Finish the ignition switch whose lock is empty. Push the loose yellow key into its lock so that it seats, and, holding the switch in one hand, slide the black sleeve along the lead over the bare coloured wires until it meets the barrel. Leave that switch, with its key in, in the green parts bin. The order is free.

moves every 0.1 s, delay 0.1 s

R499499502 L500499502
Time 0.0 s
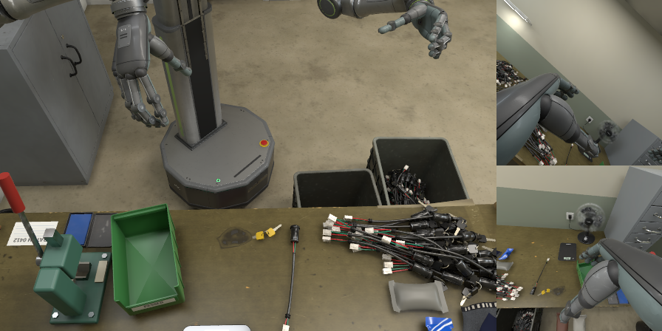C553 R458634400545589497470512405114t518487647i525624648m505625649r485625645l467623622e358601430 L594642460424504435438526574114t518513647i525376648m505376649r485375645l467377622e573684576

Rm500498500
Ri497500500m500477498r500488501l500497501
Ri495500500m500448482r500451492l502474508
Ri494500499m502437454r502431465l507437495
Rm503456450r503443437l509429461
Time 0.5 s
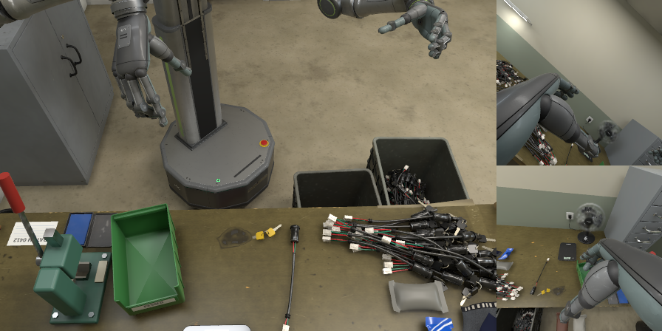C553 R458634400545589497470512405098t518487647i521623648m504582638r485588642l468604629e358601430 L594642460424504435438526574114t518513647i525376648m505376649r485375645l467377622e573684576

Ri498502499m502482466r503475446l506456446
Rl501489459
Rm500499492l500501485
Rr500500498
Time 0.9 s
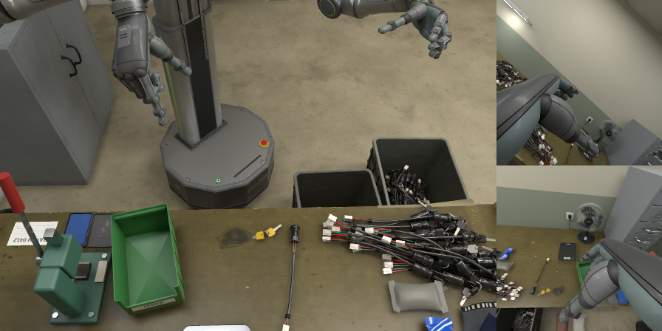C553 R458634400545589497470512405082t518487647i518621649m507552594r488548580l474545576e358601430 L594642460424504435438526574114t518513647i525376648m505376649r485375645l467377622e573684576

Rl501500498
Rl501500498 Li501500500r500513501l500503501
Rl501500498 Li502500500m501500500r500549492l502526508
Rl500501498 Li503500500m502500500r502569465l507563495
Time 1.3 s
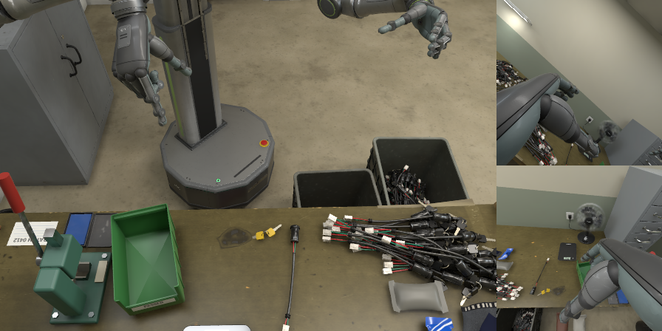C553 R458634400545589497470512405082t518487647i518621649m507552589r488548579l475545573e358601430 L594642460425504435438526574114t518513647i526376649m505376649r485396645l467386626e573684576

Lm503500500r503557438l509571461
Lm502500500r503525446l506544446
Ll501511459
Ll500499485
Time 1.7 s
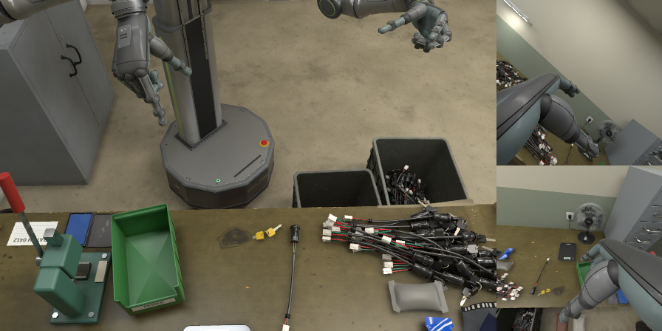C553 R458634400545589497470512405082t518487647i518621649m507552589r488548579l474546571e358601430 L594642460425504435438526574114t518513647i528376648m508376649r488452583l475456582e573684576

Lr500500498l501500497
Ll501500498
hold
hold
Ll500499498
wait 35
R499499502 L500500502
R499504502e503512498 L500504502e500504498
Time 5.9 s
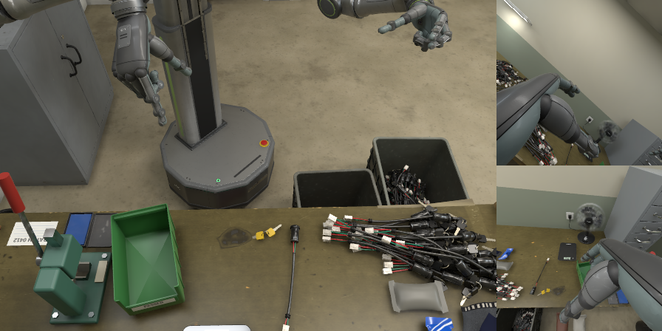C553 R458634400545589497470512405082t518487647i518621649m507552589r488548579l474546571e358601430 L594642460425504435438526574114t518513647i528376648m508376649r488452579l474454571e573684576

R499512502e503520498 L500512502e500512498
R499521502e503530498 L500522501e500521498
R500529501e503537498 L500530501e499527498
R500531501e502539498 L500532501e499529498
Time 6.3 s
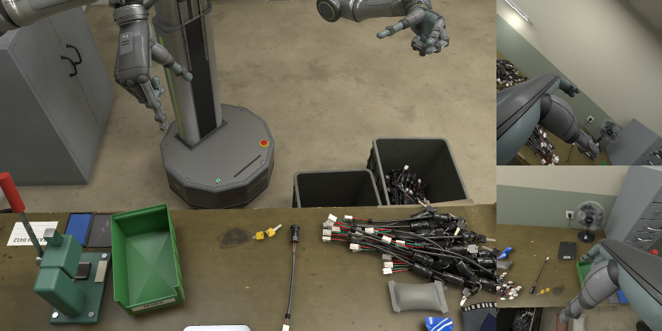C553 R458639400545589497470512405082t518487647i518621649m507552589r488548579l474546571e358605430 L594647460425505435438526574114t518513647i528376648m508376649r488452579l474454571e573688577

R499531502e502538498 L500530502e499528499
R499526502e502534499 L500526502e500526498
R499525503e502533498 L499526502e500525498
R499524502e503532498 L500524502e500525498
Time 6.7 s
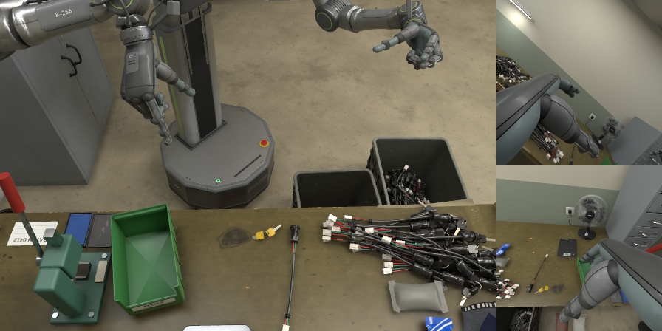C553 R458650400545589497470512405082t518487647i518621649m507552589r488548579l474546571e358618430 L594659460425504435438526574114t518513647i528376648m508376649r488452579l474454571e573700577

R499524502e502532498 L500525502e500525498
R499521501e502528498 L500521501e502524498
R499514501e502521498 L500514501e503519497
hold
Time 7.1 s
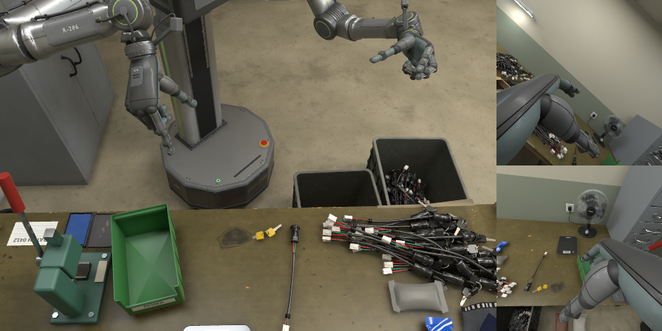C553 R458658400545589497470512405082t518487647i518621649m507552589r488548579l474546571e358625430 L594666460425504435438526574114t518513647i528376648m508376649r488452579l474454571e573706577

hold
hold
hold
hold
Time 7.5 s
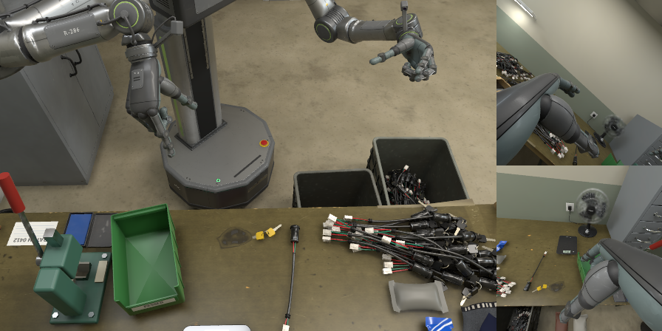C553 R458658400545589497470512405082t518487647i518621649m507552589r488548579l474546571e358626430 L594667460425504435438526574114t518513647i528376648m508376649r488452579l474454571e574709576

hold
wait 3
R507503499498496502500t500507501i500496500 Lt500497501i500506501m500503500
R515508496496492505500t500510501i500492500 Lt500493501i500509501m500507500
R523514493494488507500t500512501i500491500 Lt500490501i500511500m500510500
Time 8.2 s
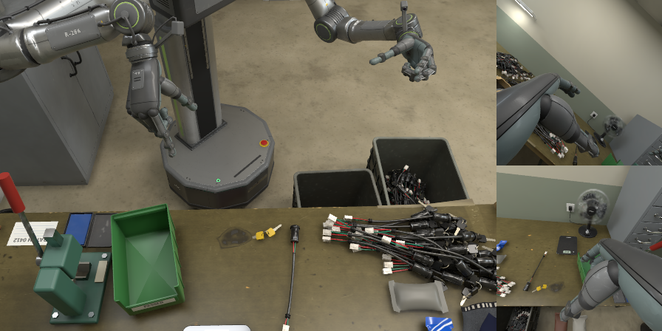C553 R459659400544590497472511405075t518492648i518617650m507552589r488548579l474546571e358628430 L594667460425504435438526574114t518511647i528380649m508377649r488452579l474454571e574709576

R528518491493486509500t500510500i500493499 L500500501t500490500i500510500m500511500
R531520491492484510500t500510500i500493500 Lt500490500i500510500m500510500
R533521491491483510500t500510500i500491500 Lt500490500i500510500m500510500
R535522490490483511500t500511500i500490500 Lt500490500i500510500m500510500
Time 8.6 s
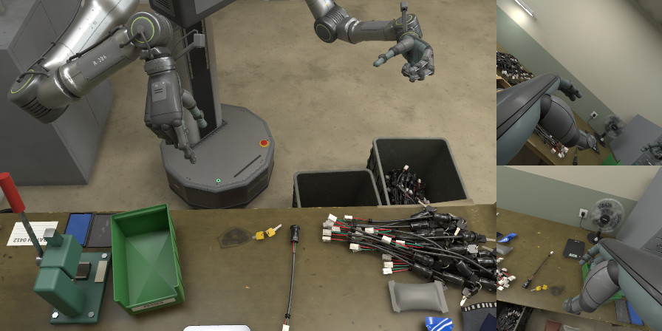C553 R469666395534594496491499400054t518507648i518604650m507552589r488548579l474546571e379659423 L594667459425504435438526574084t518496648i528396649m508393649r488452579l474454571e573709576

R535523489490482511500t500511500i500490500 Lt500489500i500510500m500511500
R536523489490482511500t500510500i500490500 Lt500490500i500511500m500511500
R535523489490482511500t500499500i500499500 Lt500490500i500511500m500511500
R535523489490482511500t500508499i500490499m500500498r500500498l500500498 Lt500490500i500505500m500511500
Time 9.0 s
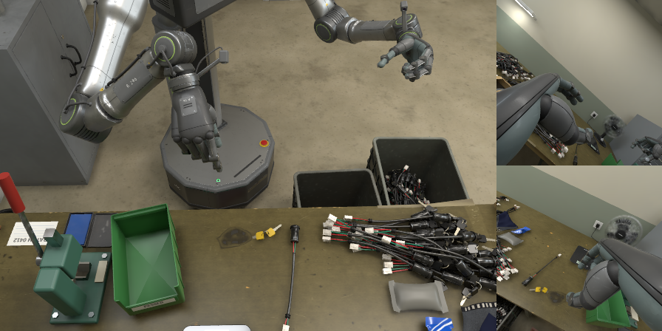C553 R479673392524597493510490401037t518518648i518593650m507552589r488548579l474546571e393674425 L594667460425504434438526574060t518485648i528408649m508405649r488452579l474454571e573709576

R535523490490482511500t499500500i500497500m500500499r501500500l501500500 Lt500491500i500505500m500505500
R535524491490482511500t500504500i500497500r500500501 Lt500497500m500504500
R534525493490481511500m500500501r500500501l500500501 Lt500497500i500502500
R533526494490481511500 Lt500497499i500502499m500503499r500500499l500500499
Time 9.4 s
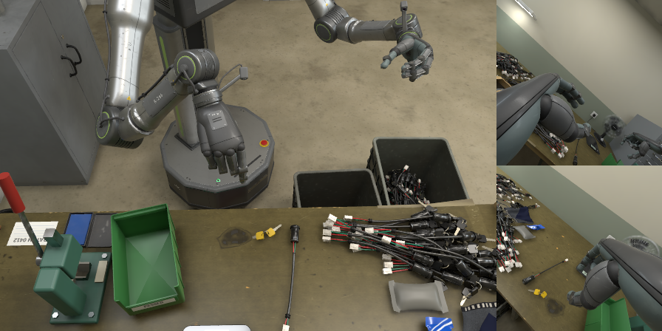C553 R491682387513598486532483407033t518520648i518590649m507552588r488548579l475546571e410688430 L594667460425504435438526574044t518476648i528414649m508413649r488452579l474454571e573709576

R531526497490481510500t500501500 Lt500499500i500499500m500500499r501500500
R529526499490482510500 Li500499500m500499500r500500501
R527526502490482510500 Lt500501500m500499501r500500501l501500500
R525526503490482511500
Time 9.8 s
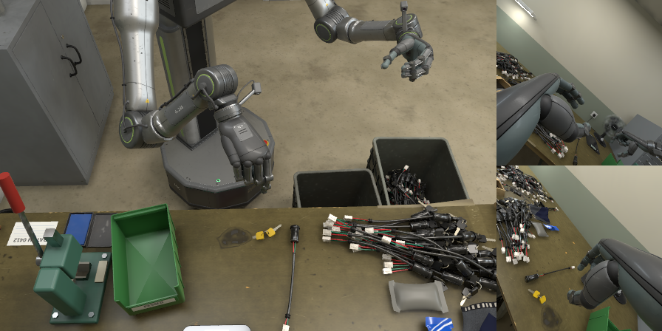C553 R501691386505597478554479419032t518521648i518590649m507552588r488548579l474546571e421698437 L594667460425504435438526574043t518475648i528414649m508414649r488452579l474454571e573709576

R524527505490481511500
R523527506490481511500
R522528508490481510500
R522527510490482510500
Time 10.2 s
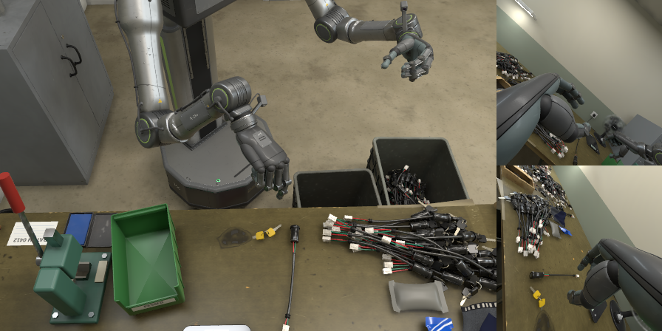C553 R509700386498594467573480435032t518521648i518590649m507552588r488548579l474546571e429706445 L594667460425504435438526574042t518475648i528414649m508414649r488452579l475454571e573709576

R521528511490482510500
R521529512491482511500
R520530512491481511500
R521529512491481511500
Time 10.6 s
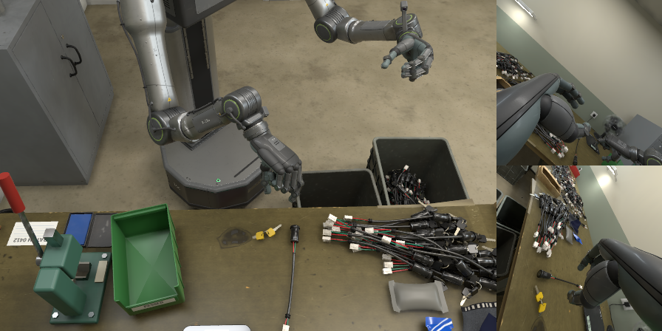C553 R517711389494589455589485457032t518521648i518590649m507552588r488548579l474546571e436714456 L594667460425504435438526574042t518475648i528414649m508414649r488452579l475454571e573709576

R520529511491481510500
R520529511491482510500
R519530511491482510500
R518530510491483510500
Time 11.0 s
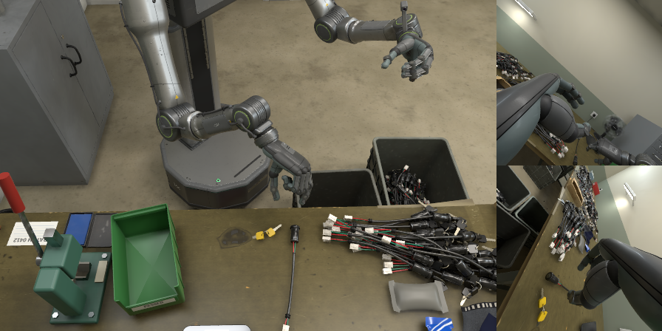C553 R523720392494584445597492476032t518521648i518590649m507552588r488548579l474546571e440718463 L595667460425504435438526574042t518475648i528414649m508414649r488452579l475454571e573709576

R514533506493486508500
R509534501495491505500
R504532497
R500525496
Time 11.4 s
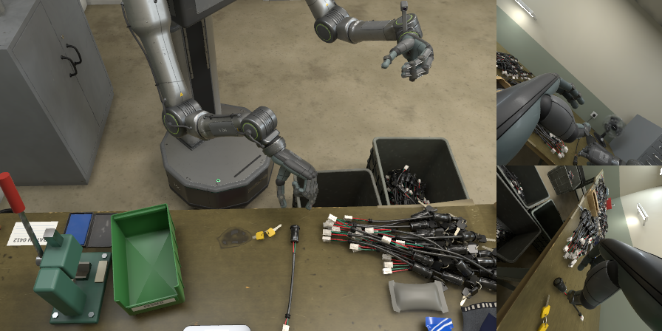C553 R528731393495578438600500492032t518521648i518590649m507552588r488548579l474546571e443721470 L595667460425504435438526574042t518475648i528414649m508414649r488452579l475454571e573709576

R499514497500499500500
hold
hold
hold
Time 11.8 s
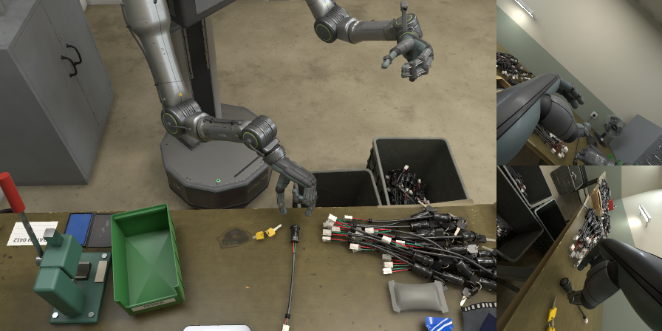C553 R528736392495578438600500493032t518521648i518590649m507552588r488548579l474546571e442722471 L595667460425504435438526574042t518475648i528414649m508414649r488452579l475454571e573709576

hold
hold
R499498501 L499498501
L498498502
R499498502
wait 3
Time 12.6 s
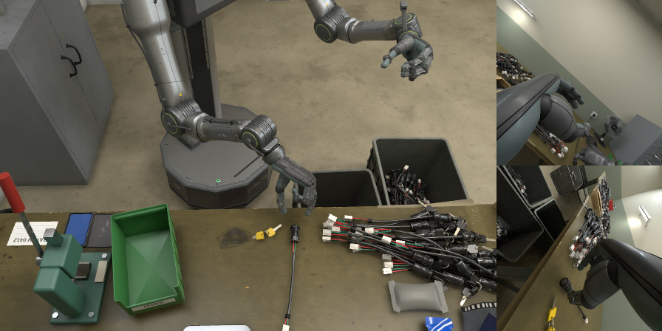C553 R528736392495578438600500493032t518521648i518590649m507552588r488548579l474546571e441722471 L594667460425504435438526574042t518475648i528414649m508414649r488452579l475454571e573709577

R499507494500499499500t500501500i500499500
R498515488500498497500t500502500i500498500
R498523482500498496500t500507499i500493499m500500499r500500499l501500498
R497526480499498496500t500501500i500498500m500501500r499500500l501500500
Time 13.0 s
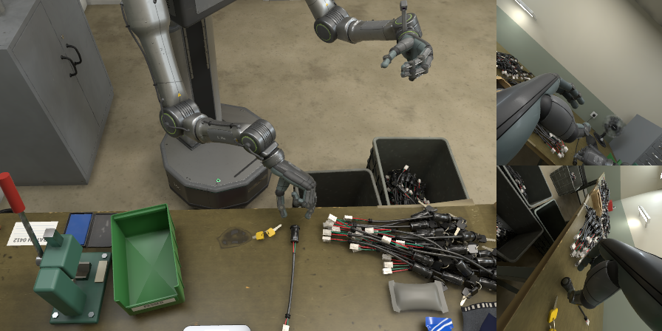C553 R528740389498578438600498494028t518524648i518587649m507552588r488548578l474546571e439722470 L594667460425504435438526574042t518475648i528414649m508414649r488452579l475454571e573709577

R498524484m500500501r500500501
R498520488t500498500m500500501r500500501
R500511494500499499500
R500505498
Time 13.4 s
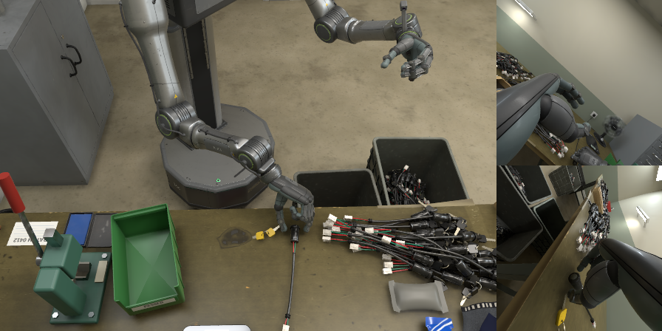C553 R528747384500578438600496495028t518524648i518587649m507552589r488548579l475546571e437721468 L594667460425504435438526574042t518475648i528414649m508414649r488452579l475454571e573709577

hold
Rt500502500i499498500
Rt500505500i499495500
Ri500494500
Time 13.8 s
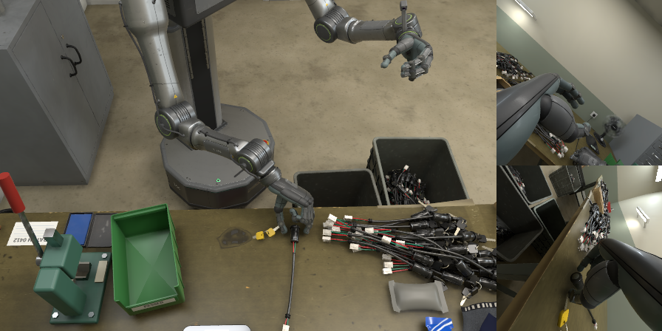C553 R528748384501578438600496496027t518525648i518586650m507552588r488548579l475546571e437721468 L594667460425504435438526574042t518475648i528414649m508414649r488452579l475454571e573709577

Rt500504500i500494499
Rt500503500i500494499
Rt500503500i500495500
Rt500503500
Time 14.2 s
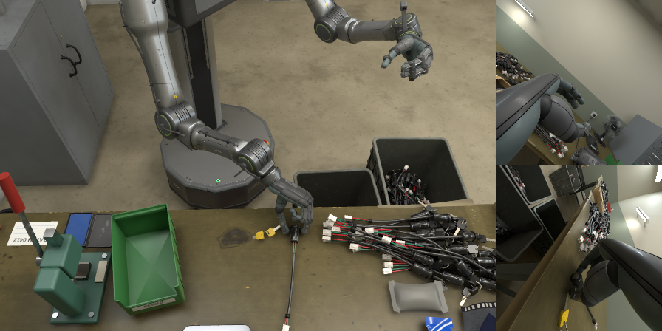C553 R528748384501578438600496496018t518530648i518579649m507552588r488548579l475546571e437721468 L594667460425504435438526574042t518475648i528414649m508414649r488452579l475454571e573709577

Rt500504500i500496500
Rt500504500i500495500
Rt500504500i500495500
Rt499504500i500495500
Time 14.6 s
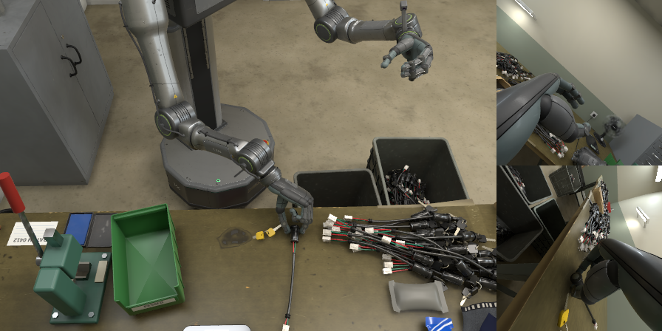C553 R528748384501578438600496496012t518534648i518575649m507552588r488548579l475546571e437721468 L594667460425504435438526574042t518475648i528414649m508414649r488452579l475454571e573709577

Rt500503499i500496499r500500499l500500499
Rt501508498i501492497m500500497r500500497l500501497
Rt501513496i502487495m500500496r500500496l501500497
Rt501514496r500500496l501501497
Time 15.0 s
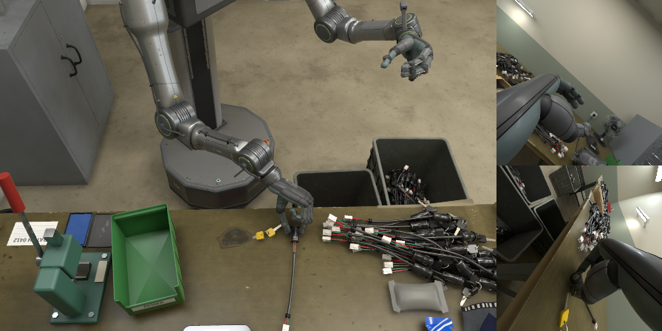C553 R528748384501578438600496496010t518535648i518572649m507552587r488548577l475547569e437721468 L594667460425504435438526574042t518475648i528414649m508414649r488452579l475454571e573709577

Rt501508498i501493498m500500496r500500497l501501497
Rt501505499i501496499m500500496r500500497l501501497
Ri501495499m500500496r500500497l500500497
Rm500500496r500501497l500500497
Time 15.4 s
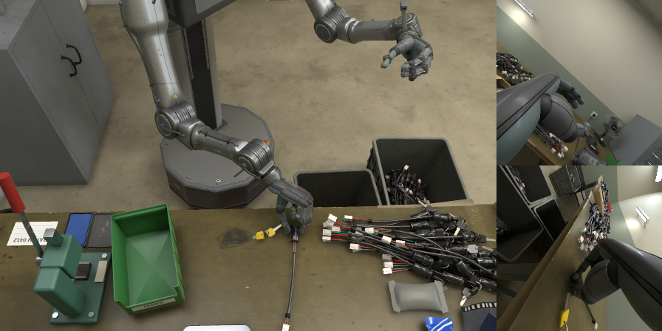C553 R528748384501578438600496496010t518535648i519573649m507552582r488548573l475548565e437721468 L594667460425504435438526574042t518475648i528414649m508414649r488452579l475454571e573709577

Rm500500496r500501497
Rm500500496l500501498
Rm500501497r499501498
hold
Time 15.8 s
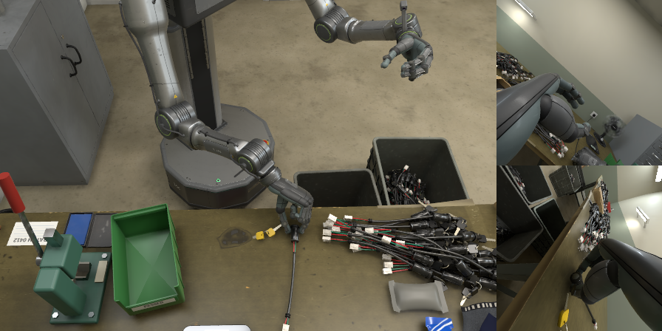C553 R528748384501578438600496496010t518535648i519573649m508553577r488549569l474548562e437721468 L594667460425504435438526574042t518475648i528414649m508414649r488452579l475454571e573709577

hold
Rr500502499l500501499
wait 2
R499486499507500500500 L500498499
R499473496514501499500 L501497496500499501500
R500462493519503497500t500507498 L501496493500498501500
R500461491521506496500t500508498i501492498m500500499r500500499 L501496492501497501500
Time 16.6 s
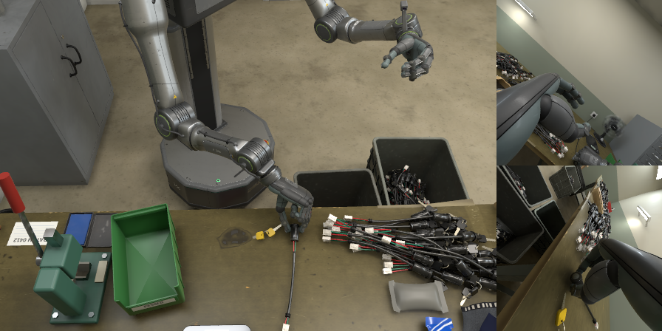C553 R528745384501582443600496495010t519535648i519573649m508553576r488551568l474550561e437719464 L595667460425504434437526574042t518475648i528414649m508414649r488452579l475454571e573709576

R500461490521509495500t500510498i501490497 L501495492501497501500
R500461490521511495500t501511497i501489496 L501495491501497502500
R500462489521512495500t502513497i502487496 L502494490501497502500
R500463489520513495500t501511497i501490497r500501499l500500499 L502494488501496502500
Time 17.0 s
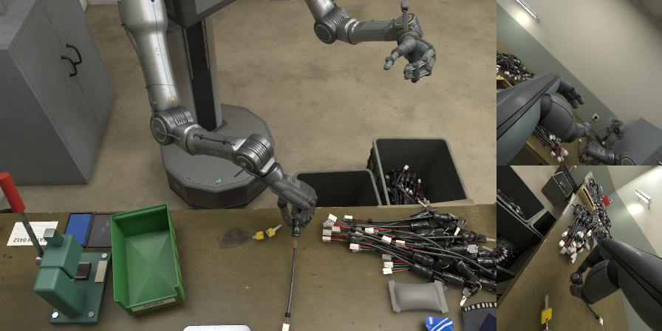C553 R528733381501593464599493485010t518536648i518572649m508553575r488551567l474550561e438710451 L595666456427504432435524572042t518475648i528414649m508414649r488452579l475454571e573709574

R500463489520513496500t501510497i501491497 L503494487501496502500
R500463490520513495500t501505499i501495499 L502494486501495502500
R500462490519513494500t500505499l501500500 L503494486501495503500
R499462490517515493500r499500501l501500501 L503493486501495503500
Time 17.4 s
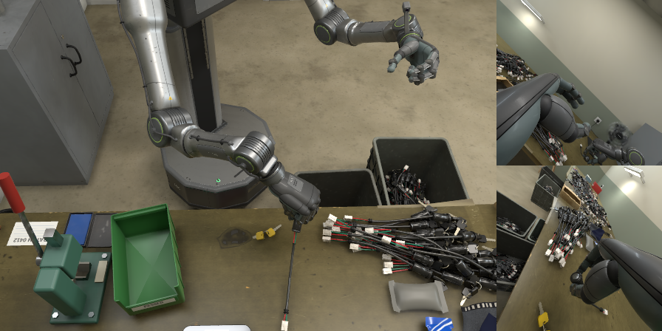C553 R528720378503599490594493467010t519535648i519573649m508553575r488551566l474550560e439697438 L597664451430503428431521569042t518475648i528414649m508414649r488452579l475454571e572707569

R498460491514516492500 L503493486501496503500
R499459492512518491500 L502493486501496502500
R498459492511518491500 L502493487501495502500
R499459493511519491500 L502494487501495502500
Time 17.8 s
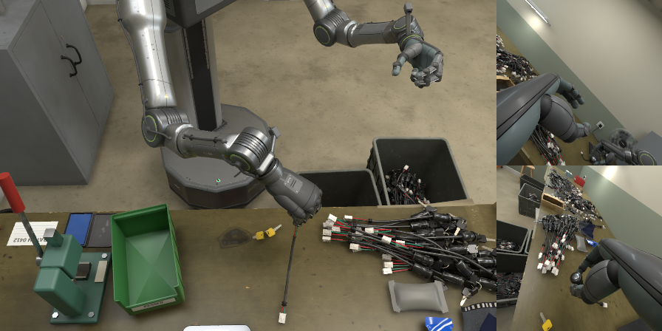C553 R528707375513599505585492448010t518535648i519573649m508553575r488551567l474550561e438690432 L598662445434501425427518565042t518475648i528414649m508414649r488452579l475454571e571705565

R499459493511519491500t501508498i500493497 L503493486501495502500
R500459494511519490500t501509498i501491497r500500499 L503493486501495502500
R501460495511519490500t502511497i502490497 L503493486502495503500
R502460497511518490500t502513497i502489497 L503494486502496503500
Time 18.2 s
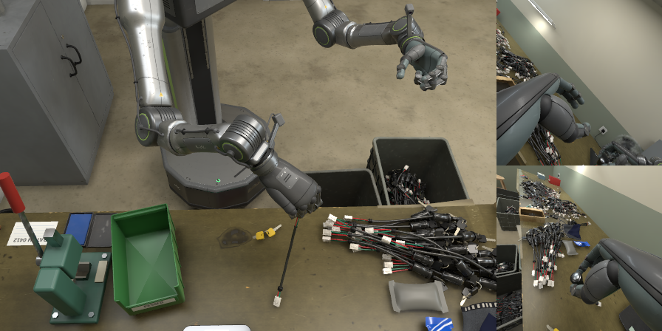C553 R529695373524596513573491432010t518535648i518572649m508553575r488551567l474550561e436686428 L599660440437501422423516562042t518475648i528414649m508414649r488452579l475454571e570704562

R504460499510519491500t502514496i502487496 L503493486501496502500
R506460501509519491500i502486495 L504493486501495502500
R509459502507520490500l500500499 L503494486501495502500
R511458505505520489500 L503494486501495503500
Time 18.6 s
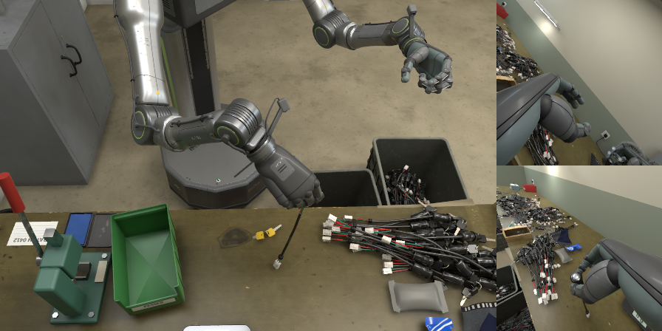C553 R530682372538591518555494417009t519536647i519572649m508553575r488551567l474550561e435681425 L600658435441500419420513558042t518475648i528414649m508414649r488452579l475454571e569702558

R514458508504521489500 L503493486501495502500
R517459510503521490500 L503492487501495502500
R520460512503521490500 L503493487502495502500
R523463513503521490500 L503493487501496503500
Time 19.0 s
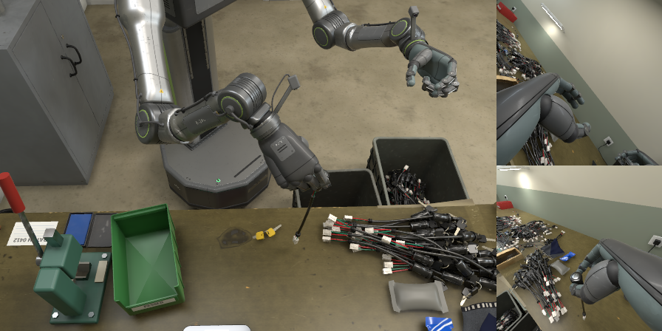C553 R535668373553584512532493406009t519536647i519572649m508553575r488551567l474550560e440679425 L602657429446500416416510554042t518475648i528414649m508414649r488452579l475454571e568699553

R525467514503521490500 L503493486501496503500
R529470516503521490500 L502494487501496503500
R536473519502519492500 L502494488501496502500
R545475523501517494500 L502494489501496502500
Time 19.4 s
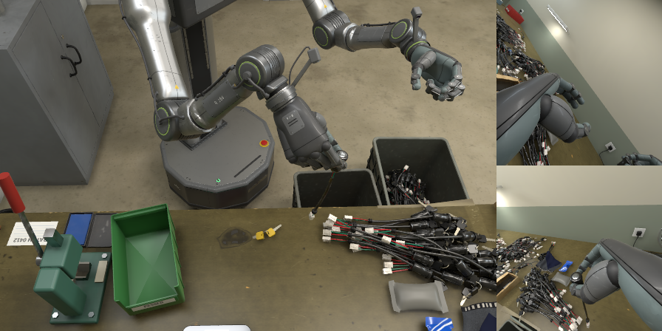C553 R545655377566575499504495400009t519536647i519572649m508553575r488551567l473550560e457679430 L603655423450499413414505550042t518475648i528414649m508414649r488452579l475454571e567696548

R553481526499514496500 L502494490501496502500
R558487528499513497500 L503495490501496502500
R560492529499512497500 L502495491501497501500
R560494529499512497500 L501495492501497501500
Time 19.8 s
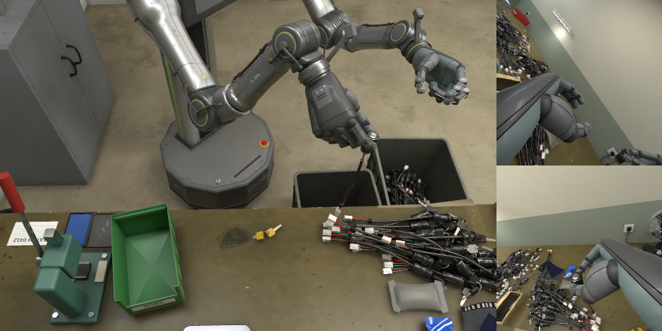C553 R560650384569572489489496401009t519536647i519572649m508553575r488551567l473550560e475678438 L604653420453499412412503547042t518475648i528414649m508414649r488452579l475454571e566694546

R560495529499512497500 L501496493501497501500
R559495529498512497500 L501496494501497501500
R556496528498512497500 L501496495
R551496525499510498500 L500496495500498501500
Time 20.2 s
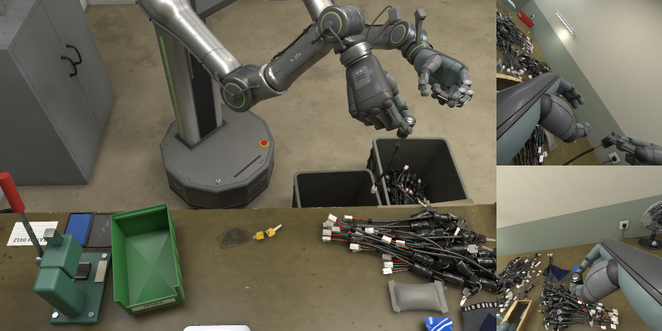C553 R583647393569569478473496404009t519536647i519572649m508553575r488551567l473549560e499672457 L605652416456500410410501544042t518475648i528414649m508414649r488452579l475454571e566692543

R541497521499508498500 L500497496
R530497515499506499500 L499497497500499501500
R517499509499504499500 L499498498
Rt501509498i501492498
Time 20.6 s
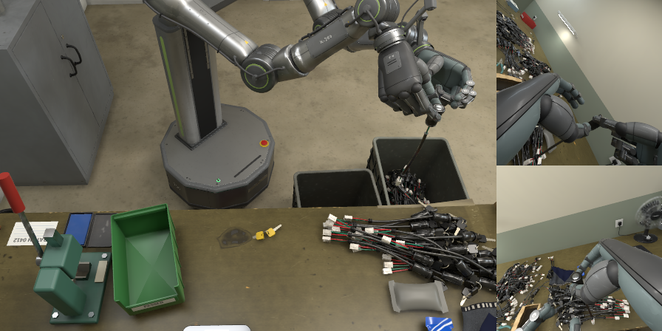C553 R597647399568567471464496407009t519536647i519572649m508553575r488551567l473549560e507666465 L606652415458499409409500542042t518475648i528414649m508414649r488452579l475454571e566690541

R501499502t501505499i500496499
Rl501500501
L498498501
hold
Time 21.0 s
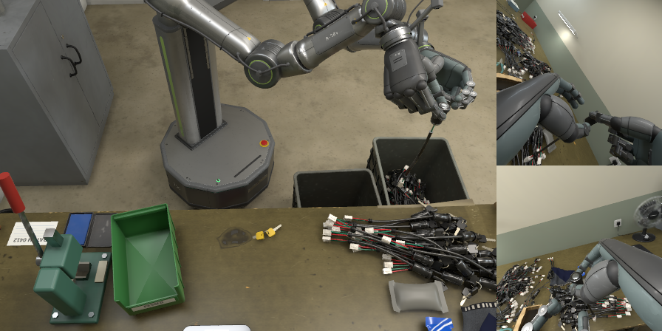C553 R598647400568567470463496407010t519536648i518573649m508553575r488551567l474549561e508666466 L606652414458499409409500542042t518475648i528414649m508414649r488452579l475454571e566690541

hold
hold
L494499491500499500500
L489499481500498500500
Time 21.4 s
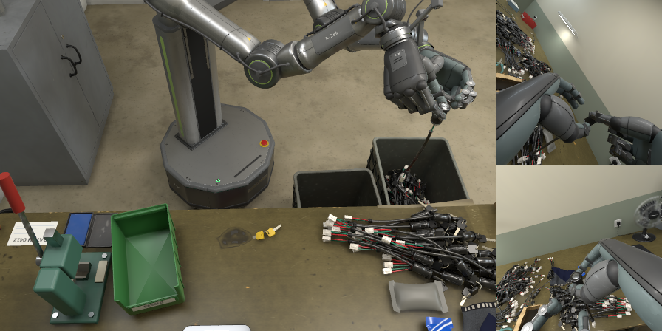C553 R598647400568567470463496407010t519535648i518573649m508553575r488551567l474550561e508666466 L606651414458499409409500542042t518475648i528414649m508414649r488452579l475454571e565690541

L484498471500497500500
L483498468
L485498472500498500500
L489498478500498501500
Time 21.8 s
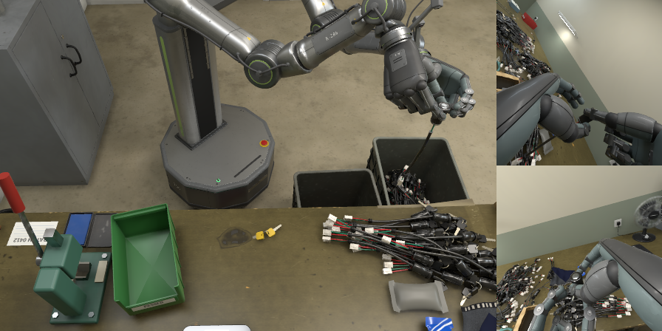C553 R598647399568567470463496407010t519535648i518573649m508553575r488551567l474550561e508666466 L601651405460499408408500540042t518475648i528414649m508414649r488452579l475454571e561685534

L493499488
hold
hold
Lt500499500i500502500m500502500
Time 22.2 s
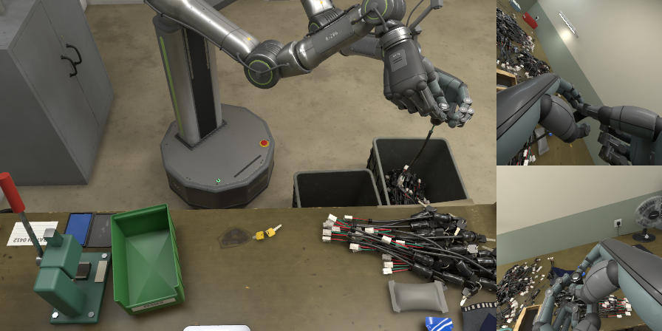C553 R598647399568567470463496407010t519535648i518573649m508553575r488551567l474550561e508666466 L599651400461499408408499539042t518475648i528414649m508414649r488452579l475454571e560683532

Rt500506499m500500501r500500501 Lt500495500i500505500m500505500
Lm500505500
Lt500496500i500505500m500505500
Lt500497500i500505500m500505500
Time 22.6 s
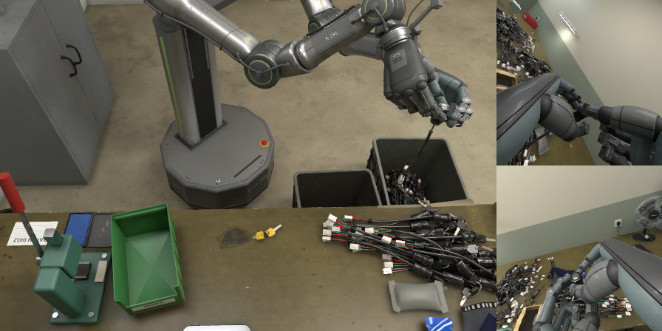C553 R598647400568567470463496407010t519536648i518573649m508553576r488551568l474549561e508666466 L599651400461499408408499539033t518470648i528419649m508419649r488452579l475454571e560683532

Lt500497500i500505500m500505500
Lt500496500i500505500m500506500
Lt499496500i500505500m500506500
Lt499496500i500505500m500506500
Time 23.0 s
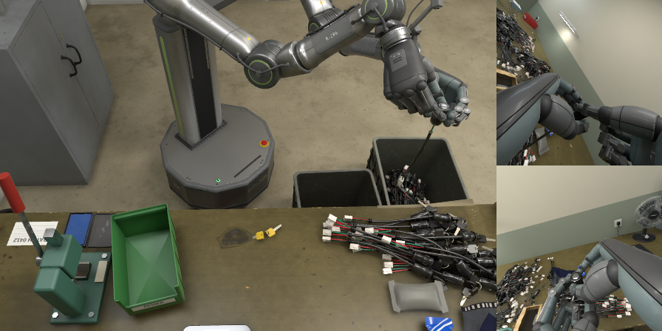C553 R598647400568567470463496407010t518536648i518573649m508553576r488551568l474549561e508666466 L599651400461499408408499539025t518467648i528424649m507425649r488452579l475454571e560683532

Lt500499500i500505500m500503500
Lt500496499i500502499m500503498
Lt501485496i499506497m500507496r500500497l500499498
Lt502476492i498510496m499511495r500500496l500500497
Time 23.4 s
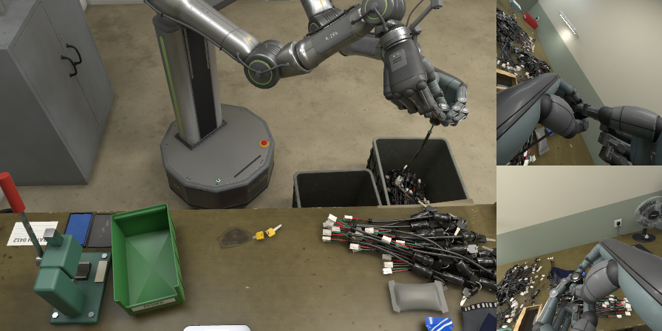C553 R598647400568567470463496407010t518536648i518573649m508553576r488551568l474549561e508666466 L599651400462499408408499538020t518466648i528428650m508428650r488452579l475454571e560683532

Lt502473491i498512496m499512495l501500497
Li498512496m499513494r500500496l501499497
Ll501499497
Lr500500497l500499497
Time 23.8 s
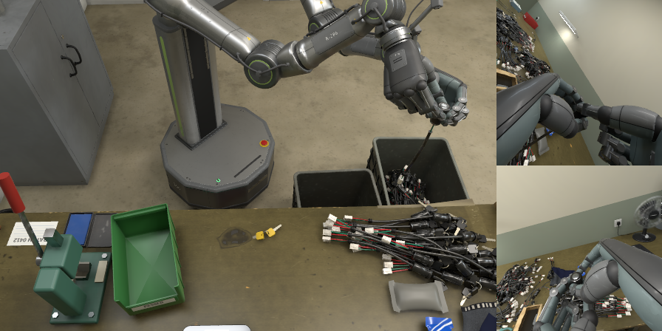C553 R598647400568567470463496407010t518536648i518573649m508553576r488551568l474549561e508666466 L599651400461499408408499539016t518463648i528428649m508429649r489452574l475453566e560683532

Lr500499497l500500497
hold
Lr500499497l500499497
hold
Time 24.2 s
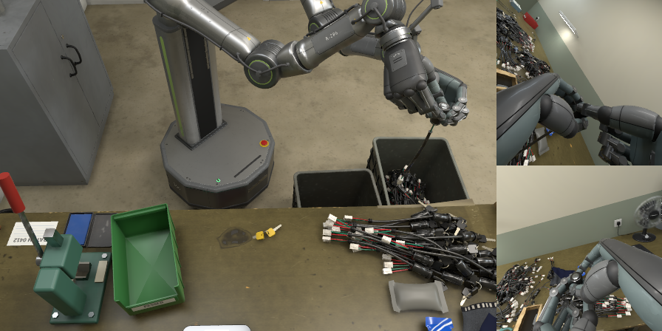C553 R598647400568567470463496407010t518536648i518573649m508553576r488551568l474549561e508666466 L599651400461499408408499539016t518463648i528428649m508429649r489451570l475452563e560683532

Lr499499497
hold
Lr499498498l500499499
hold
hold
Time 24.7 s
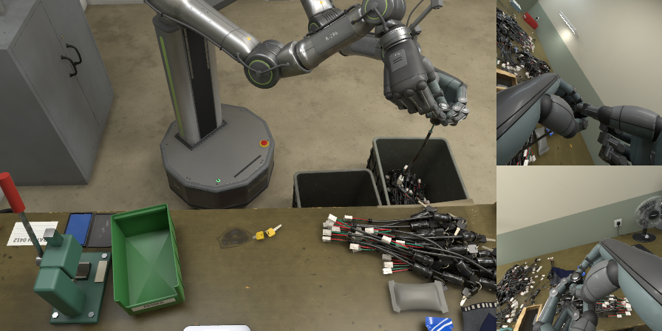C553 R598647400568567470463496407010t518536648i518573649m508553576r488551568l474549561e508666466 L599651400461499408408499539016t518463648i528429649m508429649r488449567l474450560e560683532

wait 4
Rt500503499i501497499
Rt501500500i500499500
Rt500499500i500501500
hold
Rt500499500i500501500 L499498502
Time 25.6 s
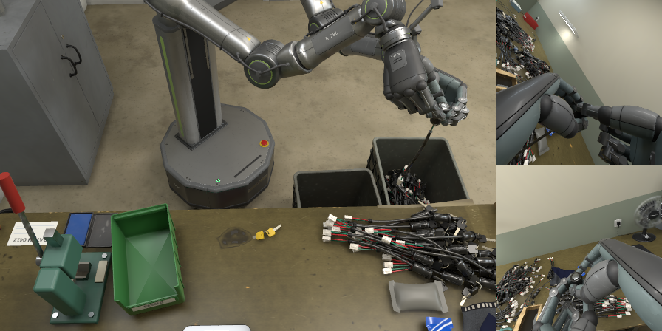C553 R598647400568567470463496407012t519534648i518574649m508553576r488551568l474549561e508666466 L599651400462499408408499539016t518463648i528429649m508429649r488449567l474450560e560683532

Rt500499500i500502500
Rt500495500i500505500
Rt500491500i500509500m500498504r500497504l501498504
Rt499493500i499508500m500499504r500499504l500499504
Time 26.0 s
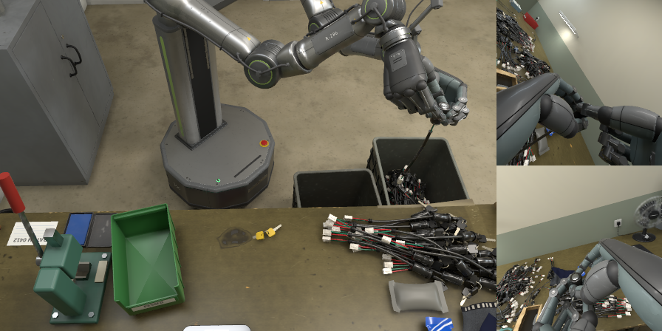C553 R598647399568567470463496407015t518532648i519576649m508553576r488551568l474549561e508666466 L600651400462499408408499538016t518463648i528429649m508429649r488449567l474450560e560683532

Rt499497500m500499509r501497505l501497504
Rr501497504l501499505
Rt500501500i500501500m500500507r500498504l501499505
Rm500500503
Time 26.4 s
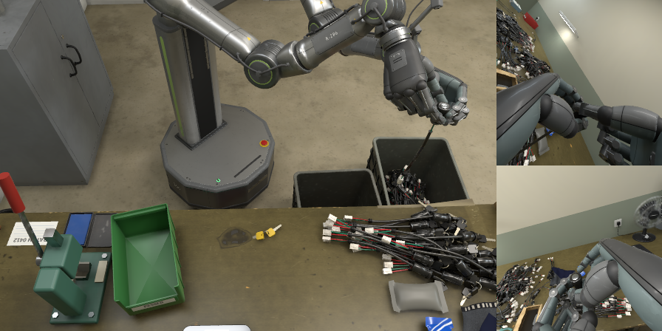C553 R598647399568567470463496407025t518525648i518584649m508551585r489547574l475546567e508666465 L600651400462499408408499538016t518463648i528429649m508429649r488449567l474450560e560683532

Rm500501502r500500502l500500502
Rr500501502
hold
R494494503r500501502
R485486507
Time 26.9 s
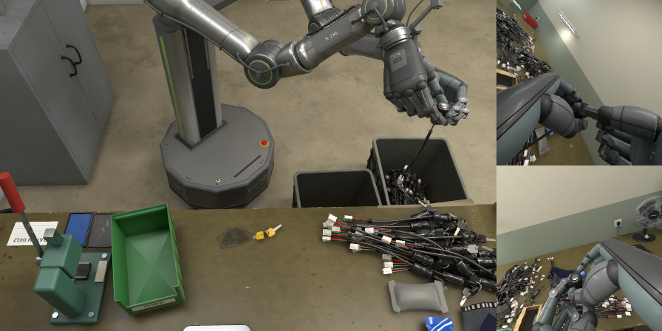C553 R598646400568567470463496407025t518526648i518585649m508552588r488548578l475546571e508666466 L600651400462499408408499538016t518463648i528429649m508429649r488449567l474450560e560683532

R478483507500497498500
R476488504500491495500
R479497499500485492500
R482503494499480491500
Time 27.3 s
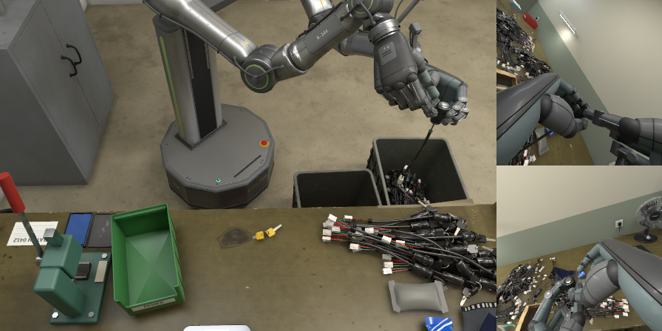C553 R591642401573564475470497405025t518526648i518585649m508552588r489548579l475546571e503671462 L599651400461499408408499539016t518463648i528429649m508429649r488449567l474450560e560683532

R485507492499478490500
R486508492499478489500
R487509493499478489500
R489510493499478489500
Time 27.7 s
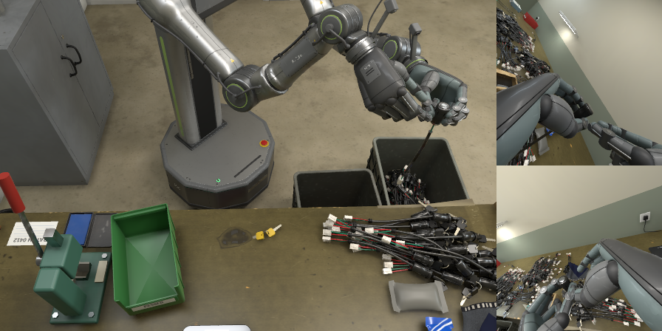C553 R587645399584554494494498400025t518526648i518585649m508552588r489548579l475546571e490680453 L599651400461499408408499539016t518463648i528429649m508429649r488449567l474450560e560683532

R493517493500479487500
R498529492502482484500
R504540493504484482500t500504500i500497500
R509547493505486480500t500505500i500495500
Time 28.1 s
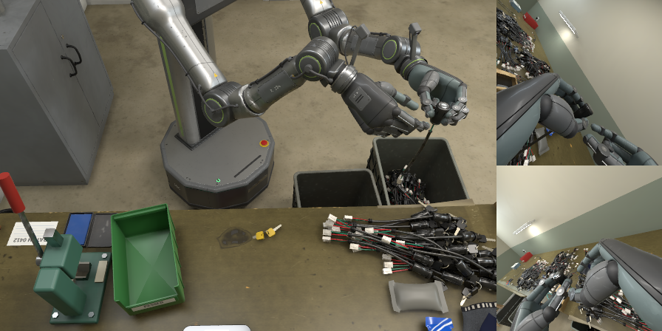C553 R587653397590541514516498401024t518527648i518585649m508552588r489548579l475546571e476688448 L599651400461499408408499539016t518463648i528429649m508429649r488449567l474450560e560683532

R513546496505487481500t500501500i500498500
R517543498504489482500t500505499i500495499r500500499
R520533501503493487500t500501500i500499500
R522521504502496492500t500504499i500496499
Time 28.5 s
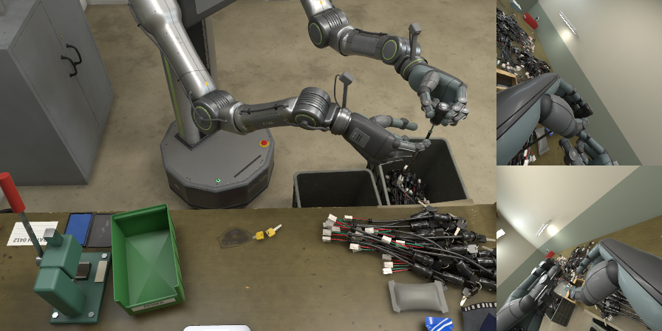C553 R591665397593523528529499404017t518531648i518580649m508552588r489548578l475546571e471694450 L599651400462499408408499538016t518463648i528429649m508429649r488449567l474450560e560683532

R519510506t501508498i501492498m500500497r500500497l500501497
R512502505t500499500i500500501m499500500r500500501l501500500
R505500503500501500500t500500501i500501500r500500501l500500501 Lt503475491m499512495
Rt499495501i499504501
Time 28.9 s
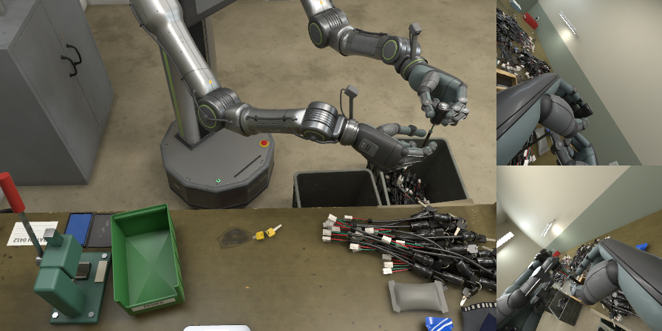C553 R597669398594518530531499405014t518534647i519578649m507552587r489548578l475547570e474695452 L599651400462499408408499538016t518463647i528428649m508429649r488449567l474450560e560683532

Rt500501500i499498500m500500501
Rt500504500
Ri500496500
Rt500504500i501496500
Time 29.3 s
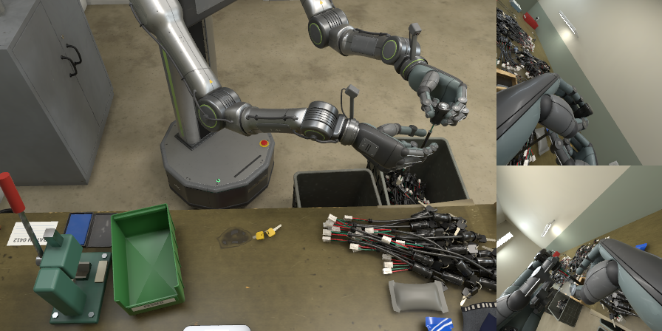C553 R597669398594518529530499405010t518536648i518577649m507552588r489548578l474547571e474695453 L599651400462499408408499539016t518463647i528428649m507429649r488449567l474450560e560683532

Rt500503500i501496500
Rt500503500i500496500
Rt500503500i500496500
Rt500503500i500496500
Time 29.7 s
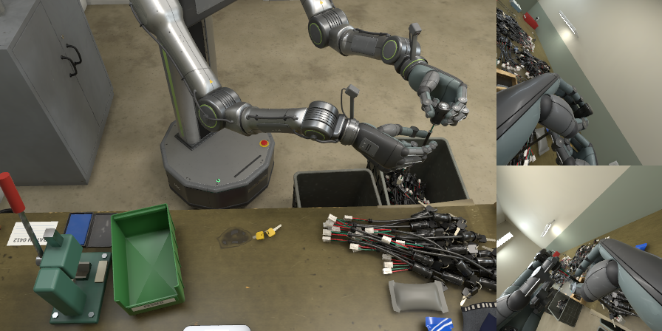C553 R597669398594518529530499405005t518540648i519572649m507552588r489548578l474547571e474695453 L599651400462499408408499538016t518463647i528428649m507429649r488449567l474450560e560683532

Rt499503500i500496500
Rt499503500i500496500
Rt500504500i501495500
Rt500504500i500495500
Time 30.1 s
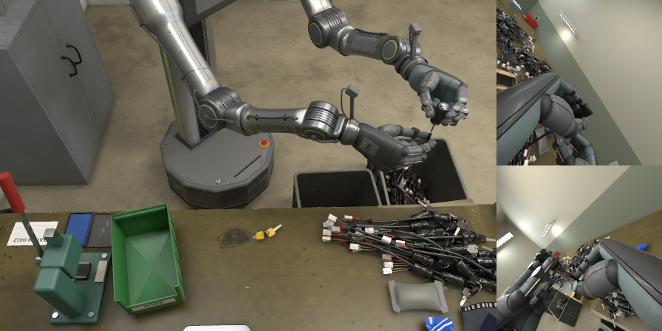C553 R597669398594518529530499405000t518543648i519567649m507552588r489548578l474547571e474695453 L599651400462499408408499538016t518463647i528428649m507429649r488449567l474450560e560683532

Rt500499500i500496500
Rt501506498i501494497m500500499r500500499l501500499
Rt501514495i502488494m500500496r500500497l501500497
Rt502520493i503484493r500500496
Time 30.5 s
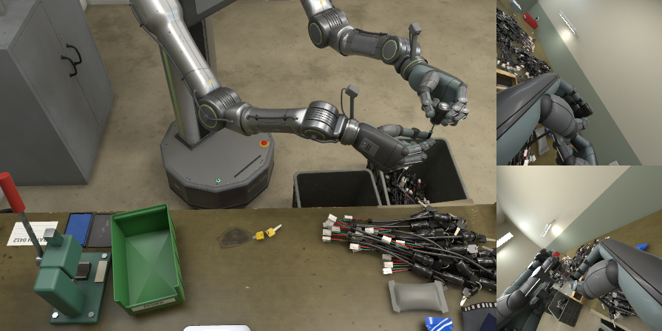C553 R597669398594518529530499405000t518544648i519564649m507552587r489548577l475547570e474695453 L599651400462499408408499538016t518463647i528428649m507429649r488449567l474450560e560683532

Rm500500496l501500497
Rt502517494m500500496r500500497l501501497
Ri503483493m500500496r499500497l501501497
Rm500500496r499500497l500500497
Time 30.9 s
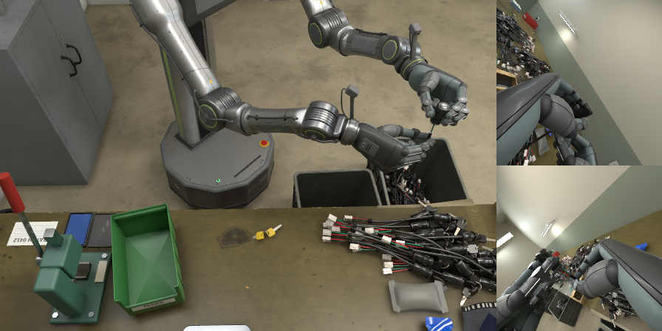C553 R597669398594518529530499405000t517546647i520564649m507552582r489548573l475547566e474695453 L599651400462499408408499538016t518463647i528428649m507429649r488449567l474450560e560683532

Rm500500496r500501497l500500497
Rr500501497
Rm500500497r500501497l500501498
hold
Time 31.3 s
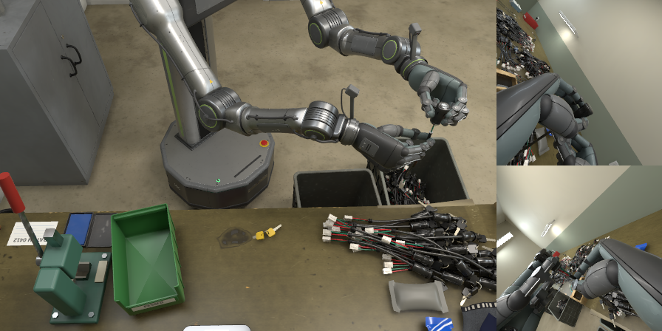C553 R597669398594518529530499405000t517545647i519564649m507552577r488548569l475548562e474695453 L599651400462499408408499538016t518463647i528428649m507429649r488449567l474450560e560683532

Rt503517494m500501497r500501498l500501498
hold
hold
Rr499502499l500501500
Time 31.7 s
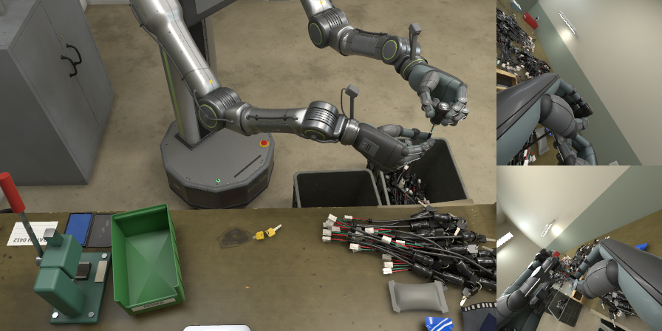C553 R597669398594518529530499405000t518545647i519564649m507554575r489549567l474549561e474695453 L599651400462499408408499538016t518463647i528428649m507429649r488449567l474450560e560683532

hold
hold
hold
hold
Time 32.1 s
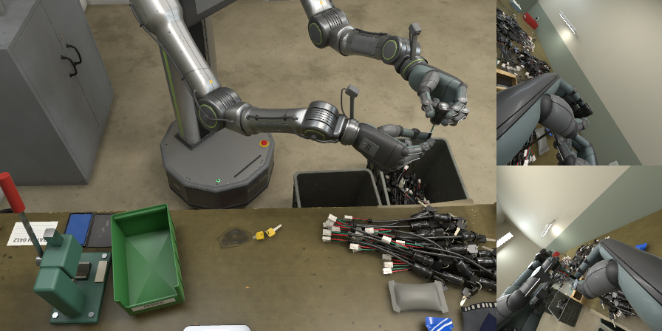C553 R597669398594518529530499405000t518545647i519564649m507554575r488551567l474550561e474695453 L599651400462499408408499539016t518463647i528428649m507429649r488449567l474450560e560683532

R499498503
hold
hold
R500498502
hold
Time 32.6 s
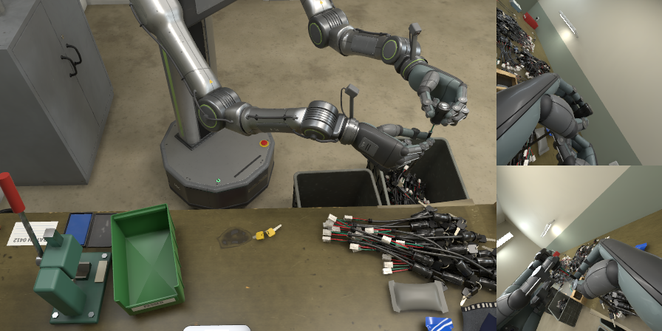C553 R597669398594518529530499405000t518545647i519564649m507554575r488551567l474550561e474695453 L599651400461499408408499539016t518463647i528428649m507429649r488449567l474450560e560683532

hold
R500494502
R500489502
R500485502
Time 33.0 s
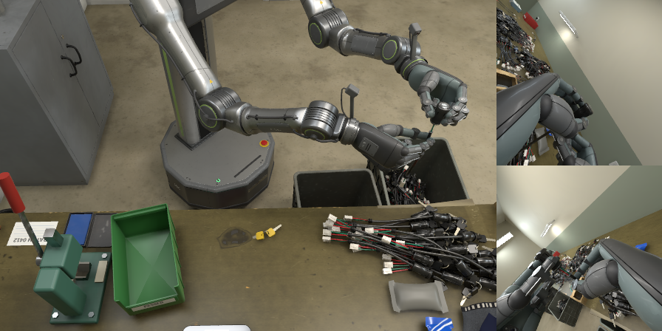C553 R597669398594518529530499405000t518545647i519564649m507554575r488551567l474550561e474695453 L599651400462499408408499539016t518463647i528428649m507429649r488449567l474450560e560683532

R499484503
R499484503
R499484503 Lt501475491i498513495
R500484502
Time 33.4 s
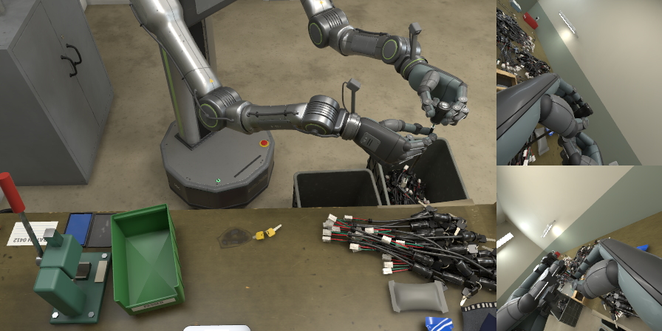C553 R597664398594518529530499405000t517545647i519564649m507554575r488551567l474550561e475693451 L599651400461499408408499539016t519463647i528428649m507429649r488449567l474450560e560683532

R500485502
R500488502
hold
hold
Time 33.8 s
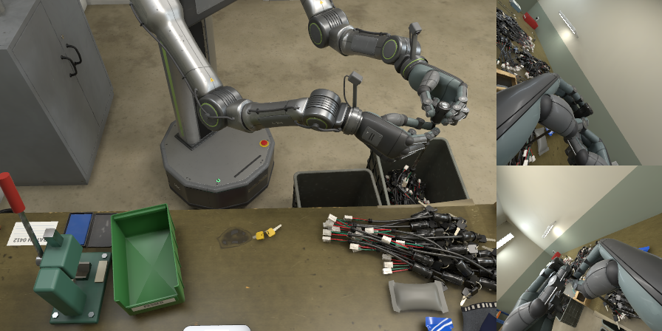C553 R597661398594518529530499405000t516546647i519564649m507554575r488551567l474550561e475692451 L599651400461499408408500539016t519463647i528428649m507429649r488449567l474450560e560683532

hold
hold
Rt503509497i501492497
Rt501500500i500499500
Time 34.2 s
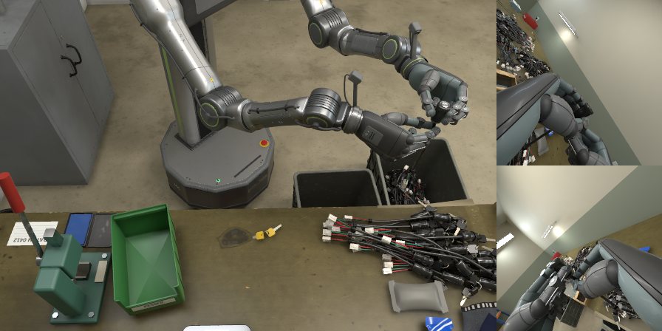C553 R597660398594518529530499405000t516546647i519564649m507554575r488551567l474550561e475692451 L599651400461499408408500539016t519463647i528428649m507429649r488449567l474450560e560683532

R499498502t500499500i500501500
hold
Rt501500500i500501500
Rt501499500i500501500
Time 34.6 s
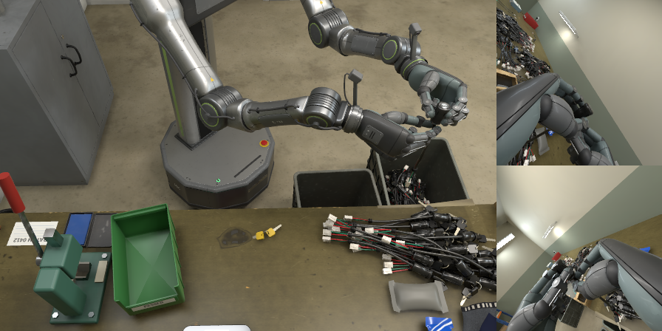C553 R597660399594518529530499405000t515544648i519566649m507554575r488551567l474550561e475692450 L599651400462499408408499538016t518463647i528428649m507429649r488449567l474450560e560683532

Rt501495500i499505500m500500501r500500501
Rt502490500i499510500m500500502r500497503l500500503
Rt502488500i499512500m500498508r500498508l501498506
Rt501489500i499512500m500499505r500500506l501496505
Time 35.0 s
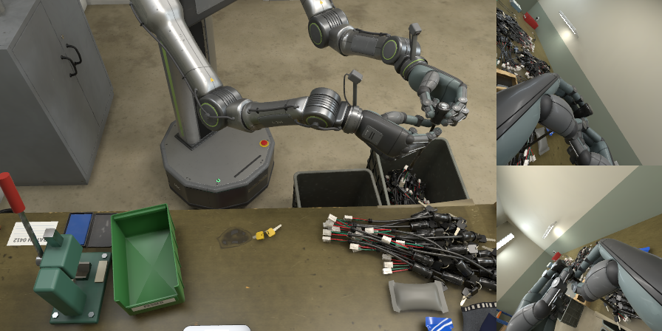C553 R597660399594518529530499405009t517537648i519573649m508553576r488549569l474550563e475692451 L599651400462499408408499539016t518463647i528428649m507429649r488449567l474450560e560683532

Ri499508500m500499508r500500503l501498505
Rm500500506r500500502l501499504
Ri500502500m500500506r500500502l500500503
Rr500500502l500500502
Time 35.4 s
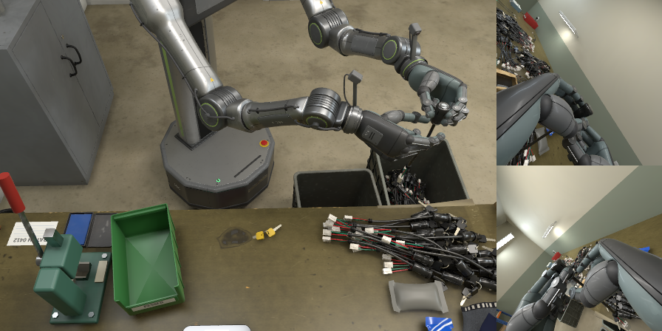C553 R597660399594518529530499405022t517528648i518584649m508552586r488549575l475546569e475692451 L599651400461499408408499539016t518463647i528429649m507429649r488449567l474450560e560683532

Rr500500502
Rr500500502
R493498500r500499502
R482498496
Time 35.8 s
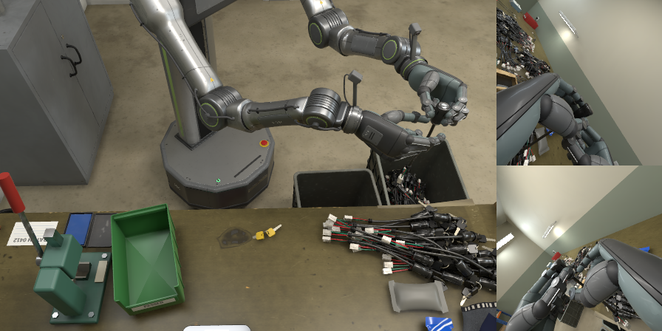C553 R597660399594518529530499405023t517528648i518584649m508552588r488549578l474547571e475692450 L599651400461499408408499539016t518463647i528428649m507429649r488449567l474450560e560683532

R470502491499500502500
R463509488497501506500
R466519487495501511500
R475528488493502516500
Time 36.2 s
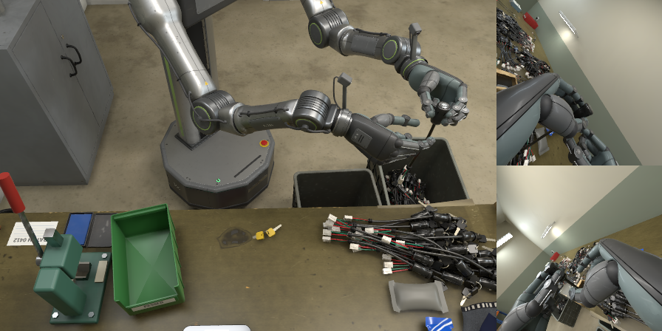C553 R590661396594520529530499404023t517528648i518584649m508552588r488548579l474547571e469694448 L599651400461499408408499539016t518463647i528429649m507429649r488449567l474450560e560683532

R484535490492502519500
R488538491491503521500
R489540491491503521500
R489540491491503521500
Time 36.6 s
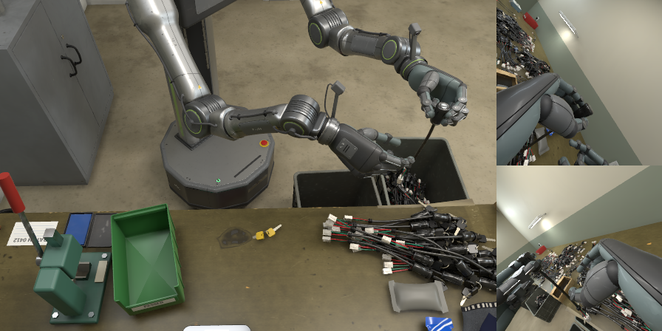C553 R582673391588541524528496404023t517528648i518584649m508552588r488548579l474547571e465695447 L599651400462499408408499538016t518463647i528429649m507429649r488449567l474450560e560683532

R489540491491503522500
R489539491491503522500
R488538492491503522500
R486536492491504522500
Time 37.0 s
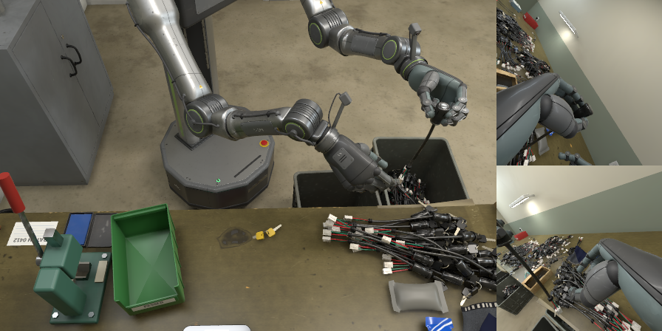C553 R577690386574566514525492404023t517528648i518584649m508552588r488548579l474547571e467696449 L599651400461499408408499539016t518463647i528429649m507429649r488449567l474450560e560683532

R482534493492504522500
R479531493493503522500
R476528493494503523500
R474527493495503523500
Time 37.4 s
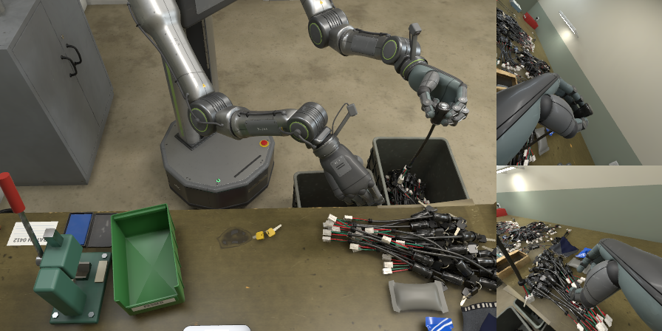C553 R571702383558581506524490404023t517528648i518584649m508552588r488548579l474547571e468697450 L599651400462499408408499539016t518463647i528429649m507429649r488449567l474450560e560683532

R472525494495503523500
R471525495495503523500
R470524495495503523500
R470524495496504524500
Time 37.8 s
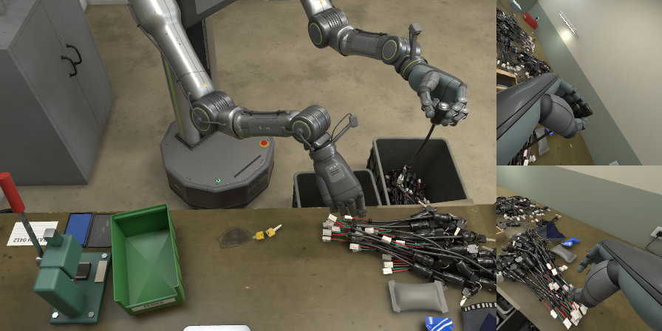C553 R560713380531595498523490403023t517528648i518584649m508552588r488548579l474547571e470697452 L599651400462499408408499538016t518463647i528429649m507429649r488449567l474450560e560683532

R469523496496504524500
R468520497495503524500
R468517499496503523500
R468514500497504523500
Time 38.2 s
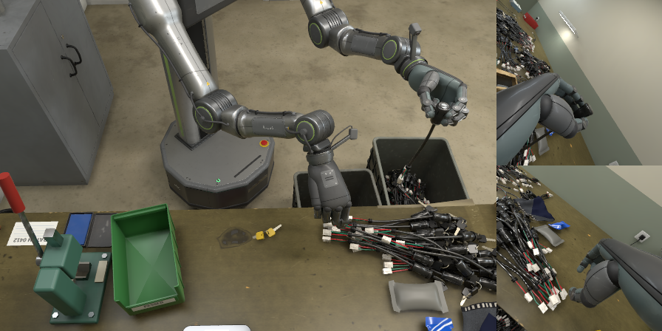C553 R549721378508599493522491403023t517528648i518584649m508552588r488548579l474547571e471698454 L599651400462499408408499538016t518463647i528429649m507429649r488449567l474450560e560683532

R467510502498505523500
R466507503499506523500
R465504505499506523500
R465503506500506523500
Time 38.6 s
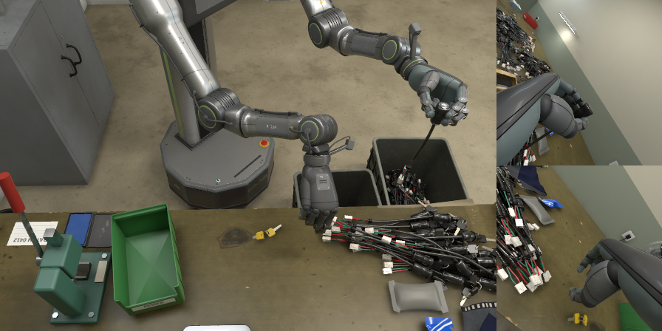C553 R537725378481598491519494402023t517528648i518584649m508552588r488548579l474547571e473698456 L599651400462499408408499538016t518463647i528429649m507429649r488449567l474450560e560683532

R465502507500505524500
R464502506500505524500
R465505506499505523500
R467510505499506522500
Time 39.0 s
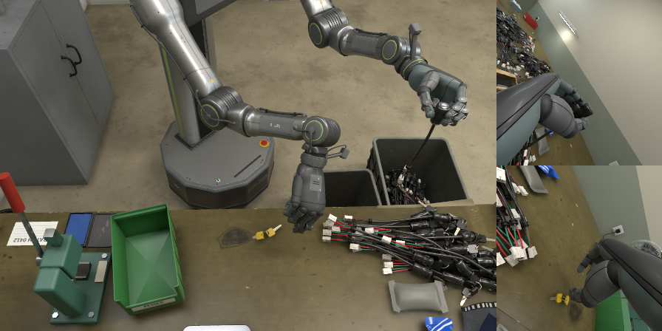C553 R522726379452588493513499401023t517528648i518584649m508552588r488548579l474547571e475698458 L599651400461499408408499539016t518463647i528429649m507429649r488449567l474450560e560683532

R471519504500505518500
R476529503
R482534502500501505500
R488532502
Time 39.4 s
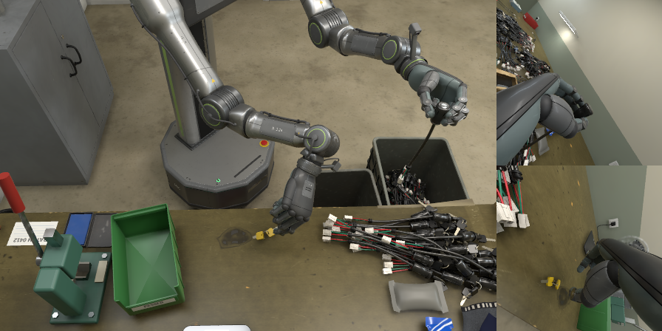C553 R512733380436577495508500400023t517528648i518584649m508552588r488548579l474547571e474701460 L599651400462499408408499538016t518463647i528429649m507429649r488449567l474450560e560683532

R493521501
R497511501
hold
hold
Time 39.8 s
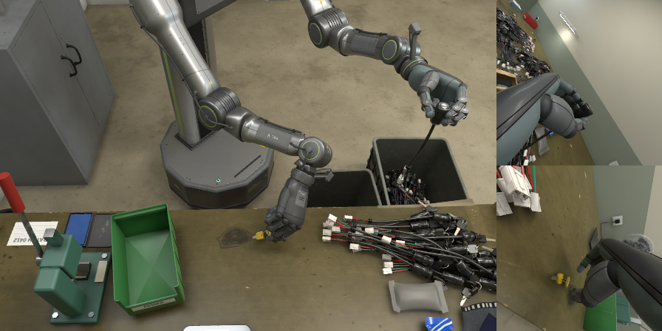C553 R509741380436577495508500400023t517528648i518584649m508552588r488548579l474547571e473703461 L599651400462499408408499538016t518463647i528429649m507429649r488449567l474450560e560683532

hold
R494507501496497500500i500499500
R490516501493495500500t501502500i500498500
R487522501493495500500t501508499i501492499m500500498r500500498l501500499
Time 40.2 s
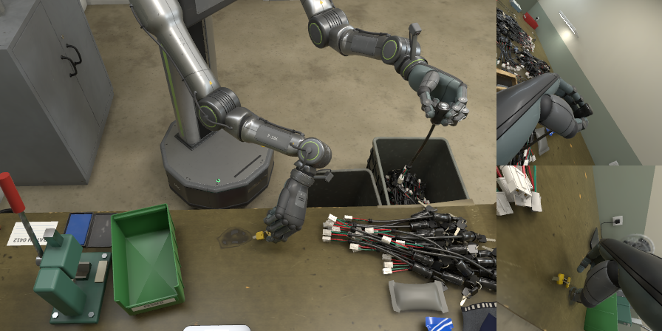C553 R509741380436577494508499400023t517528648i518584649m508552588r488548579l474547571e472703461 L599651400461499408408499539016t518463647i528429649m507429649r488449567l474450560e560683532

R488519500t500501500i499498500m500500501r500500501l501500500
R492511499t500504499i500495499m499500500r500500499
Rt499497501i499503501m500500501r500500501l500500501
R498500501t500498501
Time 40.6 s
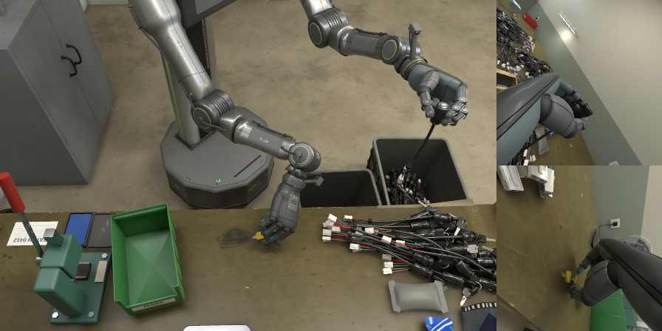C553 R505748379436576487513493401016t518532647i518580649m508552588r488548578l475546570e467709465 L599651400461499408408499539016t518463647i528429649m507429649r488449567l474450560e560683532

Rt500497501m500500501
R499499502t501498501
Rt501498500
Rt501498500
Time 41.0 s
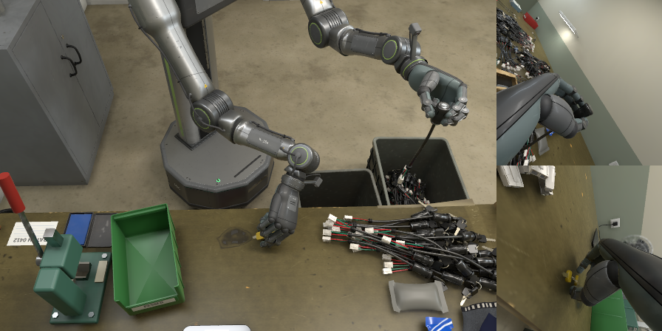C553 R505748379437576487513493401019t517530648i518582650m507552588r488548579l474546571e467709465 L599651400461499408408499539016t518463647i528429649m507429649r488449567l474450560e560683532

hold
R500499501501500500500t502497501
R500499500503502500500
R500498500505503500500
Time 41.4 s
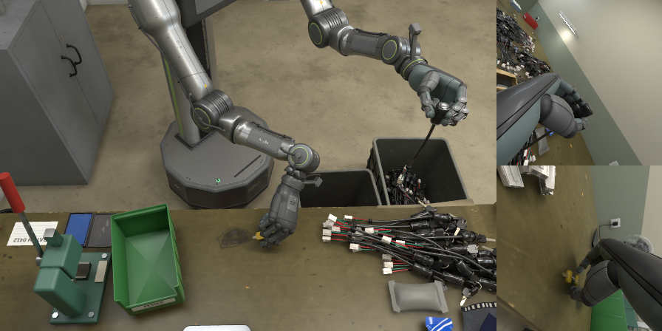C553 R505749379436576487513494401020t517530648i518582650m507552588r488548579l474546571e467709465 L599651400461499408408499539016t518463647i528429649m507429649r488449567l474450560e560683532

R499498499507504500500
R500498500506503500500
hold
Rt500501499
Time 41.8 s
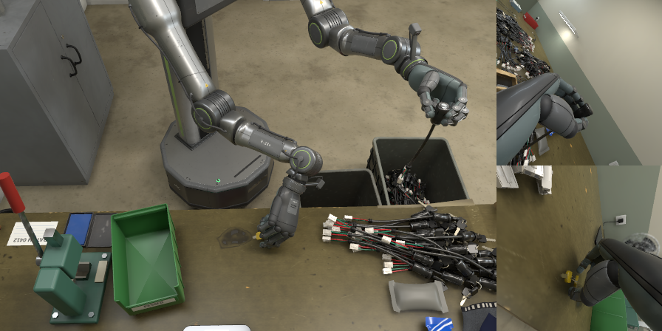C553 R505749379436577495509501400022t518528649i518582650m507552588r488548579l474546571e469705462 L599651400462499408408499538016t518463647i528429649m507429649r488449567l474450560e560683532

hold
Rt499504500i500496500
Rt499504500i500493499
Rt499504500i500492499
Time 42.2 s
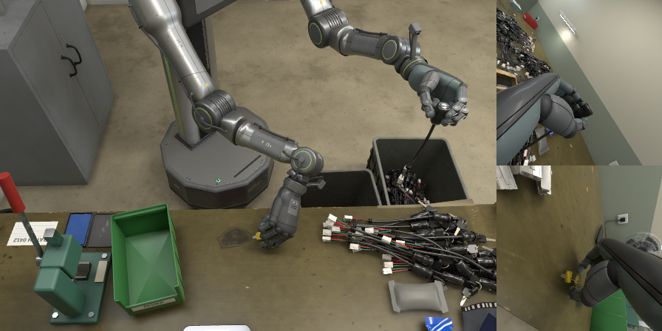C553 R505749379436577496509502400020t518529648i518582650m507552588r488548579l474546571e469705461 L599651400462499408408499538016t518463647i528429649m507429649r488449567l474450560e560683532

Rt500505500i501493500
hold
Rt500504500i500495500
Rt500503499i500496499
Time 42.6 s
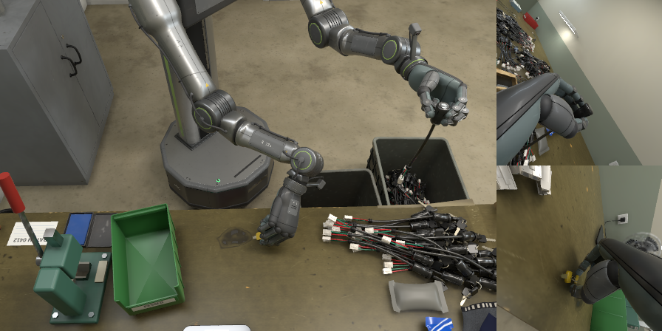C553 R505748379436577496509502400011t518534648i519573650m507552588r488548579l474546571e469705461 L599651400462499408408499539016t518463647i528429649m507429649r488449567l474450560e560683532

Rt501510497i502489496m500500497r500500497l500500498
Rt502518494i503482493m500500496r500500496l501500497
Rt502520494i503481493
Rt502520494m500500496r500500496l501501497
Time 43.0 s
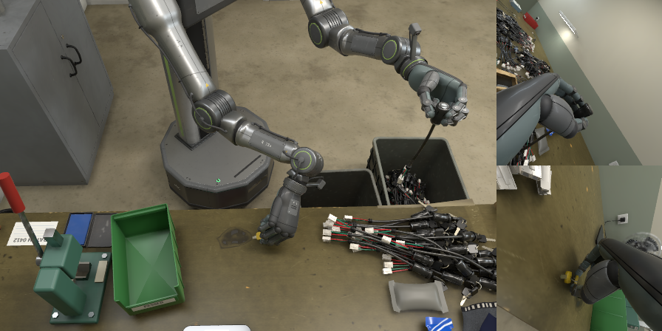C553 R505748379436577496509502400008t518535648i519571649m507552586r488548576l474547569e469705461 L599651400461499408408499539016t518463647i528429649m507429649r488449567l474450560e560683532

Rm500500496l501501497
Rm500500496r500500497l501501497
Rm500500496r500501497l500501497 Lt503475491i497513496m499513494
hold
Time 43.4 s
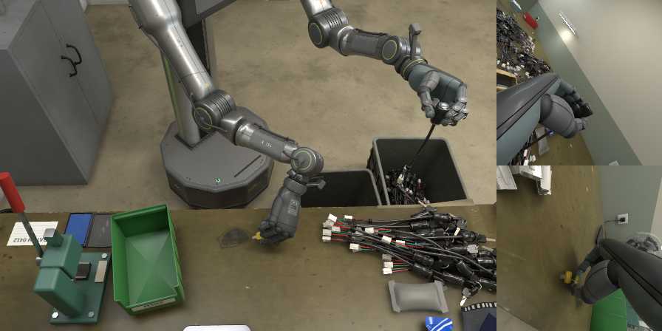C553 R505748379436577496509502400008t518536648i519571649m508552581r488548572l475548565e469705461 L599651400461499408408499539016t518463647i528429649m507429649r488449567l474450560e560683532

Rm500500496r500501497l500500497
hold
Rm500501497r500501497l500501498
hold
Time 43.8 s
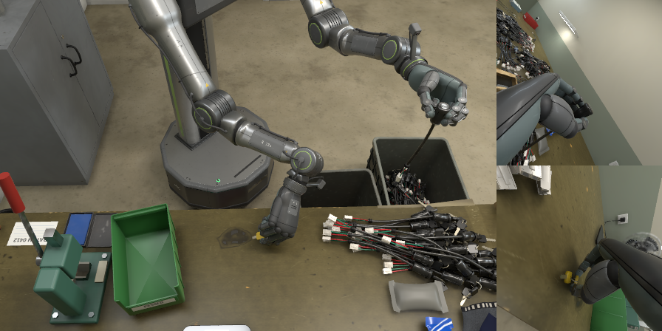C553 R505748379436577496509502400008t518536648i519571649m508552577r489549569l475548562e469705461 L599651400461499408408499539016t518463647i527428649m507429649r488449567l474450560e560683532

hold
Rm500501499r499502499
hold
hold
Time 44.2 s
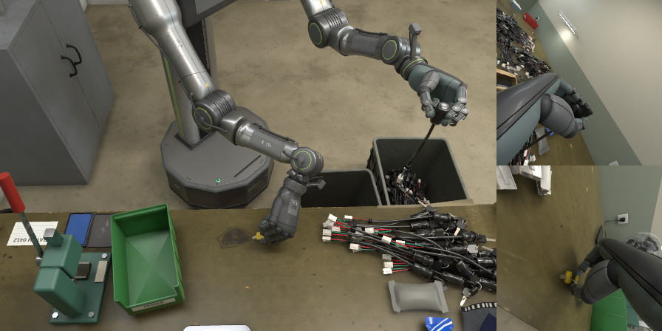C553 R505748379436577496509502400009t518536648i519571649m508554575r488550567l474549561e469705461 L599651400461499408408499539016t518463647i527428649m507429649r488449567l474450560e560683532

R501485500
R502471499
R506454497
R509446497500501499500
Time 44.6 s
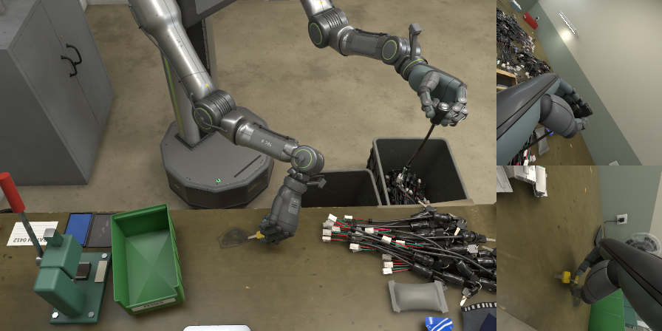C553 R506743378436577495509501400009t518536648i519571649m508554575r488551567l474549561e469704460 L599651400461499408408499539016t518463647i527428649m507429649r488449567l474450560e560683532

R516441497499502496500
R522441497498504491500
R528442498498505488500
R530443499498505486500
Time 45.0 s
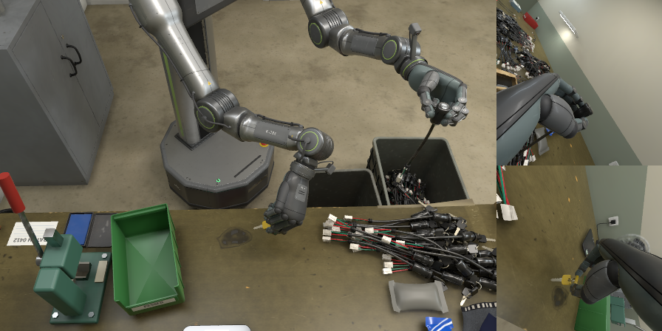C553 R511725377441581496506499400009t518536648i519571649m508554575r488551567l474549561e474697455 L599651400461499408408499539016t518463647i527428649m507429649r488449567l474450560e560683532

R532444499497505485500
R532445499497505485500
R532445499497505485500
R532445500497505486500 Lt502476491m500513494
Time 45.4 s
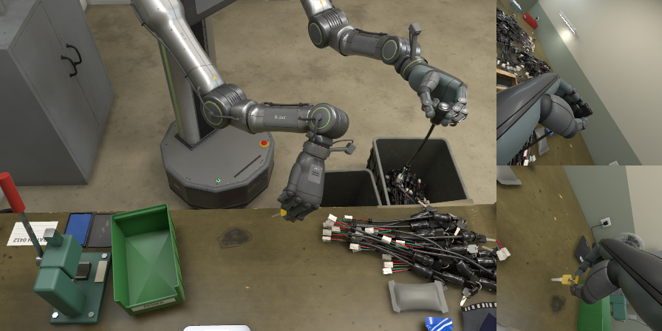C553 R521709376454589496501496400009t518536648i519571649m508554575r488551567l474549561e479689451 L599651400461499408408499539016t518463647i527428649m507429649r488449567l474450560e560683532

R532445500497505486500
R533445500497505485500
R532445500497505485500
R532446500497505485500
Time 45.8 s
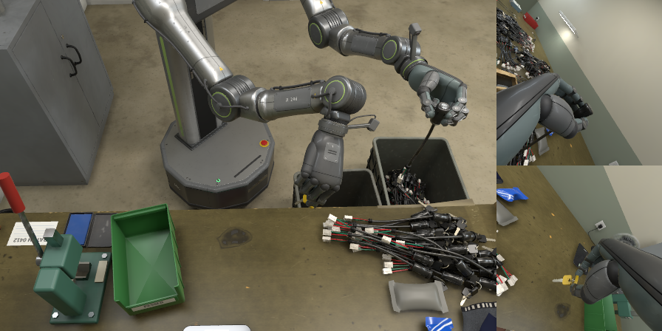C553 R533691376469595496494493400009t518536648i519571649m508554575r488551567l474549561e485677447 L599651400462499408408499538016t518463647i527428649m507429649r488449567l474450560e560683532

R532446501497505485500
R533447502497505485500
R534447505497505485500
R535449508497505485500
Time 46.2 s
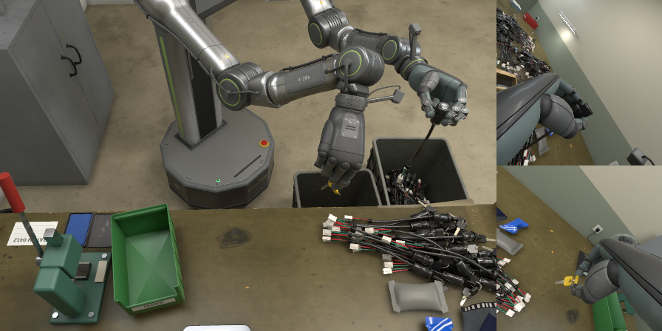C553 R545674375486599494487492401009t518536648i519571649m508554575r488551567l474549561e491664444 L599651400462499408408499538016t518463647i527428649m507429649r488449567l474450560e560683532

R536450512497505486500
R537452516497504486500
R537453519497504486500
R537455521496504487500
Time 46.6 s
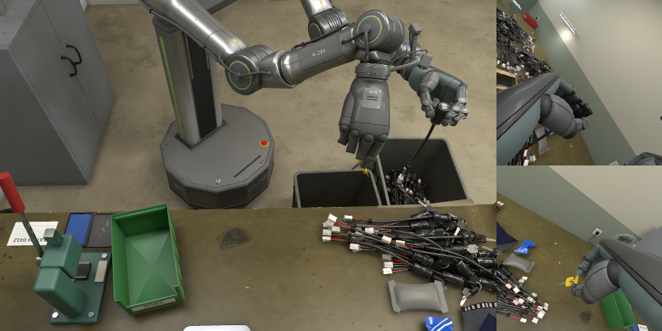C553 R558657378502600491480492402009t518536648i519571649m508554575r488551567l474549561e498651445 L599651400462499408408499538016t518463647i527428649m507429649r488449567l474450560e560683532

R538456523497504487500
R539457524497504487500
R539457525497504487500
R538458525497504487500
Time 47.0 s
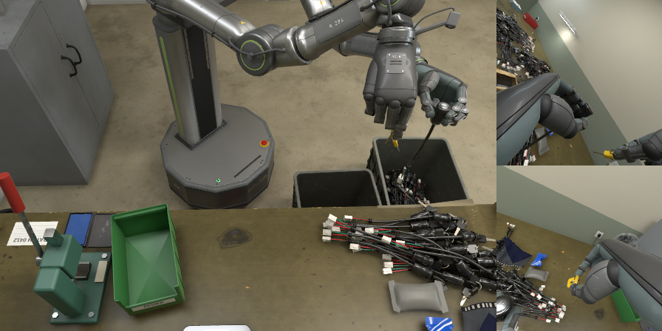C553 R574640386518597487473492404009t518536648i519571649m508554575r488551567l474549561e507637450 L599651400462499408408499538016t518463647i527428649m507429649r488449567l474450560e560683532

R539460526497505487500
R539463526497505487500
R539475527497504488500
R536490527498503489500
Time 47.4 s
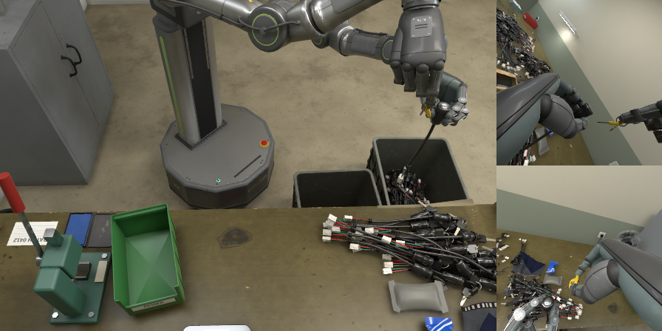C553 R588627394532593483466494406009t518536648i519571649m508554575r488551567l474549561e513625458 L599651400462499408408499538016t518463647i527428649m507429649r488449567l474450560e560683532

R526505521
R515514513499501496500
R505512505
hold
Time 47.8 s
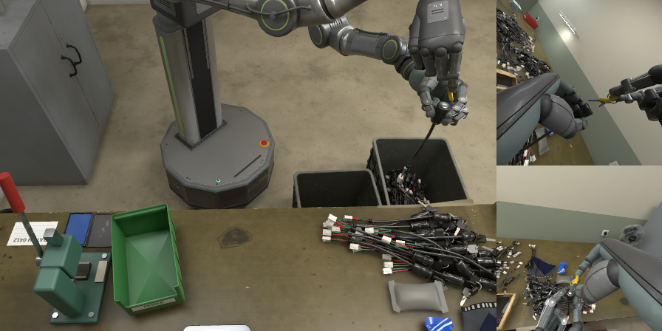C553 R597628400538590480464495407009t518536648i519571649m508554575r488551567l474549561e516625462 L600651400462499408408499538016t518463647i527428649m507429649r488449567l474450560e560683532

hold
Lt501476492
hold
hold
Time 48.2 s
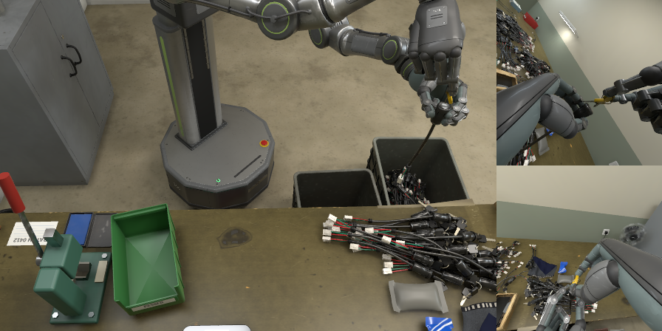C553 R598630400539590480464495407009t518536648i519571649m508554575r488551567l474549561e516627462 L599651400462499408408499539016t517463647i527429649m507429649r488449567l474450560e560683532

hold
hold
hold
hold
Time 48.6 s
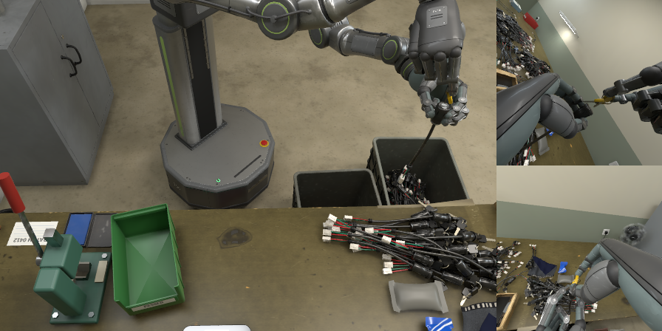C553 R598630400539590480464495407009t518536648i519571649m508554575r488551567l474549561e516627462 L600651400462499408408499538016t517463647i527429649m507429649r488449567l474450560e560683532

R497499501
hold
hold
hold
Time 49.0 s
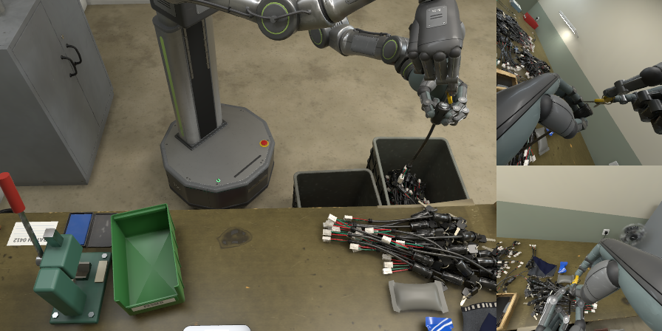C553 R598630400539590480464495407009t518536648i519571649m508554575r488551567l474549561e516627462 L600651400462499408408499539016t517463647i527429649m507429649r488449567l474450560e560683532

R493497500496494499500 L495499502501503495500
R487495499493489499500 L492498503501506491500
R480493496490484498500 L490498503502510487500
R477492495489482498500 L488498503502511485500
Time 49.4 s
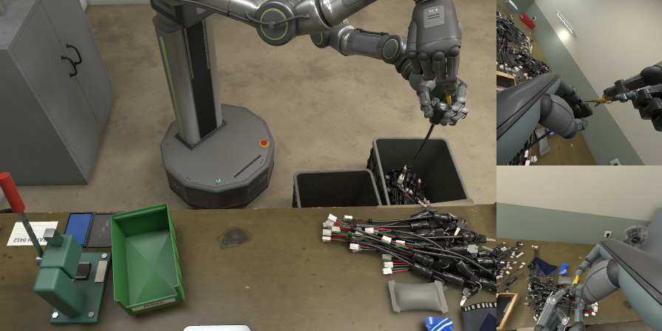C553 R596629399540589479469492405009t518536648i519571649m508554575r488551567l474549561e515632461 L599651400459501409409503541016t517463647i527429649m507429649r488449567l474450560e560683532

R476493495488480498500 L488498504502512484500
R477494498488479498500 L487498504502512483500
R478495500487479498500 L487497505502512483500
R478497501487479498500 L487497504502513483500
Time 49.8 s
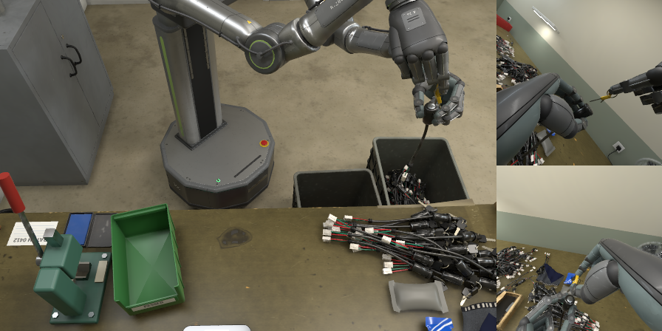C553 R589627397547585477490479403009t518536648i519571649m508554575r488551567l474549561e508648455 L594652401449512415417517553016t517463647i527429649m507429649r488449567l474450560e564681533

R479499503487480498500 L487497504502513484500
R479501504488480498500 L487497504502513484500
R480503506488480498500 L487497504502512484500
R480504508488479499500 L487498504502512484500
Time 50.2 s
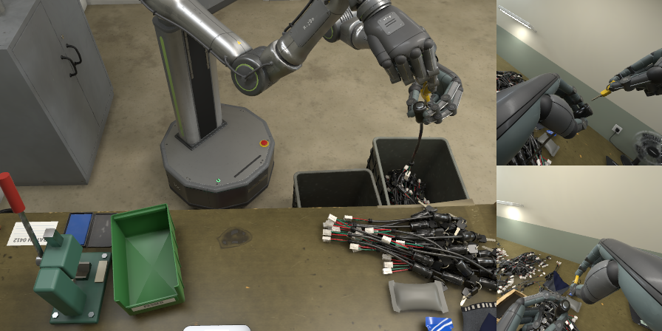C553 R583626398554581476512465407009t518536648i519571649m508554575r488551567l474549561e499661450 L590652402440525424430531565016t517463647i527429649m507429649r488449567l474450560e568677532

R481505509488479498500 L486498504502512484500
R481505509488479498500 L486497504502512484500
R481506509488479498500 L486497504502512484500
R481506509488479498500 L486497504502512483500
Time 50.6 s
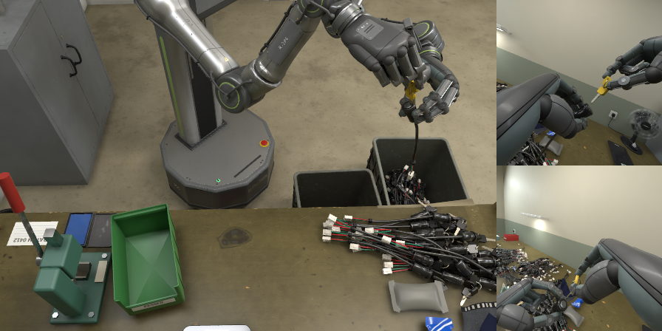C553 R576628401562576479535450421009t518536648i519571649m508554575r488551567l474549561e485673443 L585653403436540434449542575016t517463647i527429649m507429649r488449567l474450560e571671530

R481505509488479498500 L486497504502512483500
R481505509489479498500 L486498504503512483500
R481505509489479498500 L486497504503512484500
R481505509489479498500 L486497504502512484500
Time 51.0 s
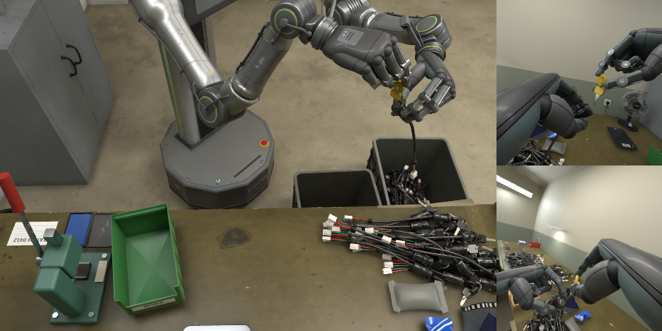C553 R570630403567572484551439439009t518536648i519571649m508554575r488551567l474549561e472679437 L580653404437554444469548582016t517463647i527429649m507429649r488449567l474450560e572664528

R482505509488479498500 L485497504502512484500
R482505508488479498500 L485498504502512484500
R482505508488478498500 L488498504502510487500
R481505508488478498500
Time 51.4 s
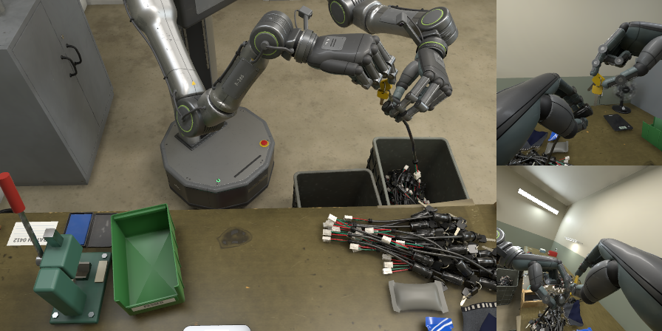C553 R565632406571569489560431460009t518536648i519571649m508554575r488551567l474549561e461681433 L576653405441566453487550586016t517463647i527429649m507429649r488449567l474450560e572658525

R482504508489479498500t501520494
R482504508489479498500
R484504508489479498500
R484505508488479498500
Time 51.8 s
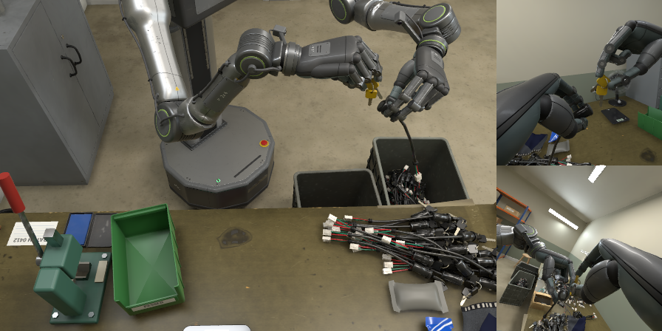C553 R558634409574567497566426486009t517536648i519571649m508554575r488551567l474549561e449681428 L575653406443570457495549587016t517463647i527429649m507429649r488449567l474450560e572655524

R488506506488479498500
R492508504488479498500
R498510501488479498500 Lt503476492i499512496
R504511499488479499500
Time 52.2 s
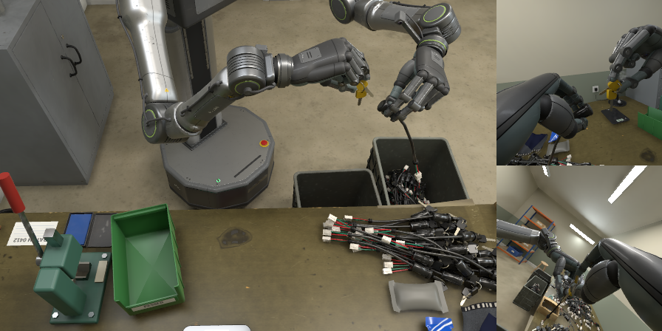C553 R554637411575565507564425516009t517536648i519571649m508554575r488551567l474549561e442679425 L575653406443570457495549587016t517463647i527429649m507429649r488449567l474450560e572655524

R508512498488479499500
R510513498489480499500
R508510499491484499500
R505505500
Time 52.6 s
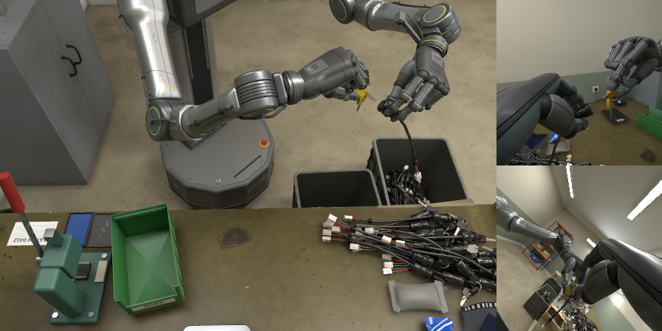C553 R556641411574565514557427538009t517536648i519571649m508554575r488551567l474549561e447676425 L575653406443570457495549587016t518463647i528429649m507429649r488449567l474450560e572655524

hold
R499499502499499500500
R499499502
hold
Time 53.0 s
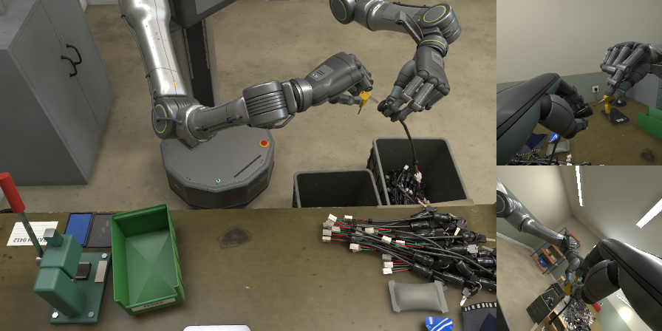C553 R557642410573566518553429546009t517536648i519571649m508554575r488551567l474549561e450674424 L575653406443570457495549587016t518463647i528429649m507429649r488449567l474450560e572655524

hold
hold
hold
Rt503521494i503483494
hold
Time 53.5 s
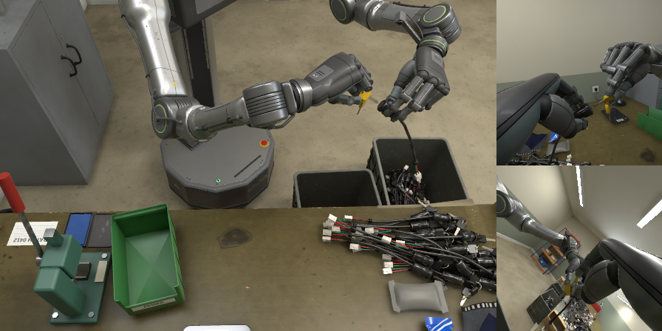C553 R557643410573566518553429546009t517536648i519571649m508554575r488551567l474549561e450674424 L575653406443570457495549587016t518463647i528429649m507429649r488449567l474450560e572655524

hold
R501498502
hold
R501498503
hold
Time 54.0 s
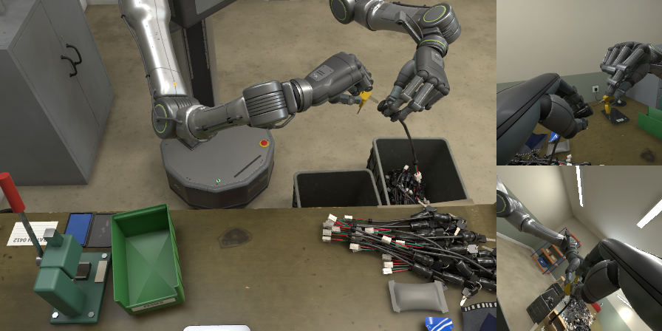C553 R557642410573566517553429546009t518536648i519571649m508554575r488551567l474549561e450674424 L575653406443570457495549587016t518463647i528429649m507429649r488449567l474450560e572655524

hold
hold
R504500501500501502500
R508502500499503504500
R512503500499503504500
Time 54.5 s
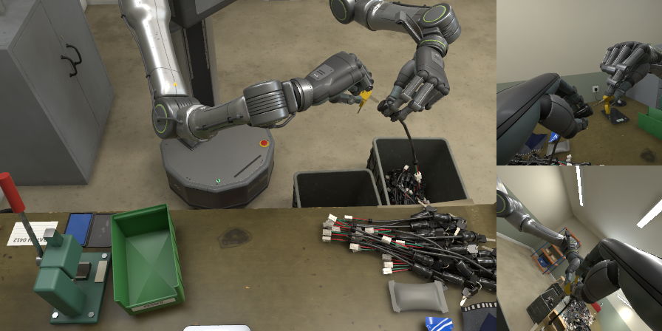C553 R557642410573566517553429546009t518536648i519571649m508554575r488551567l474549561e451674424 L575653406443570457495549587016t518463647i528429649m507429649r488449567l474450560e572655524

R513505500
R512505499
R511506498
R510505498
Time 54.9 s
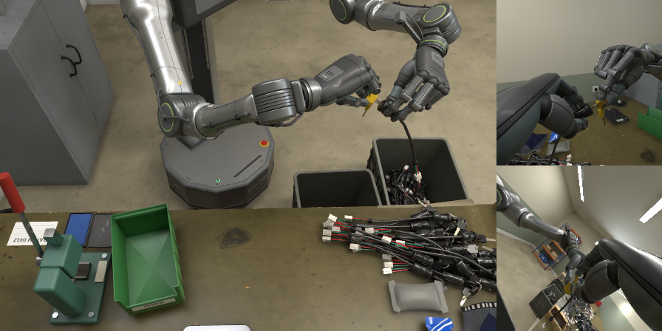C553 R562645410571569515557431545009t518536648i519571649m508554575r488551567l474549561e455673426 L575653406443570457495549587016t518463647i528429649m507429649r488449567l474450560e572655524

R510505499 Lt504475492
R507503500
hold
hold
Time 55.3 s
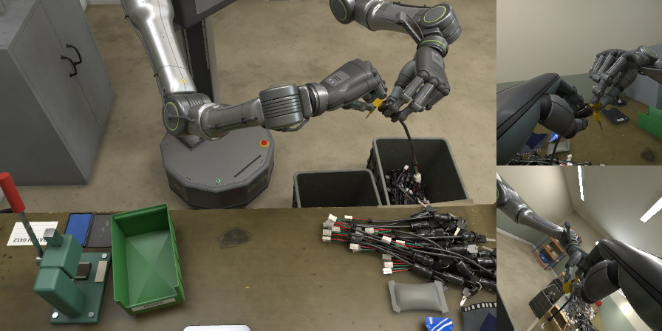C553 R565646408571569515557431545009t519536648i519571649m508554575r488551567l474549561e457673426 L575654406443570457495549587016t517463647i528429649m507429649r488449567l474450560e573655524

hold
R503502501
R505504501
hold
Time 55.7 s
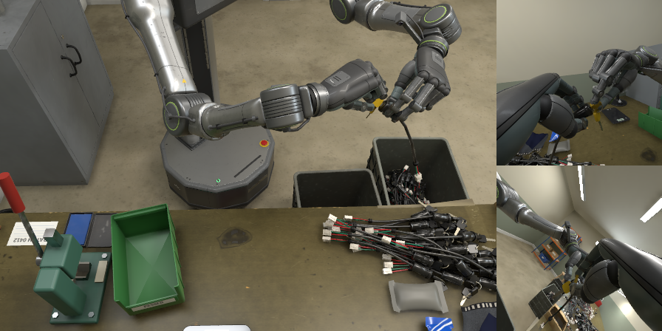C553 R565646408571569515557431545009t519536648i519571649m508554575r488551567l474549561e457673426 L575654406443570457495549587016t517463647i528429649m507429649r488449567l474450560e573655524

R504503501
hold
R502502501
Lt508475492
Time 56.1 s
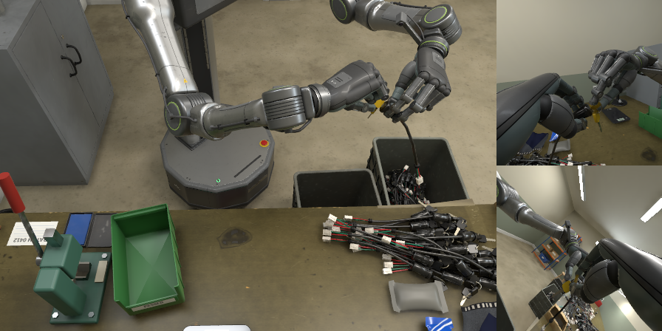C553 R566647409571568515557431545009t519537648i519571649m508554575r488551567l474549561e458673427 L576654406443570457495549587016t515463647i528430649m507429649r488449567l474450560e573655524

hold
hold
R505504501
R506505500
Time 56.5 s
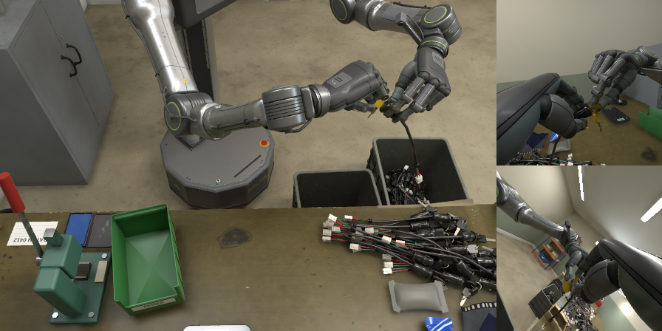C553 R566647409571568515557431545009t519537648i519571649m508554575r488551567l474549561e458673427 L576654406443570457495549587016t516463647i528430649m507429649r488449567l474450560e573655524

R506506500
Lt508474491i498512496m499514494
R502503501t500518494i503480493 Lt505482493i498513495
hold
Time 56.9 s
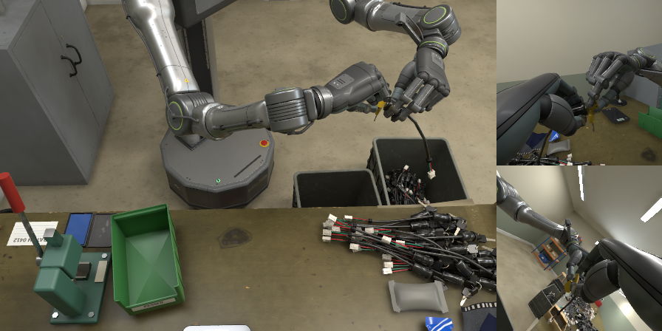C553 R567648408572568515556431545009t519538648i519573649m508554575r488551567l474549561e459673427 L575654405443570457495549587003t518454646i527432648m507435647r488449567l474450560e572655524

hold
R500500501
R499498501 Lt505483494i498514495m500508497
R498496502
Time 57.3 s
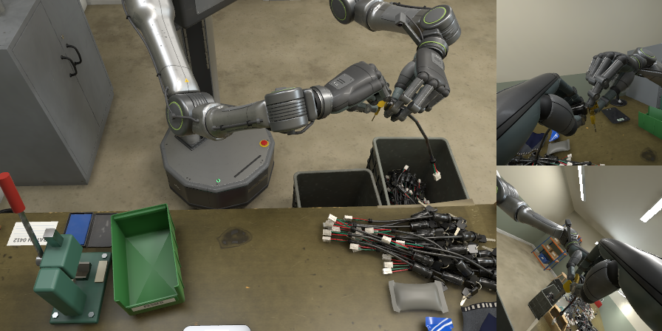C553 R567648409572568515556431545009t519537648i519573649m508554575r488551567l474549561e459673427 L575654405443570457495549587001t518454645i527433648m507437647r488449567l474450560e572655524

R497495502
R496496502
R495497502 Lt503484494i498514495
hold
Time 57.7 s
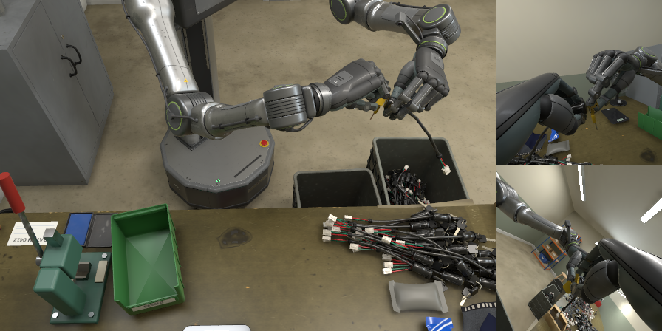C553 R566647409572568515556431545009t517538647i519573649m508554575r488551567l474549561e459673427 L575654405443570457495549587000t520452645i527435648m507440646r488449567l474450560e572655524

R497499502
hold
hold
L499498503
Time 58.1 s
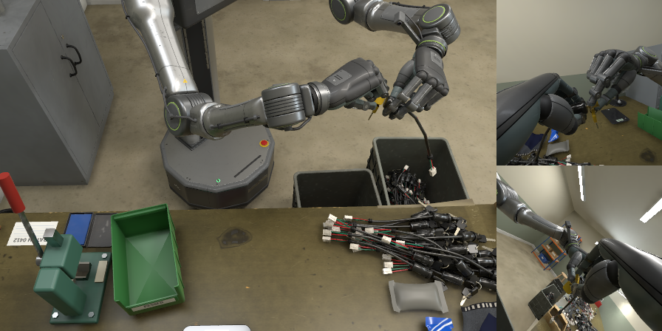C553 R566646409572568515556431545008t516538647i519573649m508554575r488551567l474549561e458673427 L574654405443570457495549587000t520452645i528436648m507441645r488449567l474450560e572656524

Lt501484494i497513495m500503500
Rt505518494
L500498503
hold
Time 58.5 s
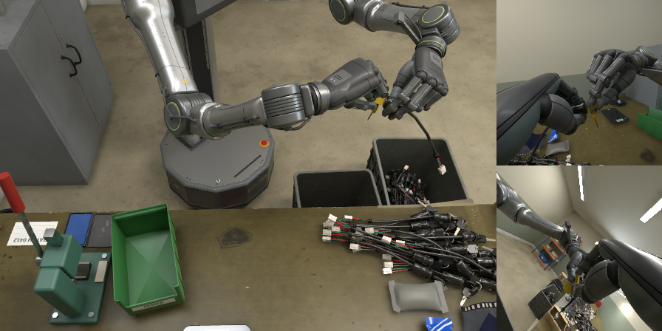C553 R566646409572568515556431545008t516538647i519573649m508554575r488551567l474549561e458673427 L574654405443570457495549587000t519452645i527436648m507441646r488449567l474450560e572656524

Lt501489496i499509497
Lt500497499i500502499m500500499
Lt500501500i499500500m500499500
Li499499500
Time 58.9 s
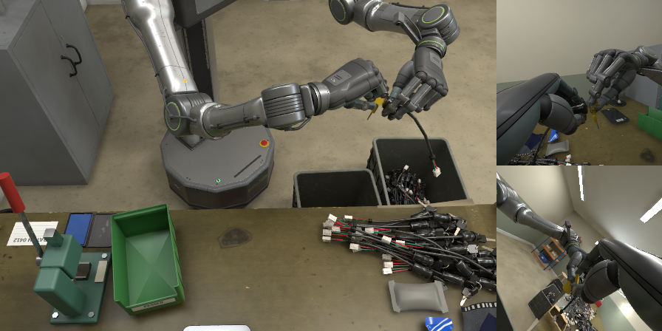C553 R566646409571568515556431545009t517537647i519573649m508554575r488551567l474549561e458673427 L574654405443570457495549587000t519453646i528435648m507441646r488449567l474450560e572656524

Lm500499501
Lt500500499i500499499m500498500
Lt500503500i500497500m500496500
Lt500509501i501491500m500487501r500500503l500502504
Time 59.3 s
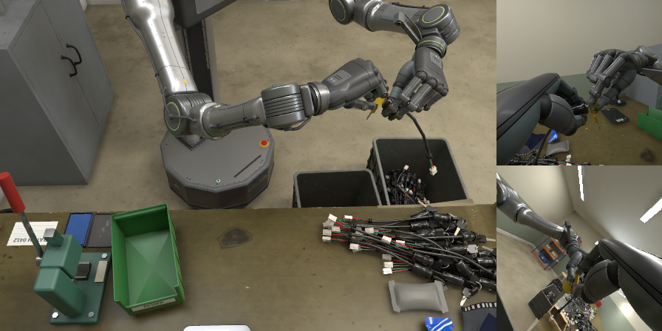C553 R565646409571568515556431545009t517537647i519573649m508554575r488551567l474549561e458673427 L574654405443570457495549587001t519455646i527433648m507439647r488449567l474450560e572656524

Lt499516502i501486501m500480501r500501504
Lt499519502i501488501m500479501r500502508l501502507
Lt499515501m500490501l501500504
Lt500503500m500499501r500499504l500500504
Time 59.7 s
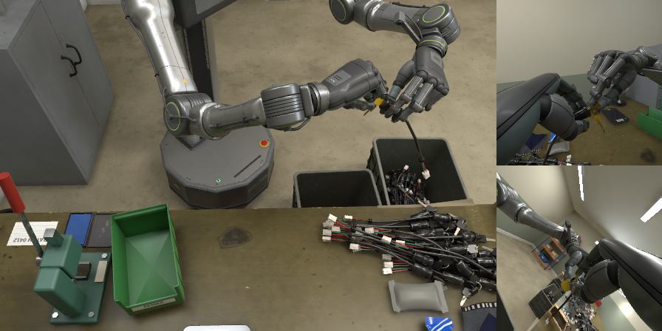C553 R565647409571569515557431545008t520538647i519573649m508554575r488551567l474549561e458673427 L574653405443570457495549587038t518474648i528419649m507416648r488451573l474453566e572656524

Lt500496500r500500502l500500502
Lt500494500r500500502l500500502
Lt500496500
Lr500501502l501501501
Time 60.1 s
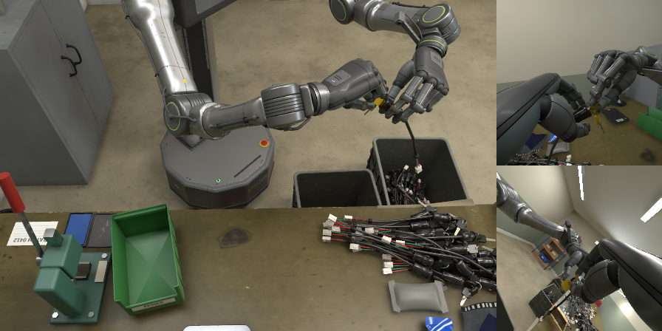C553 R565647409571569515557431545008t520538647i519573649m508554575r488551567l474549561e458673427 L574654405443570457495549587036t518472648i528418649m507418649r488451577l474452569e572656524

hold
Ll501501501
Rt500517495i503479493
hold
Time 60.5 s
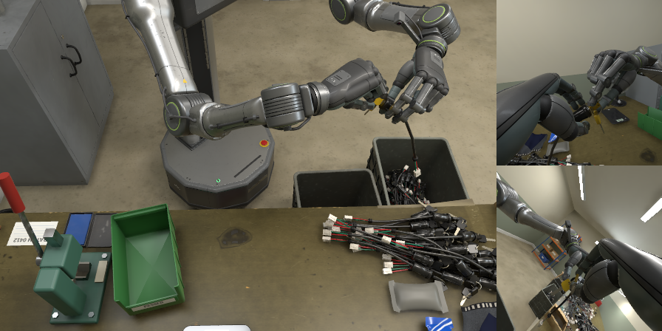C553 R565647409571569515557431545008t520538647i519573649m508554575r488551567l474549561e458673427 L574654405443570457495549587035t518471648i528418649m507418649r488452578l475454570e572656524

hold
hold
hold
hold
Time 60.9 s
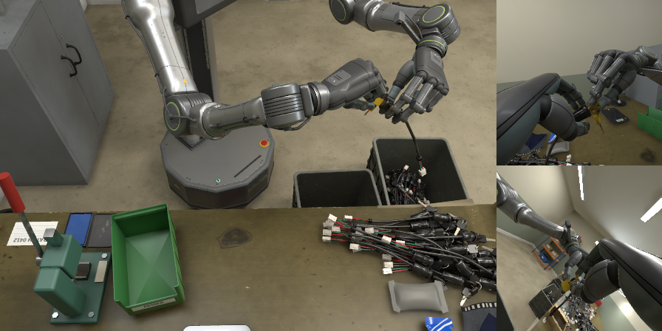C553 R565647409571569515557431545008t519537647i518572650m508554575r488551567l474549561e458673427 L574654405443570457495549587035t518471648i528418649m507418649r488452578l475454571e572656524

hold
L500499504
hold
hold
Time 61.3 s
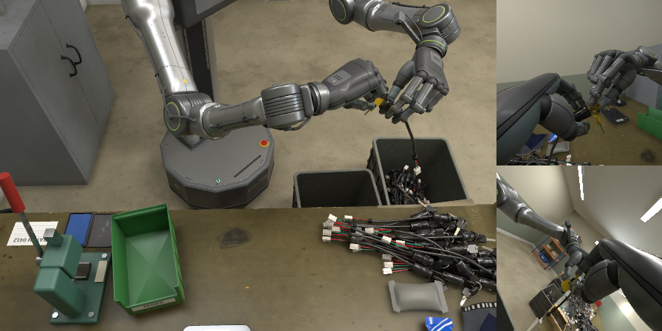C553 R565647409571569515557431545008t519537647i518572650m508554575r488551567l474549561e458673427 L574654405443570457495549587035t518471648i528418649m507418649r488452578l475454571e572656524

hold
L502498504
L505497505
L507497506
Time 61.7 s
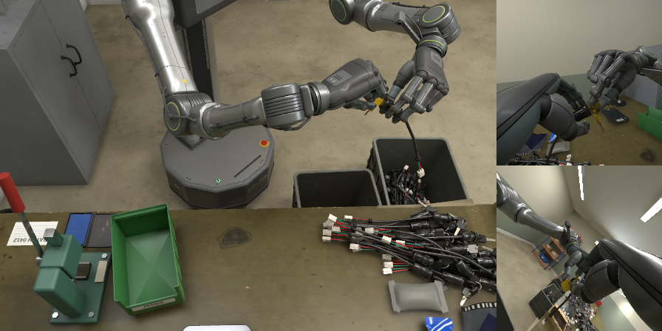C553 R565647409571569515557431545008t519537647i518572650m508554575r488551567l474549561e458673427 L575654406443570457495549587035t518471648i528418649m507418649r488452578l475454571e572656524

Rt499518494i504479492 L506498505
hold
L501499503
hold
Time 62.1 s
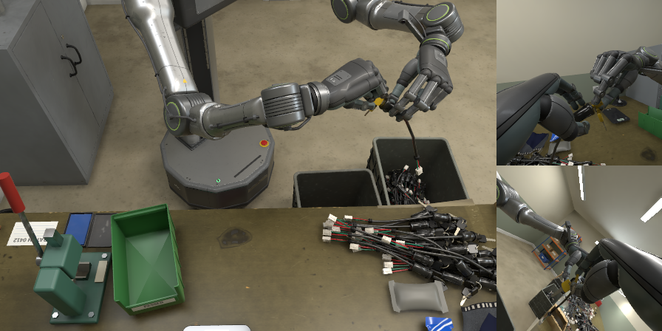C553 R565647409571569515557431545008t518537647i519572649m508554575r488551567l474549561e458673427 L577653407443570457495549587035t518471648i528418649m507418649r488452578l475454571e574655525

Lt500499500i500502500m500502500
Lt500495500i500505500m500505500
Li500505500
Lt500496500i500505500m500505500
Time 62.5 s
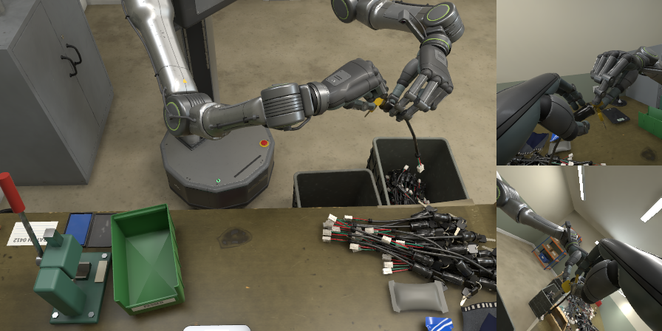C553 R565647409571569515557431545008t517537647i520572649m508554575r488551567l474549561e458673427 L577653407443570457495549587029t518468648i528421649m507421649r488452578l475454571e574655525

Lt500496500i500505500m500505500
Lt500496500i500505500m500505500
Rt502518495 Lt500496500i500505500m500505500
Lt500501500i500501500m500505500
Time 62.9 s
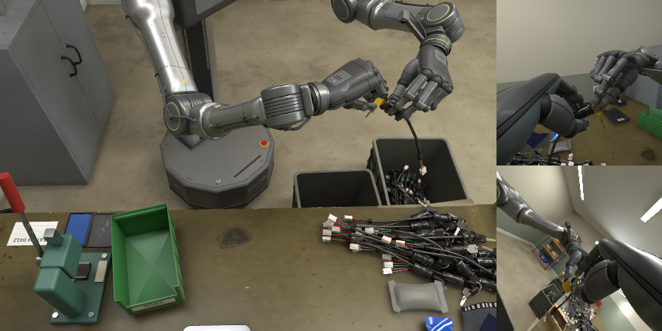C553 R565647409571569515557431545008t517537647i520572649m508554575r488551567l474549561e458673427 L577653407443570457495549587020t518464648i528427649m507427649r488452578l475454571e574655525

Lt500499500i500502500m500501500
Lt500491498i499504499m500502499r500500499l500500499
Lt501483495i499507497m500504497r500500496l501500497
Lt501480494i498510497m500508496
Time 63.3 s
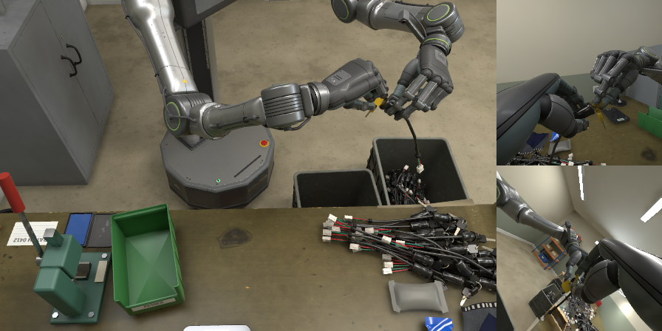C553 R565647409571569515557431545009t517537648i520572649m508554575r488551567l474549561e458673427 L577653407443570457495549587017t518463648i528428650m507429649r488452578l475454570e574655525

Rt503519494 Lt502482494r500500496l501499497
Li498510497m499508497r500500497l501499497
Lt502483495r500500497l501499497
Li498511496m499508496r500499497l500500497
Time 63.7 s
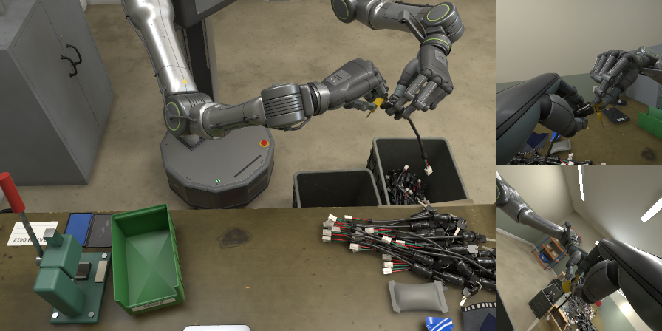C553 R565646409571569515557431545009t517537648i520572649m508554575r488551567l474549561e458673427 L577653407443570457495549587013t518461647i528429650m508430649r488452573l475453566e574655525

Lt501490497m500504498r500499497l500500497
Lt501489497i498511496m500504498r500499497
Lr500499497l500499498
Lm500504499
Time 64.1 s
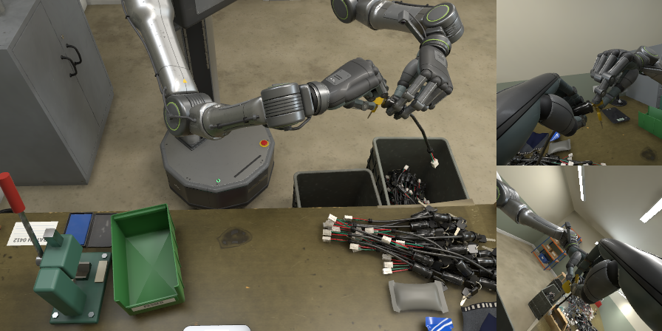C553 R565646409572568515556431545009t517536648i520572649m508554575r488551567l474549561e458673427 L577654407443570457495549587006t518456646i528431649m507434647r488451570l475453563e573655525

Rt505519494i502480493 Lt502488497r499499498l500499499
hold
Lt502487496i499512496m500505498r500498499l500499499
hold
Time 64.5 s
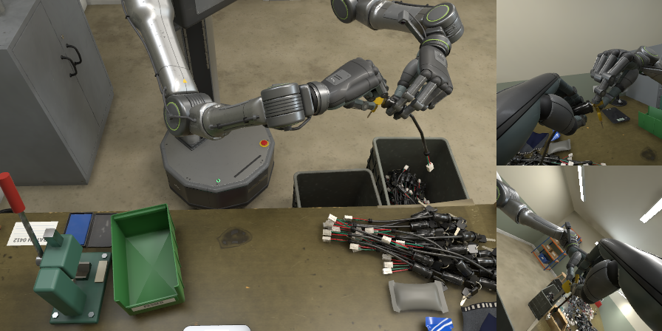C553 R565646409572568515556431545009t517536648i519572649m508554575r488551567l474549561e458673427 L577654407443570457495549587005t518456647i528431649m507434647r488450567l474451561e573655525

hold
Lt501493498i498506498m500502499
Lt499500500i499500500m500499500r500501500
Lt500501500i499499500
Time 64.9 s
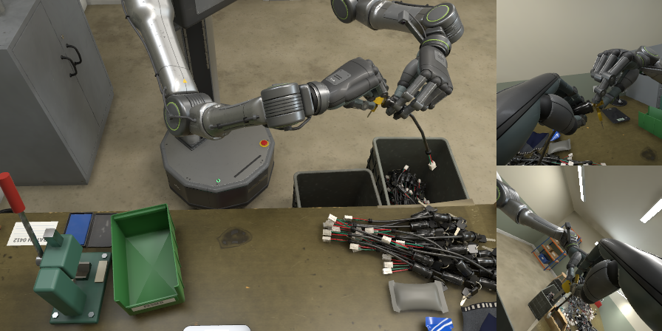C553 R565646410572568515556431545009t518536648i519572649m508554575r488551567l474549561e458673427 L577654406443570457495549587004t518456647i529431649m508435647r488449567l474451560e573655525

Li500499500m500499500
Lt500501500m500499500
Li500499500m500499500
Lt500505499i500496499m500495499r499500501l500501501
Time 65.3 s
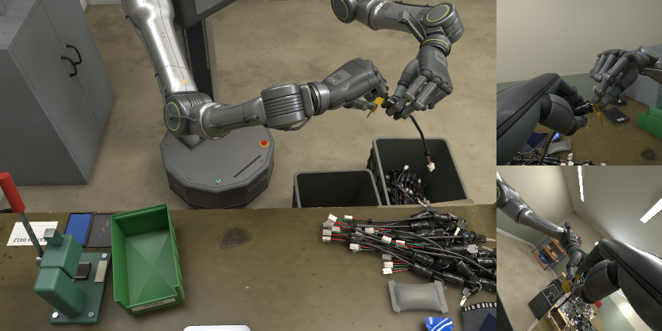C553 R565646409572568515556431545009t518536648i519572649m508554575r488551567l474549561e458673427 L577654407443570457495549587009t518458647i528429649m508432648r489450567l474451560e573655525

Lt501510500i500491499m500488500r500503503l501502504
Lt501515500i500487499m499483499r500502507l500501504
Lt501515500i500491500m499484500l501501507
Lt500507501i500496501m500494501r500500504
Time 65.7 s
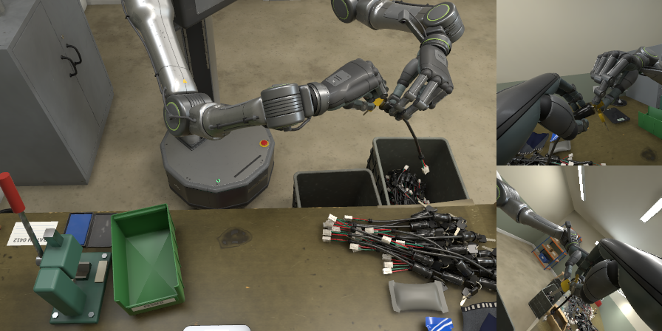C553 R565647409571569515557431545009t520537647i518572649m508554575r488551567l474549561e458673427 L577653407443570457495549587031t518469647i528419648m508420648r488452571l474452564e574655525

L499499503t500500501m500501501r500500502l500500503
Rt500518495 Lt500496501r500500502l500500502
Lm500502500r500500502
Lr500500503
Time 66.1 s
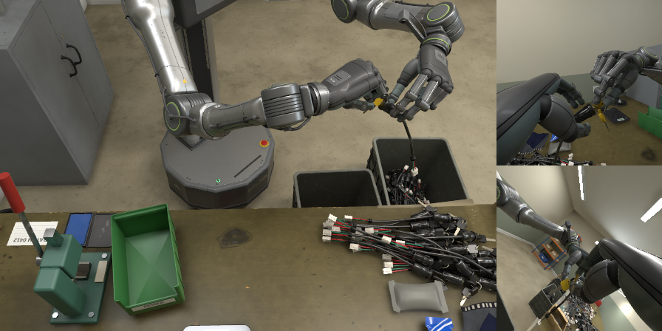C553 R565647409571569515557431545008t521537647i518572649m508554575r488551567l474549561e458673427 L577653407443570457495549587041t518474648i528415649m507415649r488452575l474453569e574655525

Ll501501501
Lr500500502
Rt499518494
hold
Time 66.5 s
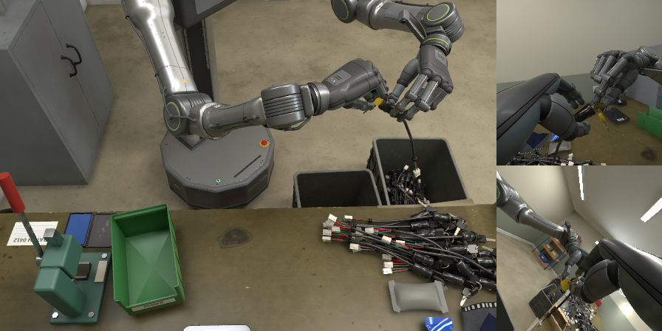C553 R565647409571569515557431545009t521537648i518572649m508554575r488551567l474549561e458673427 L577653407443570457495549587039t518473648i528415649m507415649r488452578l475454571e574655525

hold
hold
hold
L506490508t499502500i500498500m500498501
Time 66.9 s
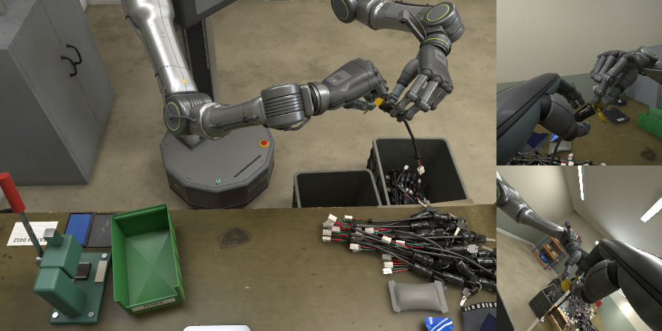C553 R565647409571569515557431545008t519537647i518572649m508554575r488551567l474549561e458673427 L577653407443570457495549587039t518473648i528415649m507415649r488452579l475454571e574655525

L514481514
L525469522i500499500m500499500
R498498501 L532464529
R488497497499501501500t499517495i504479492 L537462533
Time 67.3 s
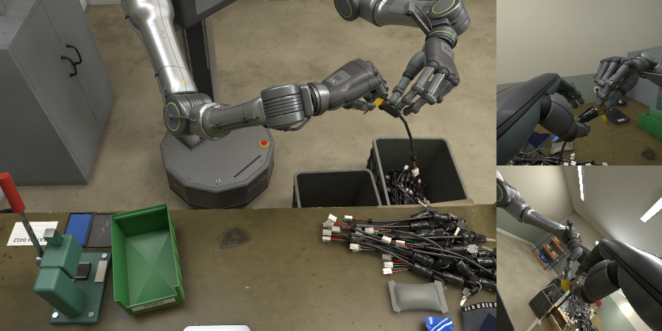C553 R565647409571569515557431545008t519537647i518572649m508554575r488551567l474549561e458673427 L582647411443570457495549587043t518475648i528414649m507414649r488452579l475454571e579652528

R476497490499502502500 L539464536
R461496482498503503500 L536467534
R451495477498504504500 L531472530
R445494475498505505500 L524478524
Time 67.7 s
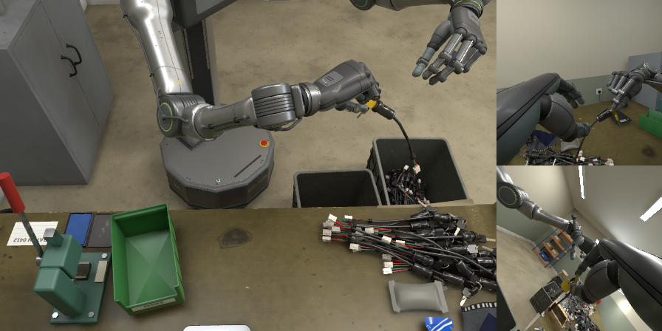C553 R557646405570571512560433545009t518537648i520572649m508554575r488551567l474549561e448672423 L595636422443570457495550587043t518475648i528414649m507414649r488452579l475454571e588646534

R443494474498505505500 L518484518
R444495474498505505500 L511490512
R444495474497505505500
R445495475497505505500
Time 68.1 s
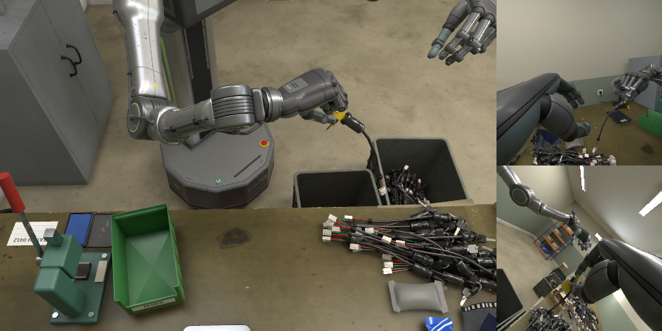C553 R538645395566575506566438542009t518537648i520572649m508554575r488551567l474549561e430668418 L602631427443570457495549587043t518475648i528414649m507414649r488452579l475454571e591643536

R444494474497505505500
R444494474498505505500
R444494475498505505500
R443494476498505505500t502518494
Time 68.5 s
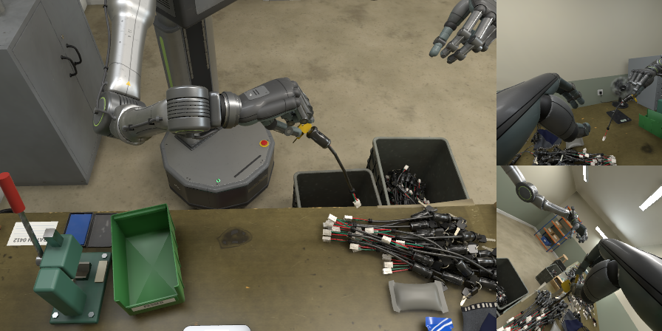C553 R519643385562578500572443540009t517537648i520572649m508554575r488551567l474549561e412661415 L602631427443570457495549587043t518475648i528414649m507414649r488452579l475454571e591643536

R443494478497505505500
R442493481497504506500
R441492484497504507500
R440491488497503509500
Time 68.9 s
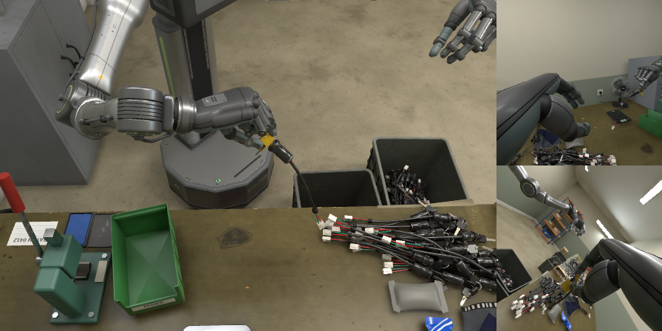C553 R501642378558581495576448538009t518537647i520572649m508554575r488551567l474549561e399655415 L602631427443570457495549587043t518475648i528414649m507414649r488452579l475454571e591643536

R440491490496503510500
R440490494496503510500
R439490496496503510500
R439490498496503511500
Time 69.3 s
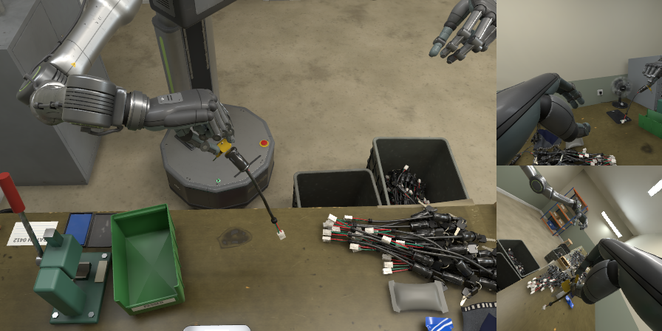C553 R481640373549586489583458537009t518537647i520572649m508554575r488551567l474549561e383644418 L602631427443570457495549587043t518475648i528414649m507414649r488452579l475454571e591643536

R438490498496503511500
R439489499497503511500
R440489500497503511500
R444488505497501514500
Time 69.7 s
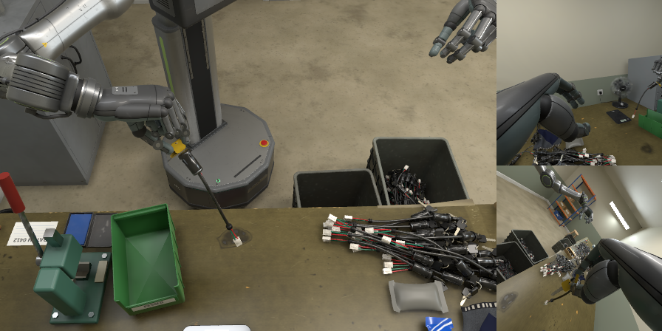C553 R459637371538591483589469535009t518537647i520572649m508554575r488551567l474549561e367629424 L602631427443570457495549587043t518475648i528414649m507414649r488452579l475454571e591643536

R450487511496500517500
R458486517496499520500t503518495
R464487521496498522500
R470492522497498523500
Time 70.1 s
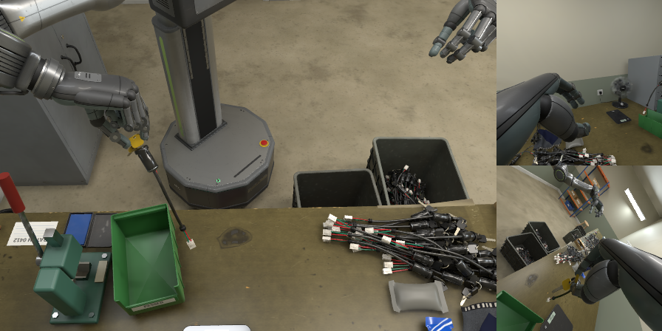C553 R441634373521595479593487535009t518537647i520572649m508554575r488551567l474549561e357613432 L602631427443570457495549587043t518475648i528414649m507414649r488452579l475454571e591643536

R474498521497498522500
R481507516498498516500
R487514510
R491518507
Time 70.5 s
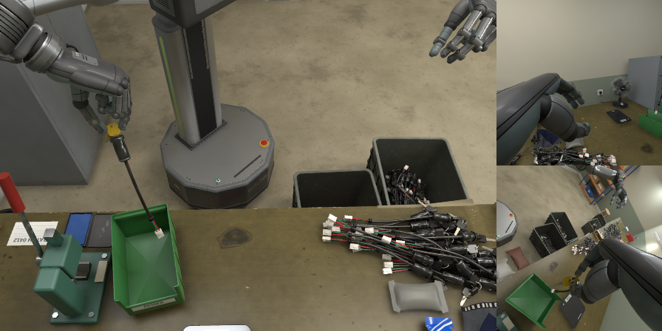C553 R431633378498597475592511537009t519536648i520572649m508554575r488551567l474549561e356606434 L602631427443570457495549587043t518475648i528414649m507414649r488452579l475454571e591643536

R493519506501500500500
R493519506
R494522505501500499500e498473513
R495528504e501473511
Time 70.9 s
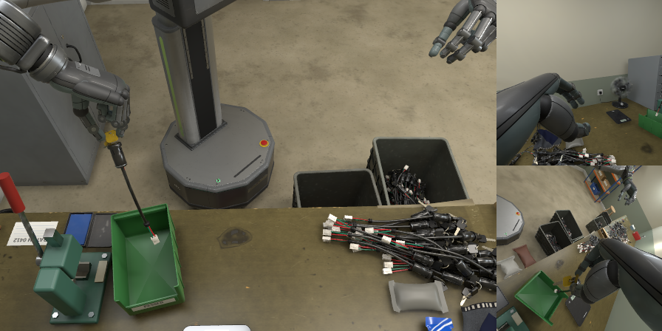C553 R429640379496597476591513538009t519536648i520572649m508554575r488551567l474549561e353599439 L601631427443570457495549587043t518475648i528414649m507414649r488452579l475454571e591643536

R496534503e500490505
R495539503501500499500e497508499
R495543503
R494545503501500498500
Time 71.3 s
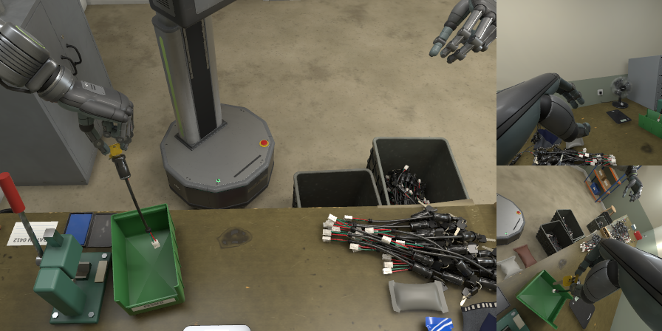C553 R428651379496597477592513538009t519536648i520572649m508554575r488551567l474549561e353593441 L602631427443570457495549587043t518475648i528414649m507414649r488452579l475454571e591643536

R495540503
R496530503
R498516504
hold
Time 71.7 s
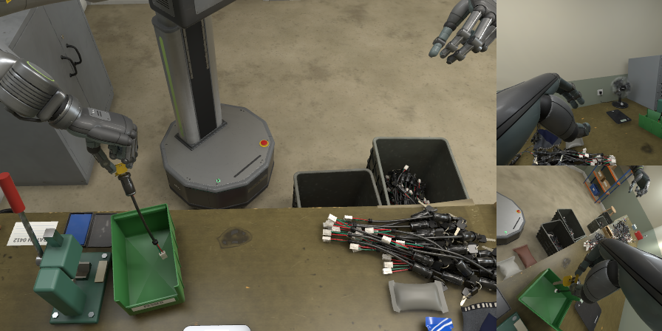C553 R427665379498598479592510538009t519536648i520572649m508554575r488551567l474549561e350604439 L601631427443570457495549587043t518475648i528414649m507414649r488452579l475454571e591643536

hold
hold
hold
hold
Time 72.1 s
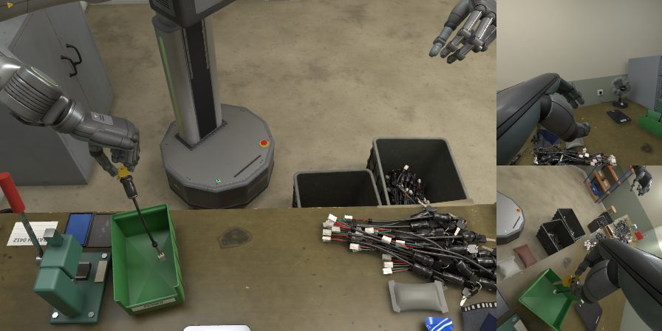C553 R427667379498598478592511538009t519536648i520572649m508554575r488551567l474549561e350606439 L602631427443570457495549587043t518475648i528414649m507414649r488452579l475454571e591643536

hold
R497498505
hold
R497497505
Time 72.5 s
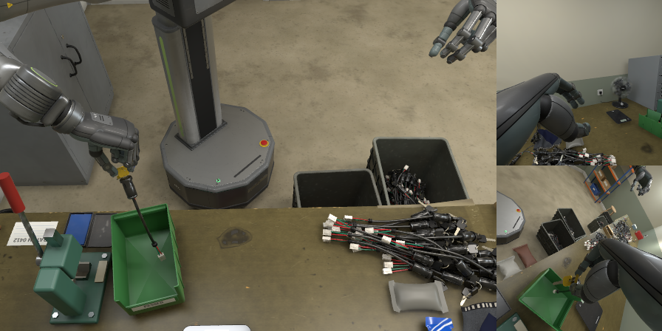C553 R427667379498598478592511538009t519536648i520572649m508554575r488551567l474549561e350604440 L602631427443570457495549587043t518475648i528414649m507414649r488452579l475454571e591643536

R498497505
hold
hold
hold
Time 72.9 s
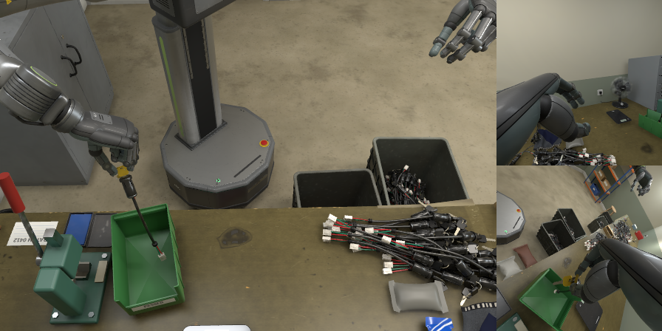C553 R427667379498598478592511538009t519536648i520572649m508554575r488551567l474549561e350604440 L602631427443570457495549587043t518475648i528414649m507414649r488452579l475454571e591643536

R497511503500502500500
R497524502500505500500
R498537501500507500500
R498542499500508500500
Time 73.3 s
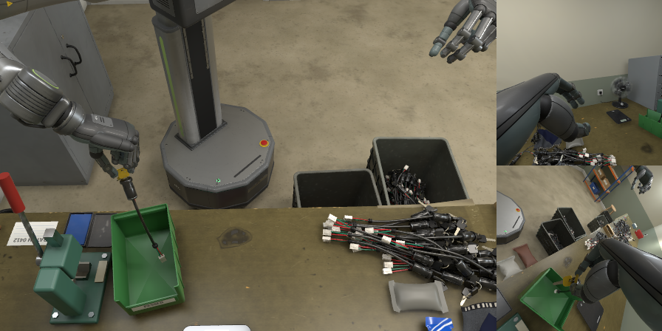C553 R427672379497598479593511536009t519536648i520572649m508554575r488551567l474549561e349610439 L602631427443570457495549587043t518475648i528414649m507414649r488452579l475454571e591643536

R499543497499510500500
R499543495499512501500
R499542494499514502500
R498542492499515502500
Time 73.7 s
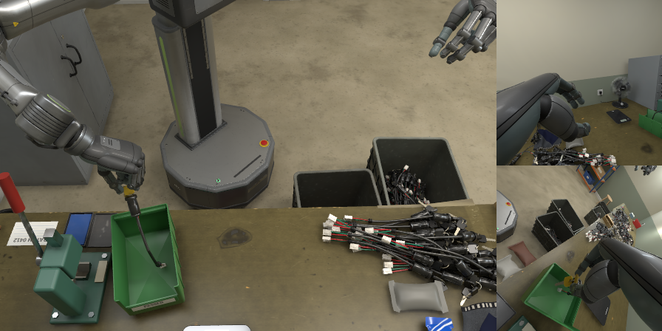C553 R426685377494598479596511526009t519536648i520571649m508554575r488551567l474549561e347621439 L601631427443570457495549587043t518475648i528414649m507414649r488452579l475454571e591643536

R498542490499515502500
R497542490499515502500
R497542489499516502500
R497542489499516502500
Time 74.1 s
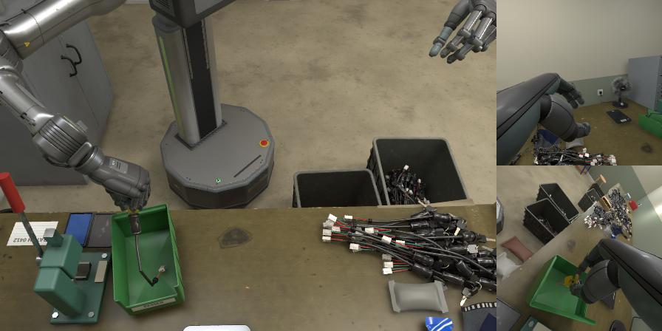C553 R425702373488597481599514507009t519536648i520571649m508554575r488551567l474549561e348642439 L602631427443570457495549587043t518475648i528414649m507414649r488452579l475454571e591643536

R497542489499516502500
R496542488499516502500
R496541488499516502500
R496539488499516502500
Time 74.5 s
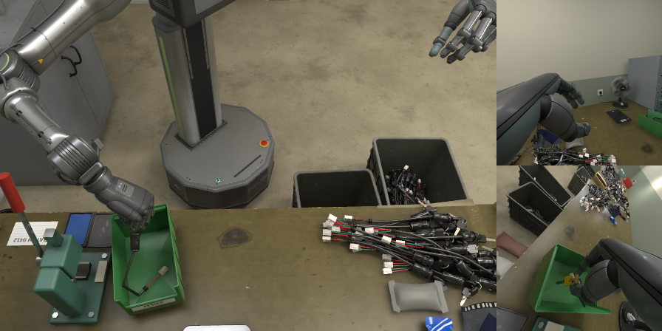C553 R424717369482597483598516488009t519536648i520571649m508554575r488551567l474549561e352658440 L602631427443570457495549587043t518475648i528414649m507414649r488452579l475454571e591643536

R497534490500513501500
R497527492500511501500
R498516495
hold
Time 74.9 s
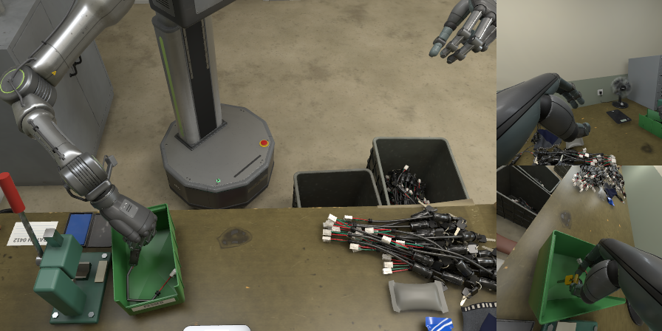C553 R423729365479597487595517473009t520536648i520571649m508554575r488551567l474549561e356667441 L602631427443570457495549587043t518475648i528414649m507414649r488452579l475454571e591643536

hold
hold
hold
hold
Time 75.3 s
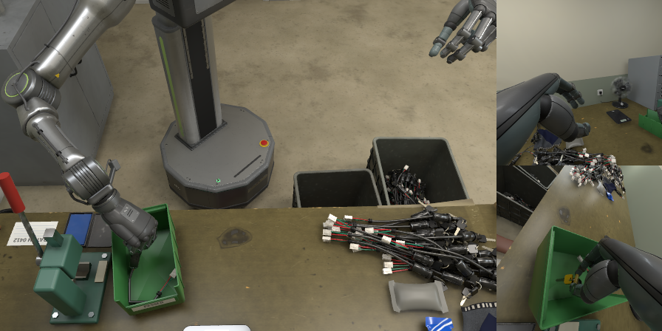C553 R423730365478597487594517471009t520536648i520571649m508554575r488551567l474549561e356668441 L602631427443570457495549587043t518475648i528414649m507414649r488452579l475454571e591643536

R500498501
R501498500
R501498499
R501498500
hold
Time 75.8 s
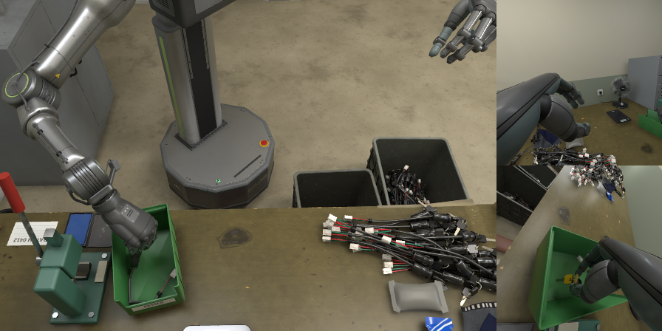C553 R423730364478597487594517471009t520536648i520571649m508554575r488551567l474549561e356668441 L602631427443570457495549587043t518475648i528414649m507414649r488452579l475454571e591643536

hold
hold
R500501502
R501503502
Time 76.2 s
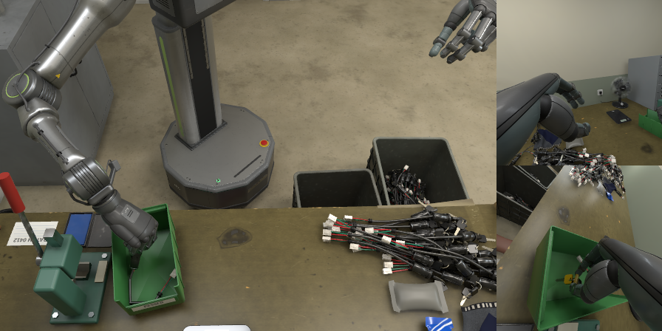C553 R423730364478597487594517471009t520536648i520571649m508554575r488551567l474549561e357668441 L602631427443570457495549587043t518475648i528414649m507414649r488452579l475454571e591643536

R501505503500501500500
R501505503
R500505503501501501500
R500506503
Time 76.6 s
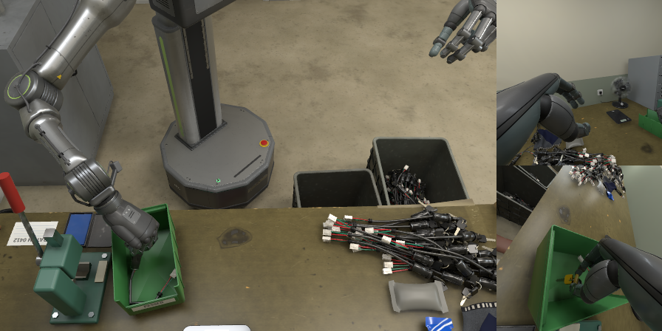C553 R423732365478597487594517471009t520536648i520571649m508554575r488551567l474549561e357670442 L602631427443570457495549587043t518475648i528414649m507414649r488452579l475454571e591643536

R500506503
R501506503
R500505503
R500505503500501500500
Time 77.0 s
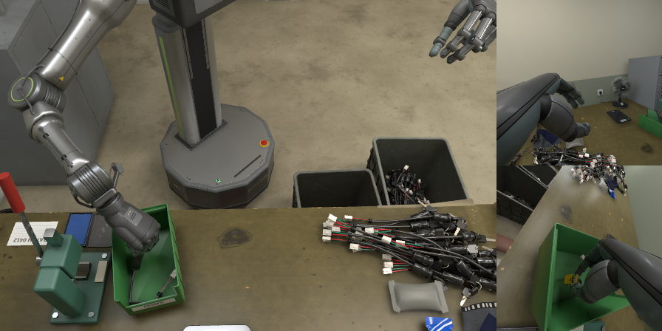C553 R424734365477597488594519471009t520536648i520571649m508554575r488551567l474549561e358672442 L602631427443570457495549587043t518475648i528414649m507414649r488452579l475454571e591643536

R500505503t500518494
R501505503501501500500
R501506503
R501506503
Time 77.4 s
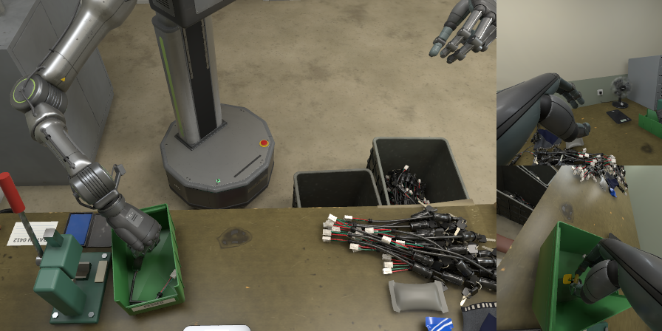C553 R424736366477597489593519470009t519536648i520571649m508554575r488551567l474549561e358673443 L602631427443570457495549587043t518475648i528414649m507414649r488452579l475454571e591643536

R500506503
R500505503501501500500
R500505503
R500505503
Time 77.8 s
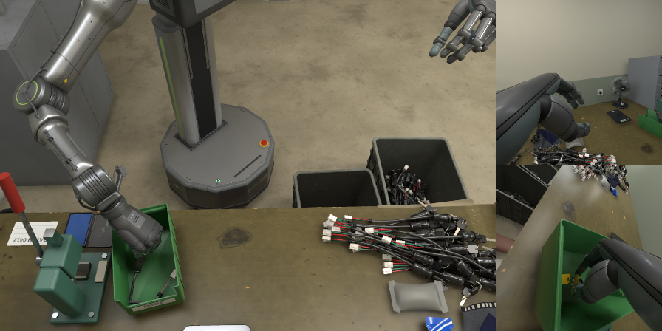C553 R424739366477597490593519469009t519536647i520571649m508554575r488551567l474549561e359676443 L602631427443570457495549587043t518475648i528414649m507414649r488452579l475454571e591643536

R500506503500501500500
R500506503
R500506503501501500500
R500505503
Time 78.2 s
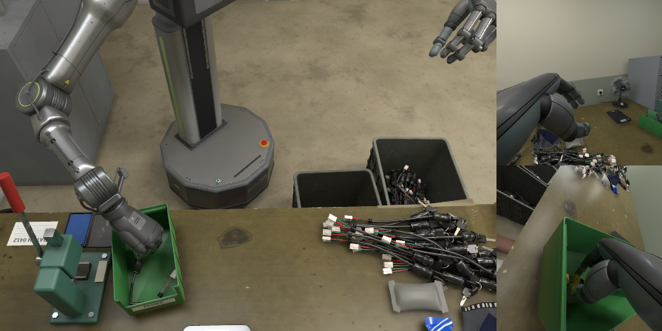C553 R424741367477597491593519468009t519536648i520571649m508554575r488551567l474549561e360677444 L602631427443570457495549587043t518475648i528414649m507414649r488452579l475454571e591643536

R500505503
R500506503501500500500
R500506503
R500506502501500499500
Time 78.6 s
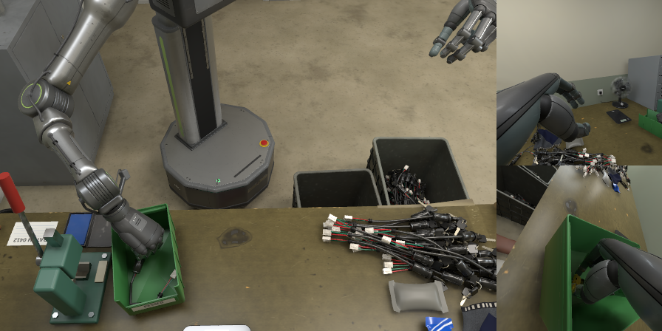C553 R424744368477597492593519468009t519536648i520571649m508554575r488551567l474549561e361679444 L602631427443570457495549587043t518475648i528414649m507414649r488452579l475454571e591643536

R500505502
hold
hold
hold
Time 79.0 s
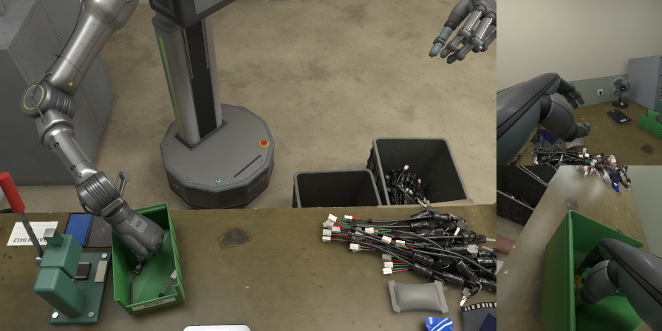C553 R424745368478597492593519468009t518536647i520571649m508554575r488551567l474549561e361680445 L602631427443570457495549587043t518475648i528414649m507414649r488452579l475454571e591643536

Rt501514496i502485495
R500498502t500505499i500495499
Rt500499500i500501500
hold
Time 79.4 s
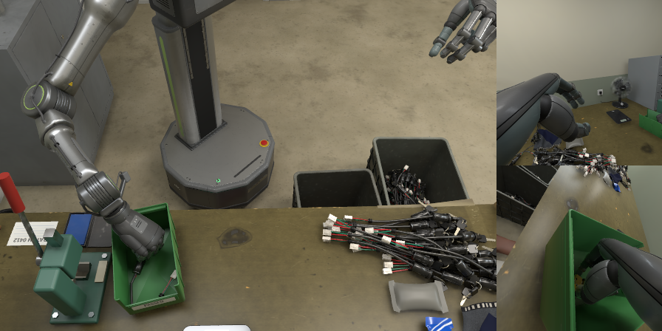C553 R424745368478597493593519468010t518535648i519572649m508554575r488551567l474549561e361680445 L602631427443570457495549587043t518475648i528414649m507414649r488452579l475454571e591643536

Rt500499500
R500497501i500501500
R500490501t500498500i500503500
R500481501t500494500i499509500m500498503r500499502l500499502
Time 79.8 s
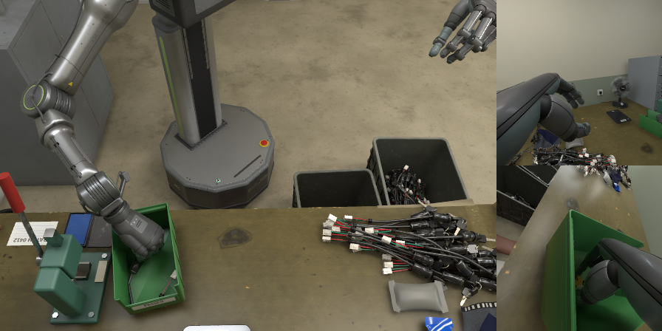C553 R424745368478597493593519468013t518533648i519574649m508554575r488551567l474549561e361680445 L602631427443570457495549587043t518475648i528414649m507414649r488452579l475454571e591643536

R500467501t500493500m500499504r500499504l500499504
R500455502t500496500m500499509r500499504l501497505
R500446503t500501500m500499509r500498507l501498506
R501442504t500502500m500499508l500500504
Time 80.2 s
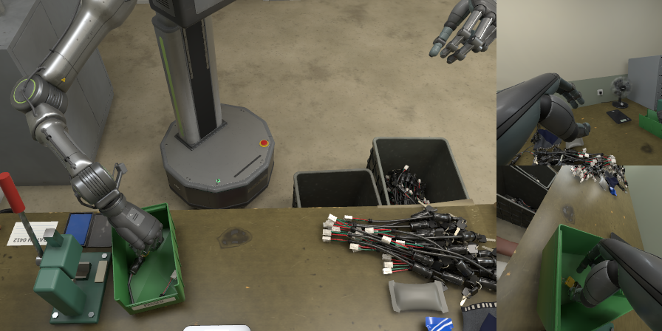C553 R424732368478597492593519468022t518527648i518582649m508552584r488549572l474546566e357670442 L602631427443570457495549587043t518475648i528414649m507414649r488452579l475454571e591643536

R503441507r500499506l500501503
R507440510r500500503l501500502
R512443517498499502500r500500502l501500502
R517447523495497504500m499500501
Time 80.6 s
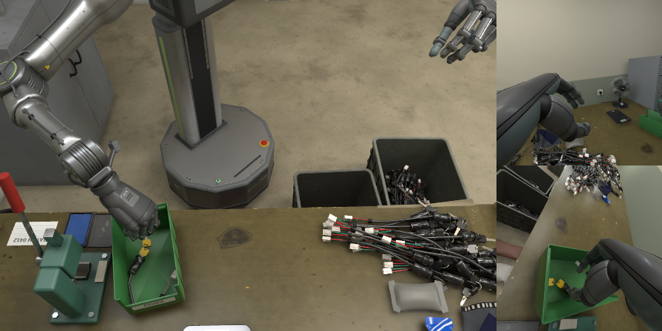C553 R426715370478597492593519468020t518529648i518582649m508551587r488548578l475547570e353658439 L602631427443570457495549587043t518475648i528414649m507414649r488452579l475454571e591643536

R521451528493496505500l500500501
R523454530493496505500
R522458530493496505500
R520463527494496504500
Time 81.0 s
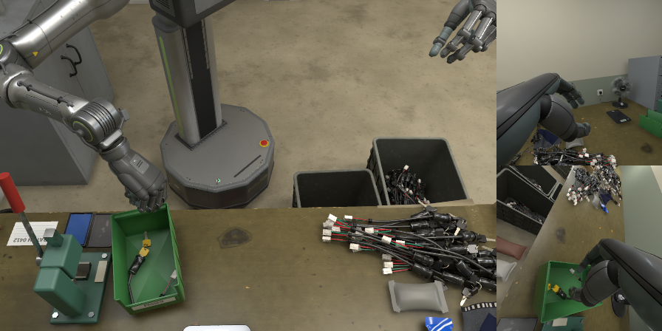C553 R432699378473595484593522471020t518529648i519582649m507551588r488548578l474547571e351644437 L602631427443570457495549587043t518475648i528414649m507414649r488452579l475454571e591643536

R516470522495497503500i499500500
R512477517497498502500
R507486510498499502500
R503493505499499501500
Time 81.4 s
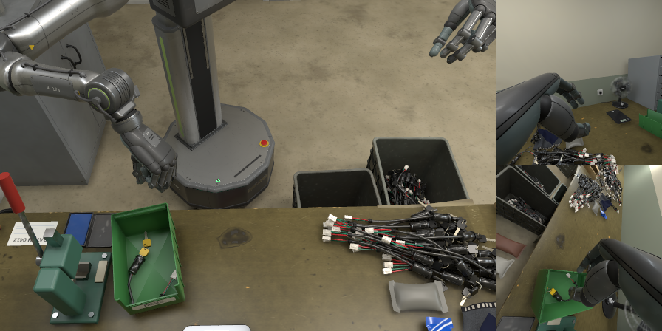C553 R438688385469592477593524473020t518529648i518583649m507551588r488548578l474547571e352637435 L602631427443570457495549587043t518475648i528414649m507414649r488452579l475454571e591643536

hold
hold
hold
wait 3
R499499503
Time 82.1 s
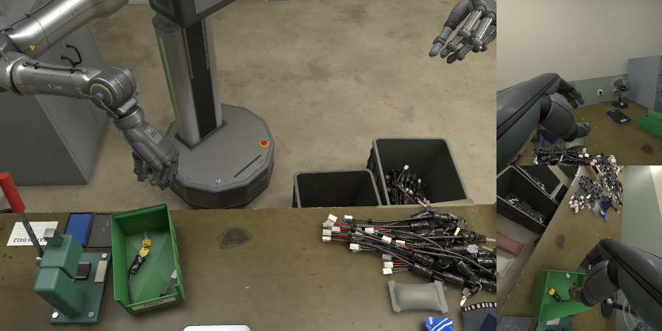C553 R438688385469592476593524473020t518529648i518583649m507551588r488548578l474547571e352638435 L602631427443570457495549587043t518475648i528414649m507414649r488452579l475454571e591643536

hold
hold
R500498502
hold
hold
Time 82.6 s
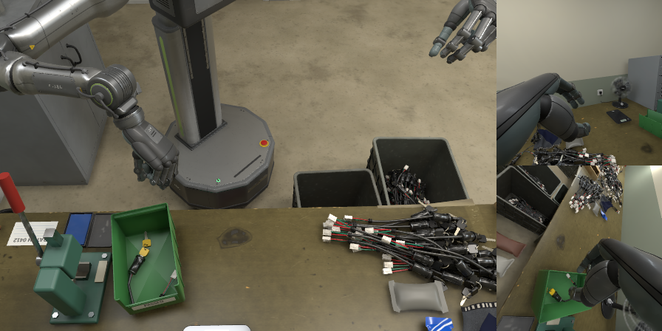C553 R438688386469592476593524473020t518529648i518583649m507551588r488548578l474547571e352637435 L602631427443570457495549587043t518475648i528414649m507414649r488452579l475454571e591643536

hold
hold
hold
hold
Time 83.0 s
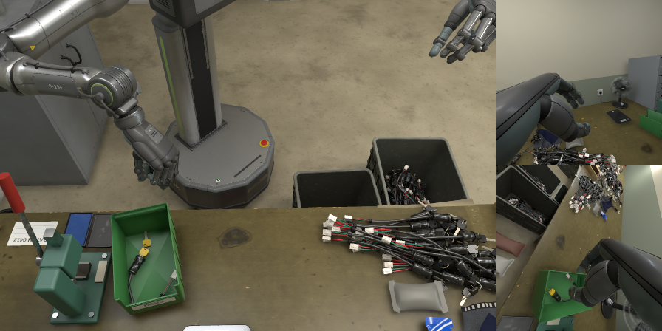C553 R438688386469592476593524473020t518529648i518583649m507551588r488548578l474547571e352638435 L602631427443570457495549587043t518475648i528414649m507414649r488452579l475454571e591643536

hold
hold
hold
hold
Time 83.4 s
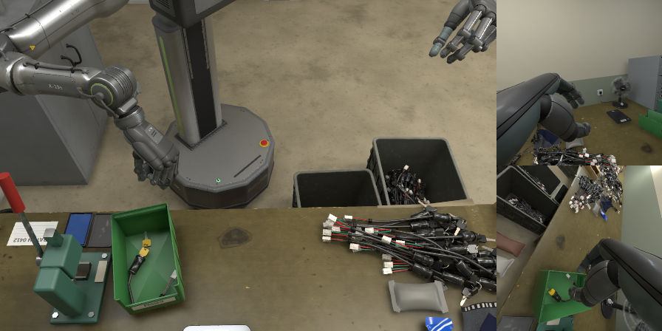C553 R438688386469592476593524473020t518529648i518583649m507551588r488548578l474547571e352638435 L602631427443570457495549587043t518475648i528414649m507414649r488452579l475454571e591643536

done
